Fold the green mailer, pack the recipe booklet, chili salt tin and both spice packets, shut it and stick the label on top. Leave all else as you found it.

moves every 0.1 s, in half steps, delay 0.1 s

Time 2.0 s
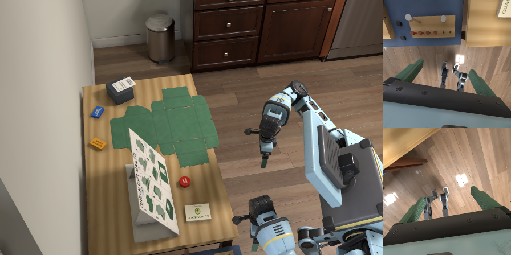C548 R585877552499600500506500600110e624839616 L566880453500600499505501600110e599837385

hold
R500494500e492512499 L500494500e494512499
R502480500e480528499 L500480500e484526503
R500464500500500502500e473528494 L500464500e483524505
R500454500e474518490 L500452500500500502500e486512510
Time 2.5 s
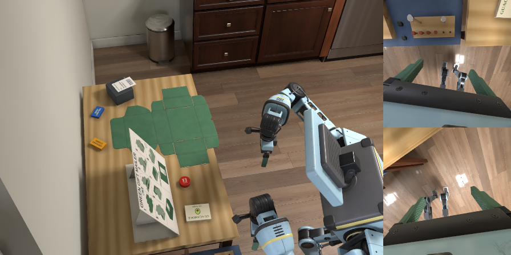C548 R585872552499600500506500600110e621844616 L566875453500600500505500600110e596841386

R500452500e475510486 L502452500e488504512
R500454500e479502485 L502456500e490498514
R500462498e488490490 L498462500e494492511
R500468498e497478494 L498468500e495490509
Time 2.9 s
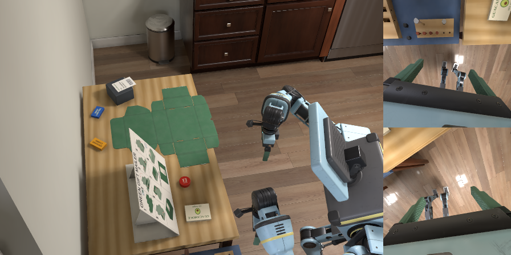C548 R585862552498600500506500600110e617844613 L566865453499600500505500600110e594840388

R498466500e502468498 L500466500e496490511
R498472500e504466501 L500472500500500498500e495488509
R500488500500500498500e504480501 Le500492502
R500500500
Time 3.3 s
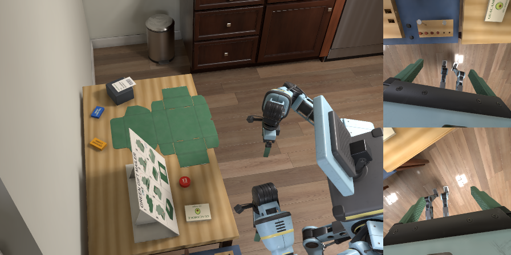C548 R585857552499600500506500600110e617838613 L566859453500600500505500600110e594838390

hold
hold
L500498500
R500498502 L499498496
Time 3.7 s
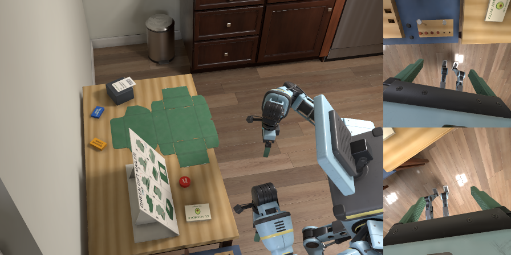C548 R585857552499600500506500600110e617838613 L566860453500600500505500600110e594838390

R500500514503506504500e516494510 L500486449498490511500e534468450
R499502529503512508500e531484525 L499470393500478524500e580438394
R491500510490512514500e537480528 L492460404520478537500e602444382
R475496474471510521500e532490525 L481456459544484544500e592484404
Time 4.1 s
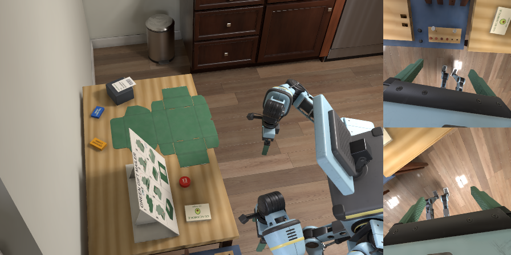C548 R584858555493600498513503599110e622835617 L565855438483599504494495600110e608829372

R454484445454508530500e526508520 L472446501558492547500e571526426
R439468427439506538500e517528517 L472434517563496548500
R438444417432504544500e513538518 L478416526565500548500
R444422416430502544500 L483400535565506548500
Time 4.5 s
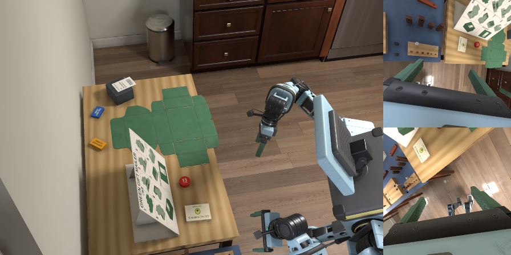C548 R572851541467585460511546588110e626840621 L559840440450575543500450587110e623836358

R458408420428504532500 L490394552567510538500
R475404421428504516500 L499394567569512523500
R494410428426506496500 L513402567571512502500e498508500
R508416440425508476500 L526412559574514482500e496508501
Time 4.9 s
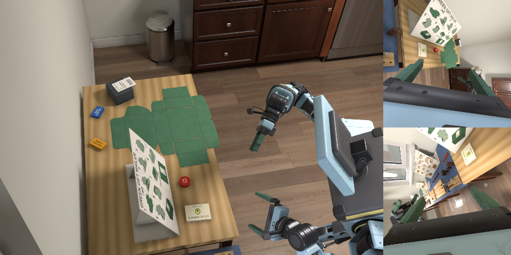C548 R567831524456549425506585552110e626845621 L559818453444534575517415551110e626839356

R515424455429508461500 L531422543573512466500e494512501
R515434467435508452500 L527432530568510456500e494510503
R512438476439506447500 L522438521565512451500e496506503
R509438482438506445500 L518438513565512449500
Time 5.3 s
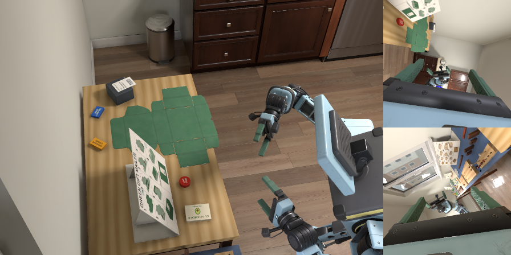C548 R570816516462521410540592505110e624847620 L565802460456505590489401500110e625841356

R504440489440506445500 L513438504562510447500
R499442494442504443500e500502500 L506440499560510448500e506494497
R494444501444504442500e505492503 L498444490560510448500e510488496
R489446506444504442500e509486507 L493448485558510446500
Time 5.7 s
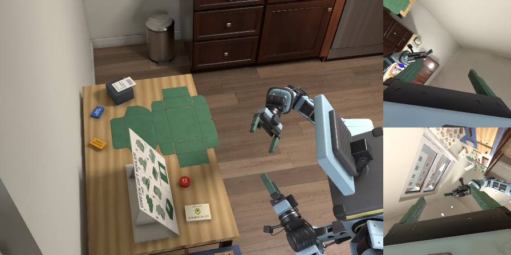C548 R570803515462496407573560468110e625847620 L567789460459479589451423459110e626840356

R487456510451504449500 L489458482551508451500
R488466512461502458500e516476512 L487468482542506459500
R486474512463502461500e518466511 L487476484537506464500
R486478512468502465500e520466509 L487480484533504468500e513478496
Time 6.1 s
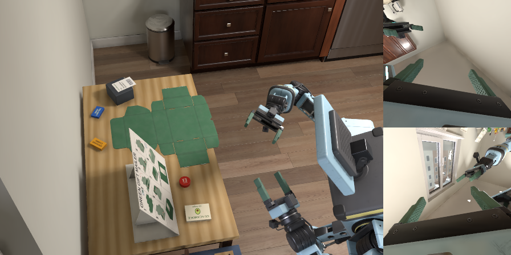C548 R567795517456480412586518453110e628842622 L564781456454464581429461442110e630833354

R488484512475500470500e517466507 L485486484528504471500e520470497
R487488508477500473500e521458507 L481488481527502469500
R487486510478502475500 L487484484524502474500
R489490510477500473500 L485494484522504474500
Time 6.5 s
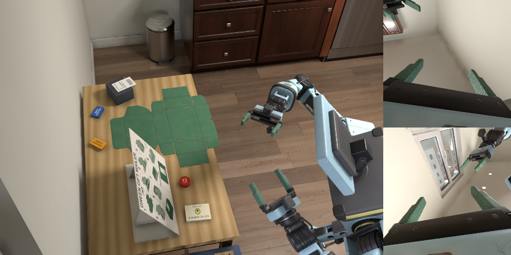C548 R564791519451474417587490452110e633832624 L561778453448459574422488439110e634827354

R484488515470500466500 L481492481529504469500
R473490523465502457500 L472496476538504459500e506490499
R468490530460504452500 L469498473543504452500e500498500
R465496532452504445500 L464508467548504446500e496506501
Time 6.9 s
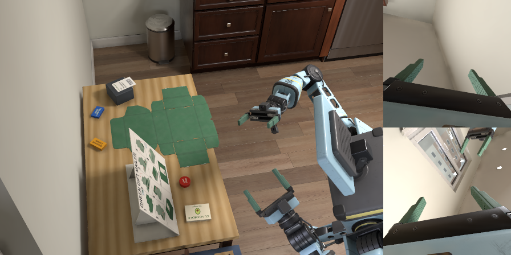C548 R559788524442468425578453460110e640819623 L556777447437456565422528444110e635826354

R463500532448504442500e508482497 L460516464551504441500e494512499
R461506533448504440500e498500500 L458524464553504439500e490518500
R461518535448504440500e496508501 L458536468553502439500e490518500
R463524534446506440500e496510503 L463546470552500437500e490514502
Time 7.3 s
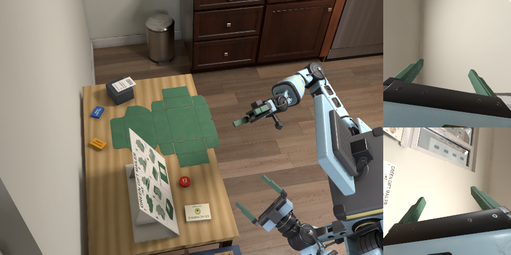C548 R551790531427471439546412486110e640818623 L547783440421466550446577467110e633829354

R467530534446508440500e492514503 L469552473550498437500e494510501
R471536531446508440500e491522506 L474560476550498437500
R473546531447508438500e487530504 L478570479550496435500
R477554530447510438500e484532503 L487576482546492434500
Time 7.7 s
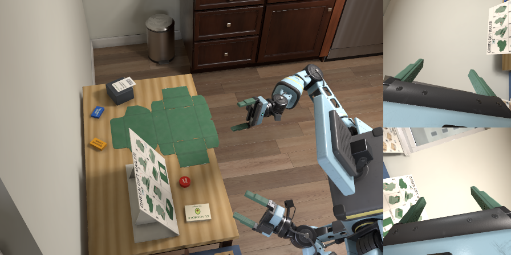C548 R544798538413486453502403525110e638822624 L541796434409490540491600503110e632831354

R482558529448514440500 L496580487544490434500
R490564526450516439500 L506586489544490432500
R498570525451518439500 L517590491539488431500
R504574524453522439500 L527590493535486429500e502490502
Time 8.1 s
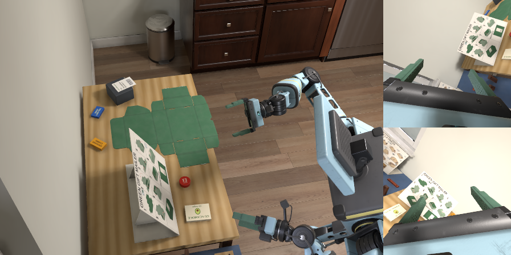C548 R542812544408512463467428561110e637825624 L542814431410526534538585536110e632831354

R512576524457526438500 L540590496531484428500
R520580523459528436500 L552590494526480427500
R530582521463530435500e502490498 L563590492522480425500
R538584524467534434500e498500498 L575588490516478424500e492506501
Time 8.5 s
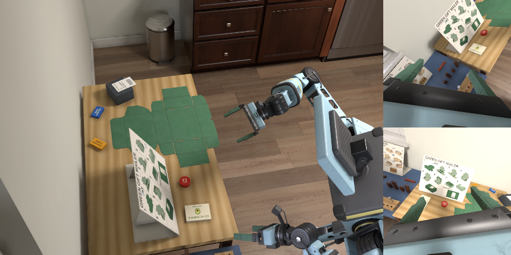C548 R546830549415545473458472586110e637825624 L553834430430564532567544559110e632830354

R549582528473536435500e494508499 L588582481508478424500
R558582535479538433500 L595572472498478423500
R567574550494540436500 L595560452484480430500
R570566580523538445500 L587548423460484444500
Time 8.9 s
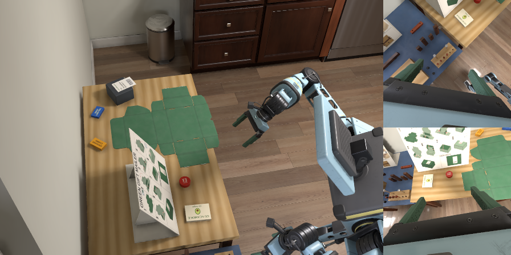C548 R558847557440578485479502598110e637826624 L573850423469592523570506572110e632830354

R561548587538530459500 L567534414453490461500
R533522551525514480500 L534516450470496481500
R509506515
R500500502504500499500
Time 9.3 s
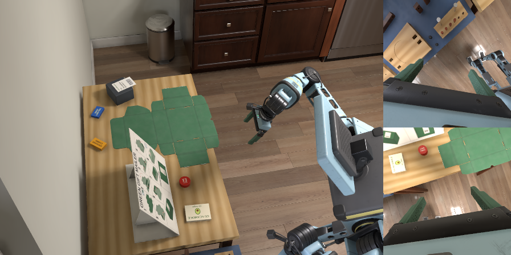C548 R567854569455589506491488599110e637825624 L583855412486599501568509573110e632830354

hold
hold
hold
B501498501
B502496502
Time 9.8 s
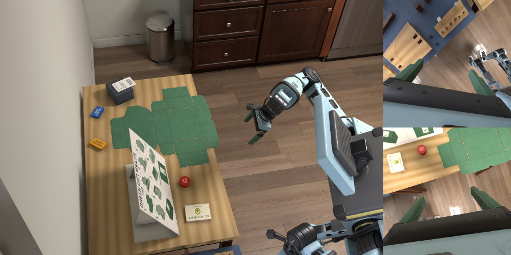C548 R567854569455589507491487599110e636825624 L583855412486599500568509573110e632830354

B503494503
B504492504
B505489506
B506487507
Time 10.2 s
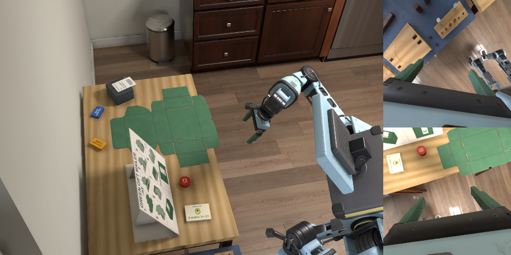C548 R565854570455589507490487599110e633824627 L582855414486599500567509574110e632830357

B507485508
B508483508
B508481509
B509480511
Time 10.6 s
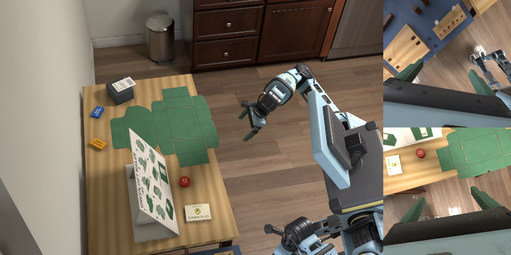C548 R560854574455589506488487598110e627824633 L581855419486599500565509575110e632830363

B511478512
B512476513
R498502500 B512474514
B513472514
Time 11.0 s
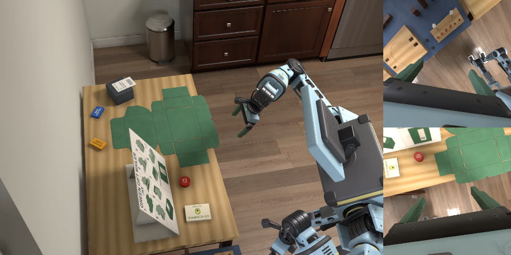C548 R552854580454589504484487598110e617825641 L579855425486599500562509578110e633830372

B514470515
B515469516
B515468517
B516467517
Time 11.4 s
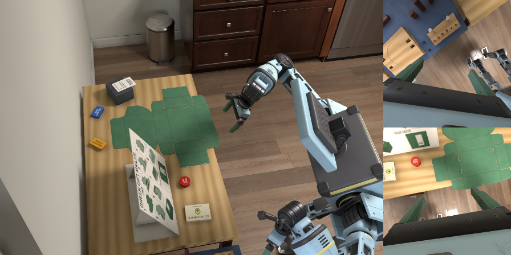C548 R542854587454589502479487597110e603825651 L577855433486599499558509581110e633830383

B517466518
B517465518
B517463519
B518462520
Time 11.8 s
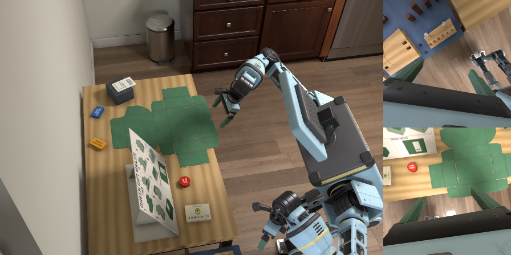C548 R531854594454589499474487596110e588825662 L573855443486599498554509584110e632830396

B519462520
B519462520
L500500498 B519461520
B519461520
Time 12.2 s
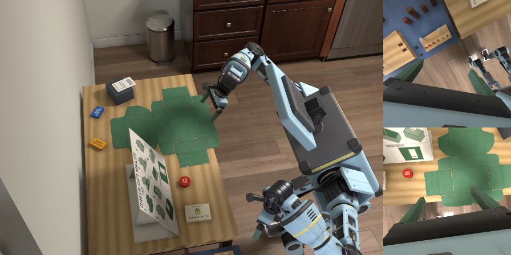C548 R517854601454589497468487594110e570825672 L569855453486599497548509587110e630830410

B519461521
B519460521
B519460521
B519461520
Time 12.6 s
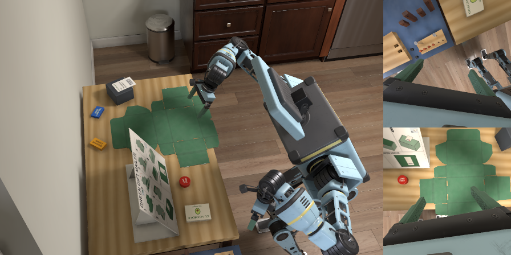C548 R502854608455589494462487592110e550825682 L564855463487599496543509590110e628830424

B518461520
B518461520
R500500500 B518462520
B518463520
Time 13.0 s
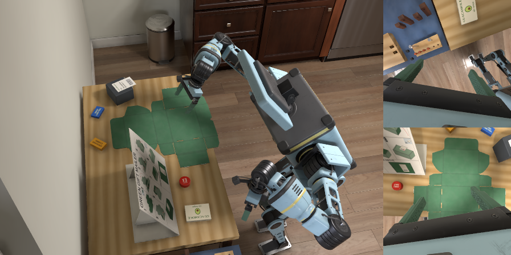C548 R488854613455589491457487589110e531825691 L559855473487599496537509592110e625830438

B518463519
B518464519
B517465518
B516467517
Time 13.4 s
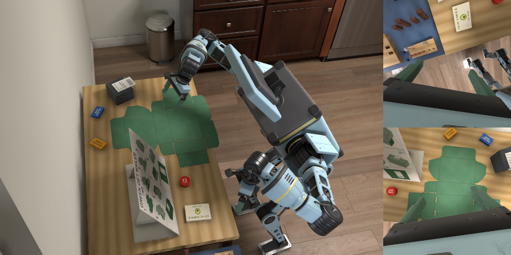C548 R474854618456589488451487586110e513825697 L553855481487599495532509594110e621830450

B515468517
B515469516
B514470516
B513472515
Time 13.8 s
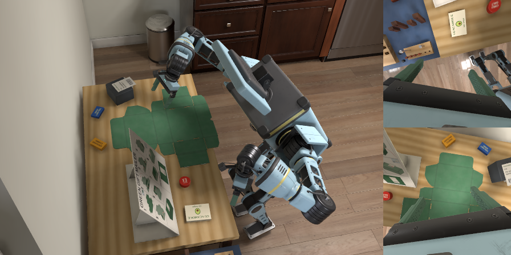C548 R461854621456589486447487584110e497825702 L547855489487599494527509596110e617830461

B512474514
B512475512
B511477512
B510479511
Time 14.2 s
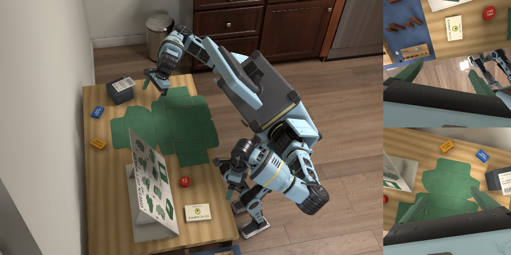C548 R451854623457589484444487582110e484825706 L542855495488599494523509597110e614830469

B509481510
B508482509
B507484508
B506487507
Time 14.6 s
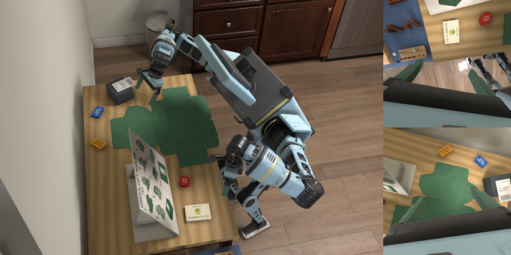C548 R444854624457589483441487580110e474825708 L539855499488599493520509598110e611830475

B505489506
B504491505
B504493503
B503496502
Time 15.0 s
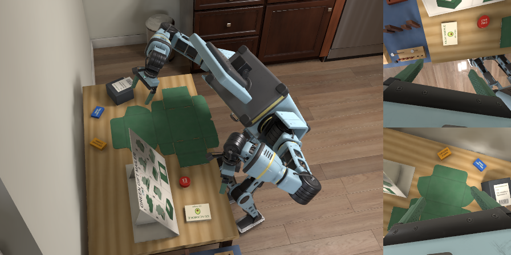C548 R440854625458589482440487579110e469825709 L537855501488599493518509598110e609830478

hold
hold
L502500500
hold
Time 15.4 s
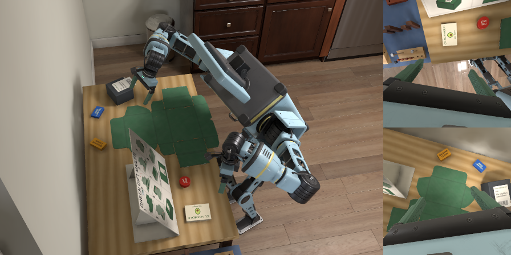C548 R439854624458589482440487579110e469825709 L537855501488599493518509598110e609830478

hold
hold
hold
R467522483498492498500
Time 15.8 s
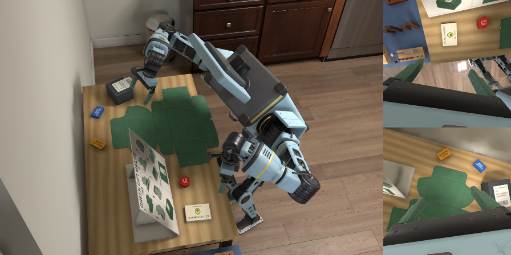C548 R439854625458589482440487579110e469825709 L536855501488599493518509598110e609830478

R434546466495486497500
R421556460495484497500
R421554460495482497500
R423552460493482497500e481522469
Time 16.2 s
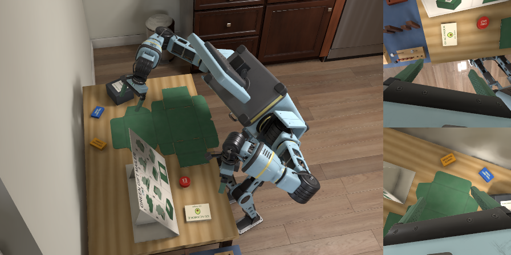C548 R423864617463589475430491571110e464830703 L536855501488599493518509598110e609830478

R423552460493482497500e479518461
R423552460493482497500e479522457
R423554460493482497500e478528451
R423556460493482497500e479530445
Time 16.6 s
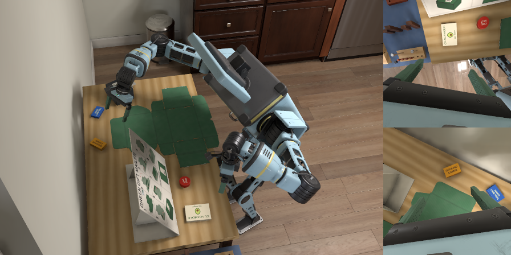C548 R406876608470589467421496562110e460835694 L536855501488599493518509598110e609830478

R424558460493482497500
R433564462496484499500
R442568465496490501500
R459574470496494501500
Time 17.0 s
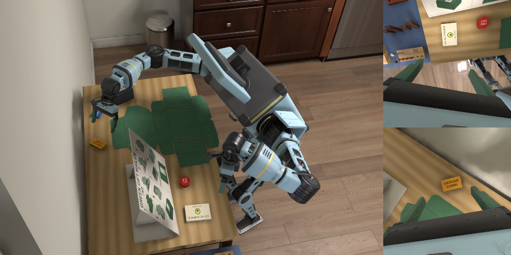C548 R391890600476589461415500552110e456843679 L536855501488599493518509598110e609830478

R478574479498498500500
R492546489
R497514496
hold
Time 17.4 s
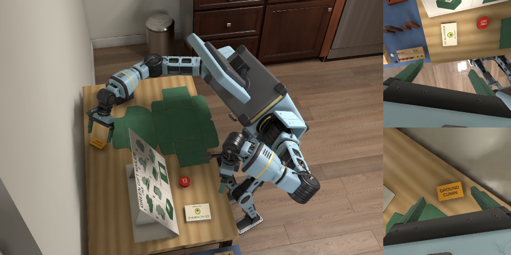C548 R388900597476588460414500552110e455849675 L536855501488599493518509598110e609830478

hold
R495522497e498504490
R489542496500498500500e499514482
R489550494
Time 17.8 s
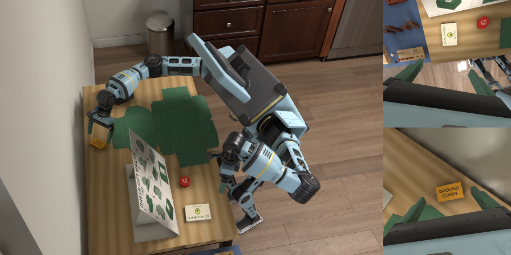C548 R387904597476588460414500551110e455850673 L536855501488599493518509598110e609830478

R489548494500498500500
R493538493
R495528495
R498514498
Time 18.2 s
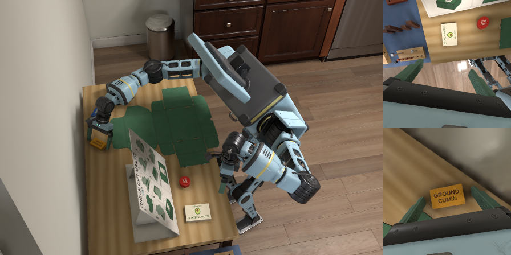C548 R385913596476588460414500550110e455855669 L536855501488599493518509598110e609830478

R500506500
hold
R500506500500500500460
R500506500500500500460
R500506500500500498460
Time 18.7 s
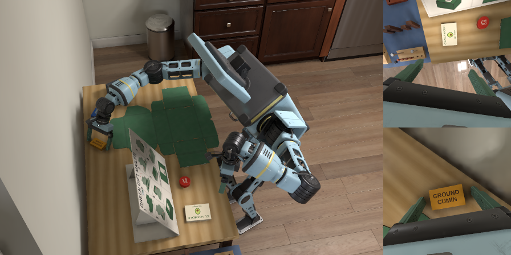C548 R385913596476588459414500550101e455855669 L537855501488599493518509598110e609830478

R500506500500500498460
R504506497500500500460
R504506497502500500490
R502506498502500500490
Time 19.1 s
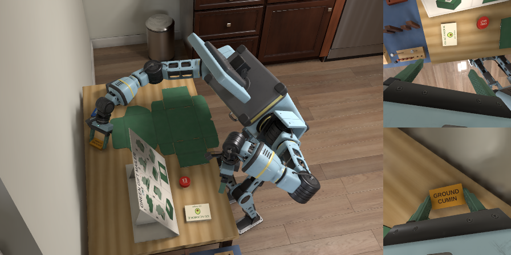C548 R385913596476588459414500551073e455855669 L536855501488599493518509598110e609830478

R502506498500500500490
R502506498500500500490
hold
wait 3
R505476505
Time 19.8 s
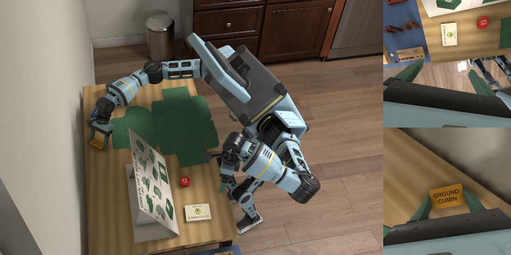C548 R385913596476588459414500551073e455855669 L537855501488599493518509598110e609830478

R510450513
R521442527500504500500
R538462544500508500500e506466576
R553478562500514500500
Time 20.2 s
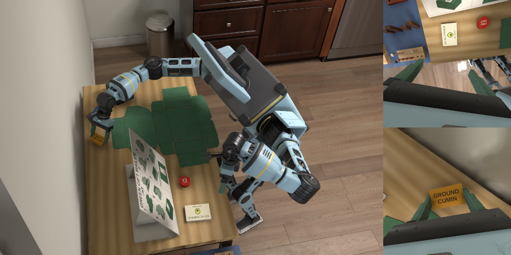C548 R389904600475588460415500553073e456849680 L536855501488599493518509598110e609830478

R567488574500520498500
R574492579500522498500
R574494581500522498500
R574496581500522498500
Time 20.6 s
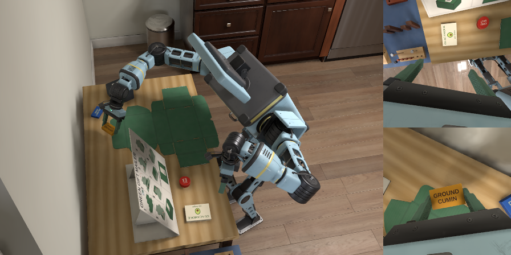C548 R403901616469588464424500565073e462846703 L536855501488599493518509598110e609830478

R574498581500520500500e546492586
R572496581502520500500
R572496581502522498500
R572496581500522498500
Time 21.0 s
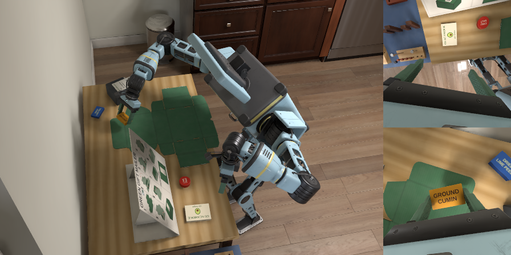C548 R420901634464588469435500576073e474846722 L536855501488599493518509598110e609830478

R572498581500522500500
R570498584500522500500
R565498587502522498500
R552502595502522498500
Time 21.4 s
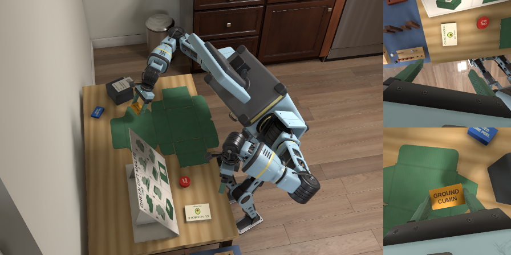C548 R435900652459588475448500586073e490848738 L536855501488599493518509598110e609830478

R535506602500522500500
R517510607500522500500e599514549
R506512609502522500500e593516537 Le498504498
R500512609502522500500e586512529
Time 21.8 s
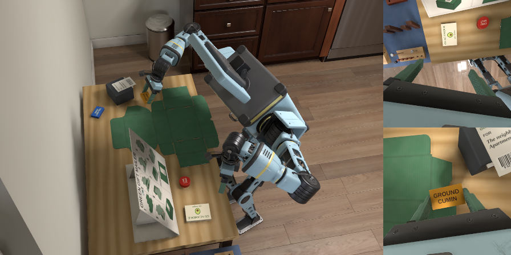C548 R442902675456588482463500593073e512851748 L537855501488599493518509598110e609831478

R495514606500522500500e576506520
R489520593500518500500e555504513
R480522574500512500500e532502507
R467526548500506500500e498500500
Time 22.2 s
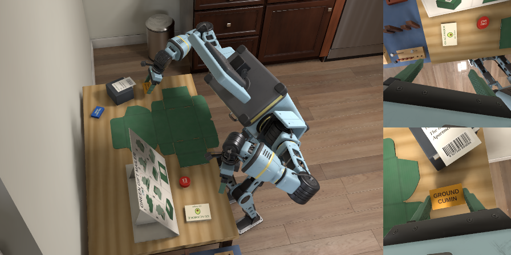C548 R440905696454588489477500597073e525852752 L537855501488599493518509598110e609831478

R461528525e475498496
R471530509e473498494
R484528501502500500518e481502495 Le504494501
R494516499
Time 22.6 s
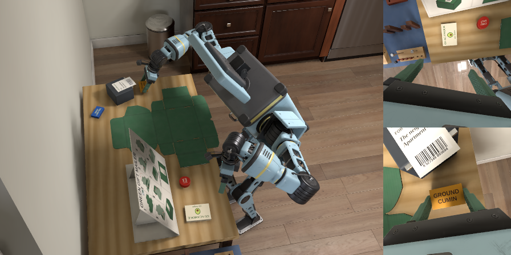C548 R433912701454588490479500598073e520852751 L536855501488599493518509598110e609830478

hold
R500502500
hold
hold
hold
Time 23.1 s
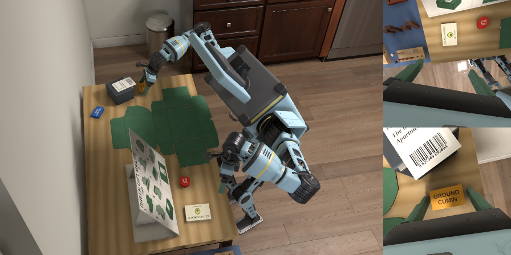C548 R433913701454588490479500598091e520852751 L536855501488599493518509598110e609830478

R518468501
R533440501500500500518
R531436491500502500500
R518446471500504500500
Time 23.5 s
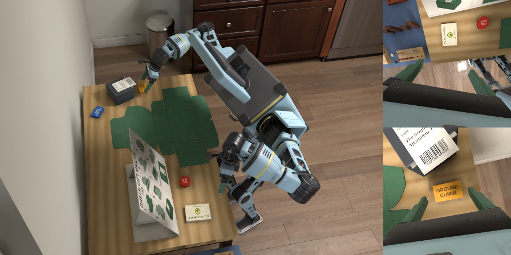C548 R438903700454588490479500598109e525852752 L537855501488599493518509598110e609830478

R503450445500510498500e460502488
R494452424500518498500
R482454414500520498500
R471462411499518496500
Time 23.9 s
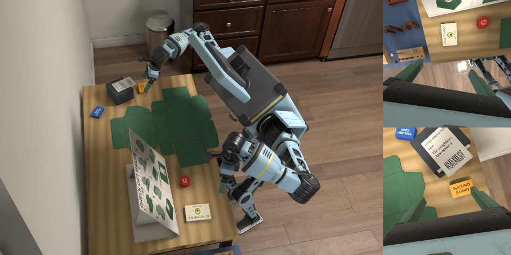C548 R437893685454589495490500600109e510850748 L536855501488599493518509598110e609830478

R452470419499518496500
R435480427502518498500
R421488440502518498500
R411494450500518498500
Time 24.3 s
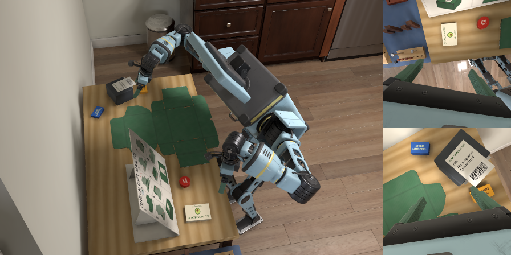C548 R424887669457590502504500600109e486846734 L536855501488599493518509598110e609830478

R407498454500516498500e426484431
R406500459500516500500e431482428
R404498459500516500500
R404500461500516500500
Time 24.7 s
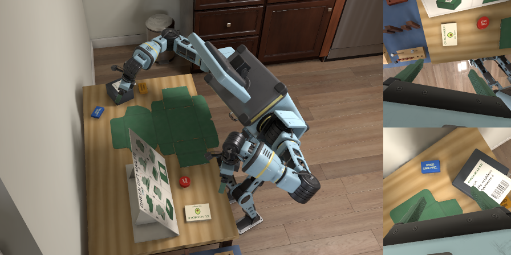C548 R403887659459591507517500598109e471843718 L536855501488599493518509598110e609830478

R404506461500518498500
R409514464500518498500
R429522473500512500500
R451532486e485506458
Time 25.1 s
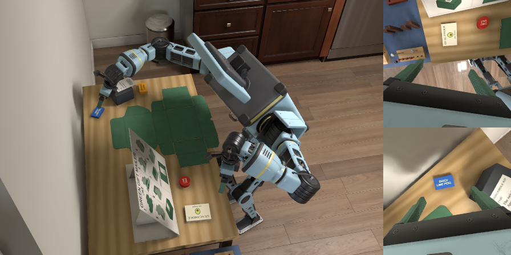C548 R385890651462592512529500596109e460844699 L536855501488599493518509598110e609830478

R469550499e492512479
R481560505
R489542506
R496514501
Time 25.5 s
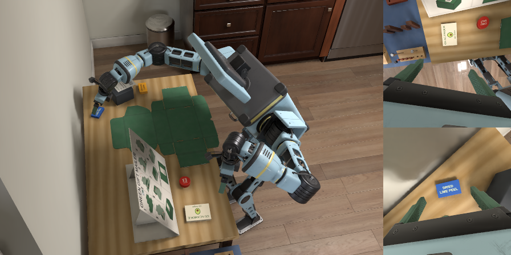C548 R380900651462592512530500596109e459847695 L536855501488599493518509598110e609830478

hold
hold
R487538506
R478574512
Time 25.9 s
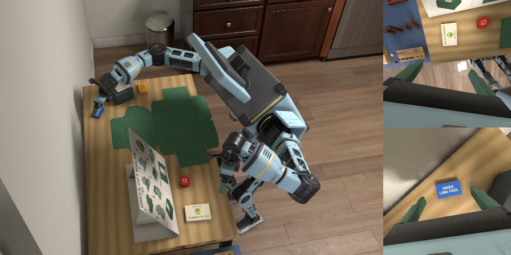C548 R379903651461591512529500596109e459848694 L537855501488599493518509598110e609830478

R481568509
R490536504
R498512500
hold
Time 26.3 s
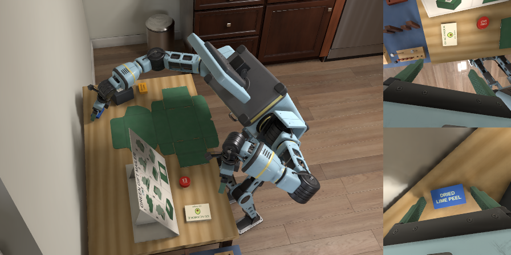C548 R376913653461591512529500596109e458853692 L536855501488599493518509598110e609830478

hold
R500502500500500500460
R500500500500500500460
R500500500500500500460
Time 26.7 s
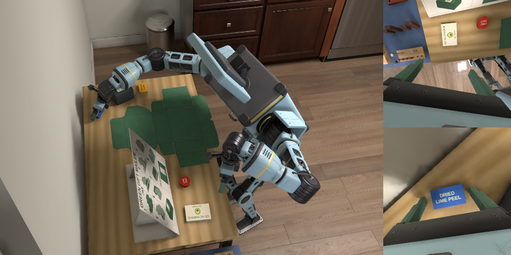C548 R376913653461591512529500596089e458853692 L536855501488599493518509598110e609830478

R500500500500500500460
R500500500500500500460
R500500500500500500490
R500500500500500500490
R500500500500500500490
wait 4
R506472497
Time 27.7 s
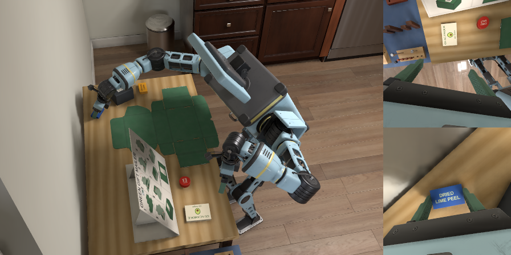C548 R376913653461591512529500596072e458853692 L536855501488599493518509598110e609830478

R511446494e502468510
R520446485500496500500e504470513
R530462475500490500500
R547476456500476500500
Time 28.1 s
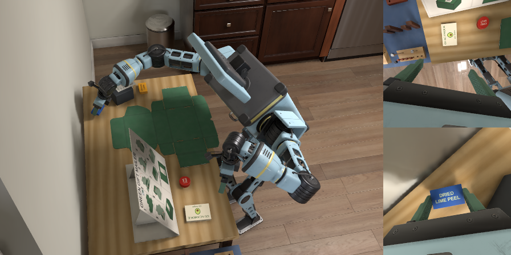C548 R379904650461591511527500596072e459848695 L536855501488599493518509598110e609830478

R563480437500464500500
R572486429500460498500
R573490427500458498500e504490510
R573492427500460498500
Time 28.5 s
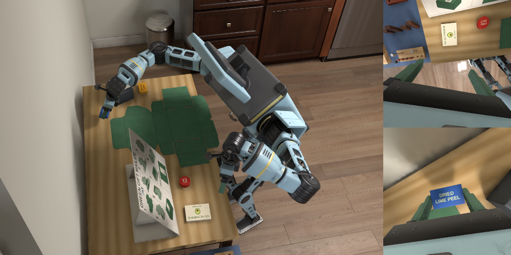C548 R393900637459591500501500600072e461846699 L536855501488599493518509598110e609830478

R575490427500460498500
R577492427500460498500
R575492427500460500500
R575492427498462500500e493494481
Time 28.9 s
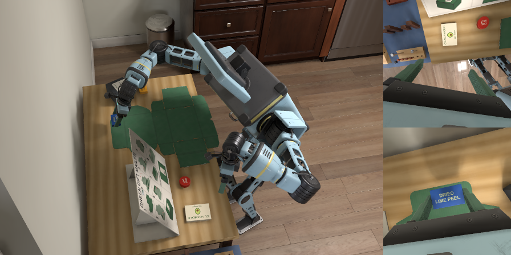C548 R410898621461591488470500596072e460846698 L536855501488599493518509598110e609830478

R570492432498464498500e492492477
R544494458500476498500e496494487
hold
hold
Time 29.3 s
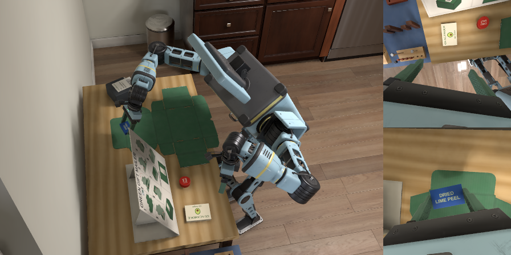C548 R422896609465591480451500587072e459845695 L536855501488599493518509598110e609830478

hold
hold
B493497494
B481491483
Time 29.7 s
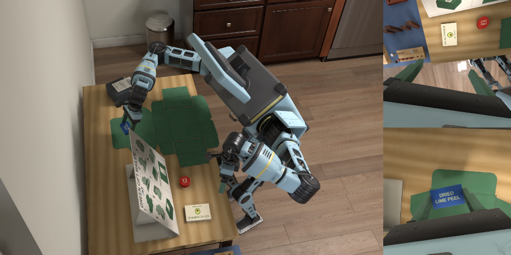C548 R422896609465591480451500587072e460845696 L536855501488599493518509598110e609830479

B469485471
B458480462
B450476455
B446475452
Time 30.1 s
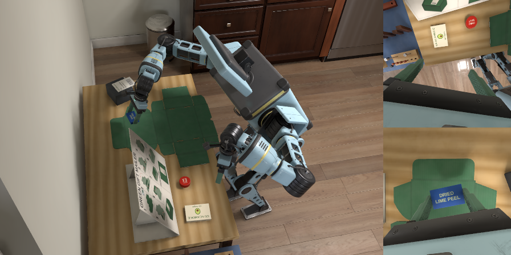C548 R431896639463591483460500591072e480845725 L534855520488599494527509596110e604830493

B446475451
B450477454
B456479459
B465484468
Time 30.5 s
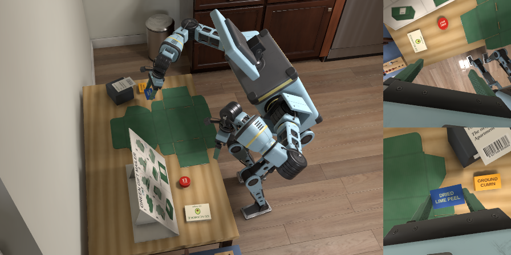C548 R450896682461591489473501596072e510845759 L536854549487599496541509591110e600830511

B477489478
B490495490
hold
hold
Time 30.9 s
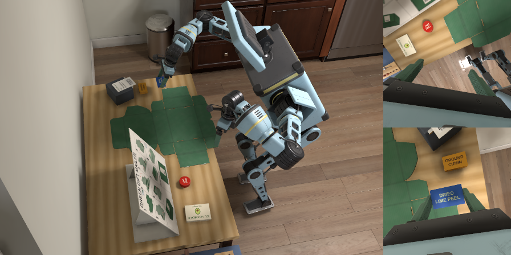C548 R460896697460591491479501598072e520845767 L538854560486599497546509588110e600830516

hold
R502498502
hold
hold
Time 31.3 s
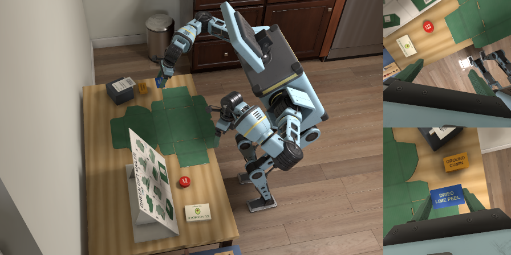C548 R459896696460591491479500598072e520845767 L537855559487599497546509588110e600830516

hold
R483518521
R466536540
R462544543
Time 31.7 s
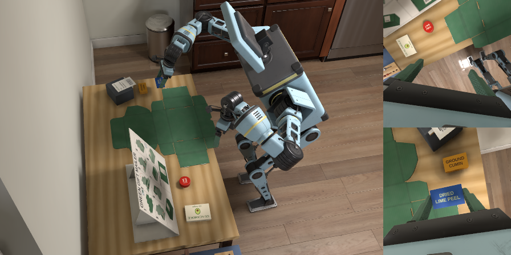C548 R456899699461591491479500598072e521847768 L537855559487599497546509588110e600830516

R465542532
R472542517
R478540504
R488536500
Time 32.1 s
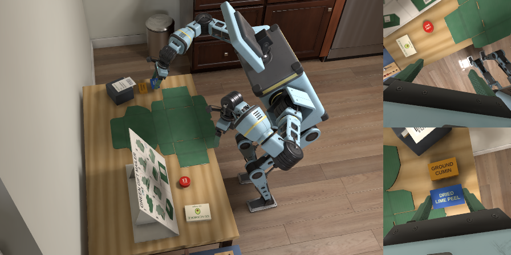C548 R449908705461592491479500598072e520851768 L537855559487599497546509588110e600830516

R496528499500500502519
R502516500
R502504500500500500500
R500500500
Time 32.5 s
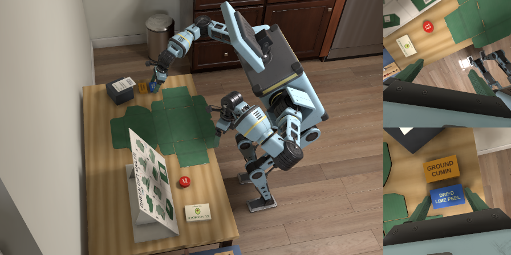C548 R448913705460591491479500598091e520853767 L537855559487599497546509588110e600830516

hold
hold
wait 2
R506468499e503480506 L467522511500500498460
R512438498500498500460e506468509 L435546523501500496460
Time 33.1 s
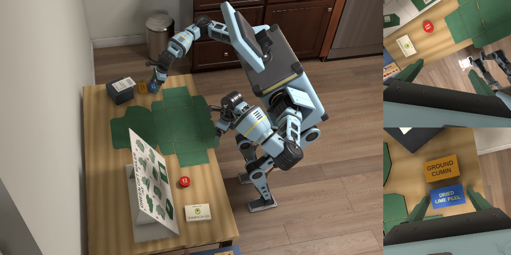C548 R448913705460591491479500598091e520851767 L536855559486599497546509588110e597830517

R513442490503492495460 L422556529501500494460
R511466480506482489460 L422554529501500496460
R510480464511466482460 L423556527501500496460
R511488454516454475460 L423554525501500496460
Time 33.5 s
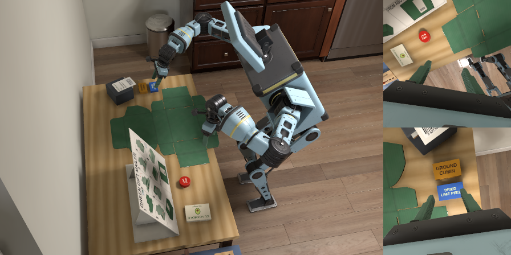C548 R451902701466594491469498595049e518847764 L519867565491600498546506589060e582830522

R512494447518448471460 L421556527502500498460
R511494443518446471500 L421556527502500498462e433510537
R511494443518446473500 L425556524501500496500e434512541
R510494450516450475500 L427558522501500496500e436518543
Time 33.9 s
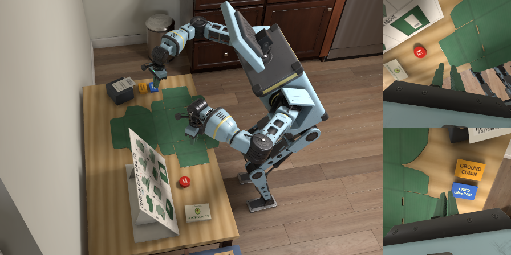C548 R454900689490599495434497575000e510845747 L502879571495600498546504589002e567833530

R507498468510470484500 L426562518501500496500
L426564516501500496500
L428566516501500496500
R500500502500500500500 L434562515502500498500
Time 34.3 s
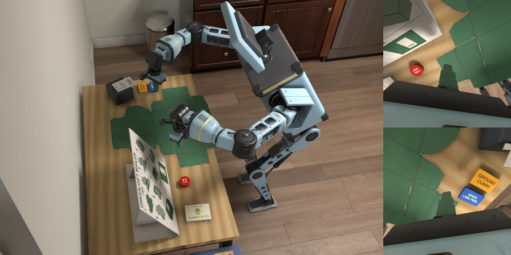C548 R455900684500600500421500561000e508844740 L486893575499600500547501589000e554840540

L459540509
hold
hold
hold
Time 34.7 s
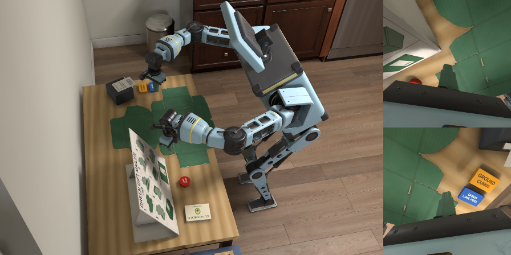C548 R455900684500600500421500561000e508844740 L479900576500600500547500589000e550842545

hold
hold
R498500500 L498500498
hold
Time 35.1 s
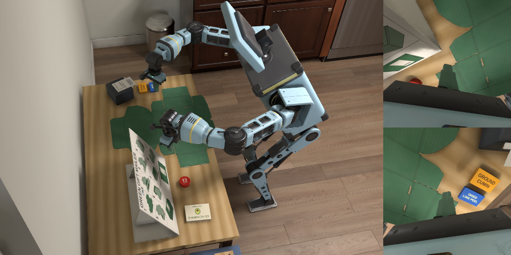C548 R455900684500600500421500561000e508844740 L479899576500600500547500589000e550842545

hold
hold
R501544494 L498546500
R500582488e496534488 L496584503500498498500e495534507
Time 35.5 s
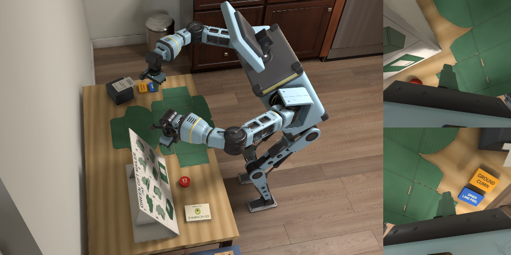C548 R455903683500600500421500561000e507846740 L479903576499600500547500589000e549844545

R499570492 L496572503500498498500
R499532496 L498532502
R502516500 L502518500
R502516500 L502518500
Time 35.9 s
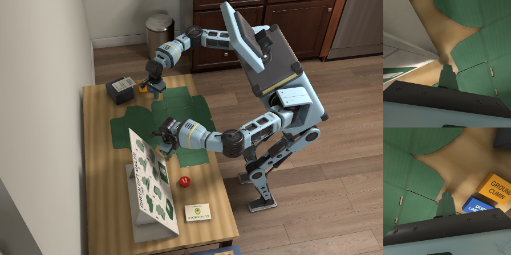C548 R455913682500600500421500561000e507851738 L479914576500600500546500589000e549849546

R498512500
hold
L498500500
hold
hold
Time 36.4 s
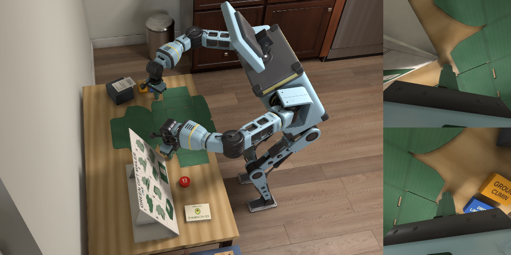C548 R455914682500600500421500561000e507851738 L479915577500600500546500589000e548849546

L500506500
L500510500
hold
L498504498
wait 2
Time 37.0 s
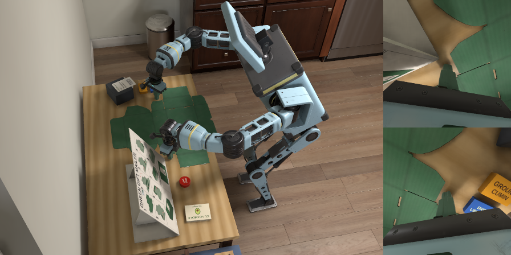C548 R455914682500600500421500561000e507851738 L479916577500600500546500589000e548850546

R501506492 L495506509
R502506486 L495506519
R503504483500498500500 L494504523
R502500488 L495500517
R502488488 L496488511
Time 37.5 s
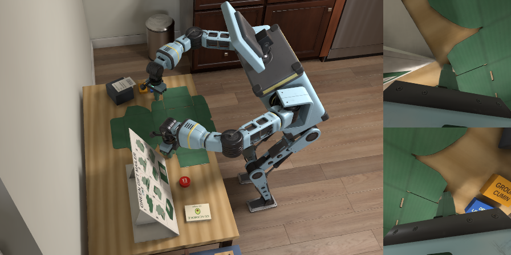C548 R455914681499600500421499561000e507851737 L478916579500600499546501589000e547850548

R504472485 L498470512
R507452479 L496452523
R509442466 L494442535e492470513
R510442450 L490444550e484470525
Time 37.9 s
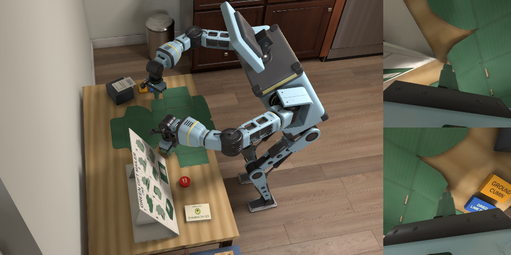C548 R456907679499600501421499561000e506847735 L478909580501600499545501589000e546846549

R514452437 L486452565e480474536
R516470426 L484470576e475484545
R516488422 L484488578e474494549
R516498424 L484500574e472502553
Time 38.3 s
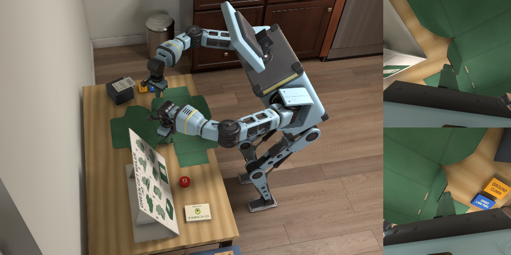C548 R459898666500600500420500561000e505844725 L475899594500600500546500589000e541842558

R517512430498500500500 L485514569502500502500e474510551
R512530447489500498500 L489532555511500502500e486524527
R508544462481500495500 L492544538519500505500e496534501
R504554477477500496500 L493552521521500507500e507538483
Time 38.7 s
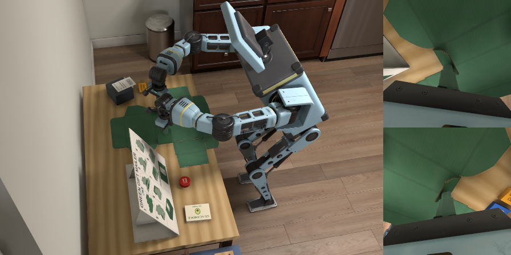C548 R462902652501600495420504560000e505848718 L472904607499600505546496589000e538846564

R504558487479500495500 L496558511521500505500e509540480
R501544496488500498500 L499544504514500502500
R500526498496500499500 L500526502
R500510500 L500510502500500502500
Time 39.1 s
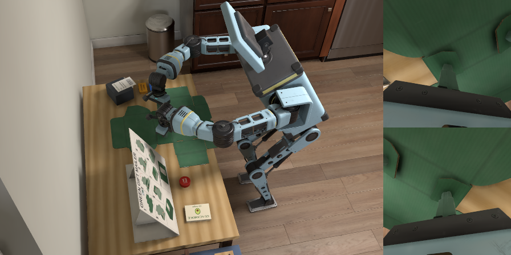C548 R462912650504599483421513559000e505854721 L471914610497598517546486588000e539852562

R500504502 L500502500498500500500
R497470509511500502500e499470496 L503470491489500498500
R495430521519500505500e499446492 L505430481481500495500
R493404532521500507500e498436490 L507404468479500495500
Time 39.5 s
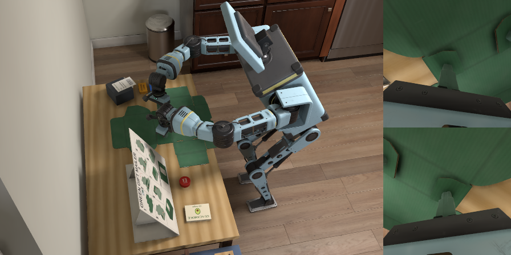C548 R461908651502599488421509560000e505848720 L471909608497599512546491588000e539847562

R495408543521500505500e503444504 L514408459479500495500
R509440565514500502500e505462546 L535440444487500496500
R524474587e511480591 L560474431
R532498598e515496605 L573498423
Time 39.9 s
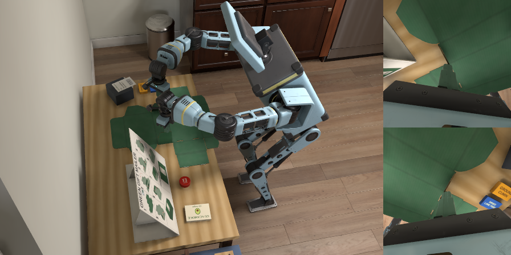C548 R463892663500600500420500561000e506840730 L477893598500600500546500589000e544838554

R535508600e524504608 L573508423
R532518598e529510601 L571518424
R530528598e534516596 L569528426
R530532596e539516591 L567532426
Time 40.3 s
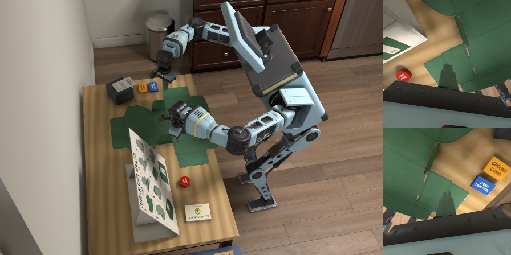C548 R470894685499600500420499561000e512841752 L493896581500600500546500589000e559840535

R530536594e542514582 L565534427
R526540587 L560540431
R522548575 L553550441
R517558554 L538560457
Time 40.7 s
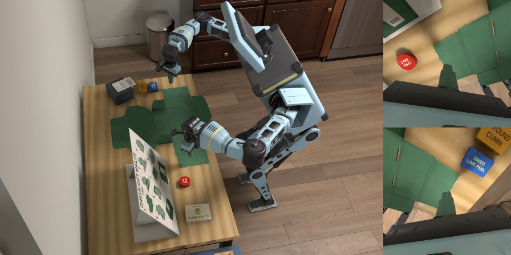C548 R476903705499600500420499561000e521845769 L507904566500600501546500589000e574844524

R509560531 L520560474498500500500
R504538513 L508538489
R501512504
R500500500 L500500500
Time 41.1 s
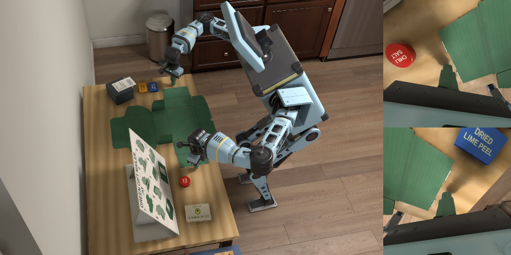C548 R477912711500600500420500561000e523849772 L511914561500600500546500589000e577848522

hold
R500502500 L500502500
R499510496 L495512495
R499518492 L493520493
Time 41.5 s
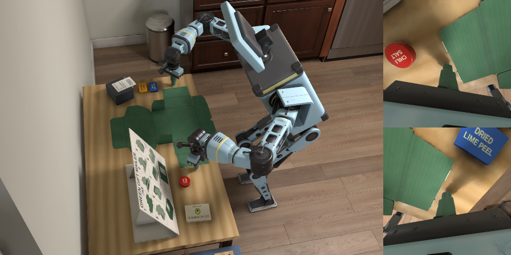C548 R477913711500600500420500561000e523849772 L511915561500600500546500589000e576848522

R500514488500502500500 L494514501
R504504485 L496504511500502500500
R504502485 L494504515
R500498490 L494500515
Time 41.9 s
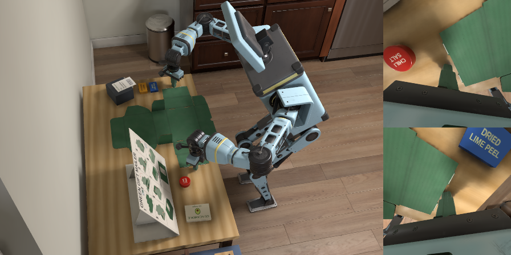C548 R478915708500600501421499561000e522850770 L510916562500600499546500589000e575849523

R499486492 L496486511
R500468490 L497468509e500480500
R503448481 L497448519
R507440470e490472486 L495440531
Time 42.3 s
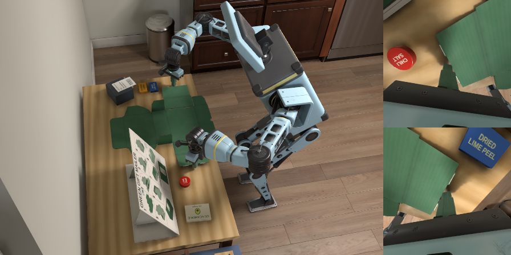C548 R478908707500600501421499562000e521848769 L509910563500600499546501589000e574845524

R509444456e484474478 L491444546
R511454445e481476471 L487454557
R514468435 L485466567
R512484439 L486484561
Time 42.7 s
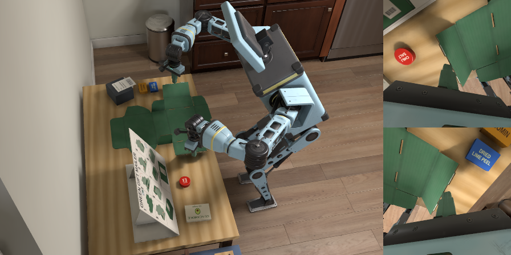C548 R480897696499600501421499561000e517842763 L507899573500600499546501589000e568841528

R502504488 L496504513
R490516540 L508516460
R488530561 L514530439
R495534558 L520534446
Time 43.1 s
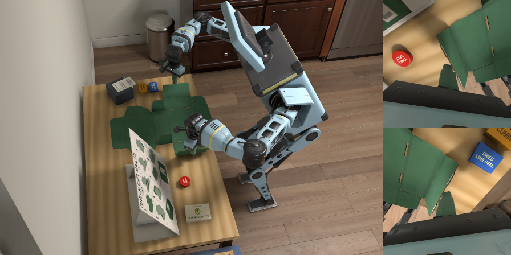C548 R479900701500600500421500561000e519844766 L508902569500600500546500589000e571843525

R531508543 L546508472
R571480527 L576480506e556486471
R594476507e532484537 L589476534
R597494488 L584494553
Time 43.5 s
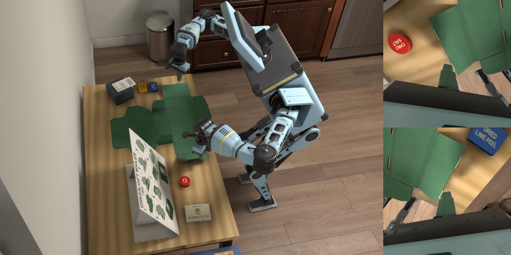C548 R492900707499600500421499561000e527844776 L522901569500600500547500588000e582842520

R578516471 L558516557
R554532461500500498500 L532534558
R536554447 L510556563
R525566441 L499568565
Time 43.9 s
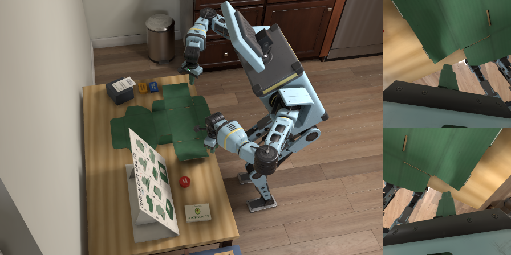C548 R505906698500600500421500561000e524847773 L531908582500600500546500589000e578845522

R514546459 L497546543e461512521
Re492502489 Le487500506
R502500500
hold
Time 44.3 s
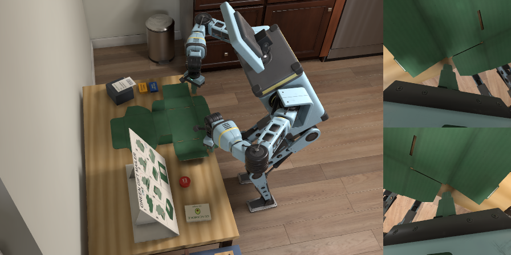C548 R507912693500600500421500561000e521849768 L530914588500600500546500589000e573847524

hold
hold
R500512498 L500512502
R502520498 L503522504
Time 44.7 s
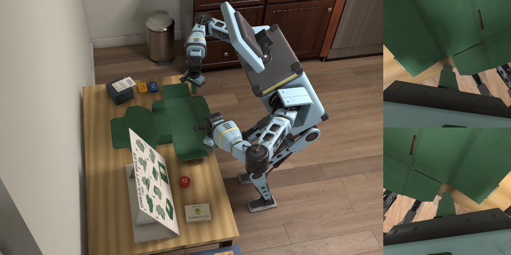C548 R507913693500600500421500561000e521849768 L530915588500600500547500589000e573848524

R503516491 L501516508
R504504485 L498506514
R504502485 L497504517
R500498490 L496500515
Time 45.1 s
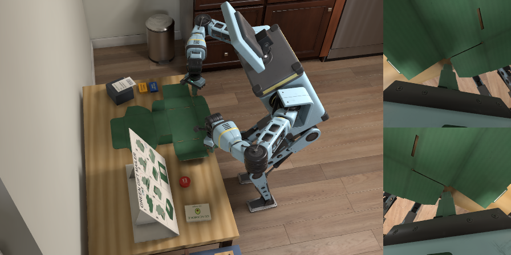C548 R508915691500600501421500561000e519850766 L530916589500600499546501589000e571848526

R501484492 L498488512
R500468490 L498470512
R503452481 L497452519
R505444471 L493442532
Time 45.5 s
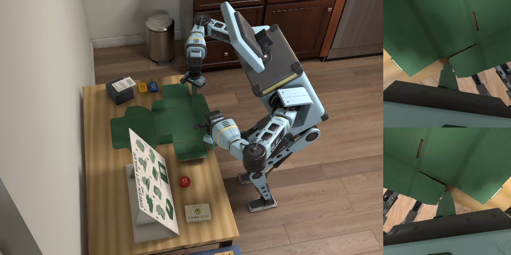C548 R508909690500600501421499561000e518848765 L530910591500600498546501589000e570846526

R509444454 L489444546e468466526
R513452441 L488452561
R515468431 L485470571
R514486427 L484486574
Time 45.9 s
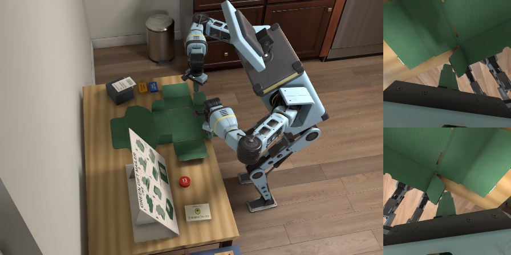C548 R511898679500600501421500561000e513842755 L528900602500600499546501589000e561840534

R514500425e470494430 L482500576
R515516431498500500500e477498433 L485516571504500501500e450504553
R513530445489500498500 L489530555511500502500
R508542462481500497500 L492540536519500505500
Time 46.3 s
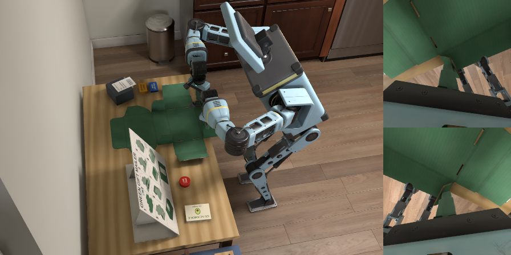C548 R513901664501600498421502561000e508843742 L524902617499600503546498589000e551841543

R507556479477500496500 L496554523523500504500
R504558487477500496500 L498556512521500505500
R501544494485500496500 L499544506513500504500
R500524498 L498526502
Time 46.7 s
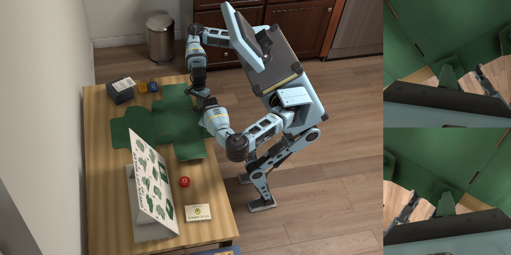C548 R514912660504599483421513560000e509852746 L524914620496599516547487588000e553851540

R500510500
R500500502502500500500 L500502498
R498466511511500502500 L500470490491500497500
R495428519519500505500 L505430479481500495500e490440512
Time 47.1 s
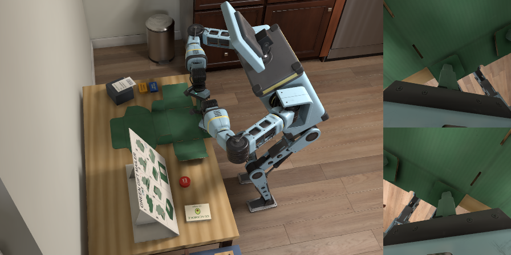C548 R514910661503599486421511560000e509851746 L524912620497599514547489588000e553849540

R493406532521500505500e499426492 L507404468477500496500
R492408538521500505500e503430495 L510408462479500495500
R494442525515500504500 L506442475487500496500
R497482509
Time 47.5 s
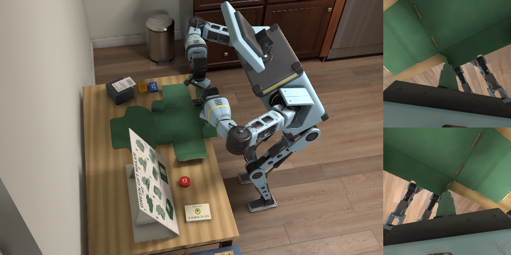C548 R513893667500600499421500561000e509838745 L525894613500600501546499589000e554836541

hold
L500500500
hold
hold
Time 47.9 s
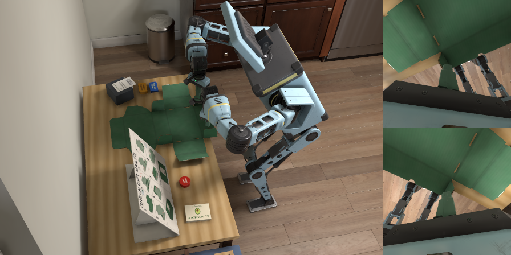C548 R513893668500600500421500561000e509838745 L525894613500600500546500589000e553836541

hold
R500498500
L502500500
hold
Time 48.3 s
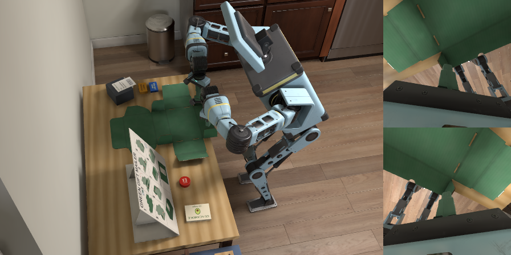C548 R513892668500600500421500561000e509838745 L525894613500600500546500589000e553836541

hold
hold
R503498504500476500540 L473498519505518503540
R505496505500454498540 L445494537511536506540
R505494507500446498540 L436492545513544508540
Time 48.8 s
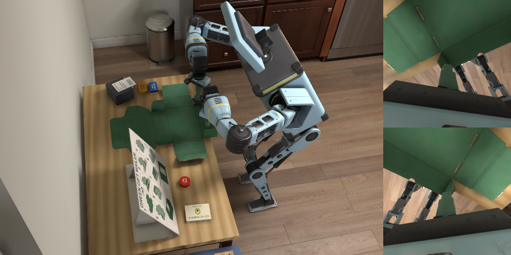C548 R513892668500600500414500551008e509839745 L521894616499600503555498584010e551837544

R506494509500446500540 L436492545513544508540
R506494509500446500540 L440496544513544508540
R505496507500448500540e503496506 L442500544513542508540
R505500505500452500540 L444510544514542510529
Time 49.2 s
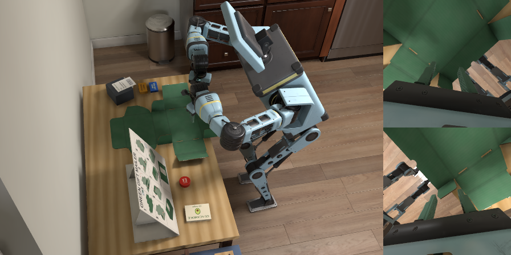C548 R514891670500600500401500512065e510839747 L508892625496599514579494561068e545841551

R503502504500456500532 L447522545514540510500
R503510504500466500500 L451542549514536510500
R501522504500478500500 L456556552514530512500
R501556504500490500500 L462566551514528514500
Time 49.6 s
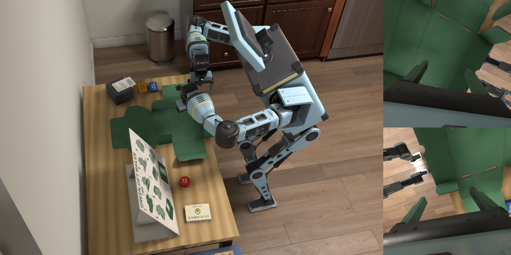C548 R515892671500600500402500483104e510841748 L496899636495597525594495535090e541849559

R498580502 L467568544514526512500e488546526
R498558500e498528502 L480558528509514507500
R500520500500500500500 L493542509503504504500
R502500498 L500526500
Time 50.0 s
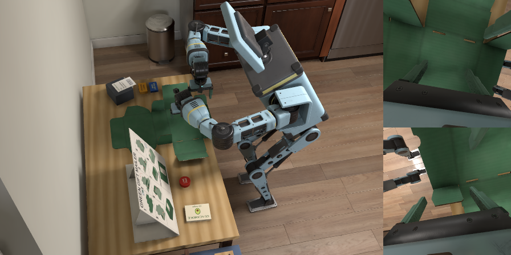C548 R514905671500600500402500480104e510847748 L490912644494594534598499520090e539857563

L502520500
L500516500
R496500501500500500486 L500520500
R490500500
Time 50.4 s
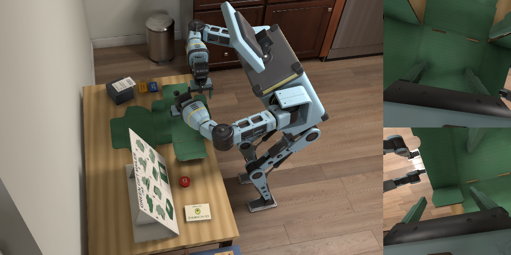C548 R515904671500600500402500480104e510847748 L491915643493594534598500520090e539858563

R481498497
R475486494
R470472493
R460466492
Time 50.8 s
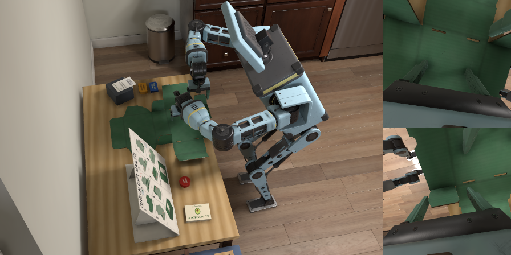C548 R512902670500600501402500480091e509845747 L491915643493594534598500520090e539858563

R448466492
R439472488
R433482487
R429494487e495490481
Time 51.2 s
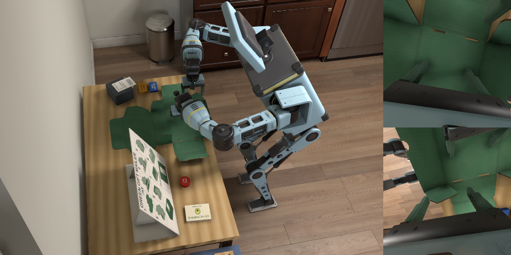C548 R502895668501600501402501480091e509843744 L490915643492594534598501521089e539858563

R429504485
R433518487
R442526489 L502520500
R465524494
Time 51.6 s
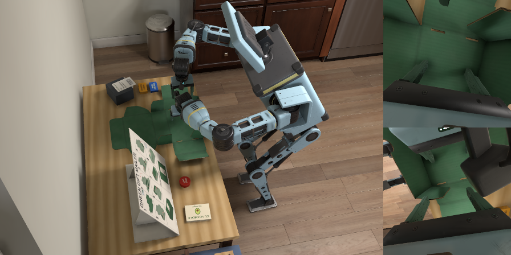C548 R488894665501600500402501480091e507843739 L490915643492594534598501521089e539858563

R486518498
hold
hold
L502478500498500498466
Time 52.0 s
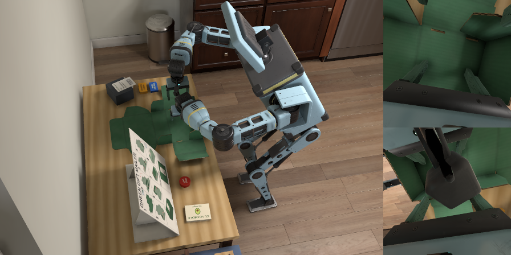C548 R485895665501600500402501480090e507843738 L490915643492594534598501521089e539858562

L504436499498498498500
L511404504
L526408508e502446489
L543428513
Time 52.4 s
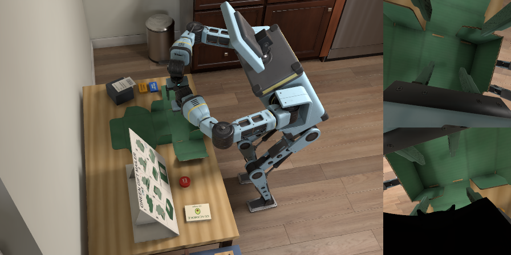C548 R485896665501600500402501480090e507843738 L493900644493594533598500521055e539849561

L555452515
L563476516
L563496514
L544508509
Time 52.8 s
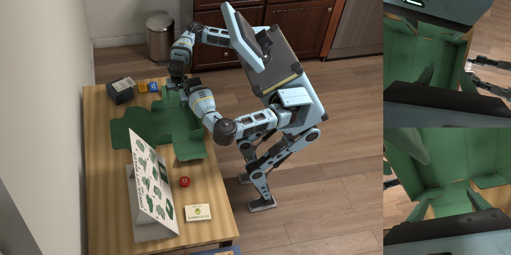C548 R485896665501600500402501480090e507843738 L505891647492594533598500522055e541845559

L525518506
L511540504e500514500
L504554501500500500460
L498542500500500500460
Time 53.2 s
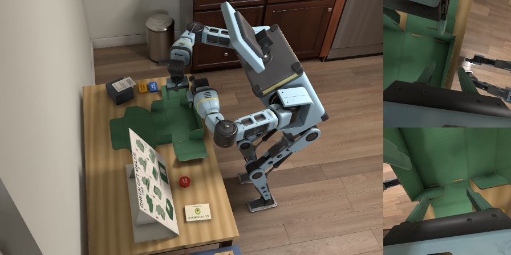C548 R485896665501600500402501480090e507843738 L510897649493594533598500522054e541849558

L496524499500500500460
L496510499500500500467
hold
L496502499
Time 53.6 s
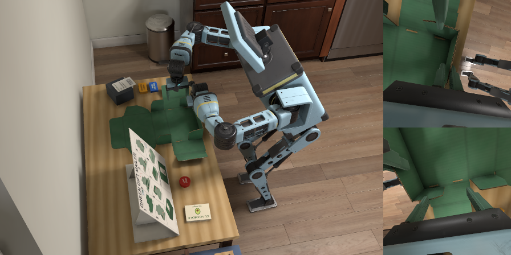C548 R485896665501600500402501480090e507843738 L510902648492594533598500521004e541850558

hold
hold
R509494507500502500514 L496506499500498500500
R514478510500504500500 L496510499500500500500
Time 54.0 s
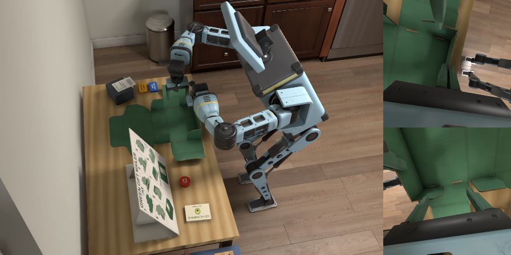C548 R485896665500600500402500480090e507843739 L510902648493594533598500519003e541851558

R505476507 L498514500500502498500
R494486503500502500500 L498516500500504498500
R482496501500502500500
R467498497
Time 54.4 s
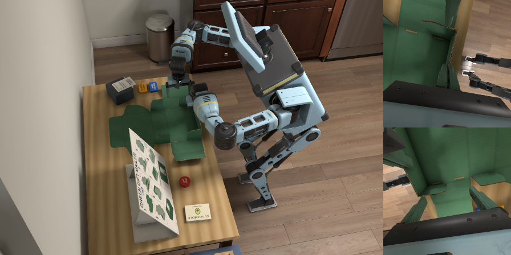C548 R486892666500600500402500482104e508842740 L510902648493594533598501518002e541851558

R440500490e493496469
R414500484e490494451
R402502482e491500443
R404504483e492502437
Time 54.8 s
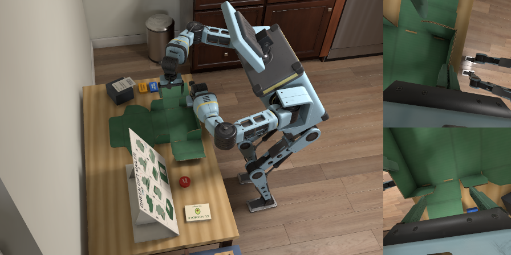C548 R471891664500600500402500483104e506841730 L510902648493594533598501518002e541851558

R431506489
R463508494 L500518500
R481514497
R489524498
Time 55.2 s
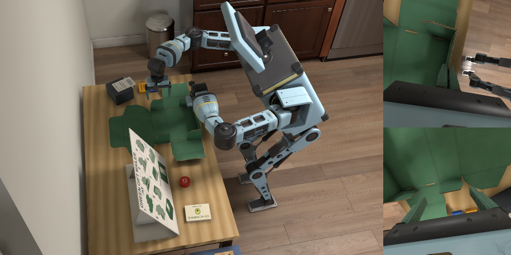C548 R459892662500600500402500483104e505842723 L510902648493594533598501518002e541851558

R496552499
R498572500
R500554502
hold
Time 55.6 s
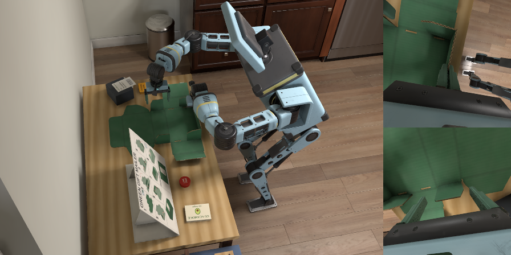C548 R458904662500600500402500483104e505849723 L510902648493594533598501518002e541851558

hold
R498500498
R498502498500500500487
R504502497
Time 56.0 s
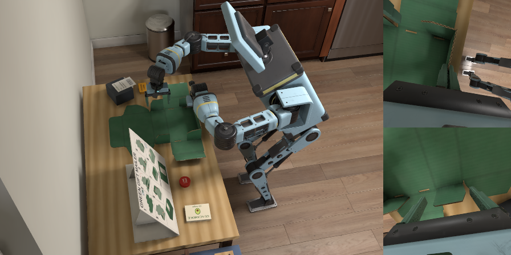C548 R458904662500600500402500483104e505849723 L510902648493594533598501518002e541851558

R512498498500498498500
R518484501
R525470504501500494500e502476514
R537464506503500491500e503478518
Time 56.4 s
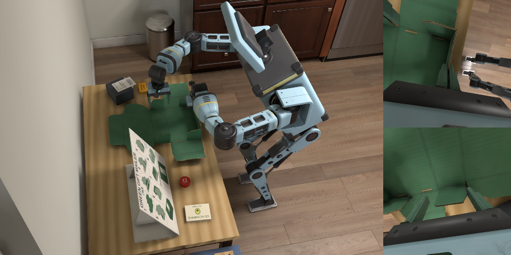C548 R461902662500600500402500482092e505846725 L510902648493594533598500518002e541851558

R548466508502498489500e501482518
R557472511502500488500
R563480514502500488500 L496518499500498500500
R569494513
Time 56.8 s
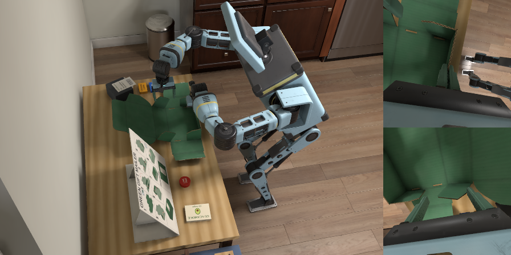C548 R471894663505600500402505482092e506843731 L510902648494594534599500517002e541851558

R569506513
R565520514503500493500
R557528513
R534526509
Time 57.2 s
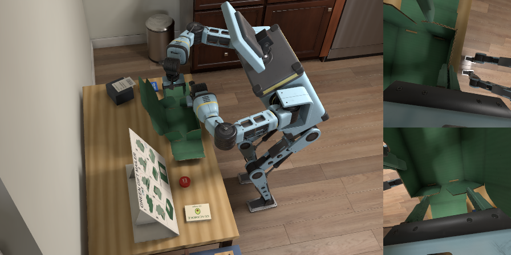C548 R484893666505600501402506482090e507843738 L510902648494594534599500517002e541851558

R511520504
hold
hold
R507514503e500500500
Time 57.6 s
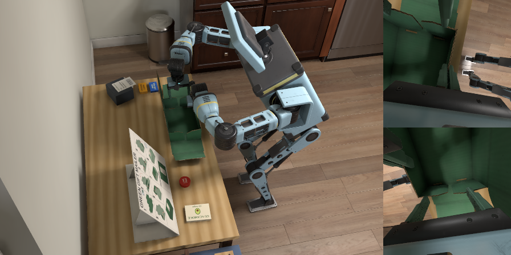C548 R487894666506600501402506482090e507844739 L510902648494594534599500517002e541851558

R513514504e500502502
R511512502e500502502
hold
hold
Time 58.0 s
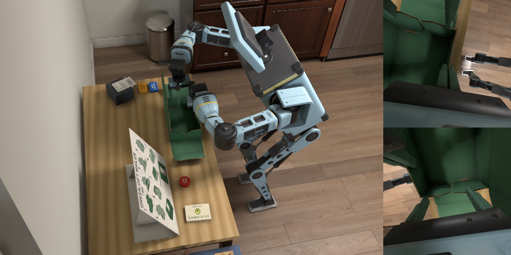C548 R489895667507600501402507482091e507843739 L510902648494594534599500517002e541851558

hold
R500512500500502502500
R500516500497504507500 L496518499500498500522
R500514500499502504500
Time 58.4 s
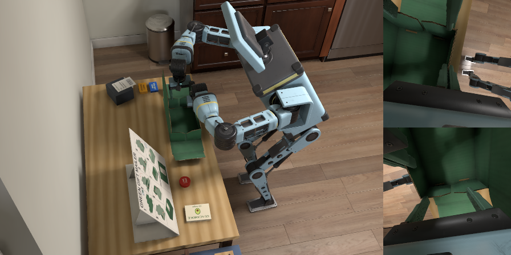C548 R490896666503600500401503483090e508843741 L510902648494594534599500517005e541851558

hold
hold
L500492500
L500460498500502500500
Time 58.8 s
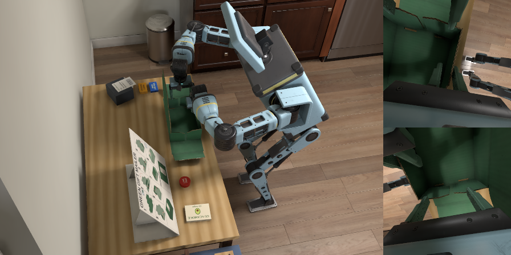C548 R490896666502600500401502483091e508843741 L510904648494594534598500518024e541852558

L499428492500502500475
L498432478500494498500e508456487
L499454460499486494500
L496474426498470488500
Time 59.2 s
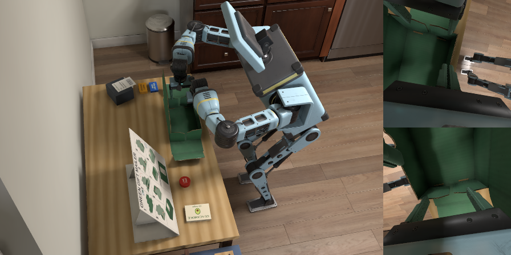C548 R490896666502600500401502483091e508843741 L510890643494594533598498522000e543844554

L493484396495454485500
L493488382495448483500
L492490378495448483500e558486432
L492494376495448483500
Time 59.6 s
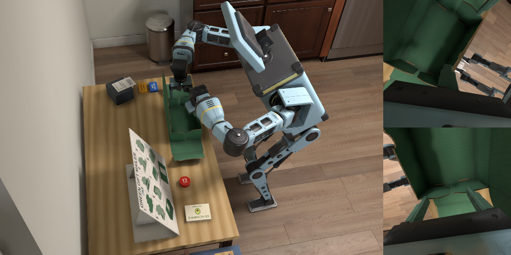C548 R490896666502600500401502483091e508843741 L509887619494596528582488556000e554842539

L494496377497446482500
L494504379507444479500
L493512382517440479500e576514443
L493520384521438480500
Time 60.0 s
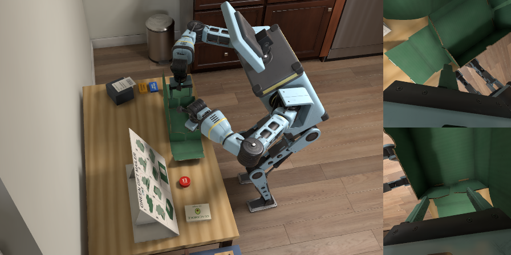C548 R490896666502600500401502483091e508843741 L508888592496595531548474584000e569844527

L492524388523438480500
L487540395527444479500
L482554406529450481500
L479568424532458483500
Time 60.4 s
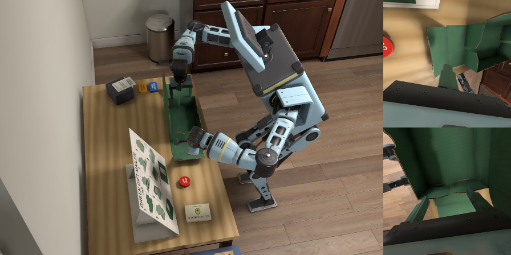C548 R490896666502600500401502483091e508843741 L505896569493587548504452588000e583850519

L479576447532466485500e513534496
L484578476525482492500
L490568502516494499500
L493540509
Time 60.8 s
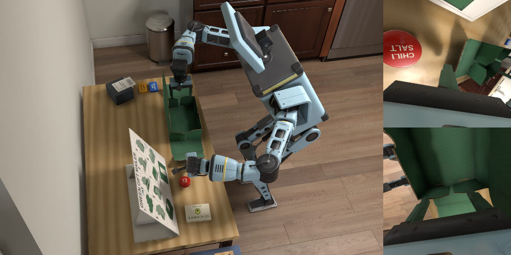C548 R490896666502600500401502483091e508843741 L502912562490577563487436576000e584858520

L499514504502500502500
hold
hold
L498500500
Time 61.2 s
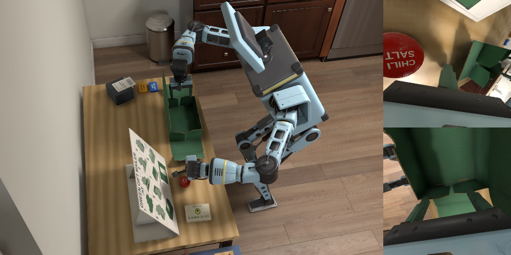C548 R490896666502600500401502483091e508843741 L502913563489576564488436575000e584859520

hold
L496500501
hold
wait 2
L493498519506500501500
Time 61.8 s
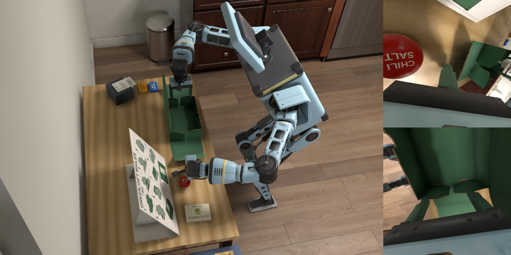C548 R490896666502600500401502483091e508843741 L502913563489577563488436576000e583859520

L488494538510500500500
L489480542512502502500
L492468538514500502500
L494472535514500502500
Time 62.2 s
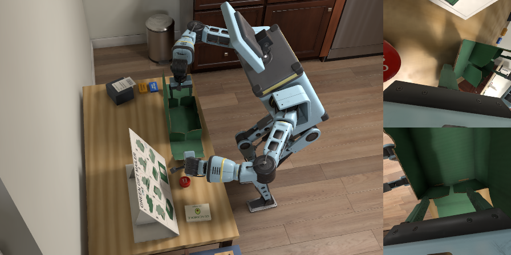C548 R490896666502600500401502483091e508843741 L500909571489570570489429569000e582860521

L494486535511500502500
L493512534498500500500e489498506
L495534533485500496500
L496536527471500495500
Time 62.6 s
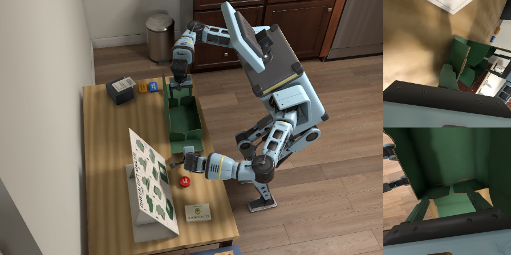C548 R490896666502600500401502483091e508843741 L499910578489571569488430570000e579860522

L497526519465500494500
L496510515473500496500
L496496511486500498500
L496470511503496506500
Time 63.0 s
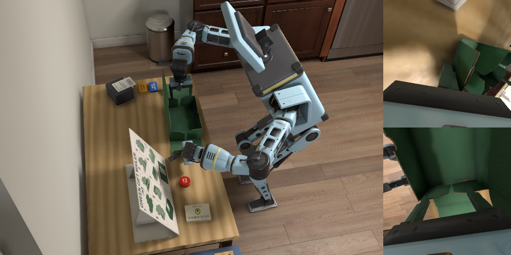C548 R490896666503600500401503483091e508843740 L498913581491583555487445582000e575857524

L494452515516492514515
L490448526528486522500
L486452537537478528535e549506478
L483466543536472533500e544512483
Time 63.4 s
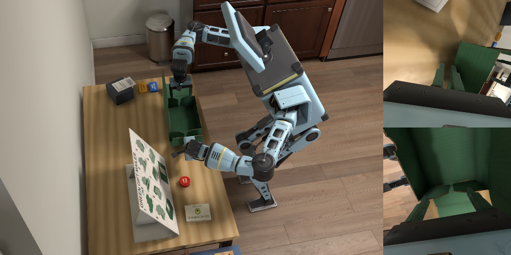C548 R490896666503600500401503483091e508843741 L496902587472569567488428569029e582857520

L481478548527470530525
L484484551514472524500
L485486555503474520518e488476502
L484476565492484511500
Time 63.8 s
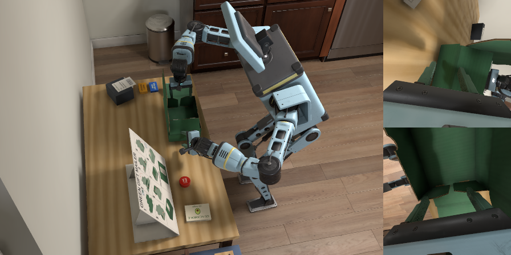C548 R490896666503600500401503483091e508843740 L493898598446553565490419557067e585857519

L486466575482496501500
L491482558466500493497
L495508531448500490494
L496522513438500490500
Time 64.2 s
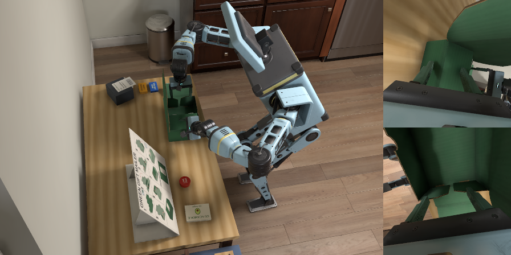C548 R490896666503600500401503483091e508843740 L491895610446568550488435575062e571848525

L497528509436500490500e426452555
L497536505438500490500e425458563
L498540502442498489488e428464571
L499542496445498489500
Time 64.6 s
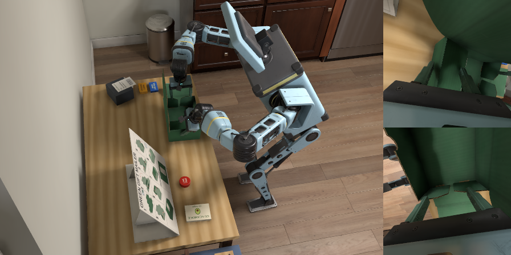C548 R490895666503600500401503483091e508843740 L491901611451586514485476596050e556840538

L499542494452500492490
L502544486468500493482
L504536485489500496490
R498512500500500500500 L503532483499500496494
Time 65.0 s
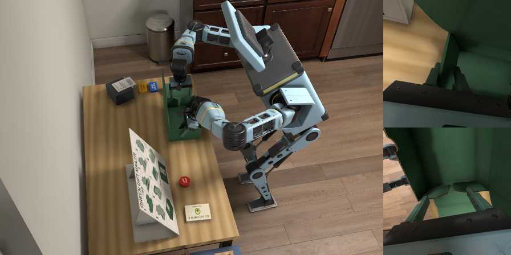C548 R490895666503600500401503483090e508843740 L491907609454588493484500599032e549838546

L504528477499500496492
L503518479
R500512502 L502512486500498498475
hold
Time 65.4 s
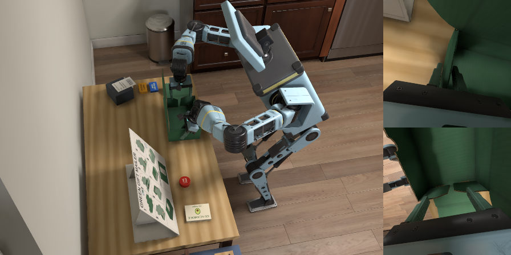C548 R489895666503600500401503483090e508843741 L491910606454589493484499599015e550840544

L501504492
hold
L499502496
L499500496
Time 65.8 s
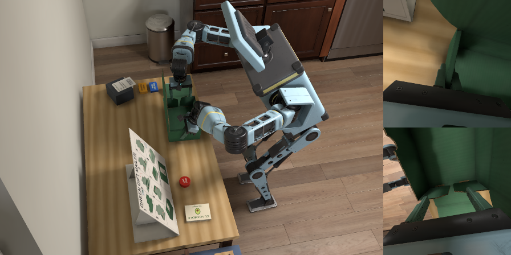C548 R489895666503600500401503483090e508843741 L492910606455589493485500599009e551840544

hold
R500512502
hold
hold
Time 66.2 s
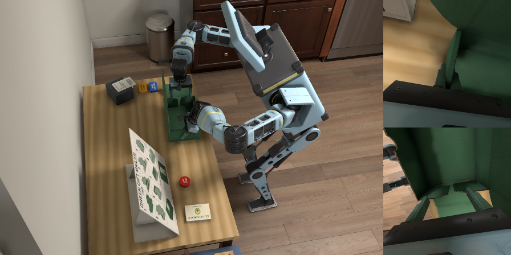C548 R489895666503600500401503483090e508843741 L492910606455589493485500599008e551840544

hold
hold
L498512498502498500507
L498526500
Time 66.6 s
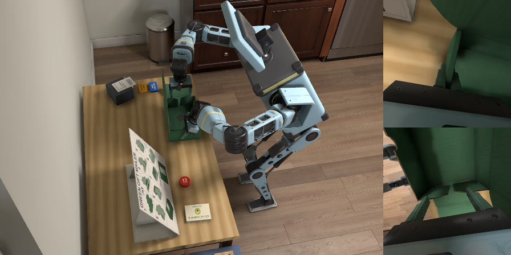C548 R489895666503600500401503483090e508843741 L492910606455589493485500599009e551840544

L498538498e493512507
L500544500e491516510
L500540500
L500542500499498496511
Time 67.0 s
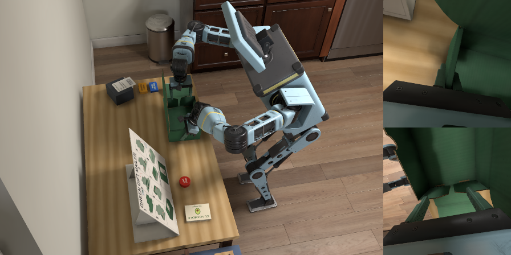C548 R490895666503600500401502483090e508843740 L492912606454589493484500599009e550840544

L499540496495496497500
L498534490490494500513
L498534486484492501500
L497534484482490501500
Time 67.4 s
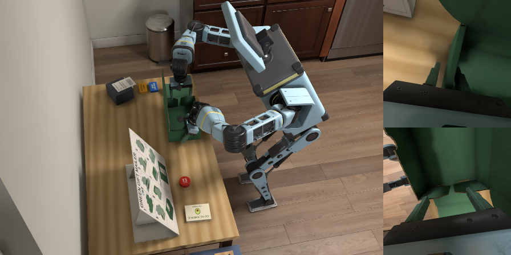C548 R490895666502600500401502483090e508843741 L492913605458590487482505598034e549840546

L496534488486492502500
L495532493
L495526495
L495520495
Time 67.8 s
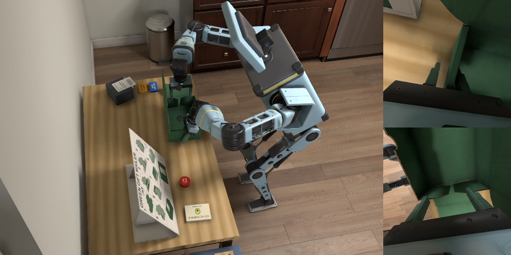C548 R490895666502600500401502483090e508843741 L493913604459590483480509598034e548839548

hold
hold
hold
R498498502 L493520505507504507500
R499482506502504500460 L492520513517508507466
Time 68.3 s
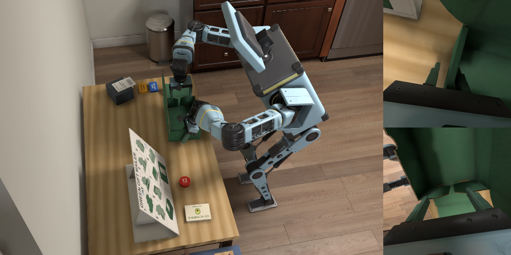C548 R490895667503600500401503483091e508843741 L492912604458590486481506598034e549840546

R496466525500526502460 L493520509513506506500
R492462548499548504460
R490474562494560499460
R490488564489564492460e530498574
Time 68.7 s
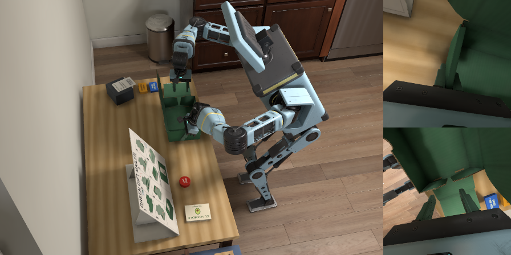C548 R489888676501600497401501514043e511841750 L492912606456590493484500599009e550841544

R491500566484566488460
R489504569482564487471
R487510569479564485500
R485512567479564485500
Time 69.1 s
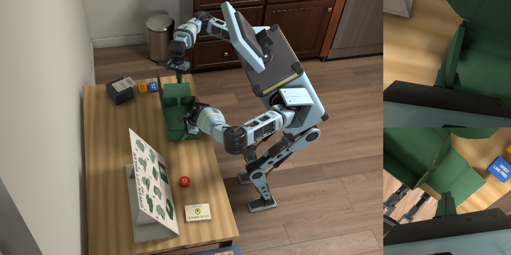C548 R487888691506598481420516558000e520844768 L492912606456590493485500599009e550841544

R482520566479564483500
R479526560476560480500e554516560
R475540555471556474500
R469552548469552471500
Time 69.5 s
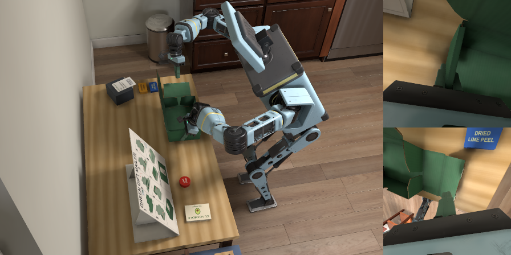C548 R482894704508591460458539582000e532848781 L492912606456590493485500599009e550841544

R472558537469544473500
R476558524472534478500
R487562506477520485500
R494562491483506495500
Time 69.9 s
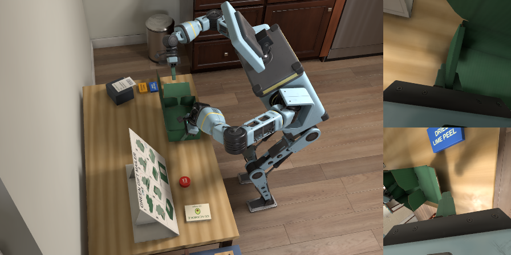C548 R478907710509579439488561578000e537855785 L492912606456590493485500599009e550841544

R498540490492500499500
R499514496
hold
hold
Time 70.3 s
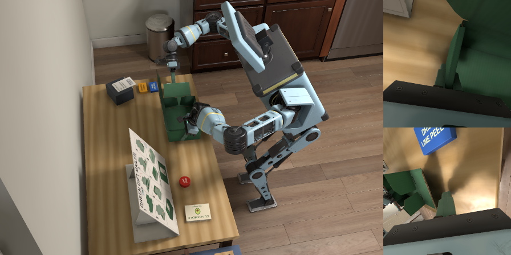C548 R478912709509577437488564576000e536857784 L492912606456590493485500599009e550841544

hold
hold
R496502499
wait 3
R500500476494502499500
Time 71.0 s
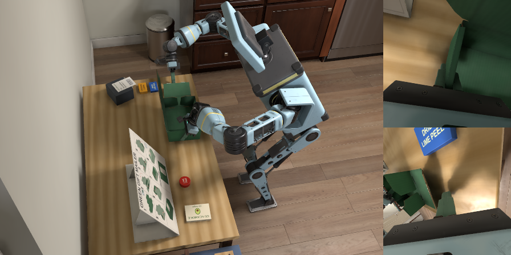C548 R477912709509577437488564576000e536857784 L492912606456590493485500599009e550841544

R503494455488504498500
R504480453487504496500e493496495
R504468461488502498500
R504472463486500498500
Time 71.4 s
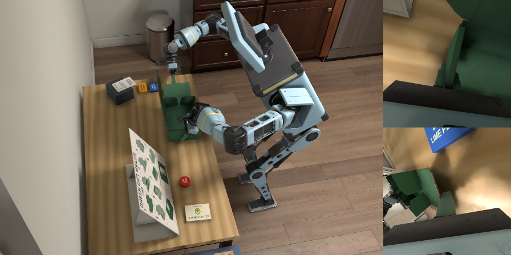C548 R478909701509571430491570571000e535857783 L492912606456590493485500599009e550841544

R504488463488500498500
R502512463500500500500
R502534463516498501500
R502538473529498503500
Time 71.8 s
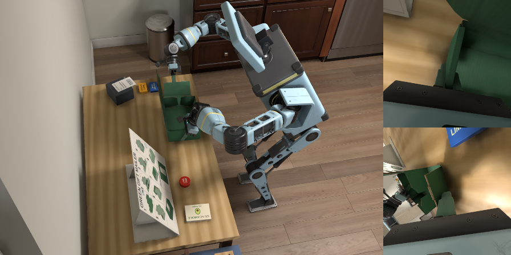C548 R479908693509569429491572569000e532858780 L492912606456590493485500599009e550841544

R501528482535500504500
R500512486527500504500
R500498486514500502500
R501478480497502505500
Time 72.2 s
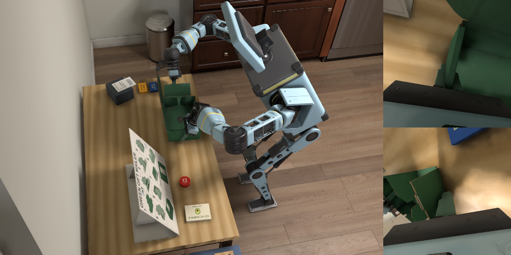C548 R480911691507583444489556582000e528856776 L492912606456590493485500599009e550841544

R500456474481508507515e515492516
R499450468466516514500e531496531
R497452458457522519536e538506534
R496468450457526521500e531512525
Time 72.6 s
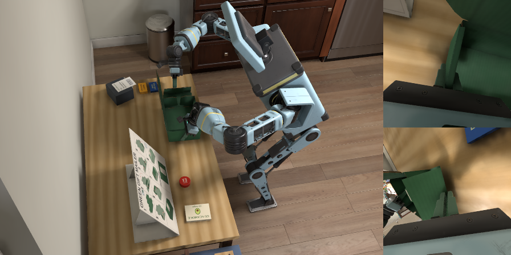C548 R480902686495572431491568572020e533855782 L492912606456590493484500599009e550841544

R495480446463530520527
R496492452478526516500
R497496460492518511500e489488492
R498498464498516511500e484492486
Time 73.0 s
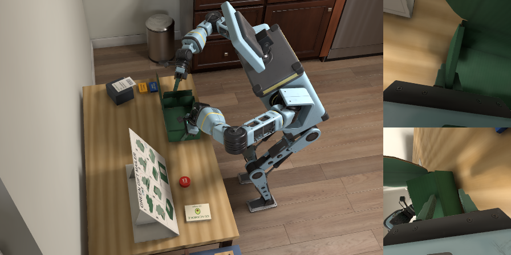C548 R480897675472553420493582557055e535855783 L492912605457590493484500599009e550841544

R500488453504512510513
R505474432513504506500
R503476435531500505497
R502498461550500506500
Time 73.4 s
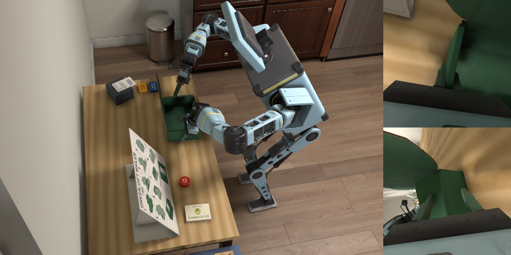C548 R481893663464556426491577563068e525854774 L492912605457590493484500599009e550841544

R499516482560500508500e441462427
R500526488562500508497e441456412
R498534490562500508495 Le498506500
R499540492558498507500
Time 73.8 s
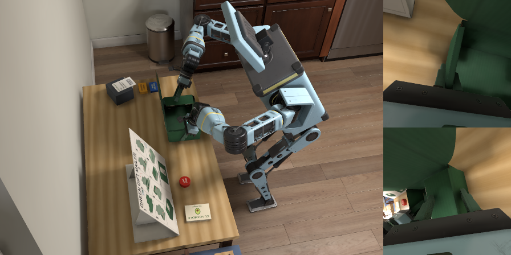C548 R481896660459581457488542590060e513845756 L492912605457590492484500599009e550841544

R497544496554498505490 L496520503501500504525
R496548503549500504500
R497558509539500502477
R497572517
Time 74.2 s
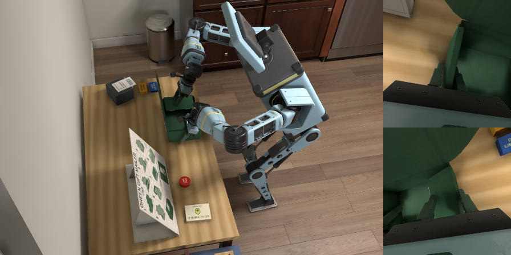C548 R481898659453587487487507599053e508841742 L492912606456590493484499599034e550841544

R496580525515500493476
R495584531e498524500
R492506499500500498500e500502498 L494504499500500500500
R491504497502500498510e499500492
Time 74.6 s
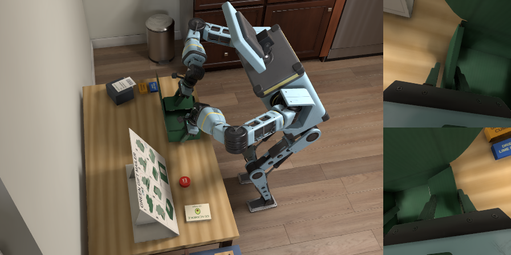C548 R481900662451587491488504599039e508841742 L492912606457590494484499599034e550840544

R493490485496498499518e500496498 L494506499
R504504499500500498500
hold
hold
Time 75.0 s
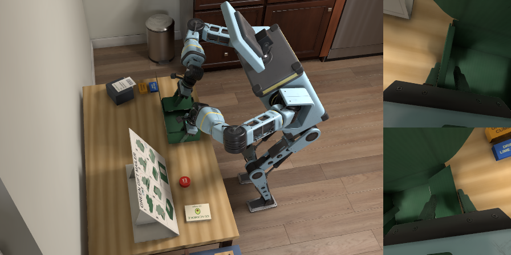C548 R480898659451586488487506599051e508841742 L491912606457590493484499599034e550840545

hold
R500498498507496495500 L496510490498500502466
R501492496514492490500 L495516481
R501490494511494492500 L495522481498500502500
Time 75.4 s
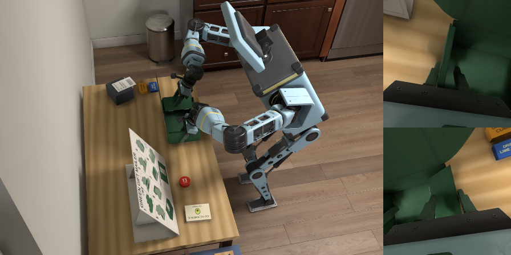C548 R481898659453588490485503599051e508839740 L490912605456589493484500599034e550840544

R499492494 L496528488
R499498494502500500503 L497528494
R498500490
R496502490
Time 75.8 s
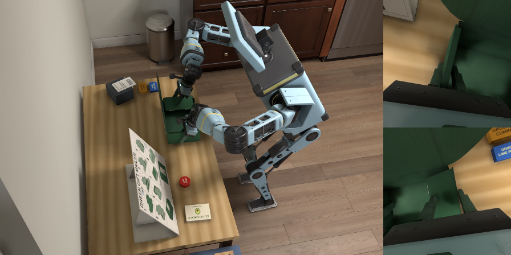C548 R481896658455589493483500599055e507838738 L490912603456590492483500599011e551840543

R499504492
R499508492
R499514494 L498526498
R499520494498498498497
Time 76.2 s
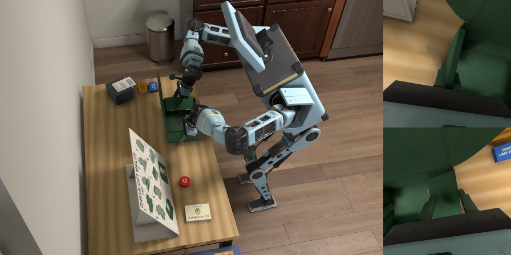C548 R481896657455589493484499599055e507839737 L490912603456590494485499599009e551841543

R499524494498498498497
R499530496
R499536496
R499538496
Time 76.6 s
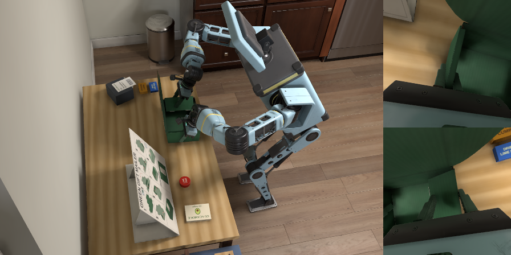C548 R481898657454588492484500599054e507840738 L490912603456590494485500599009e551841543

hold
hold
R500526498503500495500
R500518502503502495500
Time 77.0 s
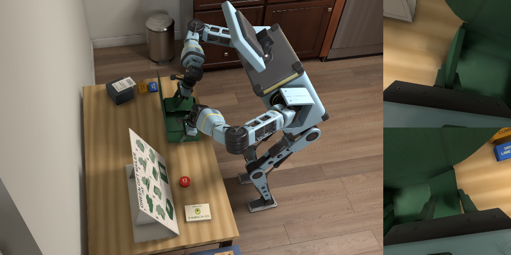C548 R481898657454588491484501599054e507840738 L490912603456590493485500599009e551841543

R501516504503502495500
R501518504
R501524504
R501532504
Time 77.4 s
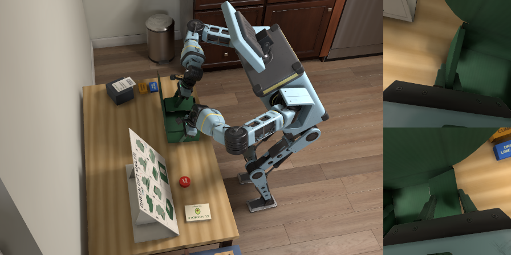C548 R481898657454588492485502599053e507841738 L490912603456590493485500599009e551840543

R501540504
R501546504e497512494
R501546504
hold
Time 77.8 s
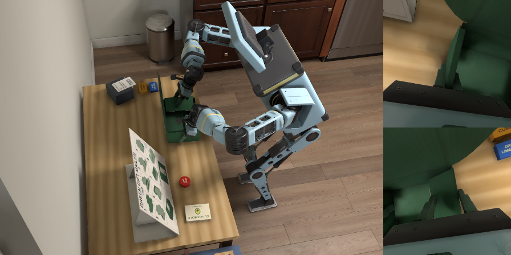C548 R481898658453587490485503599053e507841739 L490912603456590493485500599009e551841543

hold
hold
R502520502497500492503
R504498501486500490507
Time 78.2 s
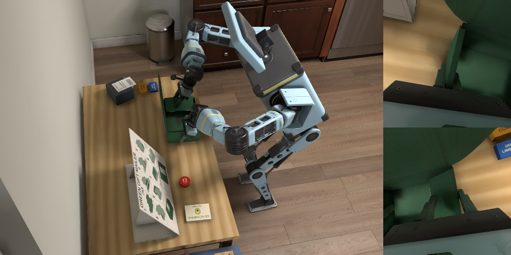C548 R481899658454588488486506599055e508841741 L490912603456590493485500599009e551841543

R502488500476500490500
R499484496468500493500
R497490496465500494500
R498490498465500494500e524520559
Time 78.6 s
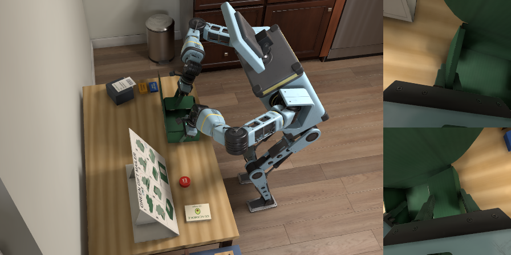C548 R482896658459586468487529595060e511845751 L490912603456590493485500599009e551841543

R498492500463500494500e528520558
R498494500465500496503
R500498500479500497500
R498502500496500499500
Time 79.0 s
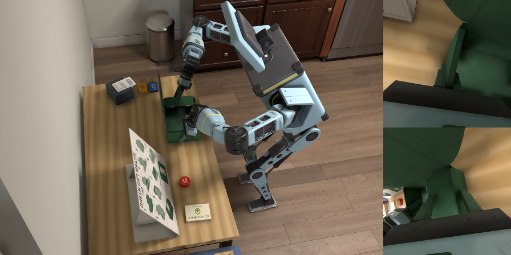C548 R482894658461577450488550586064e516849761 L490912603456590493485500599009e551840543

R497508496514500502500
R499516494529500503496
R497522494535500504500
R497524496537500504495
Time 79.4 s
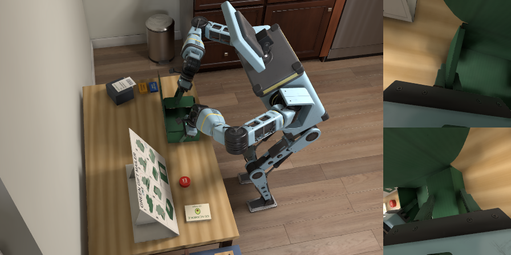C548 R482896658459584464487534593060e512847754 L490912603456590493485500599009e551840543

R497526496535500504500e476478439
R497526496533498505497
R496524501531498503500
R496522501529500503500
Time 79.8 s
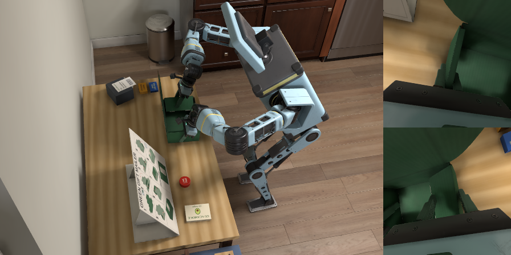C548 R482900658456589486486508599054e508842742 L490912603456590493485500599009e551841543

R496516501519500503500
hold
hold
hold
hold
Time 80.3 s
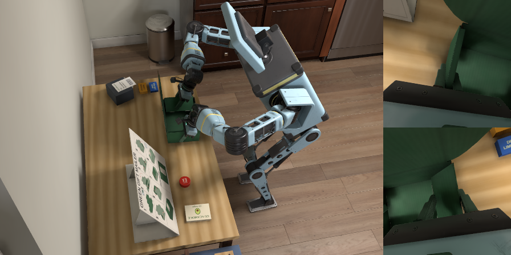C548 R482902658455589493486500599054e507842737 L490912603456590493485500599009e551841543

R498506500
hold
hold
hold
R498516502500500498496
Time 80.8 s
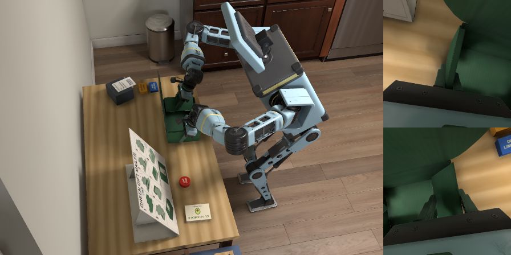C548 R482902658455589493486500599054e507842737 L490912603456590493485500599009e551841543

R501526506500500498490 L498526498499496504525
R500530512500500500480
R498530514500500500490
R498528512500498498494
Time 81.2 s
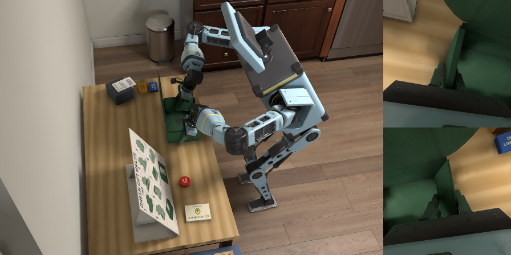C548 R482906660454589494486500599034e507845740 L490913603456590493485500599034e551841543

R494520515
R496512513
Re501496506
hold
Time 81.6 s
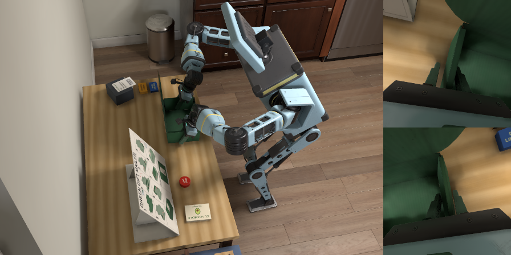C548 R482909662455589493486501599029e508846742 L490913603456590493484500599034e551841543

R497506505502500498495
hold
R495504507502502500476
R495502507
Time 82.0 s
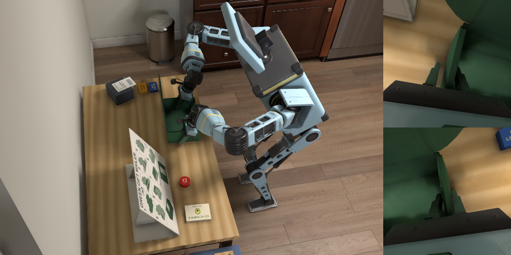C548 R482909662456589493486501599020e508846742 L490913603456590493484500599034e551841543

hold
R496498499
hold
hold
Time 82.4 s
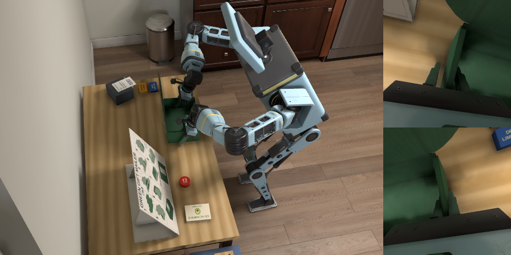C548 R482909663455589494487500599009e508845742 L490913603456590493484500599034e551841543

R498498498
hold
hold
hold
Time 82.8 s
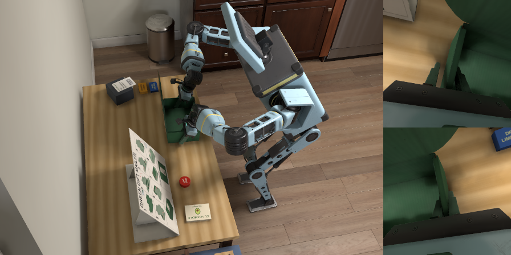C548 R482909663455589495487499599008e508845742 L490913603456590493484500599034e551841543

R498512500498498500507
R498526502
R500534502
R500544502
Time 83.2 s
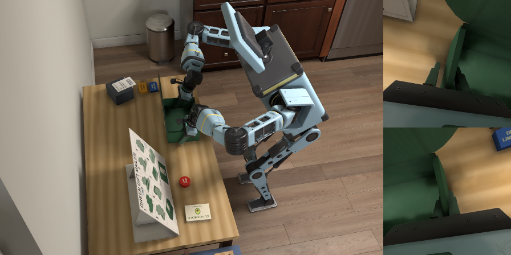C548 R481910663454589494487500599009e508847742 L490913603456589493484500599034e551841543

R500544502
R500542502502498498511
R499540506506498499500
R496534513511502504514
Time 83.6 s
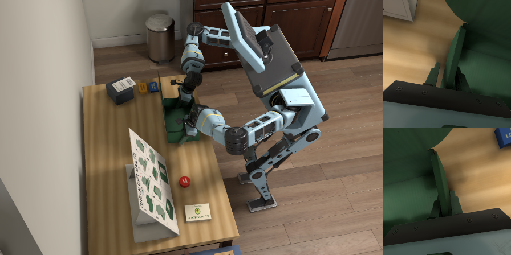C548 R482912663457590494487500599020e508847741 L490913603456590493484500599034e551841543

R495532517515506506500
R493534517515508508500e494504477
R494532513511506508500
R493532509
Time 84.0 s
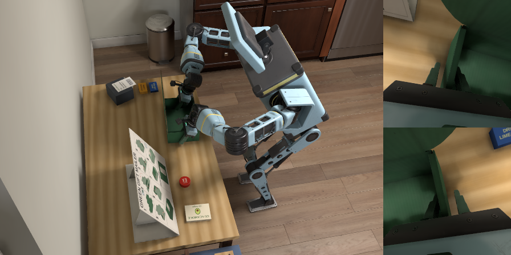C548 R482912665456590504490491599034e507846738 L490913603456590493484500599034e551841543

R495526507
R495522507
R495520507
hold
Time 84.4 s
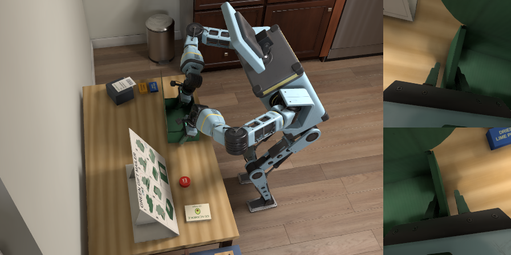C548 R482912665456590505490490599034e507846738 L490913603456590493484500599034e551841543

hold
R494510503499500504500 L499514494494498503500
R496500501496498503500 L499504492492496501500
R496490499494498503500 L499494492490494504500
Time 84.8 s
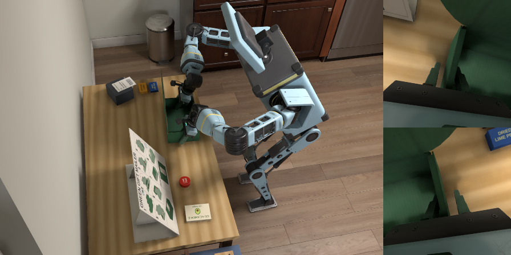C548 R482911665456590504490491599034e507845739 L490913603457590491483501599034e551841544

R497478496494498503500 L499480492490496504500
R499446496494496503500 L500448498496500503500
R499418494492496501500e509456517 L499416504505502503500e517452491
R499406494492496499500e511450516 L499404506509504503500e521446491
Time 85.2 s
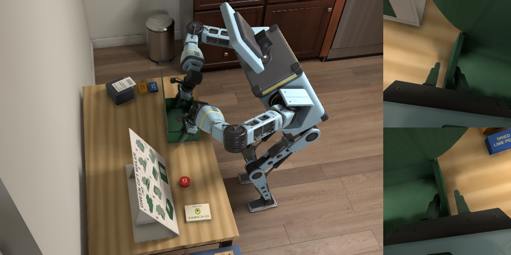C548 R481902665455589499488495599034e508840742 L490904602456589487481505598034e552834544

R499412494494496499500e510458514 L499412506508504501500e513474494
R499448496496498499500e506476509 L501448504e511480494
R500484498 L500486500e504484501
hold
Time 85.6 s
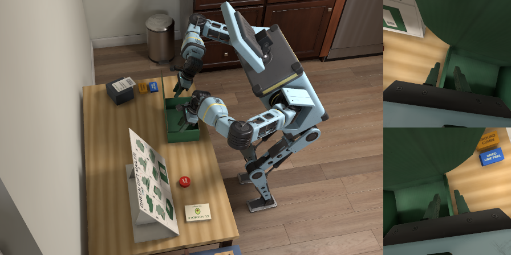C548 R481887664455589493486500599034e510834744 L490889603455589492483500599034e555829542

hold
L500500500
hold
R500500500
R502500500 L502502500
hold
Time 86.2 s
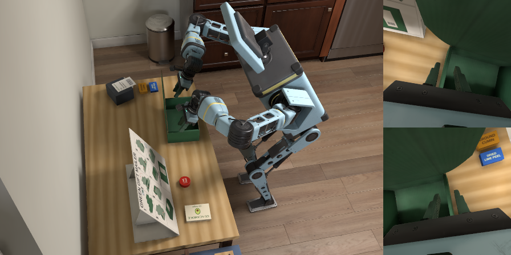C548 R481887664455589494486500599034e510834744 L490889603455589492483500599034e555829542

hold
hold
R507494543501498494540 L509500456501500494540
R512488587502496488540 L518500412502502489540
R505486603503496483540e544500594 L524500397502502488540e565506439
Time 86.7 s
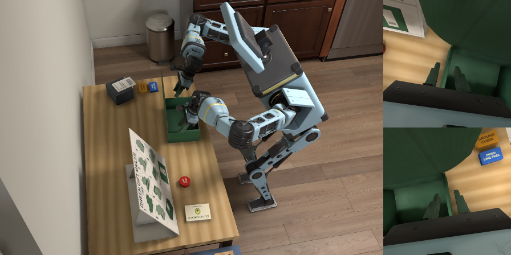C548 R482886670458591494485500599043e513835753 L492889596458590493483500599042e561830536

R492490599503494483540e544502582 L524500397502502486540
R464496587503494483540e534506557 L520500397502500486540
R439500575505494481530 L520500397502500486532
R423506561505494481500 L522500397502502488500
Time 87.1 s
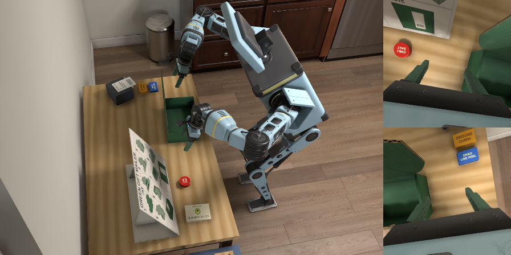C548 R478884690470595494480500598100e520836766 L497889574467594495485500599100e574832525

R415510550503494483500 L521500395502502488500
R412516543503494483500 L522500397500500486500
R415524538505494483500 L522500397500500486500
R434530529504496489500 L520500397502500486500e536502486
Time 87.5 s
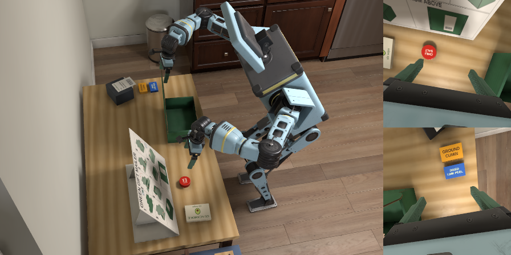C548 R459887701484599495475501597109e517839761 L502889551477597496486500599110e585835519

R458536517502500498500e487510480 L522500397502500488500
R479552506e495514493 L522496399500502488500
R492562499 L522498397500502486500
R498544498 L522502397502500486500
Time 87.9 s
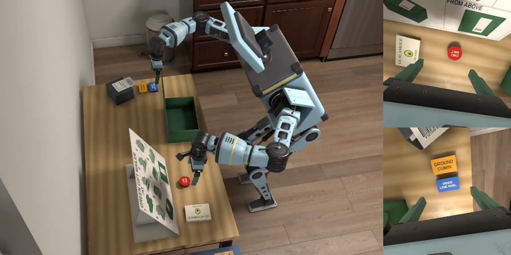C548 R451897705487599496475500597109e515843758 L507889528486599498487500599110e590836517

R498512498 L520502399502500486500
R500500500 L522510401502502486500
L520518412500502488500
L512524437499500492500e488502504
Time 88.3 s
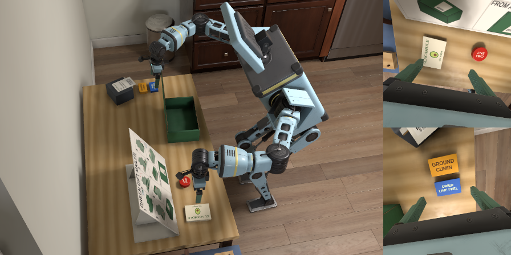C548 R451900704487599497475500597109e515843758 L512890506497600500488499599110e589838518

L504530465
L502548486
L501562496
L500542498
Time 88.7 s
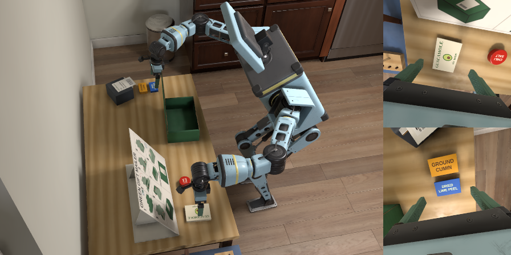C548 R451900705487599497475500597109e515843758 L513899499500600500488500599110e588841518

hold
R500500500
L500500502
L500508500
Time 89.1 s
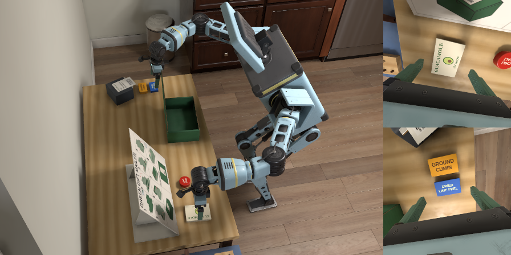C548 R451900704487599497475500597109e515843758 L513902499500600500488500599110e588841518

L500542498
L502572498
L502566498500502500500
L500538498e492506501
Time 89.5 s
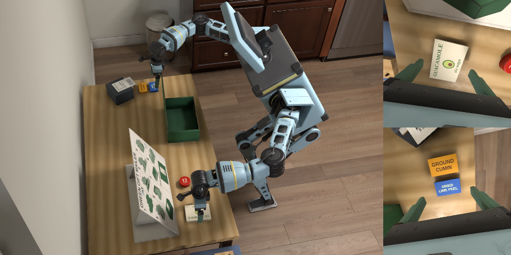C548 R451900704487599497475500597109e515843758 L513913499500600500488500599110e587846518

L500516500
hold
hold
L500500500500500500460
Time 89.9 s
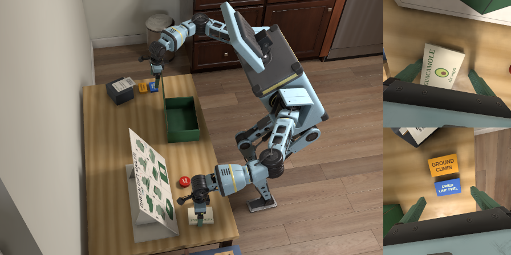C548 R451900704487599497475500597109e515843758 L513916499500600499489501599110e587845518

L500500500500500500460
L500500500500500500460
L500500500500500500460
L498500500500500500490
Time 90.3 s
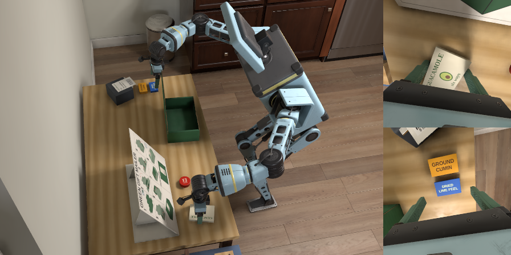C548 R451900704487599497475500597109e515843758 L514916499500600499489501599084e587845518

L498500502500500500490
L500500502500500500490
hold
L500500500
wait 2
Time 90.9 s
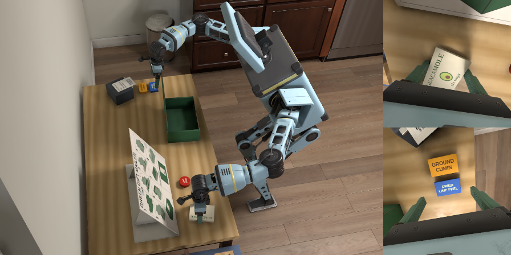C548 R451900704487599497475500597109e515843758 L513916499500600499489501599084e587845518

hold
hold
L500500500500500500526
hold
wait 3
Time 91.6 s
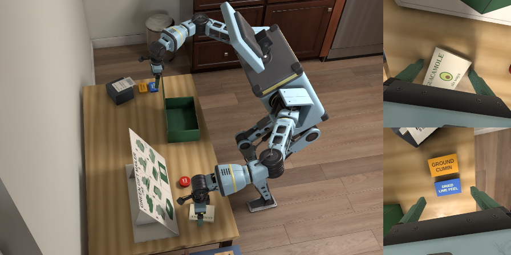C548 R451900704487599497475500597109e515843758 L513916499500600499489501599110e587845518

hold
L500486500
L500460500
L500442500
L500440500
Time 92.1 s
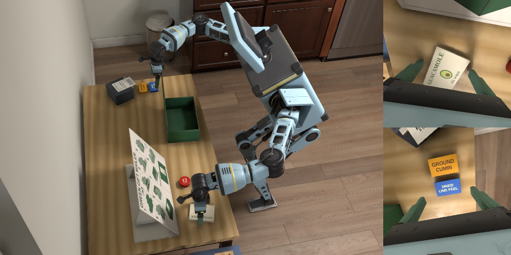C548 R451900704487599497475500597109e515843758 L513910499500600499488501599110e588843518

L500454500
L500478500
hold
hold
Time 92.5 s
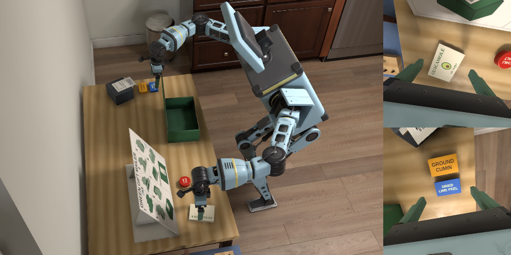C548 R451900704487599497475500597109e515843758 L513902499500600499488501599110e588842517

L514516500500520500500
L528534499500538500500
L524548496500528500500
L510552498
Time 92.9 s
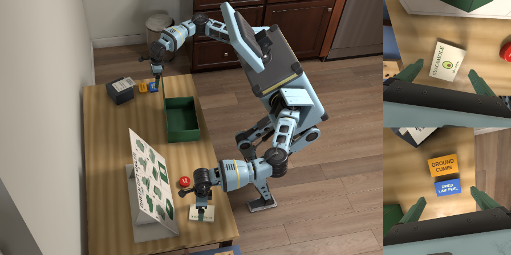C548 R451900704487599497475500597109e515843758 L517907499500600499505501600110e592844516

L502544502500502500500e500506500
L500530500500500500460
L500514500500500500460
L502506500500500500460
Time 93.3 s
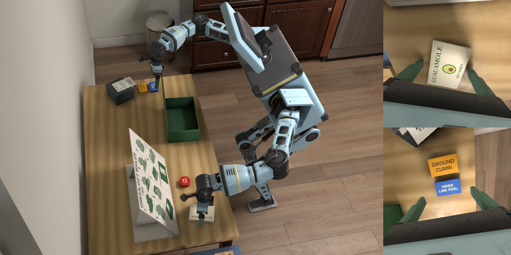C548 R451900704487599497475500597109e515843758 L518916499500600499507501600094e591845516

L500502500500500500460
L500500500500500500490
L500500500500500500490
L500500500500500500490
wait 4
L500454500
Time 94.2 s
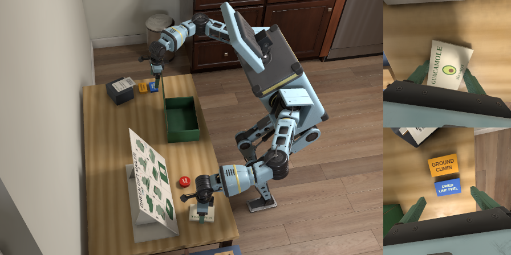C548 R451900704487599497475500597109e515843758 L518916499500600499508501600079e592846516

L500406500
L500384502
L499392506e503466504
L496412523e497466505
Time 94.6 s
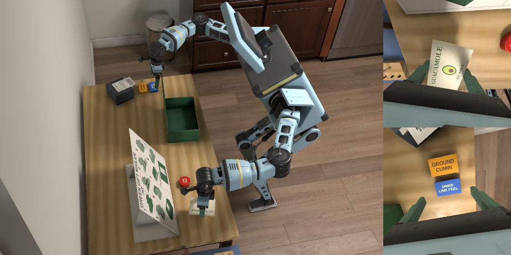C548 R451900704487599497475500597109e515843758 L518897499499600499508501600079e593839516

L493434544500498500500
L489462569
L484482590500496500500
L480496603502494502500
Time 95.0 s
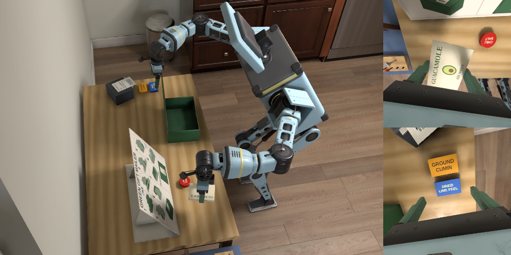C548 R451900704487599497475500597109e515843758 L516884511499600499506501600079e592836517

L481502608502494502500e479492508
L481504608e473488510
L481504608500496500500e468488513
L479506609500494502500e460484519
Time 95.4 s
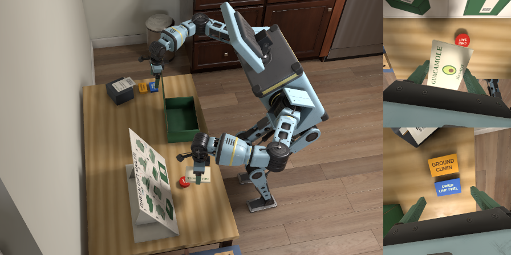C548 R451900704487599497475500597109e515843758 L511884534498600499502501600079e586834519

L479506609502494502500
L481502608502496502500
L481502608500496502500
L479504609500496502500e443486536
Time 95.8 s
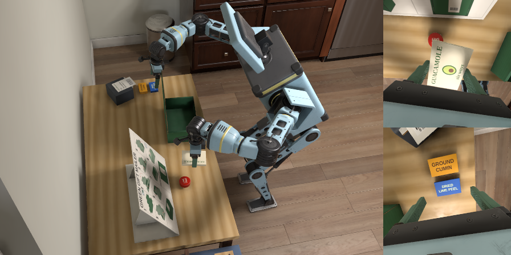C548 R451900704487599497475500597109e515843758 L507886558497600499498501600079e576831525

L479504609500494500500e440482542
L481504608500494500500e441484546
L481504608502496502500e440486552
L481504608502496502500
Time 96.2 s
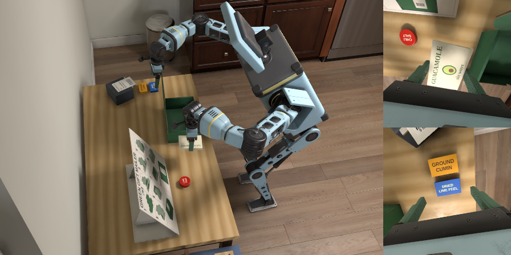C548 R451900704487599497475500597109e515843758 L502887582497600499494501600079e562828535

L479502609500496502500
L481504608500496502500
L481506606500494502500e445494574
L483516594500494502500e453498571
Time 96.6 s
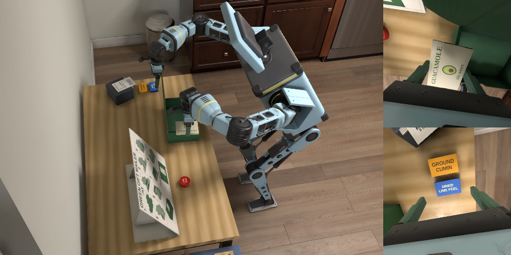C548 R451900704487599497475500597109e515843758 L498888606495600499490501600079e549826551

L482528578e461506561
L484550553502498498500
L487570533501498496500
L490592514501500494500
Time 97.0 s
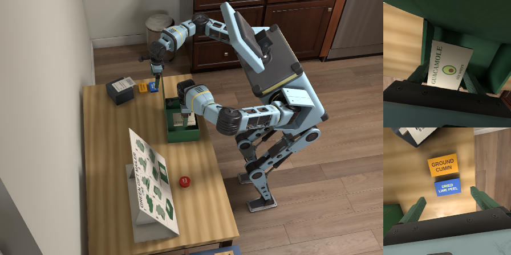C548 R451900704487599497475500597109e515843758 L494896622497600499488501599079e541831562

L492598503501500494500e484552515
L495576497
L498544498502500500510
L500520500
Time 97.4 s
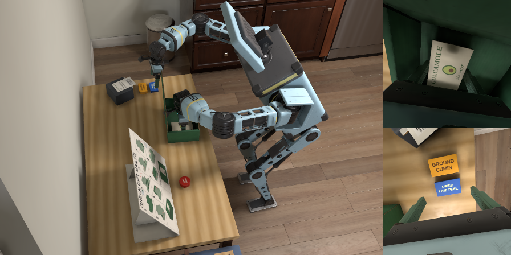C548 R451900704487599497475500597109e515843758 L493914622500600499487501599079e539841564

L500504500
L500504500
hold
hold
R496540503500504500500 L502472500500500502500
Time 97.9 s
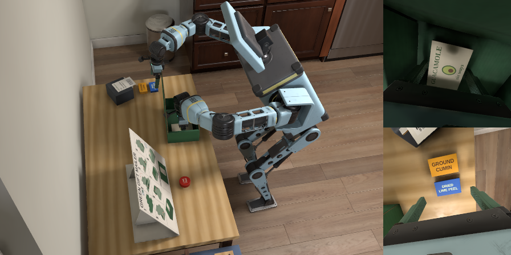C548 R451900704487599497475500597109e515843758 L493915622500600500487500599089e539841564

R495576505500506500500 L506440499501500504500
R496570503500504500500 L506424501501500506500
R498538500500502500460 L508426501499500504500e511454494
R500516500500500500460 L506426501499500504500e512450498
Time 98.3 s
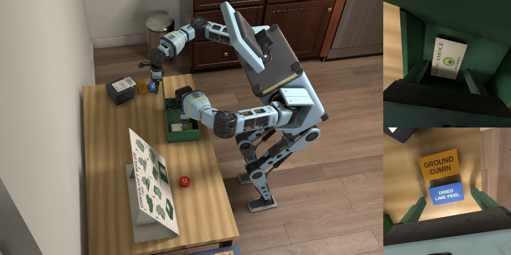C548 R450913705487599497478500598109e514849757 L494901622496600499487500599089e541832561

R500504500500500500460 L507430493
R498500500500500500460 L505454457
R500502500500500500460 L504486414500498500500
R500500500500500500490 L503498394
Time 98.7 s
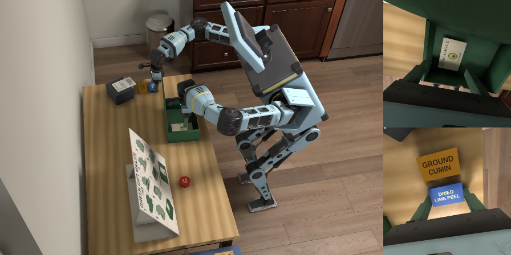C548 R450914705487599497478500598073e514849757 L495891613495600499487500599089e546828554

R500500500500500500490 L502498402500498498500e541502441
R500500500500500500490 L502498441
R500500500500500500490
hold
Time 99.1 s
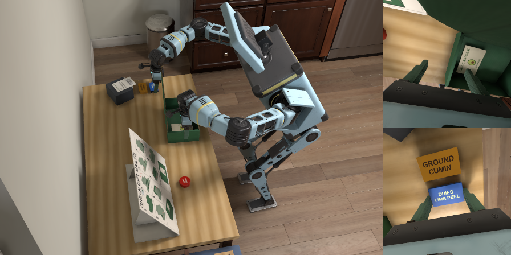C548 R450914705487599497478500597072e514850757 L496890599496600499486500599089e552828545

hold
hold
hold
R502454502e500474502 L501498455500498498500
R504408501e505452507 L502496411500496498500
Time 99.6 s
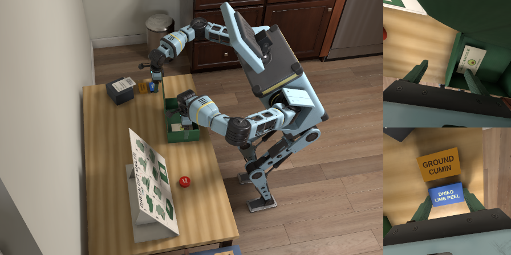C548 R450910705487599497478500597072e514848758 L496890596497600499485501599089e554828544

R508386499 L505496392
R512394498 L505498394502498498500
R523410494500502500500 L503498394502496498500
R540430485 L503496396500496498500e543506465
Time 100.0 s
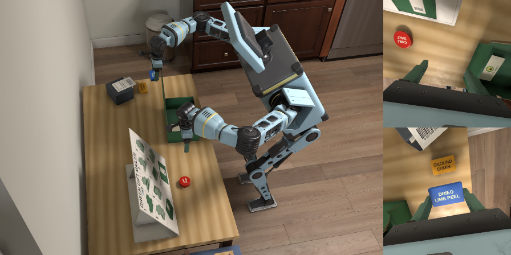C548 R453887704486599497478500598072e516838760 L497890572498600500483500598089e564831532

R565454473500502500500e515474516 L503498396e536502472
R585472462500504502500e515478518 L503498396500498498500e534506474
R594484456500504502500e513486516 L504506398500496498500e529514477
R596492454500504500500e507490507 L503518408500496498500e523512482
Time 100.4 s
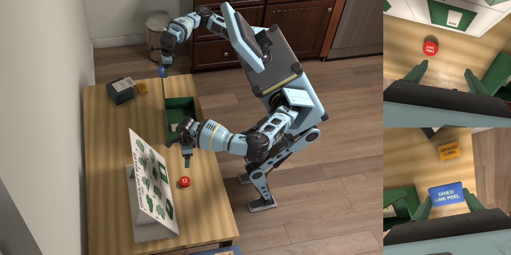C548 R470880697484599497481500598072e519834763 L498890550499600500481500598089e572833527

R590498441500504500500e496490488 L502524437e516512487
R575504425498504500500e482488466 L500528465
R550510409498504500500e470486440 L499548484
R528516398 L499560494
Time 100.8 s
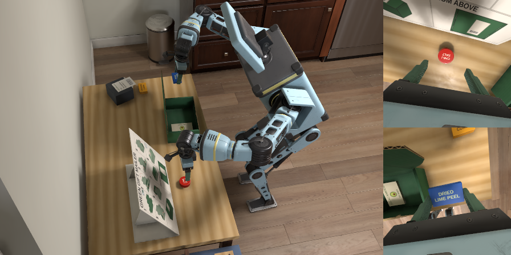C548 R486880681484599497484500599072e515831756 L498897540500600500480500598089e574836525

R513518393500502502500 L500544500
R507518392499504504500
R506528398498504502500
R502540411498504502500e480514416 L500498500
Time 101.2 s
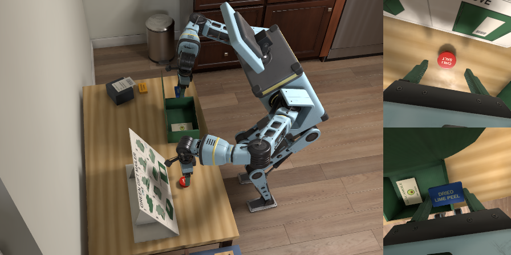C548 R488885658482598498486500599072e508832735 L498902540500600500480500598089e573838525

R498560436498502500500e486524437
R496576460499500496500e490538461
R495596483501500492500e492548473
R493600495501500494500
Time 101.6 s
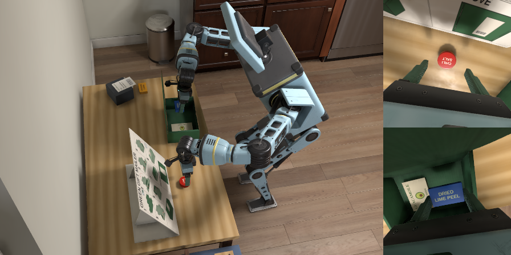C548 R488902648485599499488499599072e505839724 L498903540500600500480500598089e573838525

R496576499
R500548502500500498512
R500518500
hold
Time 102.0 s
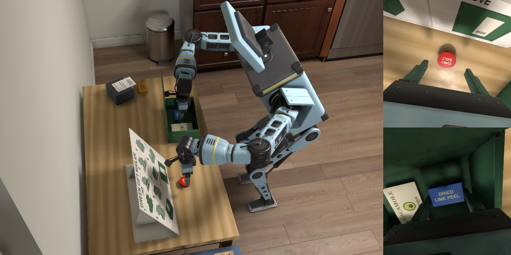C548 R487913647487599499488500599085e505846723 L498902540500600500480500598089e573838525

hold
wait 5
R500498502
hold
R500500500
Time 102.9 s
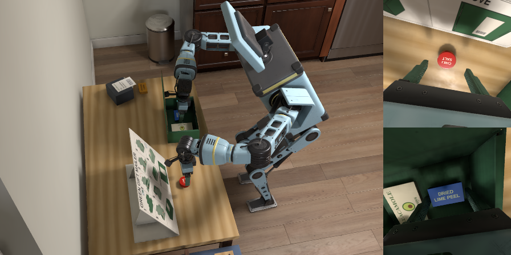C548 R487913648487599499488500599084e505846723 L498902540500600500480500598089e573838525

hold
R500496500 L500508500
R502468500498500502500 L500542498
R504440499499500504500 L502572498
R504428501499500506500 L502564498
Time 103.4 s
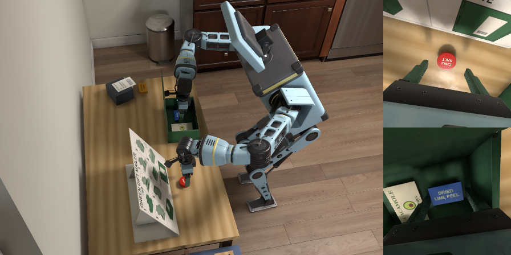C548 R487908648486599498488500599084e505842724 L498909540500600500480500598089e573841525

R506428501 L500538500500500500460
R504426501501500504500e505456503 L500516500500500500460
R503430508501500504525e508454509 L500504500500500500460
R496442539499498504500 L500500500500500502460
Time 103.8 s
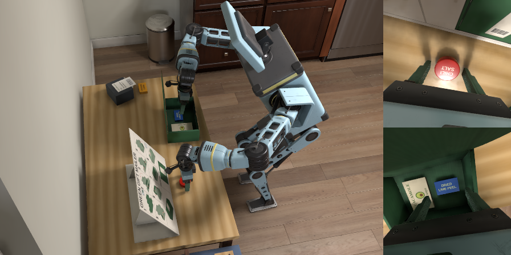C548 R488892648482598498487500599085e506833726 L498916540500600500480500598062e572843525

R488458575499498504500 L500500500500500500460
R483462592499498506500 L500500500500500500490
R484466586 L500500502500500500490
R490478552500498502500 L500500500500498500490
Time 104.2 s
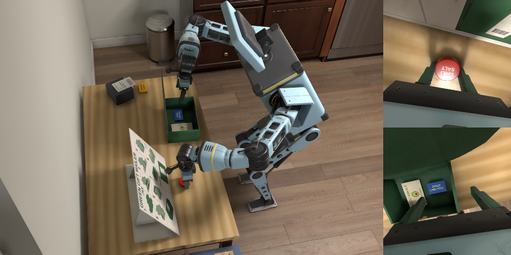C548 R486882664478597496486501599109e510831744 L498916540500600500480500598052e572843525

hold
L500500498500500500500
hold
L500500500
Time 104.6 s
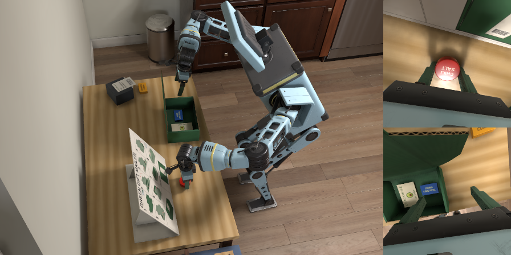C548 R485880668478597496485501599109e511830746 L498916540500600500479500598052e572843525

hold
hold
R492484540500500502500e516490536 L500456500
R485468580501498504500e532488570 L500410500e510460496
R483460594499498506500e540492583 L501388504e511452502
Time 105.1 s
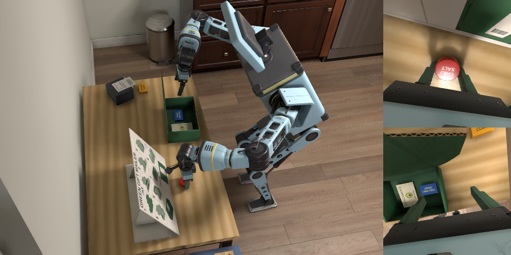C548 R484878674477597496485500599109e514829753 L498910539500600500479500598052e573839524

R478464591499498506500e541500576 L501396508e507460503
R465476585499498506500e539506565 L501414516e499466506
R448488577499498506500 L499436531500502500500e495470509
R431504562499498506500 L497458555
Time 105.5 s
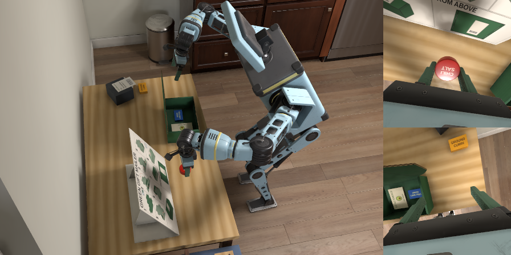C548 R478872693472596495483500599109e523830768 L499889542500600500480500598052e574832526

R418520544499496506500 L496476576500502502500
R411536525501496506500 L495496592
R408542509499498506500 L496504600500504502500
R409548503499498506500 L497506604e462488530
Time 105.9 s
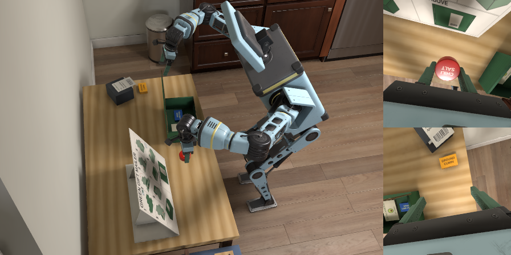C548 R459876702468595493481500598109e521835767 L498885560498600500481500598052e568830530

R413552500499498508500 L495506606500502502500e459482537
R421560499499498506500 L495506606500504502500
R433566499e476524463 L497506606
R455572497e486524476 L497506604500502502500
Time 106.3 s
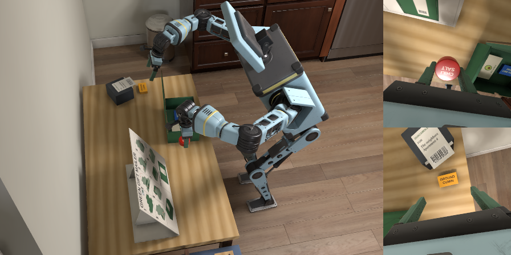C548 R441888703465593492479500598109e515841759 L496886583497600499484500599052e558827539

R475570494 L497506604500504502500
R491546495500500502500 L497506606
R497514496 L497506604500502502500
L497516594500504502500e461496561
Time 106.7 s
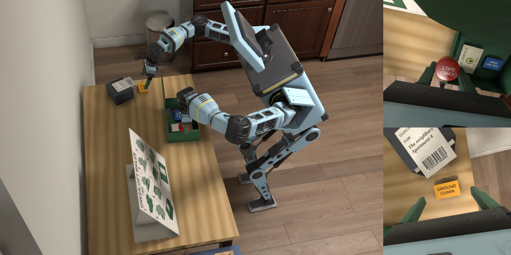C548 R436900702464593492479500598109e514845757 L495887606496600499486500599052e548826551

L495526580
L493540554
L493558532501500496500
L492578513501500494500
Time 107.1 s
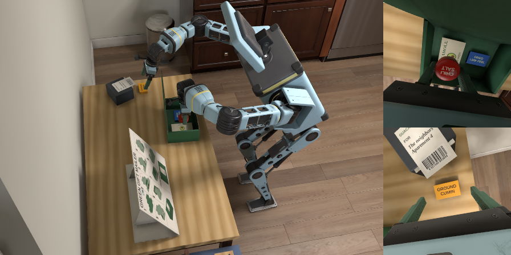C548 R436900702464593492479500598109e514845757 L494895621496600499487500599052e541830561

L490590504501500494500e486550512
L494574499e491536508
L498546500500500500511
L500520500
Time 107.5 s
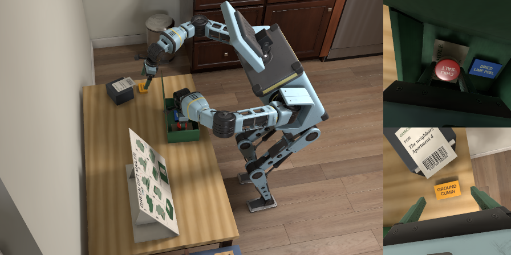C548 R436900702464593492479500598109e514845757 L493911622500600499487501599052e539838564

hold
hold
hold
hold
R494540499 L504462499500502502500
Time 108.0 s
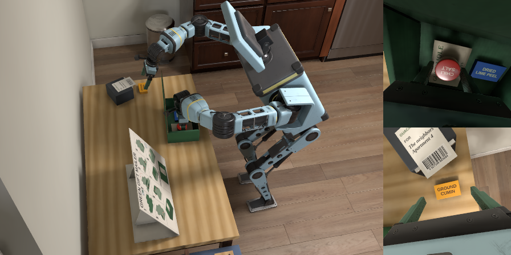C548 R436900702464593492479500598109e514845757 L493912622500600499487500599063e539839564

R486574498 L508420501499502506500
R488566498 L508400501499500508500e516438489
R494536499500498500460 L511406494499502506500
R500516500500498500460 L515426457499516504500
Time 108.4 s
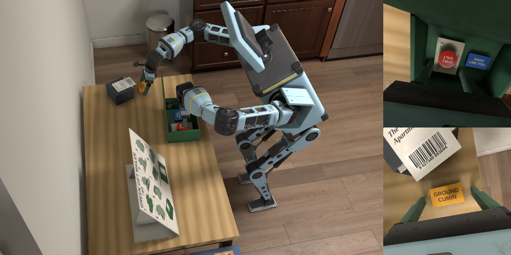C548 R434913702464593492479500598101e512851754 L495893622495600499488500599063e542828561

R500504500500500500460 L519450420496532503500
R500500498500500502460 L520460399496540501500
R500500498500500502460 L518462398496542501500e557488428
R500500500500500500490 L518460400496542503500e562488431
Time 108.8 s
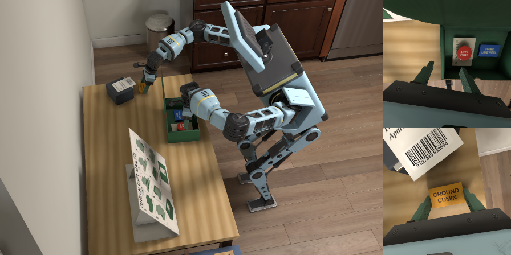C548 R434913701463593492479500598073e513851754 L499883602493600499516503599063e553824545

R500500500500500498490 L520460401496540503500e563494437
R500500500500500500490 L520462401496540501500e562500443
L520462399494540501500e562504447
L518460400494542503500e565504451
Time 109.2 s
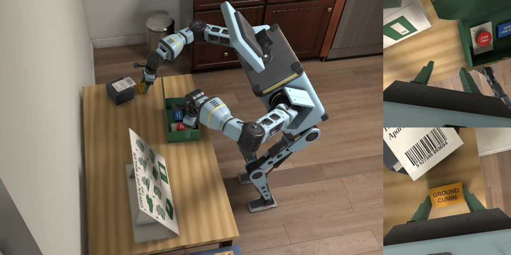C548 R434913701464593492478500598073e512851754 L504874580490600498545506589063e568824532

L517462408496538503500e558504460
L511478443498522500500
L503494481498508498500
hold
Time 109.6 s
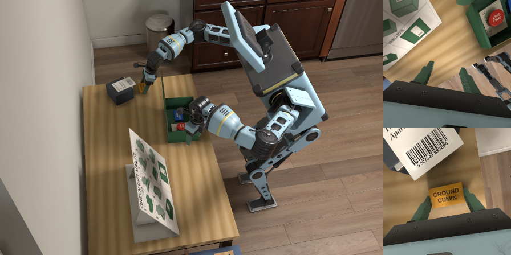C548 R434913701464593492478500598073e513851754 L506869567489599499561508579063e576825526

hold
R507456503e504474510
R513410504e509454519
R517390503e509450517 L502498502
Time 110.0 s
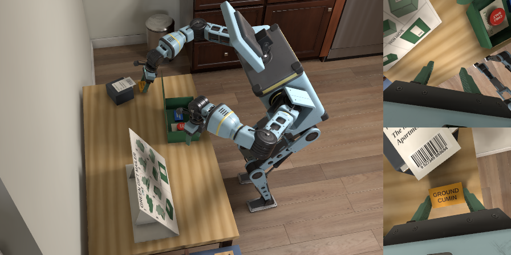C548 R435903702463593492479500598073e513846756 L506869567490599498561508579063e575825526

R522398500e508456513
R534414496500502498500e513460518
R549428492500502498500
R572454484501502496500
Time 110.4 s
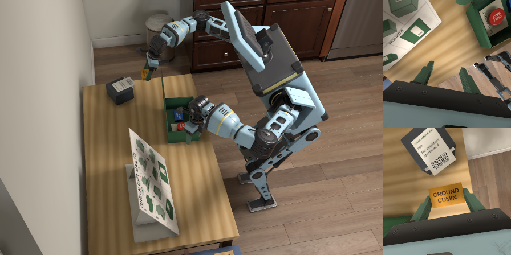C548 R443884701464593492479500598073e516837761 L506869568490599498561508579063e576825526

R591474477501502496500
R599488472501502496500
R601492471501504494500e515486520
R603494471
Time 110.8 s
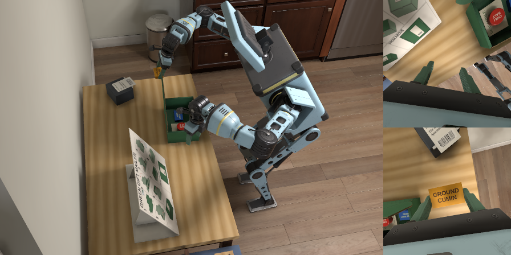C548 R464880696466594494481500598073e520835766 L506869568490599498561508579063e576825526

R602496465499502494500
R590500453501504494500
R573504437501504494500
R547510415e465484435
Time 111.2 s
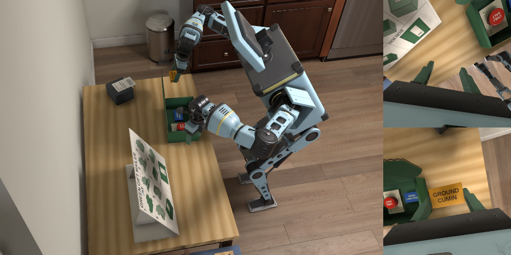C548 R483880685469595495484500599073e518833763 L506869568490599498561508579063e576825526

R525514403501502496500e457486412
R511516397501504496500e458494402
R505518396499502496500e463502401
R502524400499502496500e472504403
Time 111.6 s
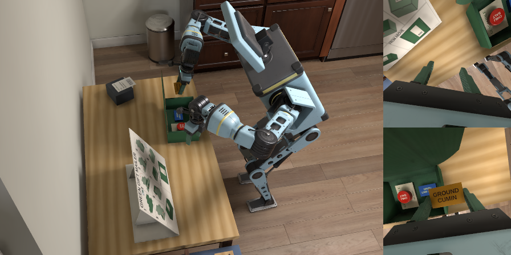C548 R487883663473596497486499599073e510831742 L506869568490599498561508579063e576825526

R501532409499502496500
R501546435499502496500
R497558460499502494500
R493580483499500494500
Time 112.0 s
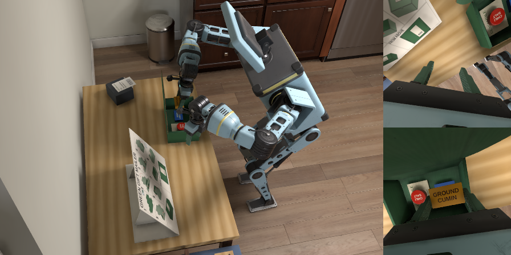C548 R487893648477597497488500599073e506836726 L506869568490599498561508579063e576825526

R493592493501498494500e494546489
R496572499e497534492
R498544500500500498512e498524498
R500520502e500508500
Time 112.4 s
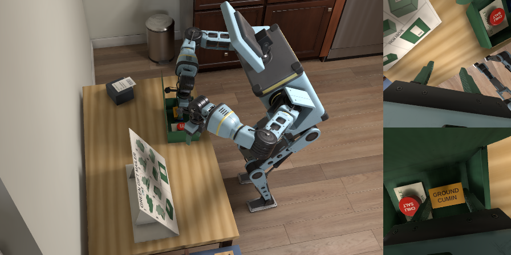C548 R485909647480598498487500599078e505844724 L506869568490599498561508579063e575825526

Re500502502 L500500500
hold
hold
hold
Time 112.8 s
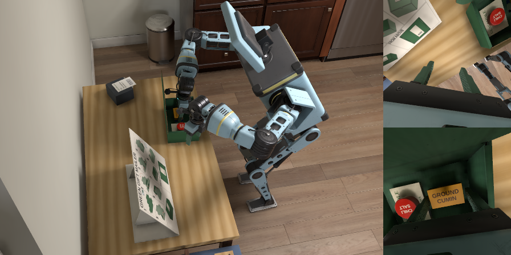C548 R486909647480598497487500599085e505844724 L506869568490599498561508579063e575825526

hold
R504460499499500504500 L474486516502526498487
R506420501499500506500 L448472531503550495500
R507406503499500506500e505444507 L441468536505558493500
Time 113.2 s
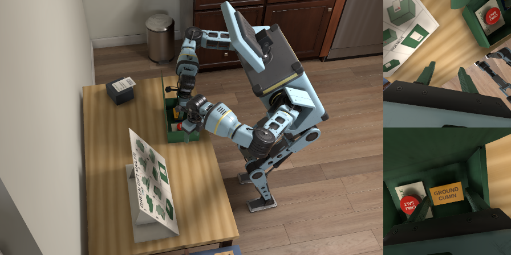C548 R486900647477597497487500599085e505840726 L501866571491600501575506566050e570824530

R507412507501496504466 L443470536505560491500
R509426533504476499500 L443474534503556493500e441486558
R508442563507454493500 L438482532501550496500e440486565
R507450578508444489500 L429492534496544499500
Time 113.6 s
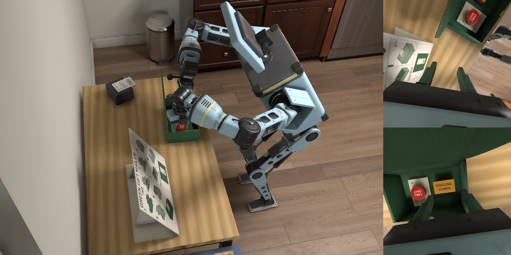C548 R488884655478597495470498595053e508831734 L487861578499600506595499530050e556822543

R507452578510440486500 L424504533494538501500
R504452574510440486500 L451508520496522503500
R499452571508442487500
R490452564506442489500
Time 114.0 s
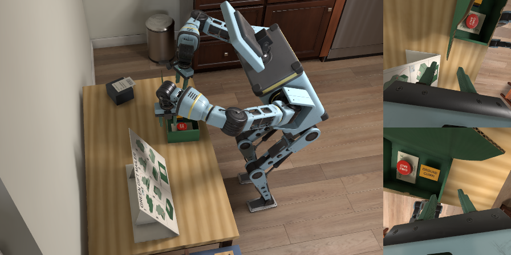C548 R489873671490599494431497572051e512830749 L477861583500600504599500512050e548822554

R479454558505440491500
R466456550503440493500e511490520
R455458544501440496500
R451462532500440498500
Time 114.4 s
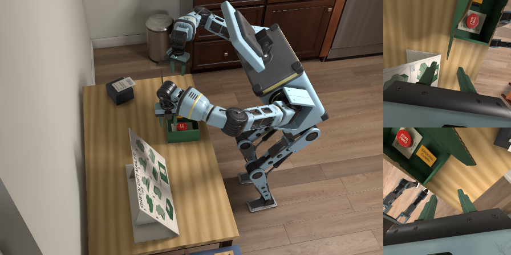C548 R482863683498600493406500534051e515828754 L477861583499600503599500512050e548822553

R451470520499442496500
R453480508502454498500
R453490498504468501500
R448500482505472503500
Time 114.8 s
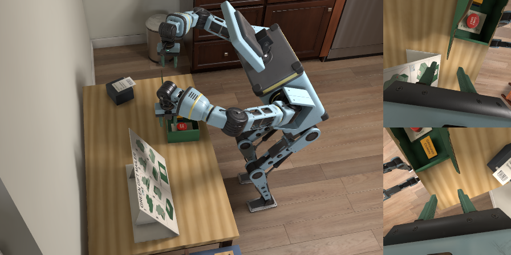C548 R472858686502600494400502500051e513828749 L477861582499600503599500513050e548822553

R446506470505474503500
R466506477504484501500
Re497490484
R500500500
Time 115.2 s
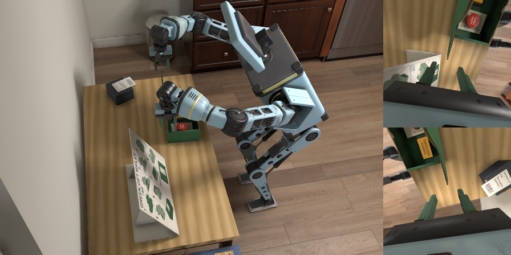C548 R464859681502600497401501487051e510827740 L477861582499600503599500513050e548822553

L500498502
R501506494500500500479 L499504504500500500480
R506530473 L501530520
R511552456500500500460 L502552538500500500466
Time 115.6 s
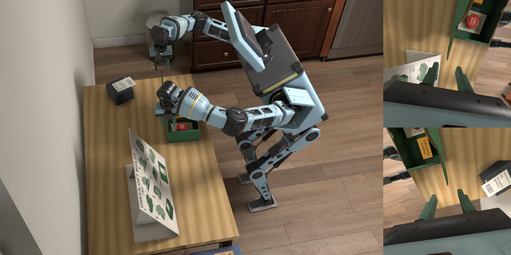C548 R465862679501600497401501487035e510828739 L477864584499600503599501513030e548824553

R510548462500500500472 L502548534
R505530479498502500479 L500530522500500500484
R505512493498508502500 L504512510500492500500e500498500
R511510494500516500500 L510510509500484498500
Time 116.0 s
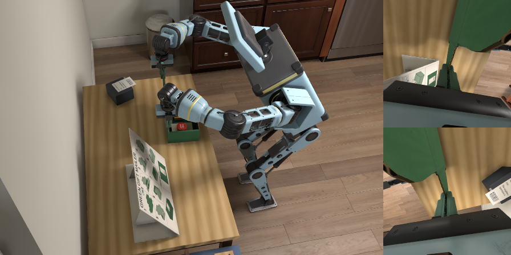C548 R466868674499600497400499491002e509831738 L478870589498600503599501516002e547826553

R519510493500532498500 L516510512500468498500
R525510492499548496500 L523510515502452498500
R533510489499564496500e504494510 L528510522502436498500e512488488
R538510482500576498500e505486507 L531510527501424496500
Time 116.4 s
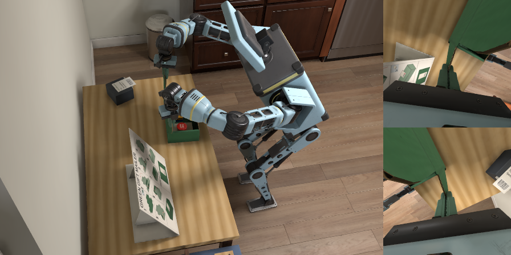C548 R471868674498600497403499526002e509830740 L482870590497600503587502549002e550824550

R539508475500584498500 L530510534501416496500
R536508470499588496500 L527510538501412496500
R531508465499590496500 L519508543501408496500
R526508461502588498500e497486472 L513508544499410496500e493482521
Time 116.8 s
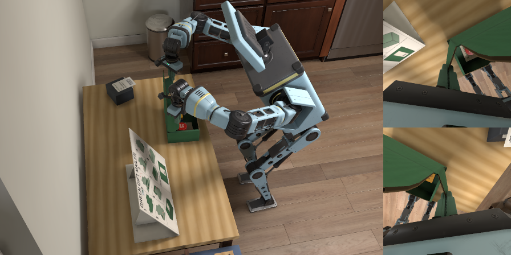C548 R479868668496600497440500580002e510828739 L488870598495600501538501593002e551821550

R518508463502580498500e497484468 L507508541500418498500e490482526
R513508467500570498500e497490472 L504510536500430498500e490486524
R510510476498552502500 L504512526500448502500e496490513
R514514486500534510500 L509514517499466508500e506490499
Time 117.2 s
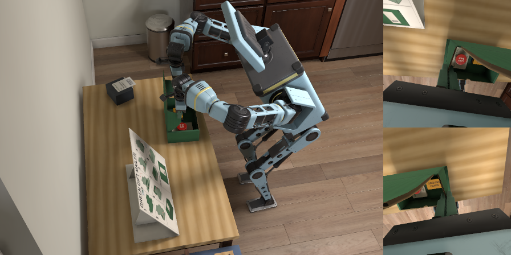C548 R482868661494600499488501599002e509825734 L490870605493600499486500599002e550817554

R519520495497518521500 L518522509499482518500
R527526502497506529500 L525528504497494529500
R527528506497502533500 L527530502495498531500
R527530506497500533500 L526532500495500531500
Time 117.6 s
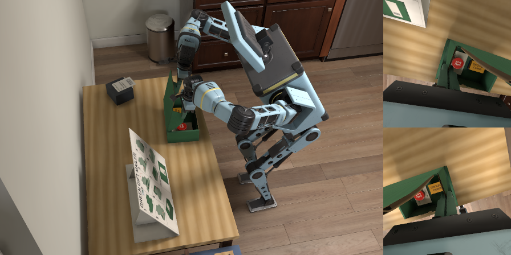C548 R487872661472596497496502600002e511824739 L495875607471596496479498598002e556815548

R525532506496500535500 L526534500496500535500
R525534504496502537500e503498506 L526538500496498537500e515500481
R525536504496502537500e498500498 L524538500496498537500
R521532505495500533500e496506488 L522536500497500533500
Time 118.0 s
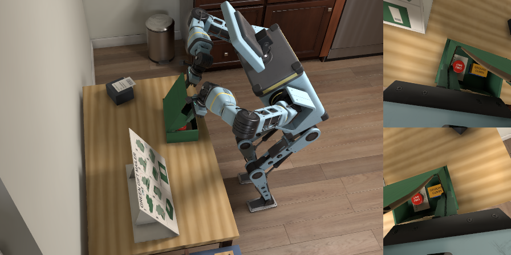C548 R493880662445583493494504600002e511824740 L500882608445583492481496598002e559816543

R512520502497500521500 L512524500499498520500
L504510499
hold
L502504498500500498500
hold
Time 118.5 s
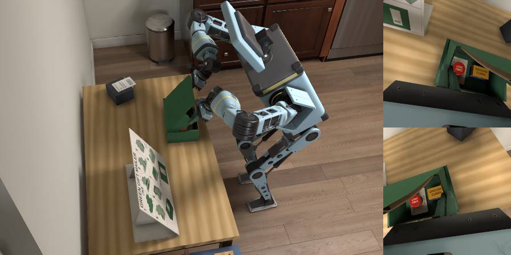C548 R494882662438578492494505600002e510825739 L501884608437577492481495598002e559817543

hold
L500504498502498498522
hold
hold
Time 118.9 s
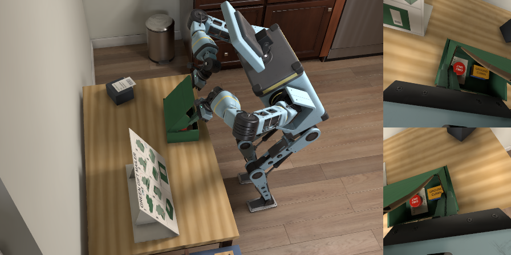C548 R494882662438578492494505600002e511825739 L502884608437577492481495598010e559817543

L500500500
L502496502
L515486504501500492500
L529474505502500486500
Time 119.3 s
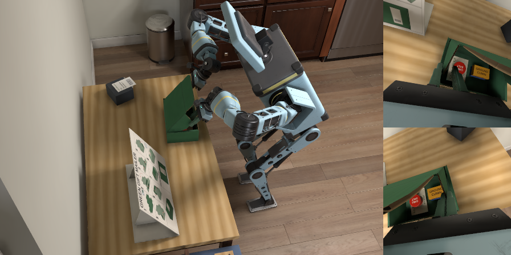C548 R494882662438578493494505600002e511825739 L502884608438578492481495598024e559817543

L535468506501500484500
L538470508501504480500e513488494
L540466510493526471500e512500488
L545462513488548461476
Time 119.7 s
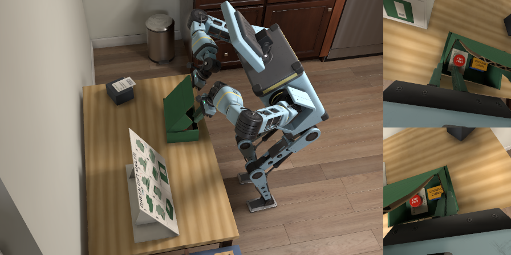C548 R494882662438578493494505600002e511825739 L510877610450586494484497599024e562814541

L538466520482560464500
L527474530479566473500
L518480538479574481500
L512484539477580485500e477490532
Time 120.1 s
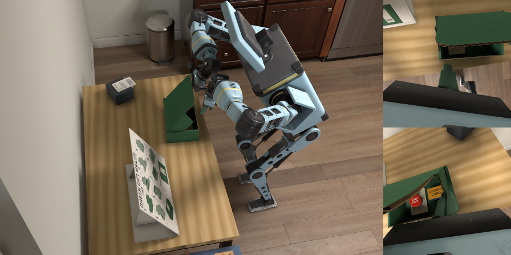C548 R494882662438578493494505600002e511825739 L518870615471596499531510595000e561812544

L506488539476582488500e472490539
L500490538476582490500e468496542
L492496540482576487500e466506540
L482500539489570484500e464514540
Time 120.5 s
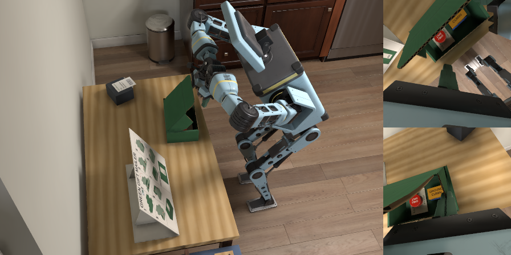C548 R494882662438578493494505600002e511825739 L518868623479598498581518556000e554811553

L475506534493564481500
L470514527495558481500
L474526516497536484500
L481532505498512490500
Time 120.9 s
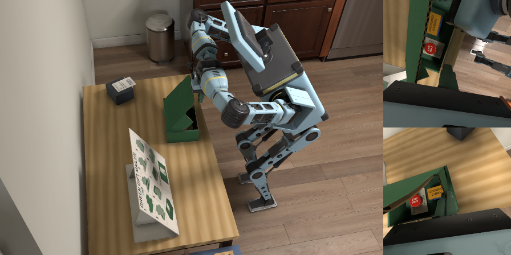C548 R494882662438578493494505600002e511824739 L513870630493600499599507514000e546817560

L490522500
R500502500498500500522
R500500500498500500500
hold
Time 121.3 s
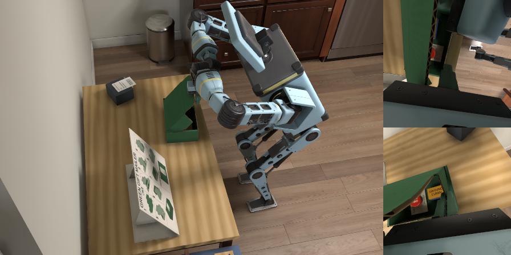C548 R495882662438578492494505600017e511825739 L511873631496600499599505512000e545819561

hold
R502498500
R512486502501500494500
R525474502502500486500
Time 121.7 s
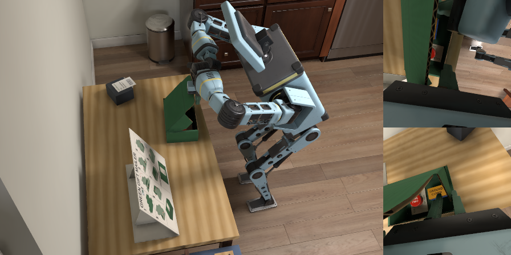C548 R495882662439579492494505600024e511824740 L511873631495600499599505512000e545819561

R531470503503500481500
R532472509503500481500
R521478531504490477500
R507486556506478475486
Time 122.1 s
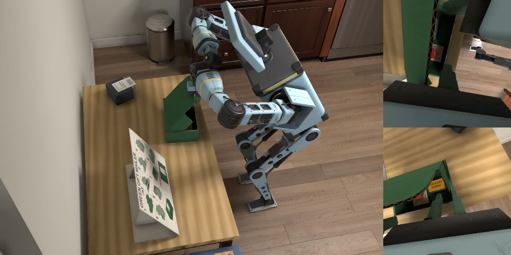C548 R502875664450586493493504600024e513821744 L511873631495600499599505512000e545819561

R484496576512468474500
R463502583518458477480e537520587
R446508564517450481500
R437510537516442487500
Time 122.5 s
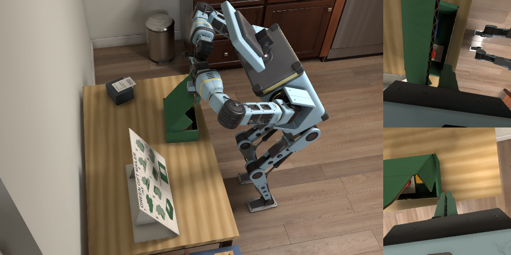C548 R497874680468594491467498594000e520826762 L511873631495600499599505512000e545819561

R425514512514434490500
R414516496513426492500 L498504498500500498500
R411520486511422494500
R414522480511422494500e469514448
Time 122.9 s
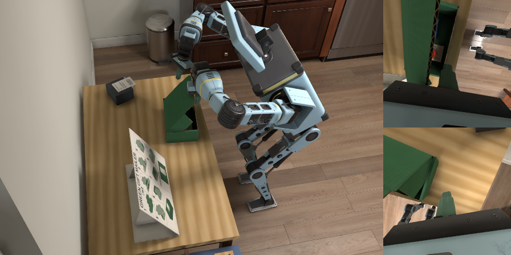C548 R480877682481598488424493565000e516832759 L511873631496600499599504512000e545819561

R417530465511426494500e464512429 L500504500
R422540442512428496500e458518404
R435550424512432496500e457524385
R449554411512436496500e467530374
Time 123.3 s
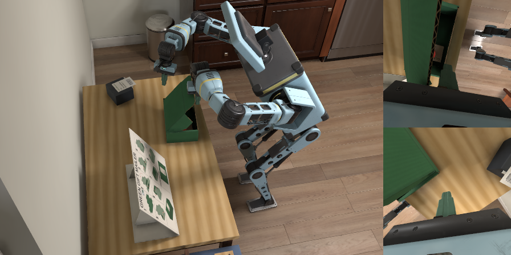C548 R462885673493599489401494515000e508835739 L511873631496600499599504512000e545819561

R472558405512452496500e477532372
R496558399510478498500e488526378
R514558398510496498500e500526387
R524556399510500496500e510528387
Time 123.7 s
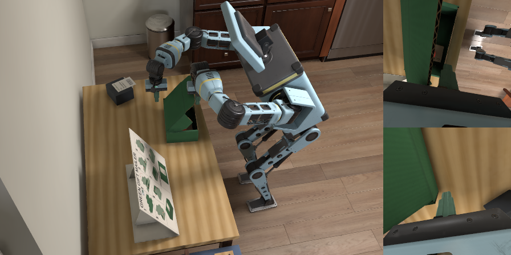C548 R458897652499600496401498487000e505842712 L511873631496600499599504512000e545819561

R522544425508500497500
R509518466
hold
hold
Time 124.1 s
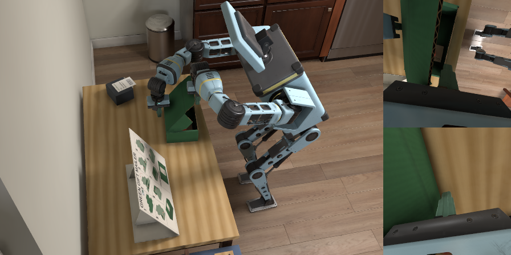C548 R461904639501600500401501487000e507845701 L511873631496600499599504512000e545819561

R502500498 L502506500500500500500
R508500489 L512520500499500508500
R517500477 L520536501499498516500e508494489
R520500474 L525546502497498521500e506498489
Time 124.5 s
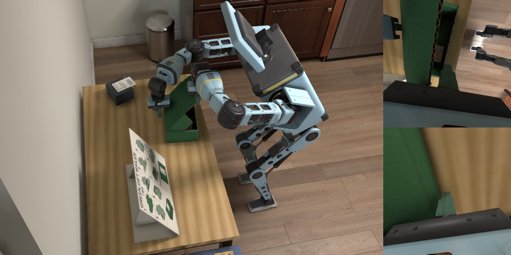C548 R462904638501600500401501488000e507845700 L513876631491600499599509512000e546818560

R518500477500500502500 L525552502497500519500e501508492
R515500477499500506500 L516556501498500512500e495516497
R510500476497500509500 L508558499499500508500e493520497
R509502482499498506500 L504560499
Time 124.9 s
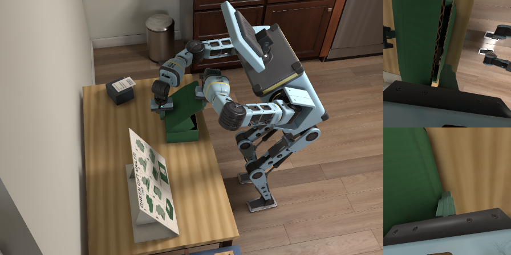C548 R466904633497600500401497488000e508844698 L517887632478598497597522512000e545821559

R509502490499498504500 L498558498501500496500
L491554497501500492500
R509504492500500502500 L488544498502500489500
R507504495 L488536498
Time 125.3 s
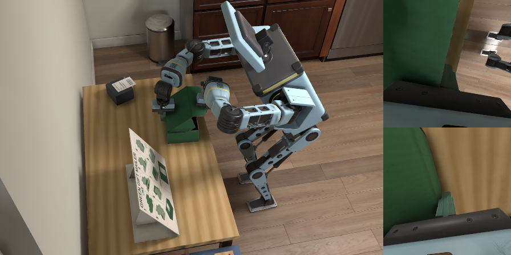C548 R466904632494600499401494488000e508844699 L518897631479598497597521512000e543827559

R507506495498498502500 L479536495
R505508495499498504500 L475542496
R503512495499500506500 L477540496501498492500
R501514496500500510500 L488534498e493516507
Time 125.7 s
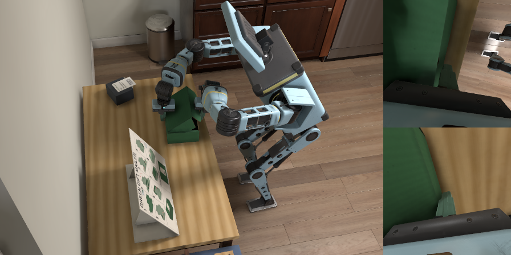C548 R465904632490599499401490488000e507844700 L514904631479598498597521512000e542831560

R502516498498498512500 L496532499
R500522498499498508500 L498532498
R500530498 L500532498
R500534500 L506528499501500492500
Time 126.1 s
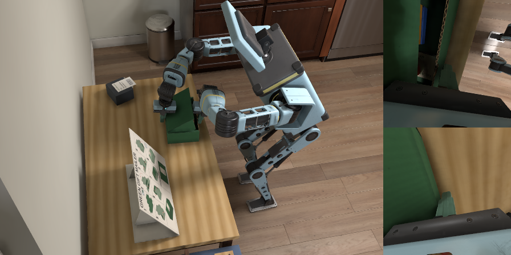C548 R464906631484599497402483488000e507844701 L514910631480598498597521512000e541834561

R500536500 L514522500500500490500
R500534500 L520512501500500490500
R500532500 L525502502502500489500
R498530500 L525490502503500491500
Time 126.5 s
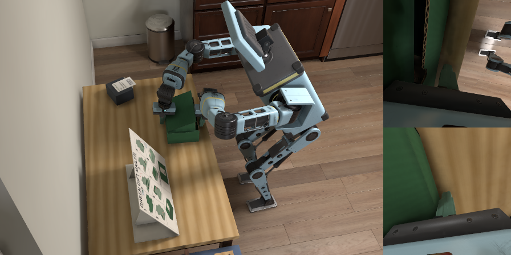C548 R464909631485599497402485488000e507846700 L518915631485599498598515512000e541837560

R498526500501500506500 L523474502501500494500
L512440502500500498500e510458496
L502408500498500502500
L489396498499500504500
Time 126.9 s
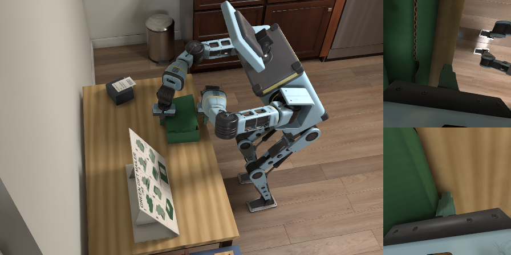C548 R464911631485599497402485488000e507848700 L522905632488599498598513512000e543829559

L477402498
L471430497
L465458496e505478505
L455480495
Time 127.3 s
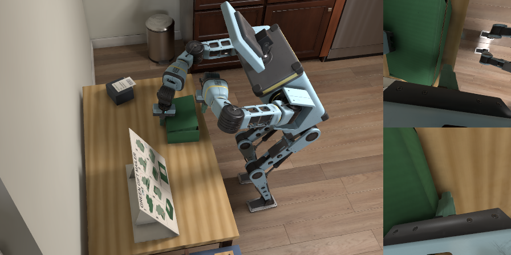C548 R464911631485599498402484488000e507847700 L517887631486599498598514512000e545822559

L446494495
L457508495
L471520497
L484538499
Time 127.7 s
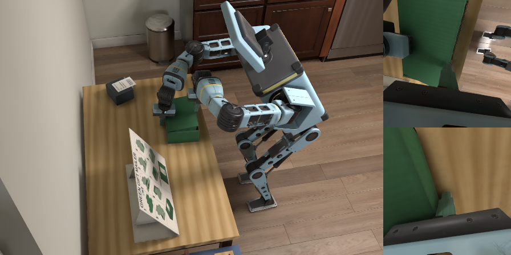C548 R464911631485599498402484488000e507847700 L508886630486599498598514512000e544824560

L492554499
L498552498
L500538500e496512501
L500520500
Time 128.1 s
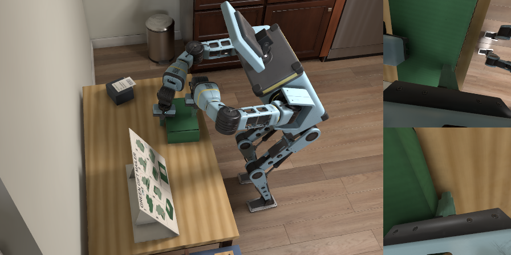C548 R464912631484599498402484488000e507848700 L506896630486599498598514512000e542829561

hold
hold
R499468504 L505472491503500504500
R499434506498500500500e496462515 L506440477507500507500
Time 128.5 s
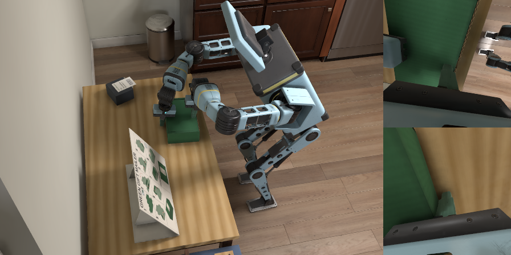C548 R464912631484599498402484488000e507846701 L506896630486599498598514512000e543828559

R497416509496500501500e497454519 L485440448511500504500
R499418508e500458514 L461466423512502496500
R495420507498498500500e502456512 L447480413513502492500e535512444
R492428513496498501530 L447484411513502492500
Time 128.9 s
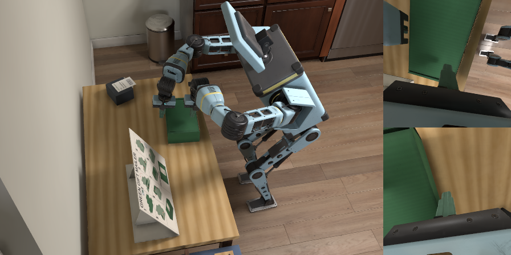C548 R464894633483598496402483488000e507837704 L501886617485599506598514512000e551828547

R479452546494494513500 L447480413513502494500
R469484582492488524500 L452482419513502494500
R463494597488484528500e501492632 L470488450507500495500
R461494598489484530500
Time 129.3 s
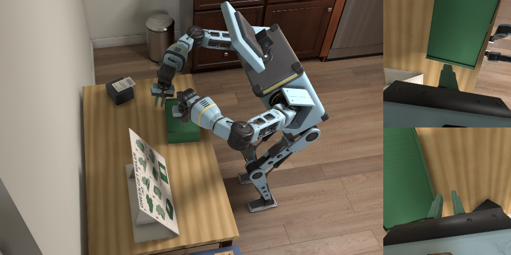C548 R459885645472595489406470483030e506833725 L491882599491598516599508512000e555831541

R463494597489484530500
R463494597489484530500
R463494595489484530500e534514610 L500502500
R463494595489486530500
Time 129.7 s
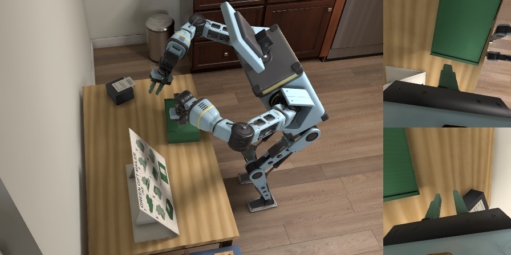C548 R450884667452585477419447475030e512835751 L490882598491598516599507512000e555831541

R465492595489486530500
R465494595489484530500
R465490595489484532500
R465492595489484532500e559520573
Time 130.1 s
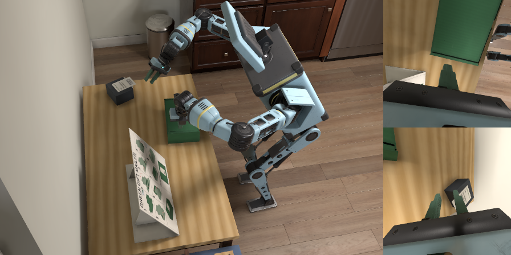C548 R442882688437569464437428472030e524842772 L490882598491598516599507512000e555831541

R465492595489484530500
R468490588490486528500
R481494556495492517500
R493498517497498507500
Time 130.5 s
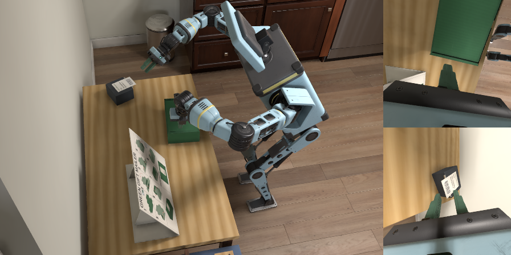C548 R436880708429551452457414472030e534845783 L490882598491598516599507512000e555831541

hold
hold
R489516496492500511500
R479530493483498523500
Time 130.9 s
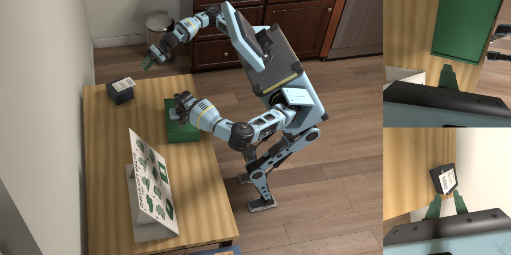C548 R435880708427548451460413473030e534847783 L490882598491598516599507512000e555831541

R478534489482498525500
R482530489483498523500
R484526490483498523500
R485524492483498523500
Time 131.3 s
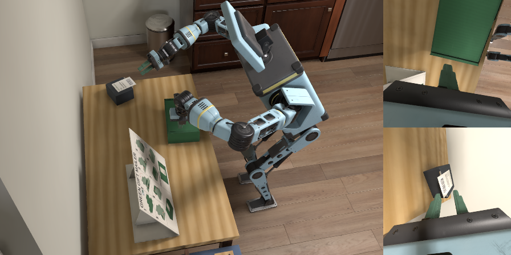C548 R430887706422528445477404484030e534861781 L490882598491598516599507512000e555831541

R485524494485498521500
R481526495489500518500
R476530490492502513500
R473524484495502507500
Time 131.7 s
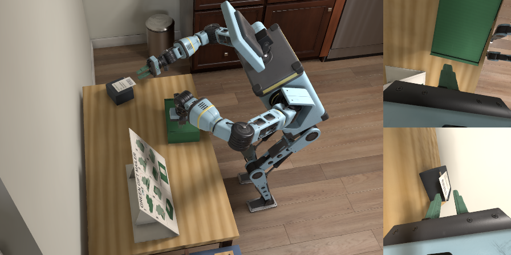C548 R427893704419512442490401493030e535879776 L490882598491598516599507512000e555831541

R470510481
R470500479
R472498478
R479500485
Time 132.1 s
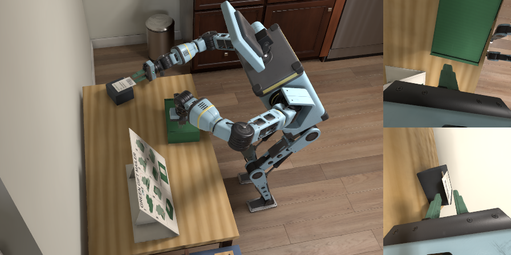C548 R420895700419509442492400495030e530880769 L490882598491598516599507512000e555831541

hold
R500500500500500500500
R502500500500500500470
R500500500
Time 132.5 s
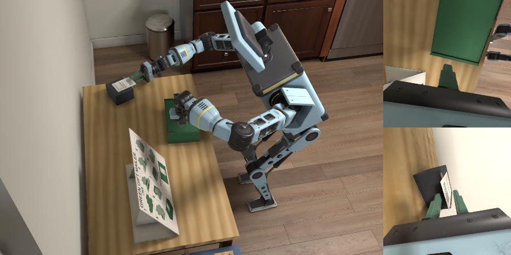C548 R418895699419509442492400495030e529880768 L490882598491598516599507512000e555831541

hold
hold
hold
hold
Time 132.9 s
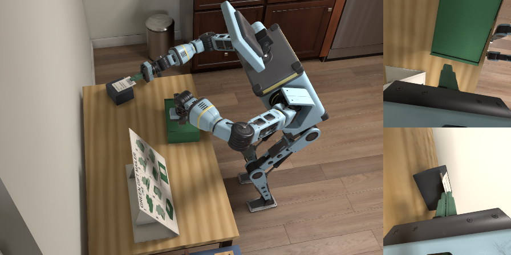C548 R418895699419509442492400495000e529880768 L490882598491598516599507512000e555831541

R500488500
R500474500
R507460505
R512454510
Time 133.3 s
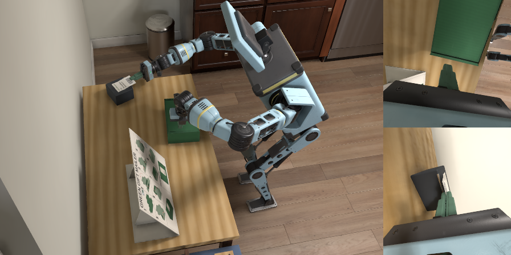C548 R418891698419509442492400495000e529877770 L490882598491598516599507512000e555831541

R516454510505498493500
R517460507510498486500
R518462509512500486500
R523470502510500486500
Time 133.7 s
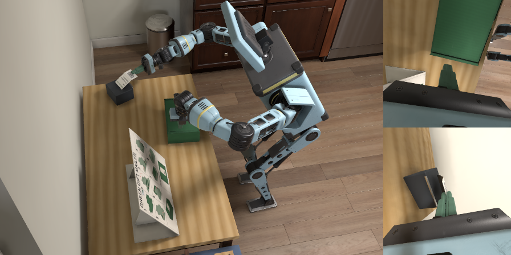C548 R422881700420517443486401490000e529861776 L490882598491598516599507512000e555831541

R533476491510502484500
R549480468508508487500
R564480445506514489500
R573486435505516491500
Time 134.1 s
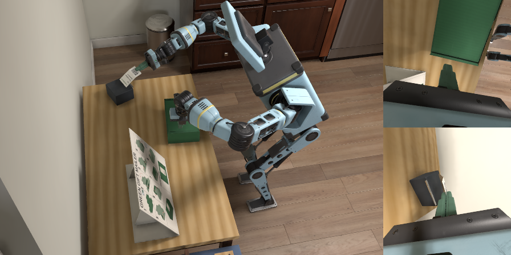C548 R431876696420528448476404485000e530854778 L490882598491598516599507512000e555831541

R572486431503516493500
R570490430501516494500
R570492430503516493500
R570492430503516493500
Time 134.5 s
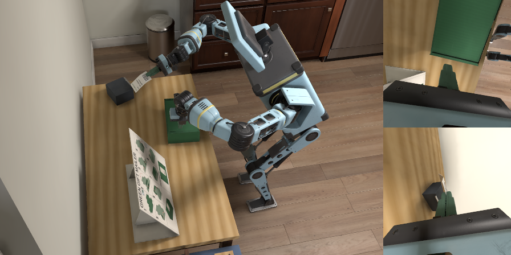C548 R447874681416534458469406487000e524856772 L490882598491598516599507512000e555831541

R570492430503516493500
R570494430503516493500
R570492432503516493500
R570492432503516493500e453496398
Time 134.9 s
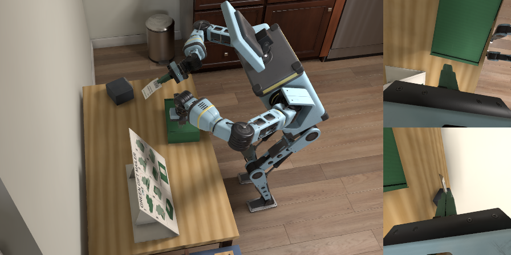C548 R463872665413539469463408489000e514858756 L490882598491598516599507512000e555831541

R572492431503516493500e456490392
R572494429505516493500
R572494429505516493500
R570492432503516493500
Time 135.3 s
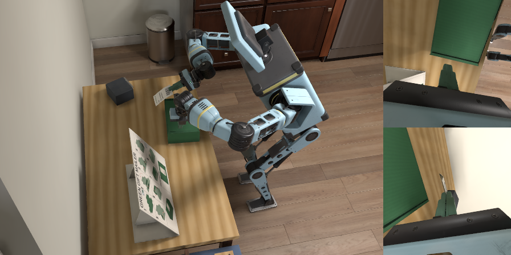C548 R479871650412544480457410491000e506857731 L490882598491598516599507512000e555831541

R565492437503516493500e491484384
R540496461e498480427
R514498488
hold
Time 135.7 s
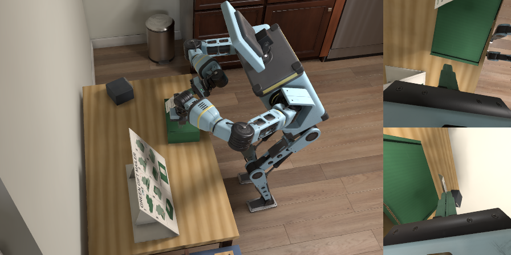C548 R490869639413547489453412494000e505854714 L491882598491598516599507512000e555831541

hold
hold
hold
R500500498
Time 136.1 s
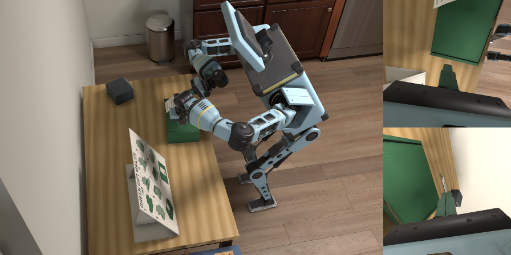C548 R490869639413547489453412494000e505854714 L490882598491598516599507512000e555831541

R498502498
hold
R500500500
hold
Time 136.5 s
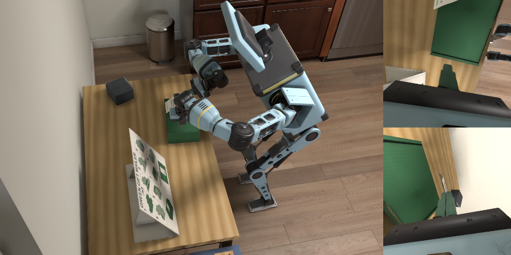C548 R490869639413547489453412494000e505854714 L490882598491598516599507512000e555831541

hold
R515528495501502492500e500494490 L488504538495500497500
R533558493502502486500e501488482 L478510577491500493500
R536566498501502484500e500486486 L475514593489500492500
R533564503502500486500e500484490 L476516589489500494500
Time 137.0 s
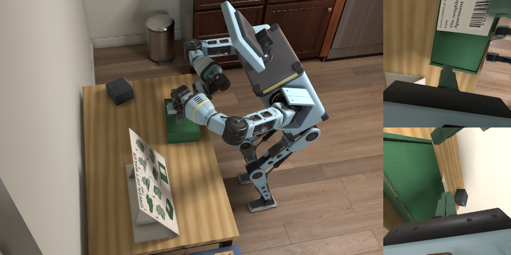C548 R495879638417555490446416494000e505852712 L486884611495599511599503512000e546830553

R529556503502500486500e499486496 L478520589491502493500
R523546502502500486500e500492498 L482524586493500493500
R515534504e500494498 L487536583495500497500
R509524503e501490494 L492548574
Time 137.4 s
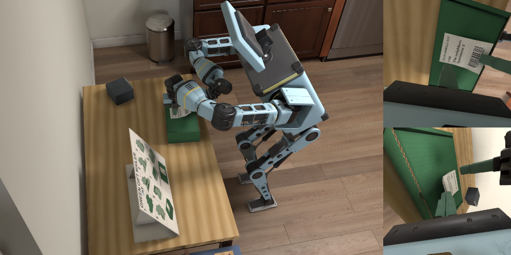C548 R500890639422561491439421493000e505850711 L482889630500600505599500512000e537832573

L497550545
L498540514
R502500498 L500524498
L500520498
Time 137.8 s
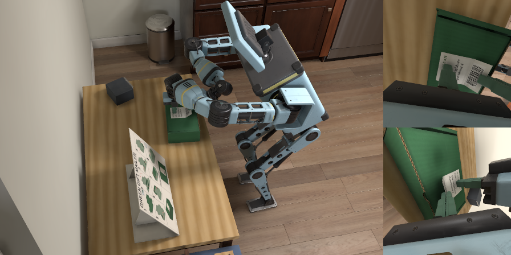C548 R500891639421561491439421493000e505849711 L482896636499600505599501512000e535835577

hold
hold
R502500498500500498513
hold
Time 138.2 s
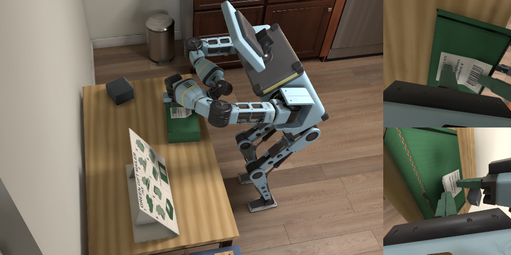C548 R500891639422561491439421493001e505849710 L482896636499600505599501512000e535835577

hold
hold
R506496499
R512490502e501482494
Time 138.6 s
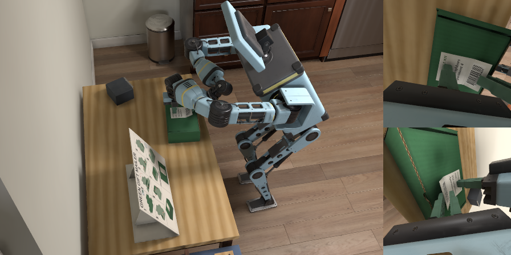C548 R501891639422562491439421493013e505849710 L482896636499600505599501512000e535835577

R519482503501498496500e501466494
R523478502502500489500e501458494
R516480522498506478500e501448520 L506510499
R499480557491516469500e501436569 L518494501
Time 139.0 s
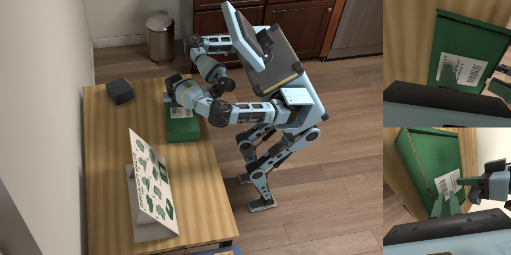C548 R506886641427568492432427494013e506840711 L482896636499600505599501512000e535835577

R489480581486522464500 L535486502
R490478589484526462500 L550490506
R488476589486526466537 L543508505
R486472585489524471500e530460609 L520524501
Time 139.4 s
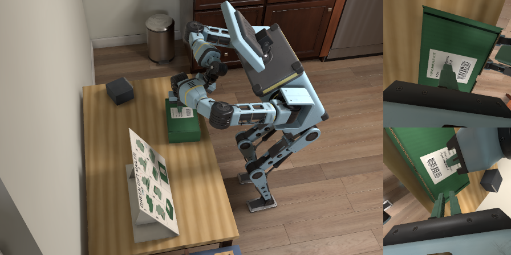C548 R503881659447584494416448515014e507837735 L491895637499600505599501511000e536834572

R482468586492522475500 L504526499
R481462584492522477500
R479464584494522477500 L506508499e500496498
R479462582494522477500 L518490501
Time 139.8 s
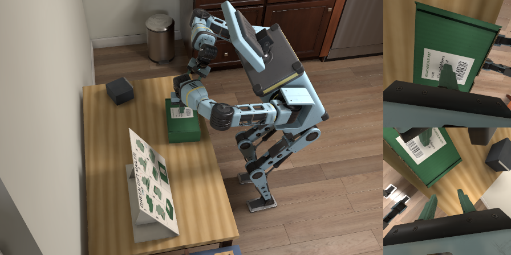C548 R500873678462592496412466532050e515831757 L492896637499600505599501512000e537834572

R486470563495516483500 L535484502
R495486529499508492500 L549490504
L543508503
R500502498 L518526501
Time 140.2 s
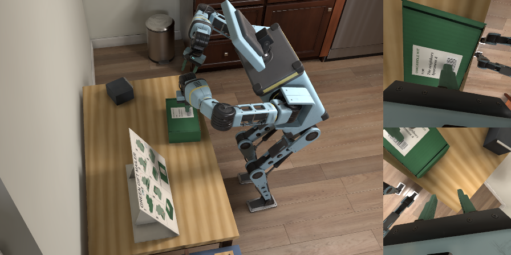C548 R498869686469595496412474540050e520831764 L501895638499600505599501511000e538832568

L504528501
L500518502
Le501502504
hold
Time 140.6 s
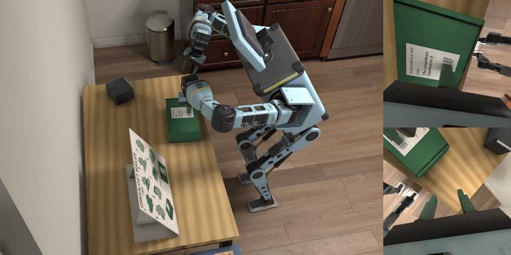C548 R498870686469595496412473540050e519832764 L501896638499600505599501512000e538832568

hold
hold
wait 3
R496502501
hold
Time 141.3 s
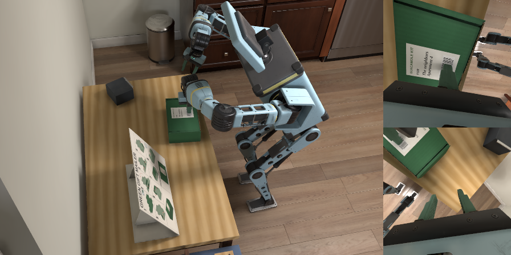C548 R498869686469595496412473540050e519832764 L501896638499600505599501512000e538832568

R496502503
hold
R498500500
L500514502
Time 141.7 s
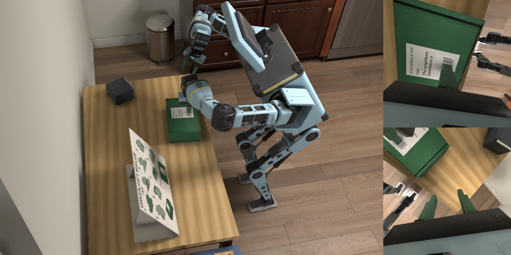C548 R498870687469595496412473540050e519832764 L501896638499600505599501512000e538832568

L500494500
L502472498500500500540
L504458485500498502540
L505460467500494502540
L505466442501484506537
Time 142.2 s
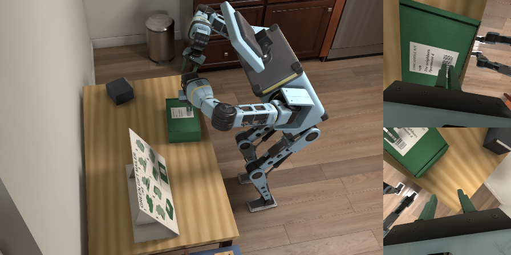C548 R498870687469595496412473540050e519832764 L502890636498600504599501513020e540829565

L508466424500476512500e541474430
L510468411500474512500e551472425
L511470409500474512500e555480426
L511472409500474512500e559482429
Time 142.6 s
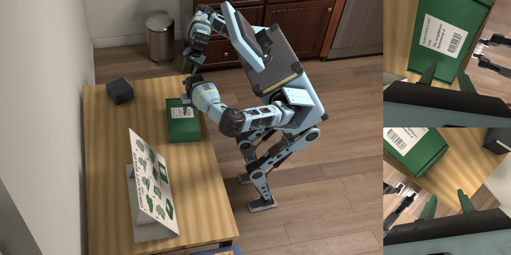C548 R498869687469595496412473540050e520832764 L503883619489599504595509530050e551823549

L511470409498474511500
L509470407498474511500
L511472407500474510500
L511470407500474512500
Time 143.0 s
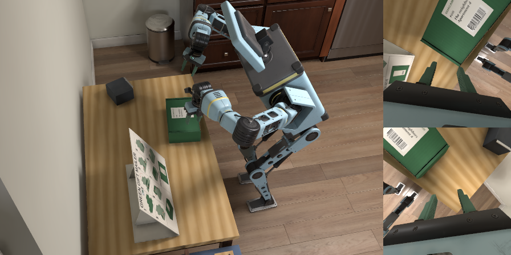C548 R497870687469595496412473540050e520832764 L506877598480598500586518548050e565822535

L510472415500476510500e564498455
L506482448499486506500
hold
hold
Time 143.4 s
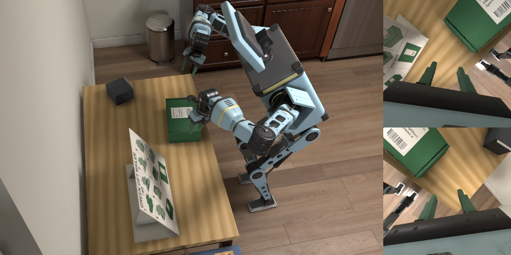C548 R498870686469595496412473540050e520832764 L508872584474596497577523559050e574822528

hold
hold
hold
hold
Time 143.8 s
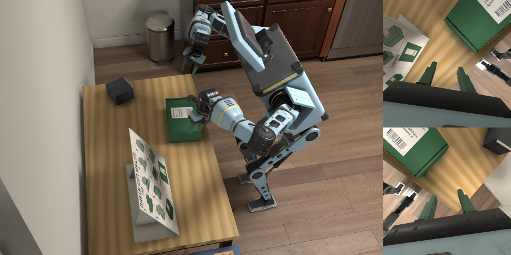C548 R498870687469595496412473540050e519832764 L508872584474596497577523559050e574822528

hold
hold
hold
hold
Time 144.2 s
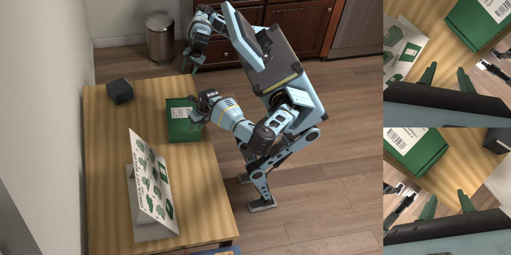C548 R498870687469595496412473540050e519832764 L508872584474596497577523559050e574822528

hold
hold
hold
hold
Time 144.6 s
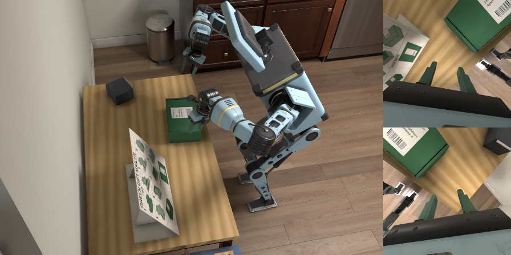C548 R498870687469595496412473540050e519832764 L508872584474596497577523559050e574822528

done
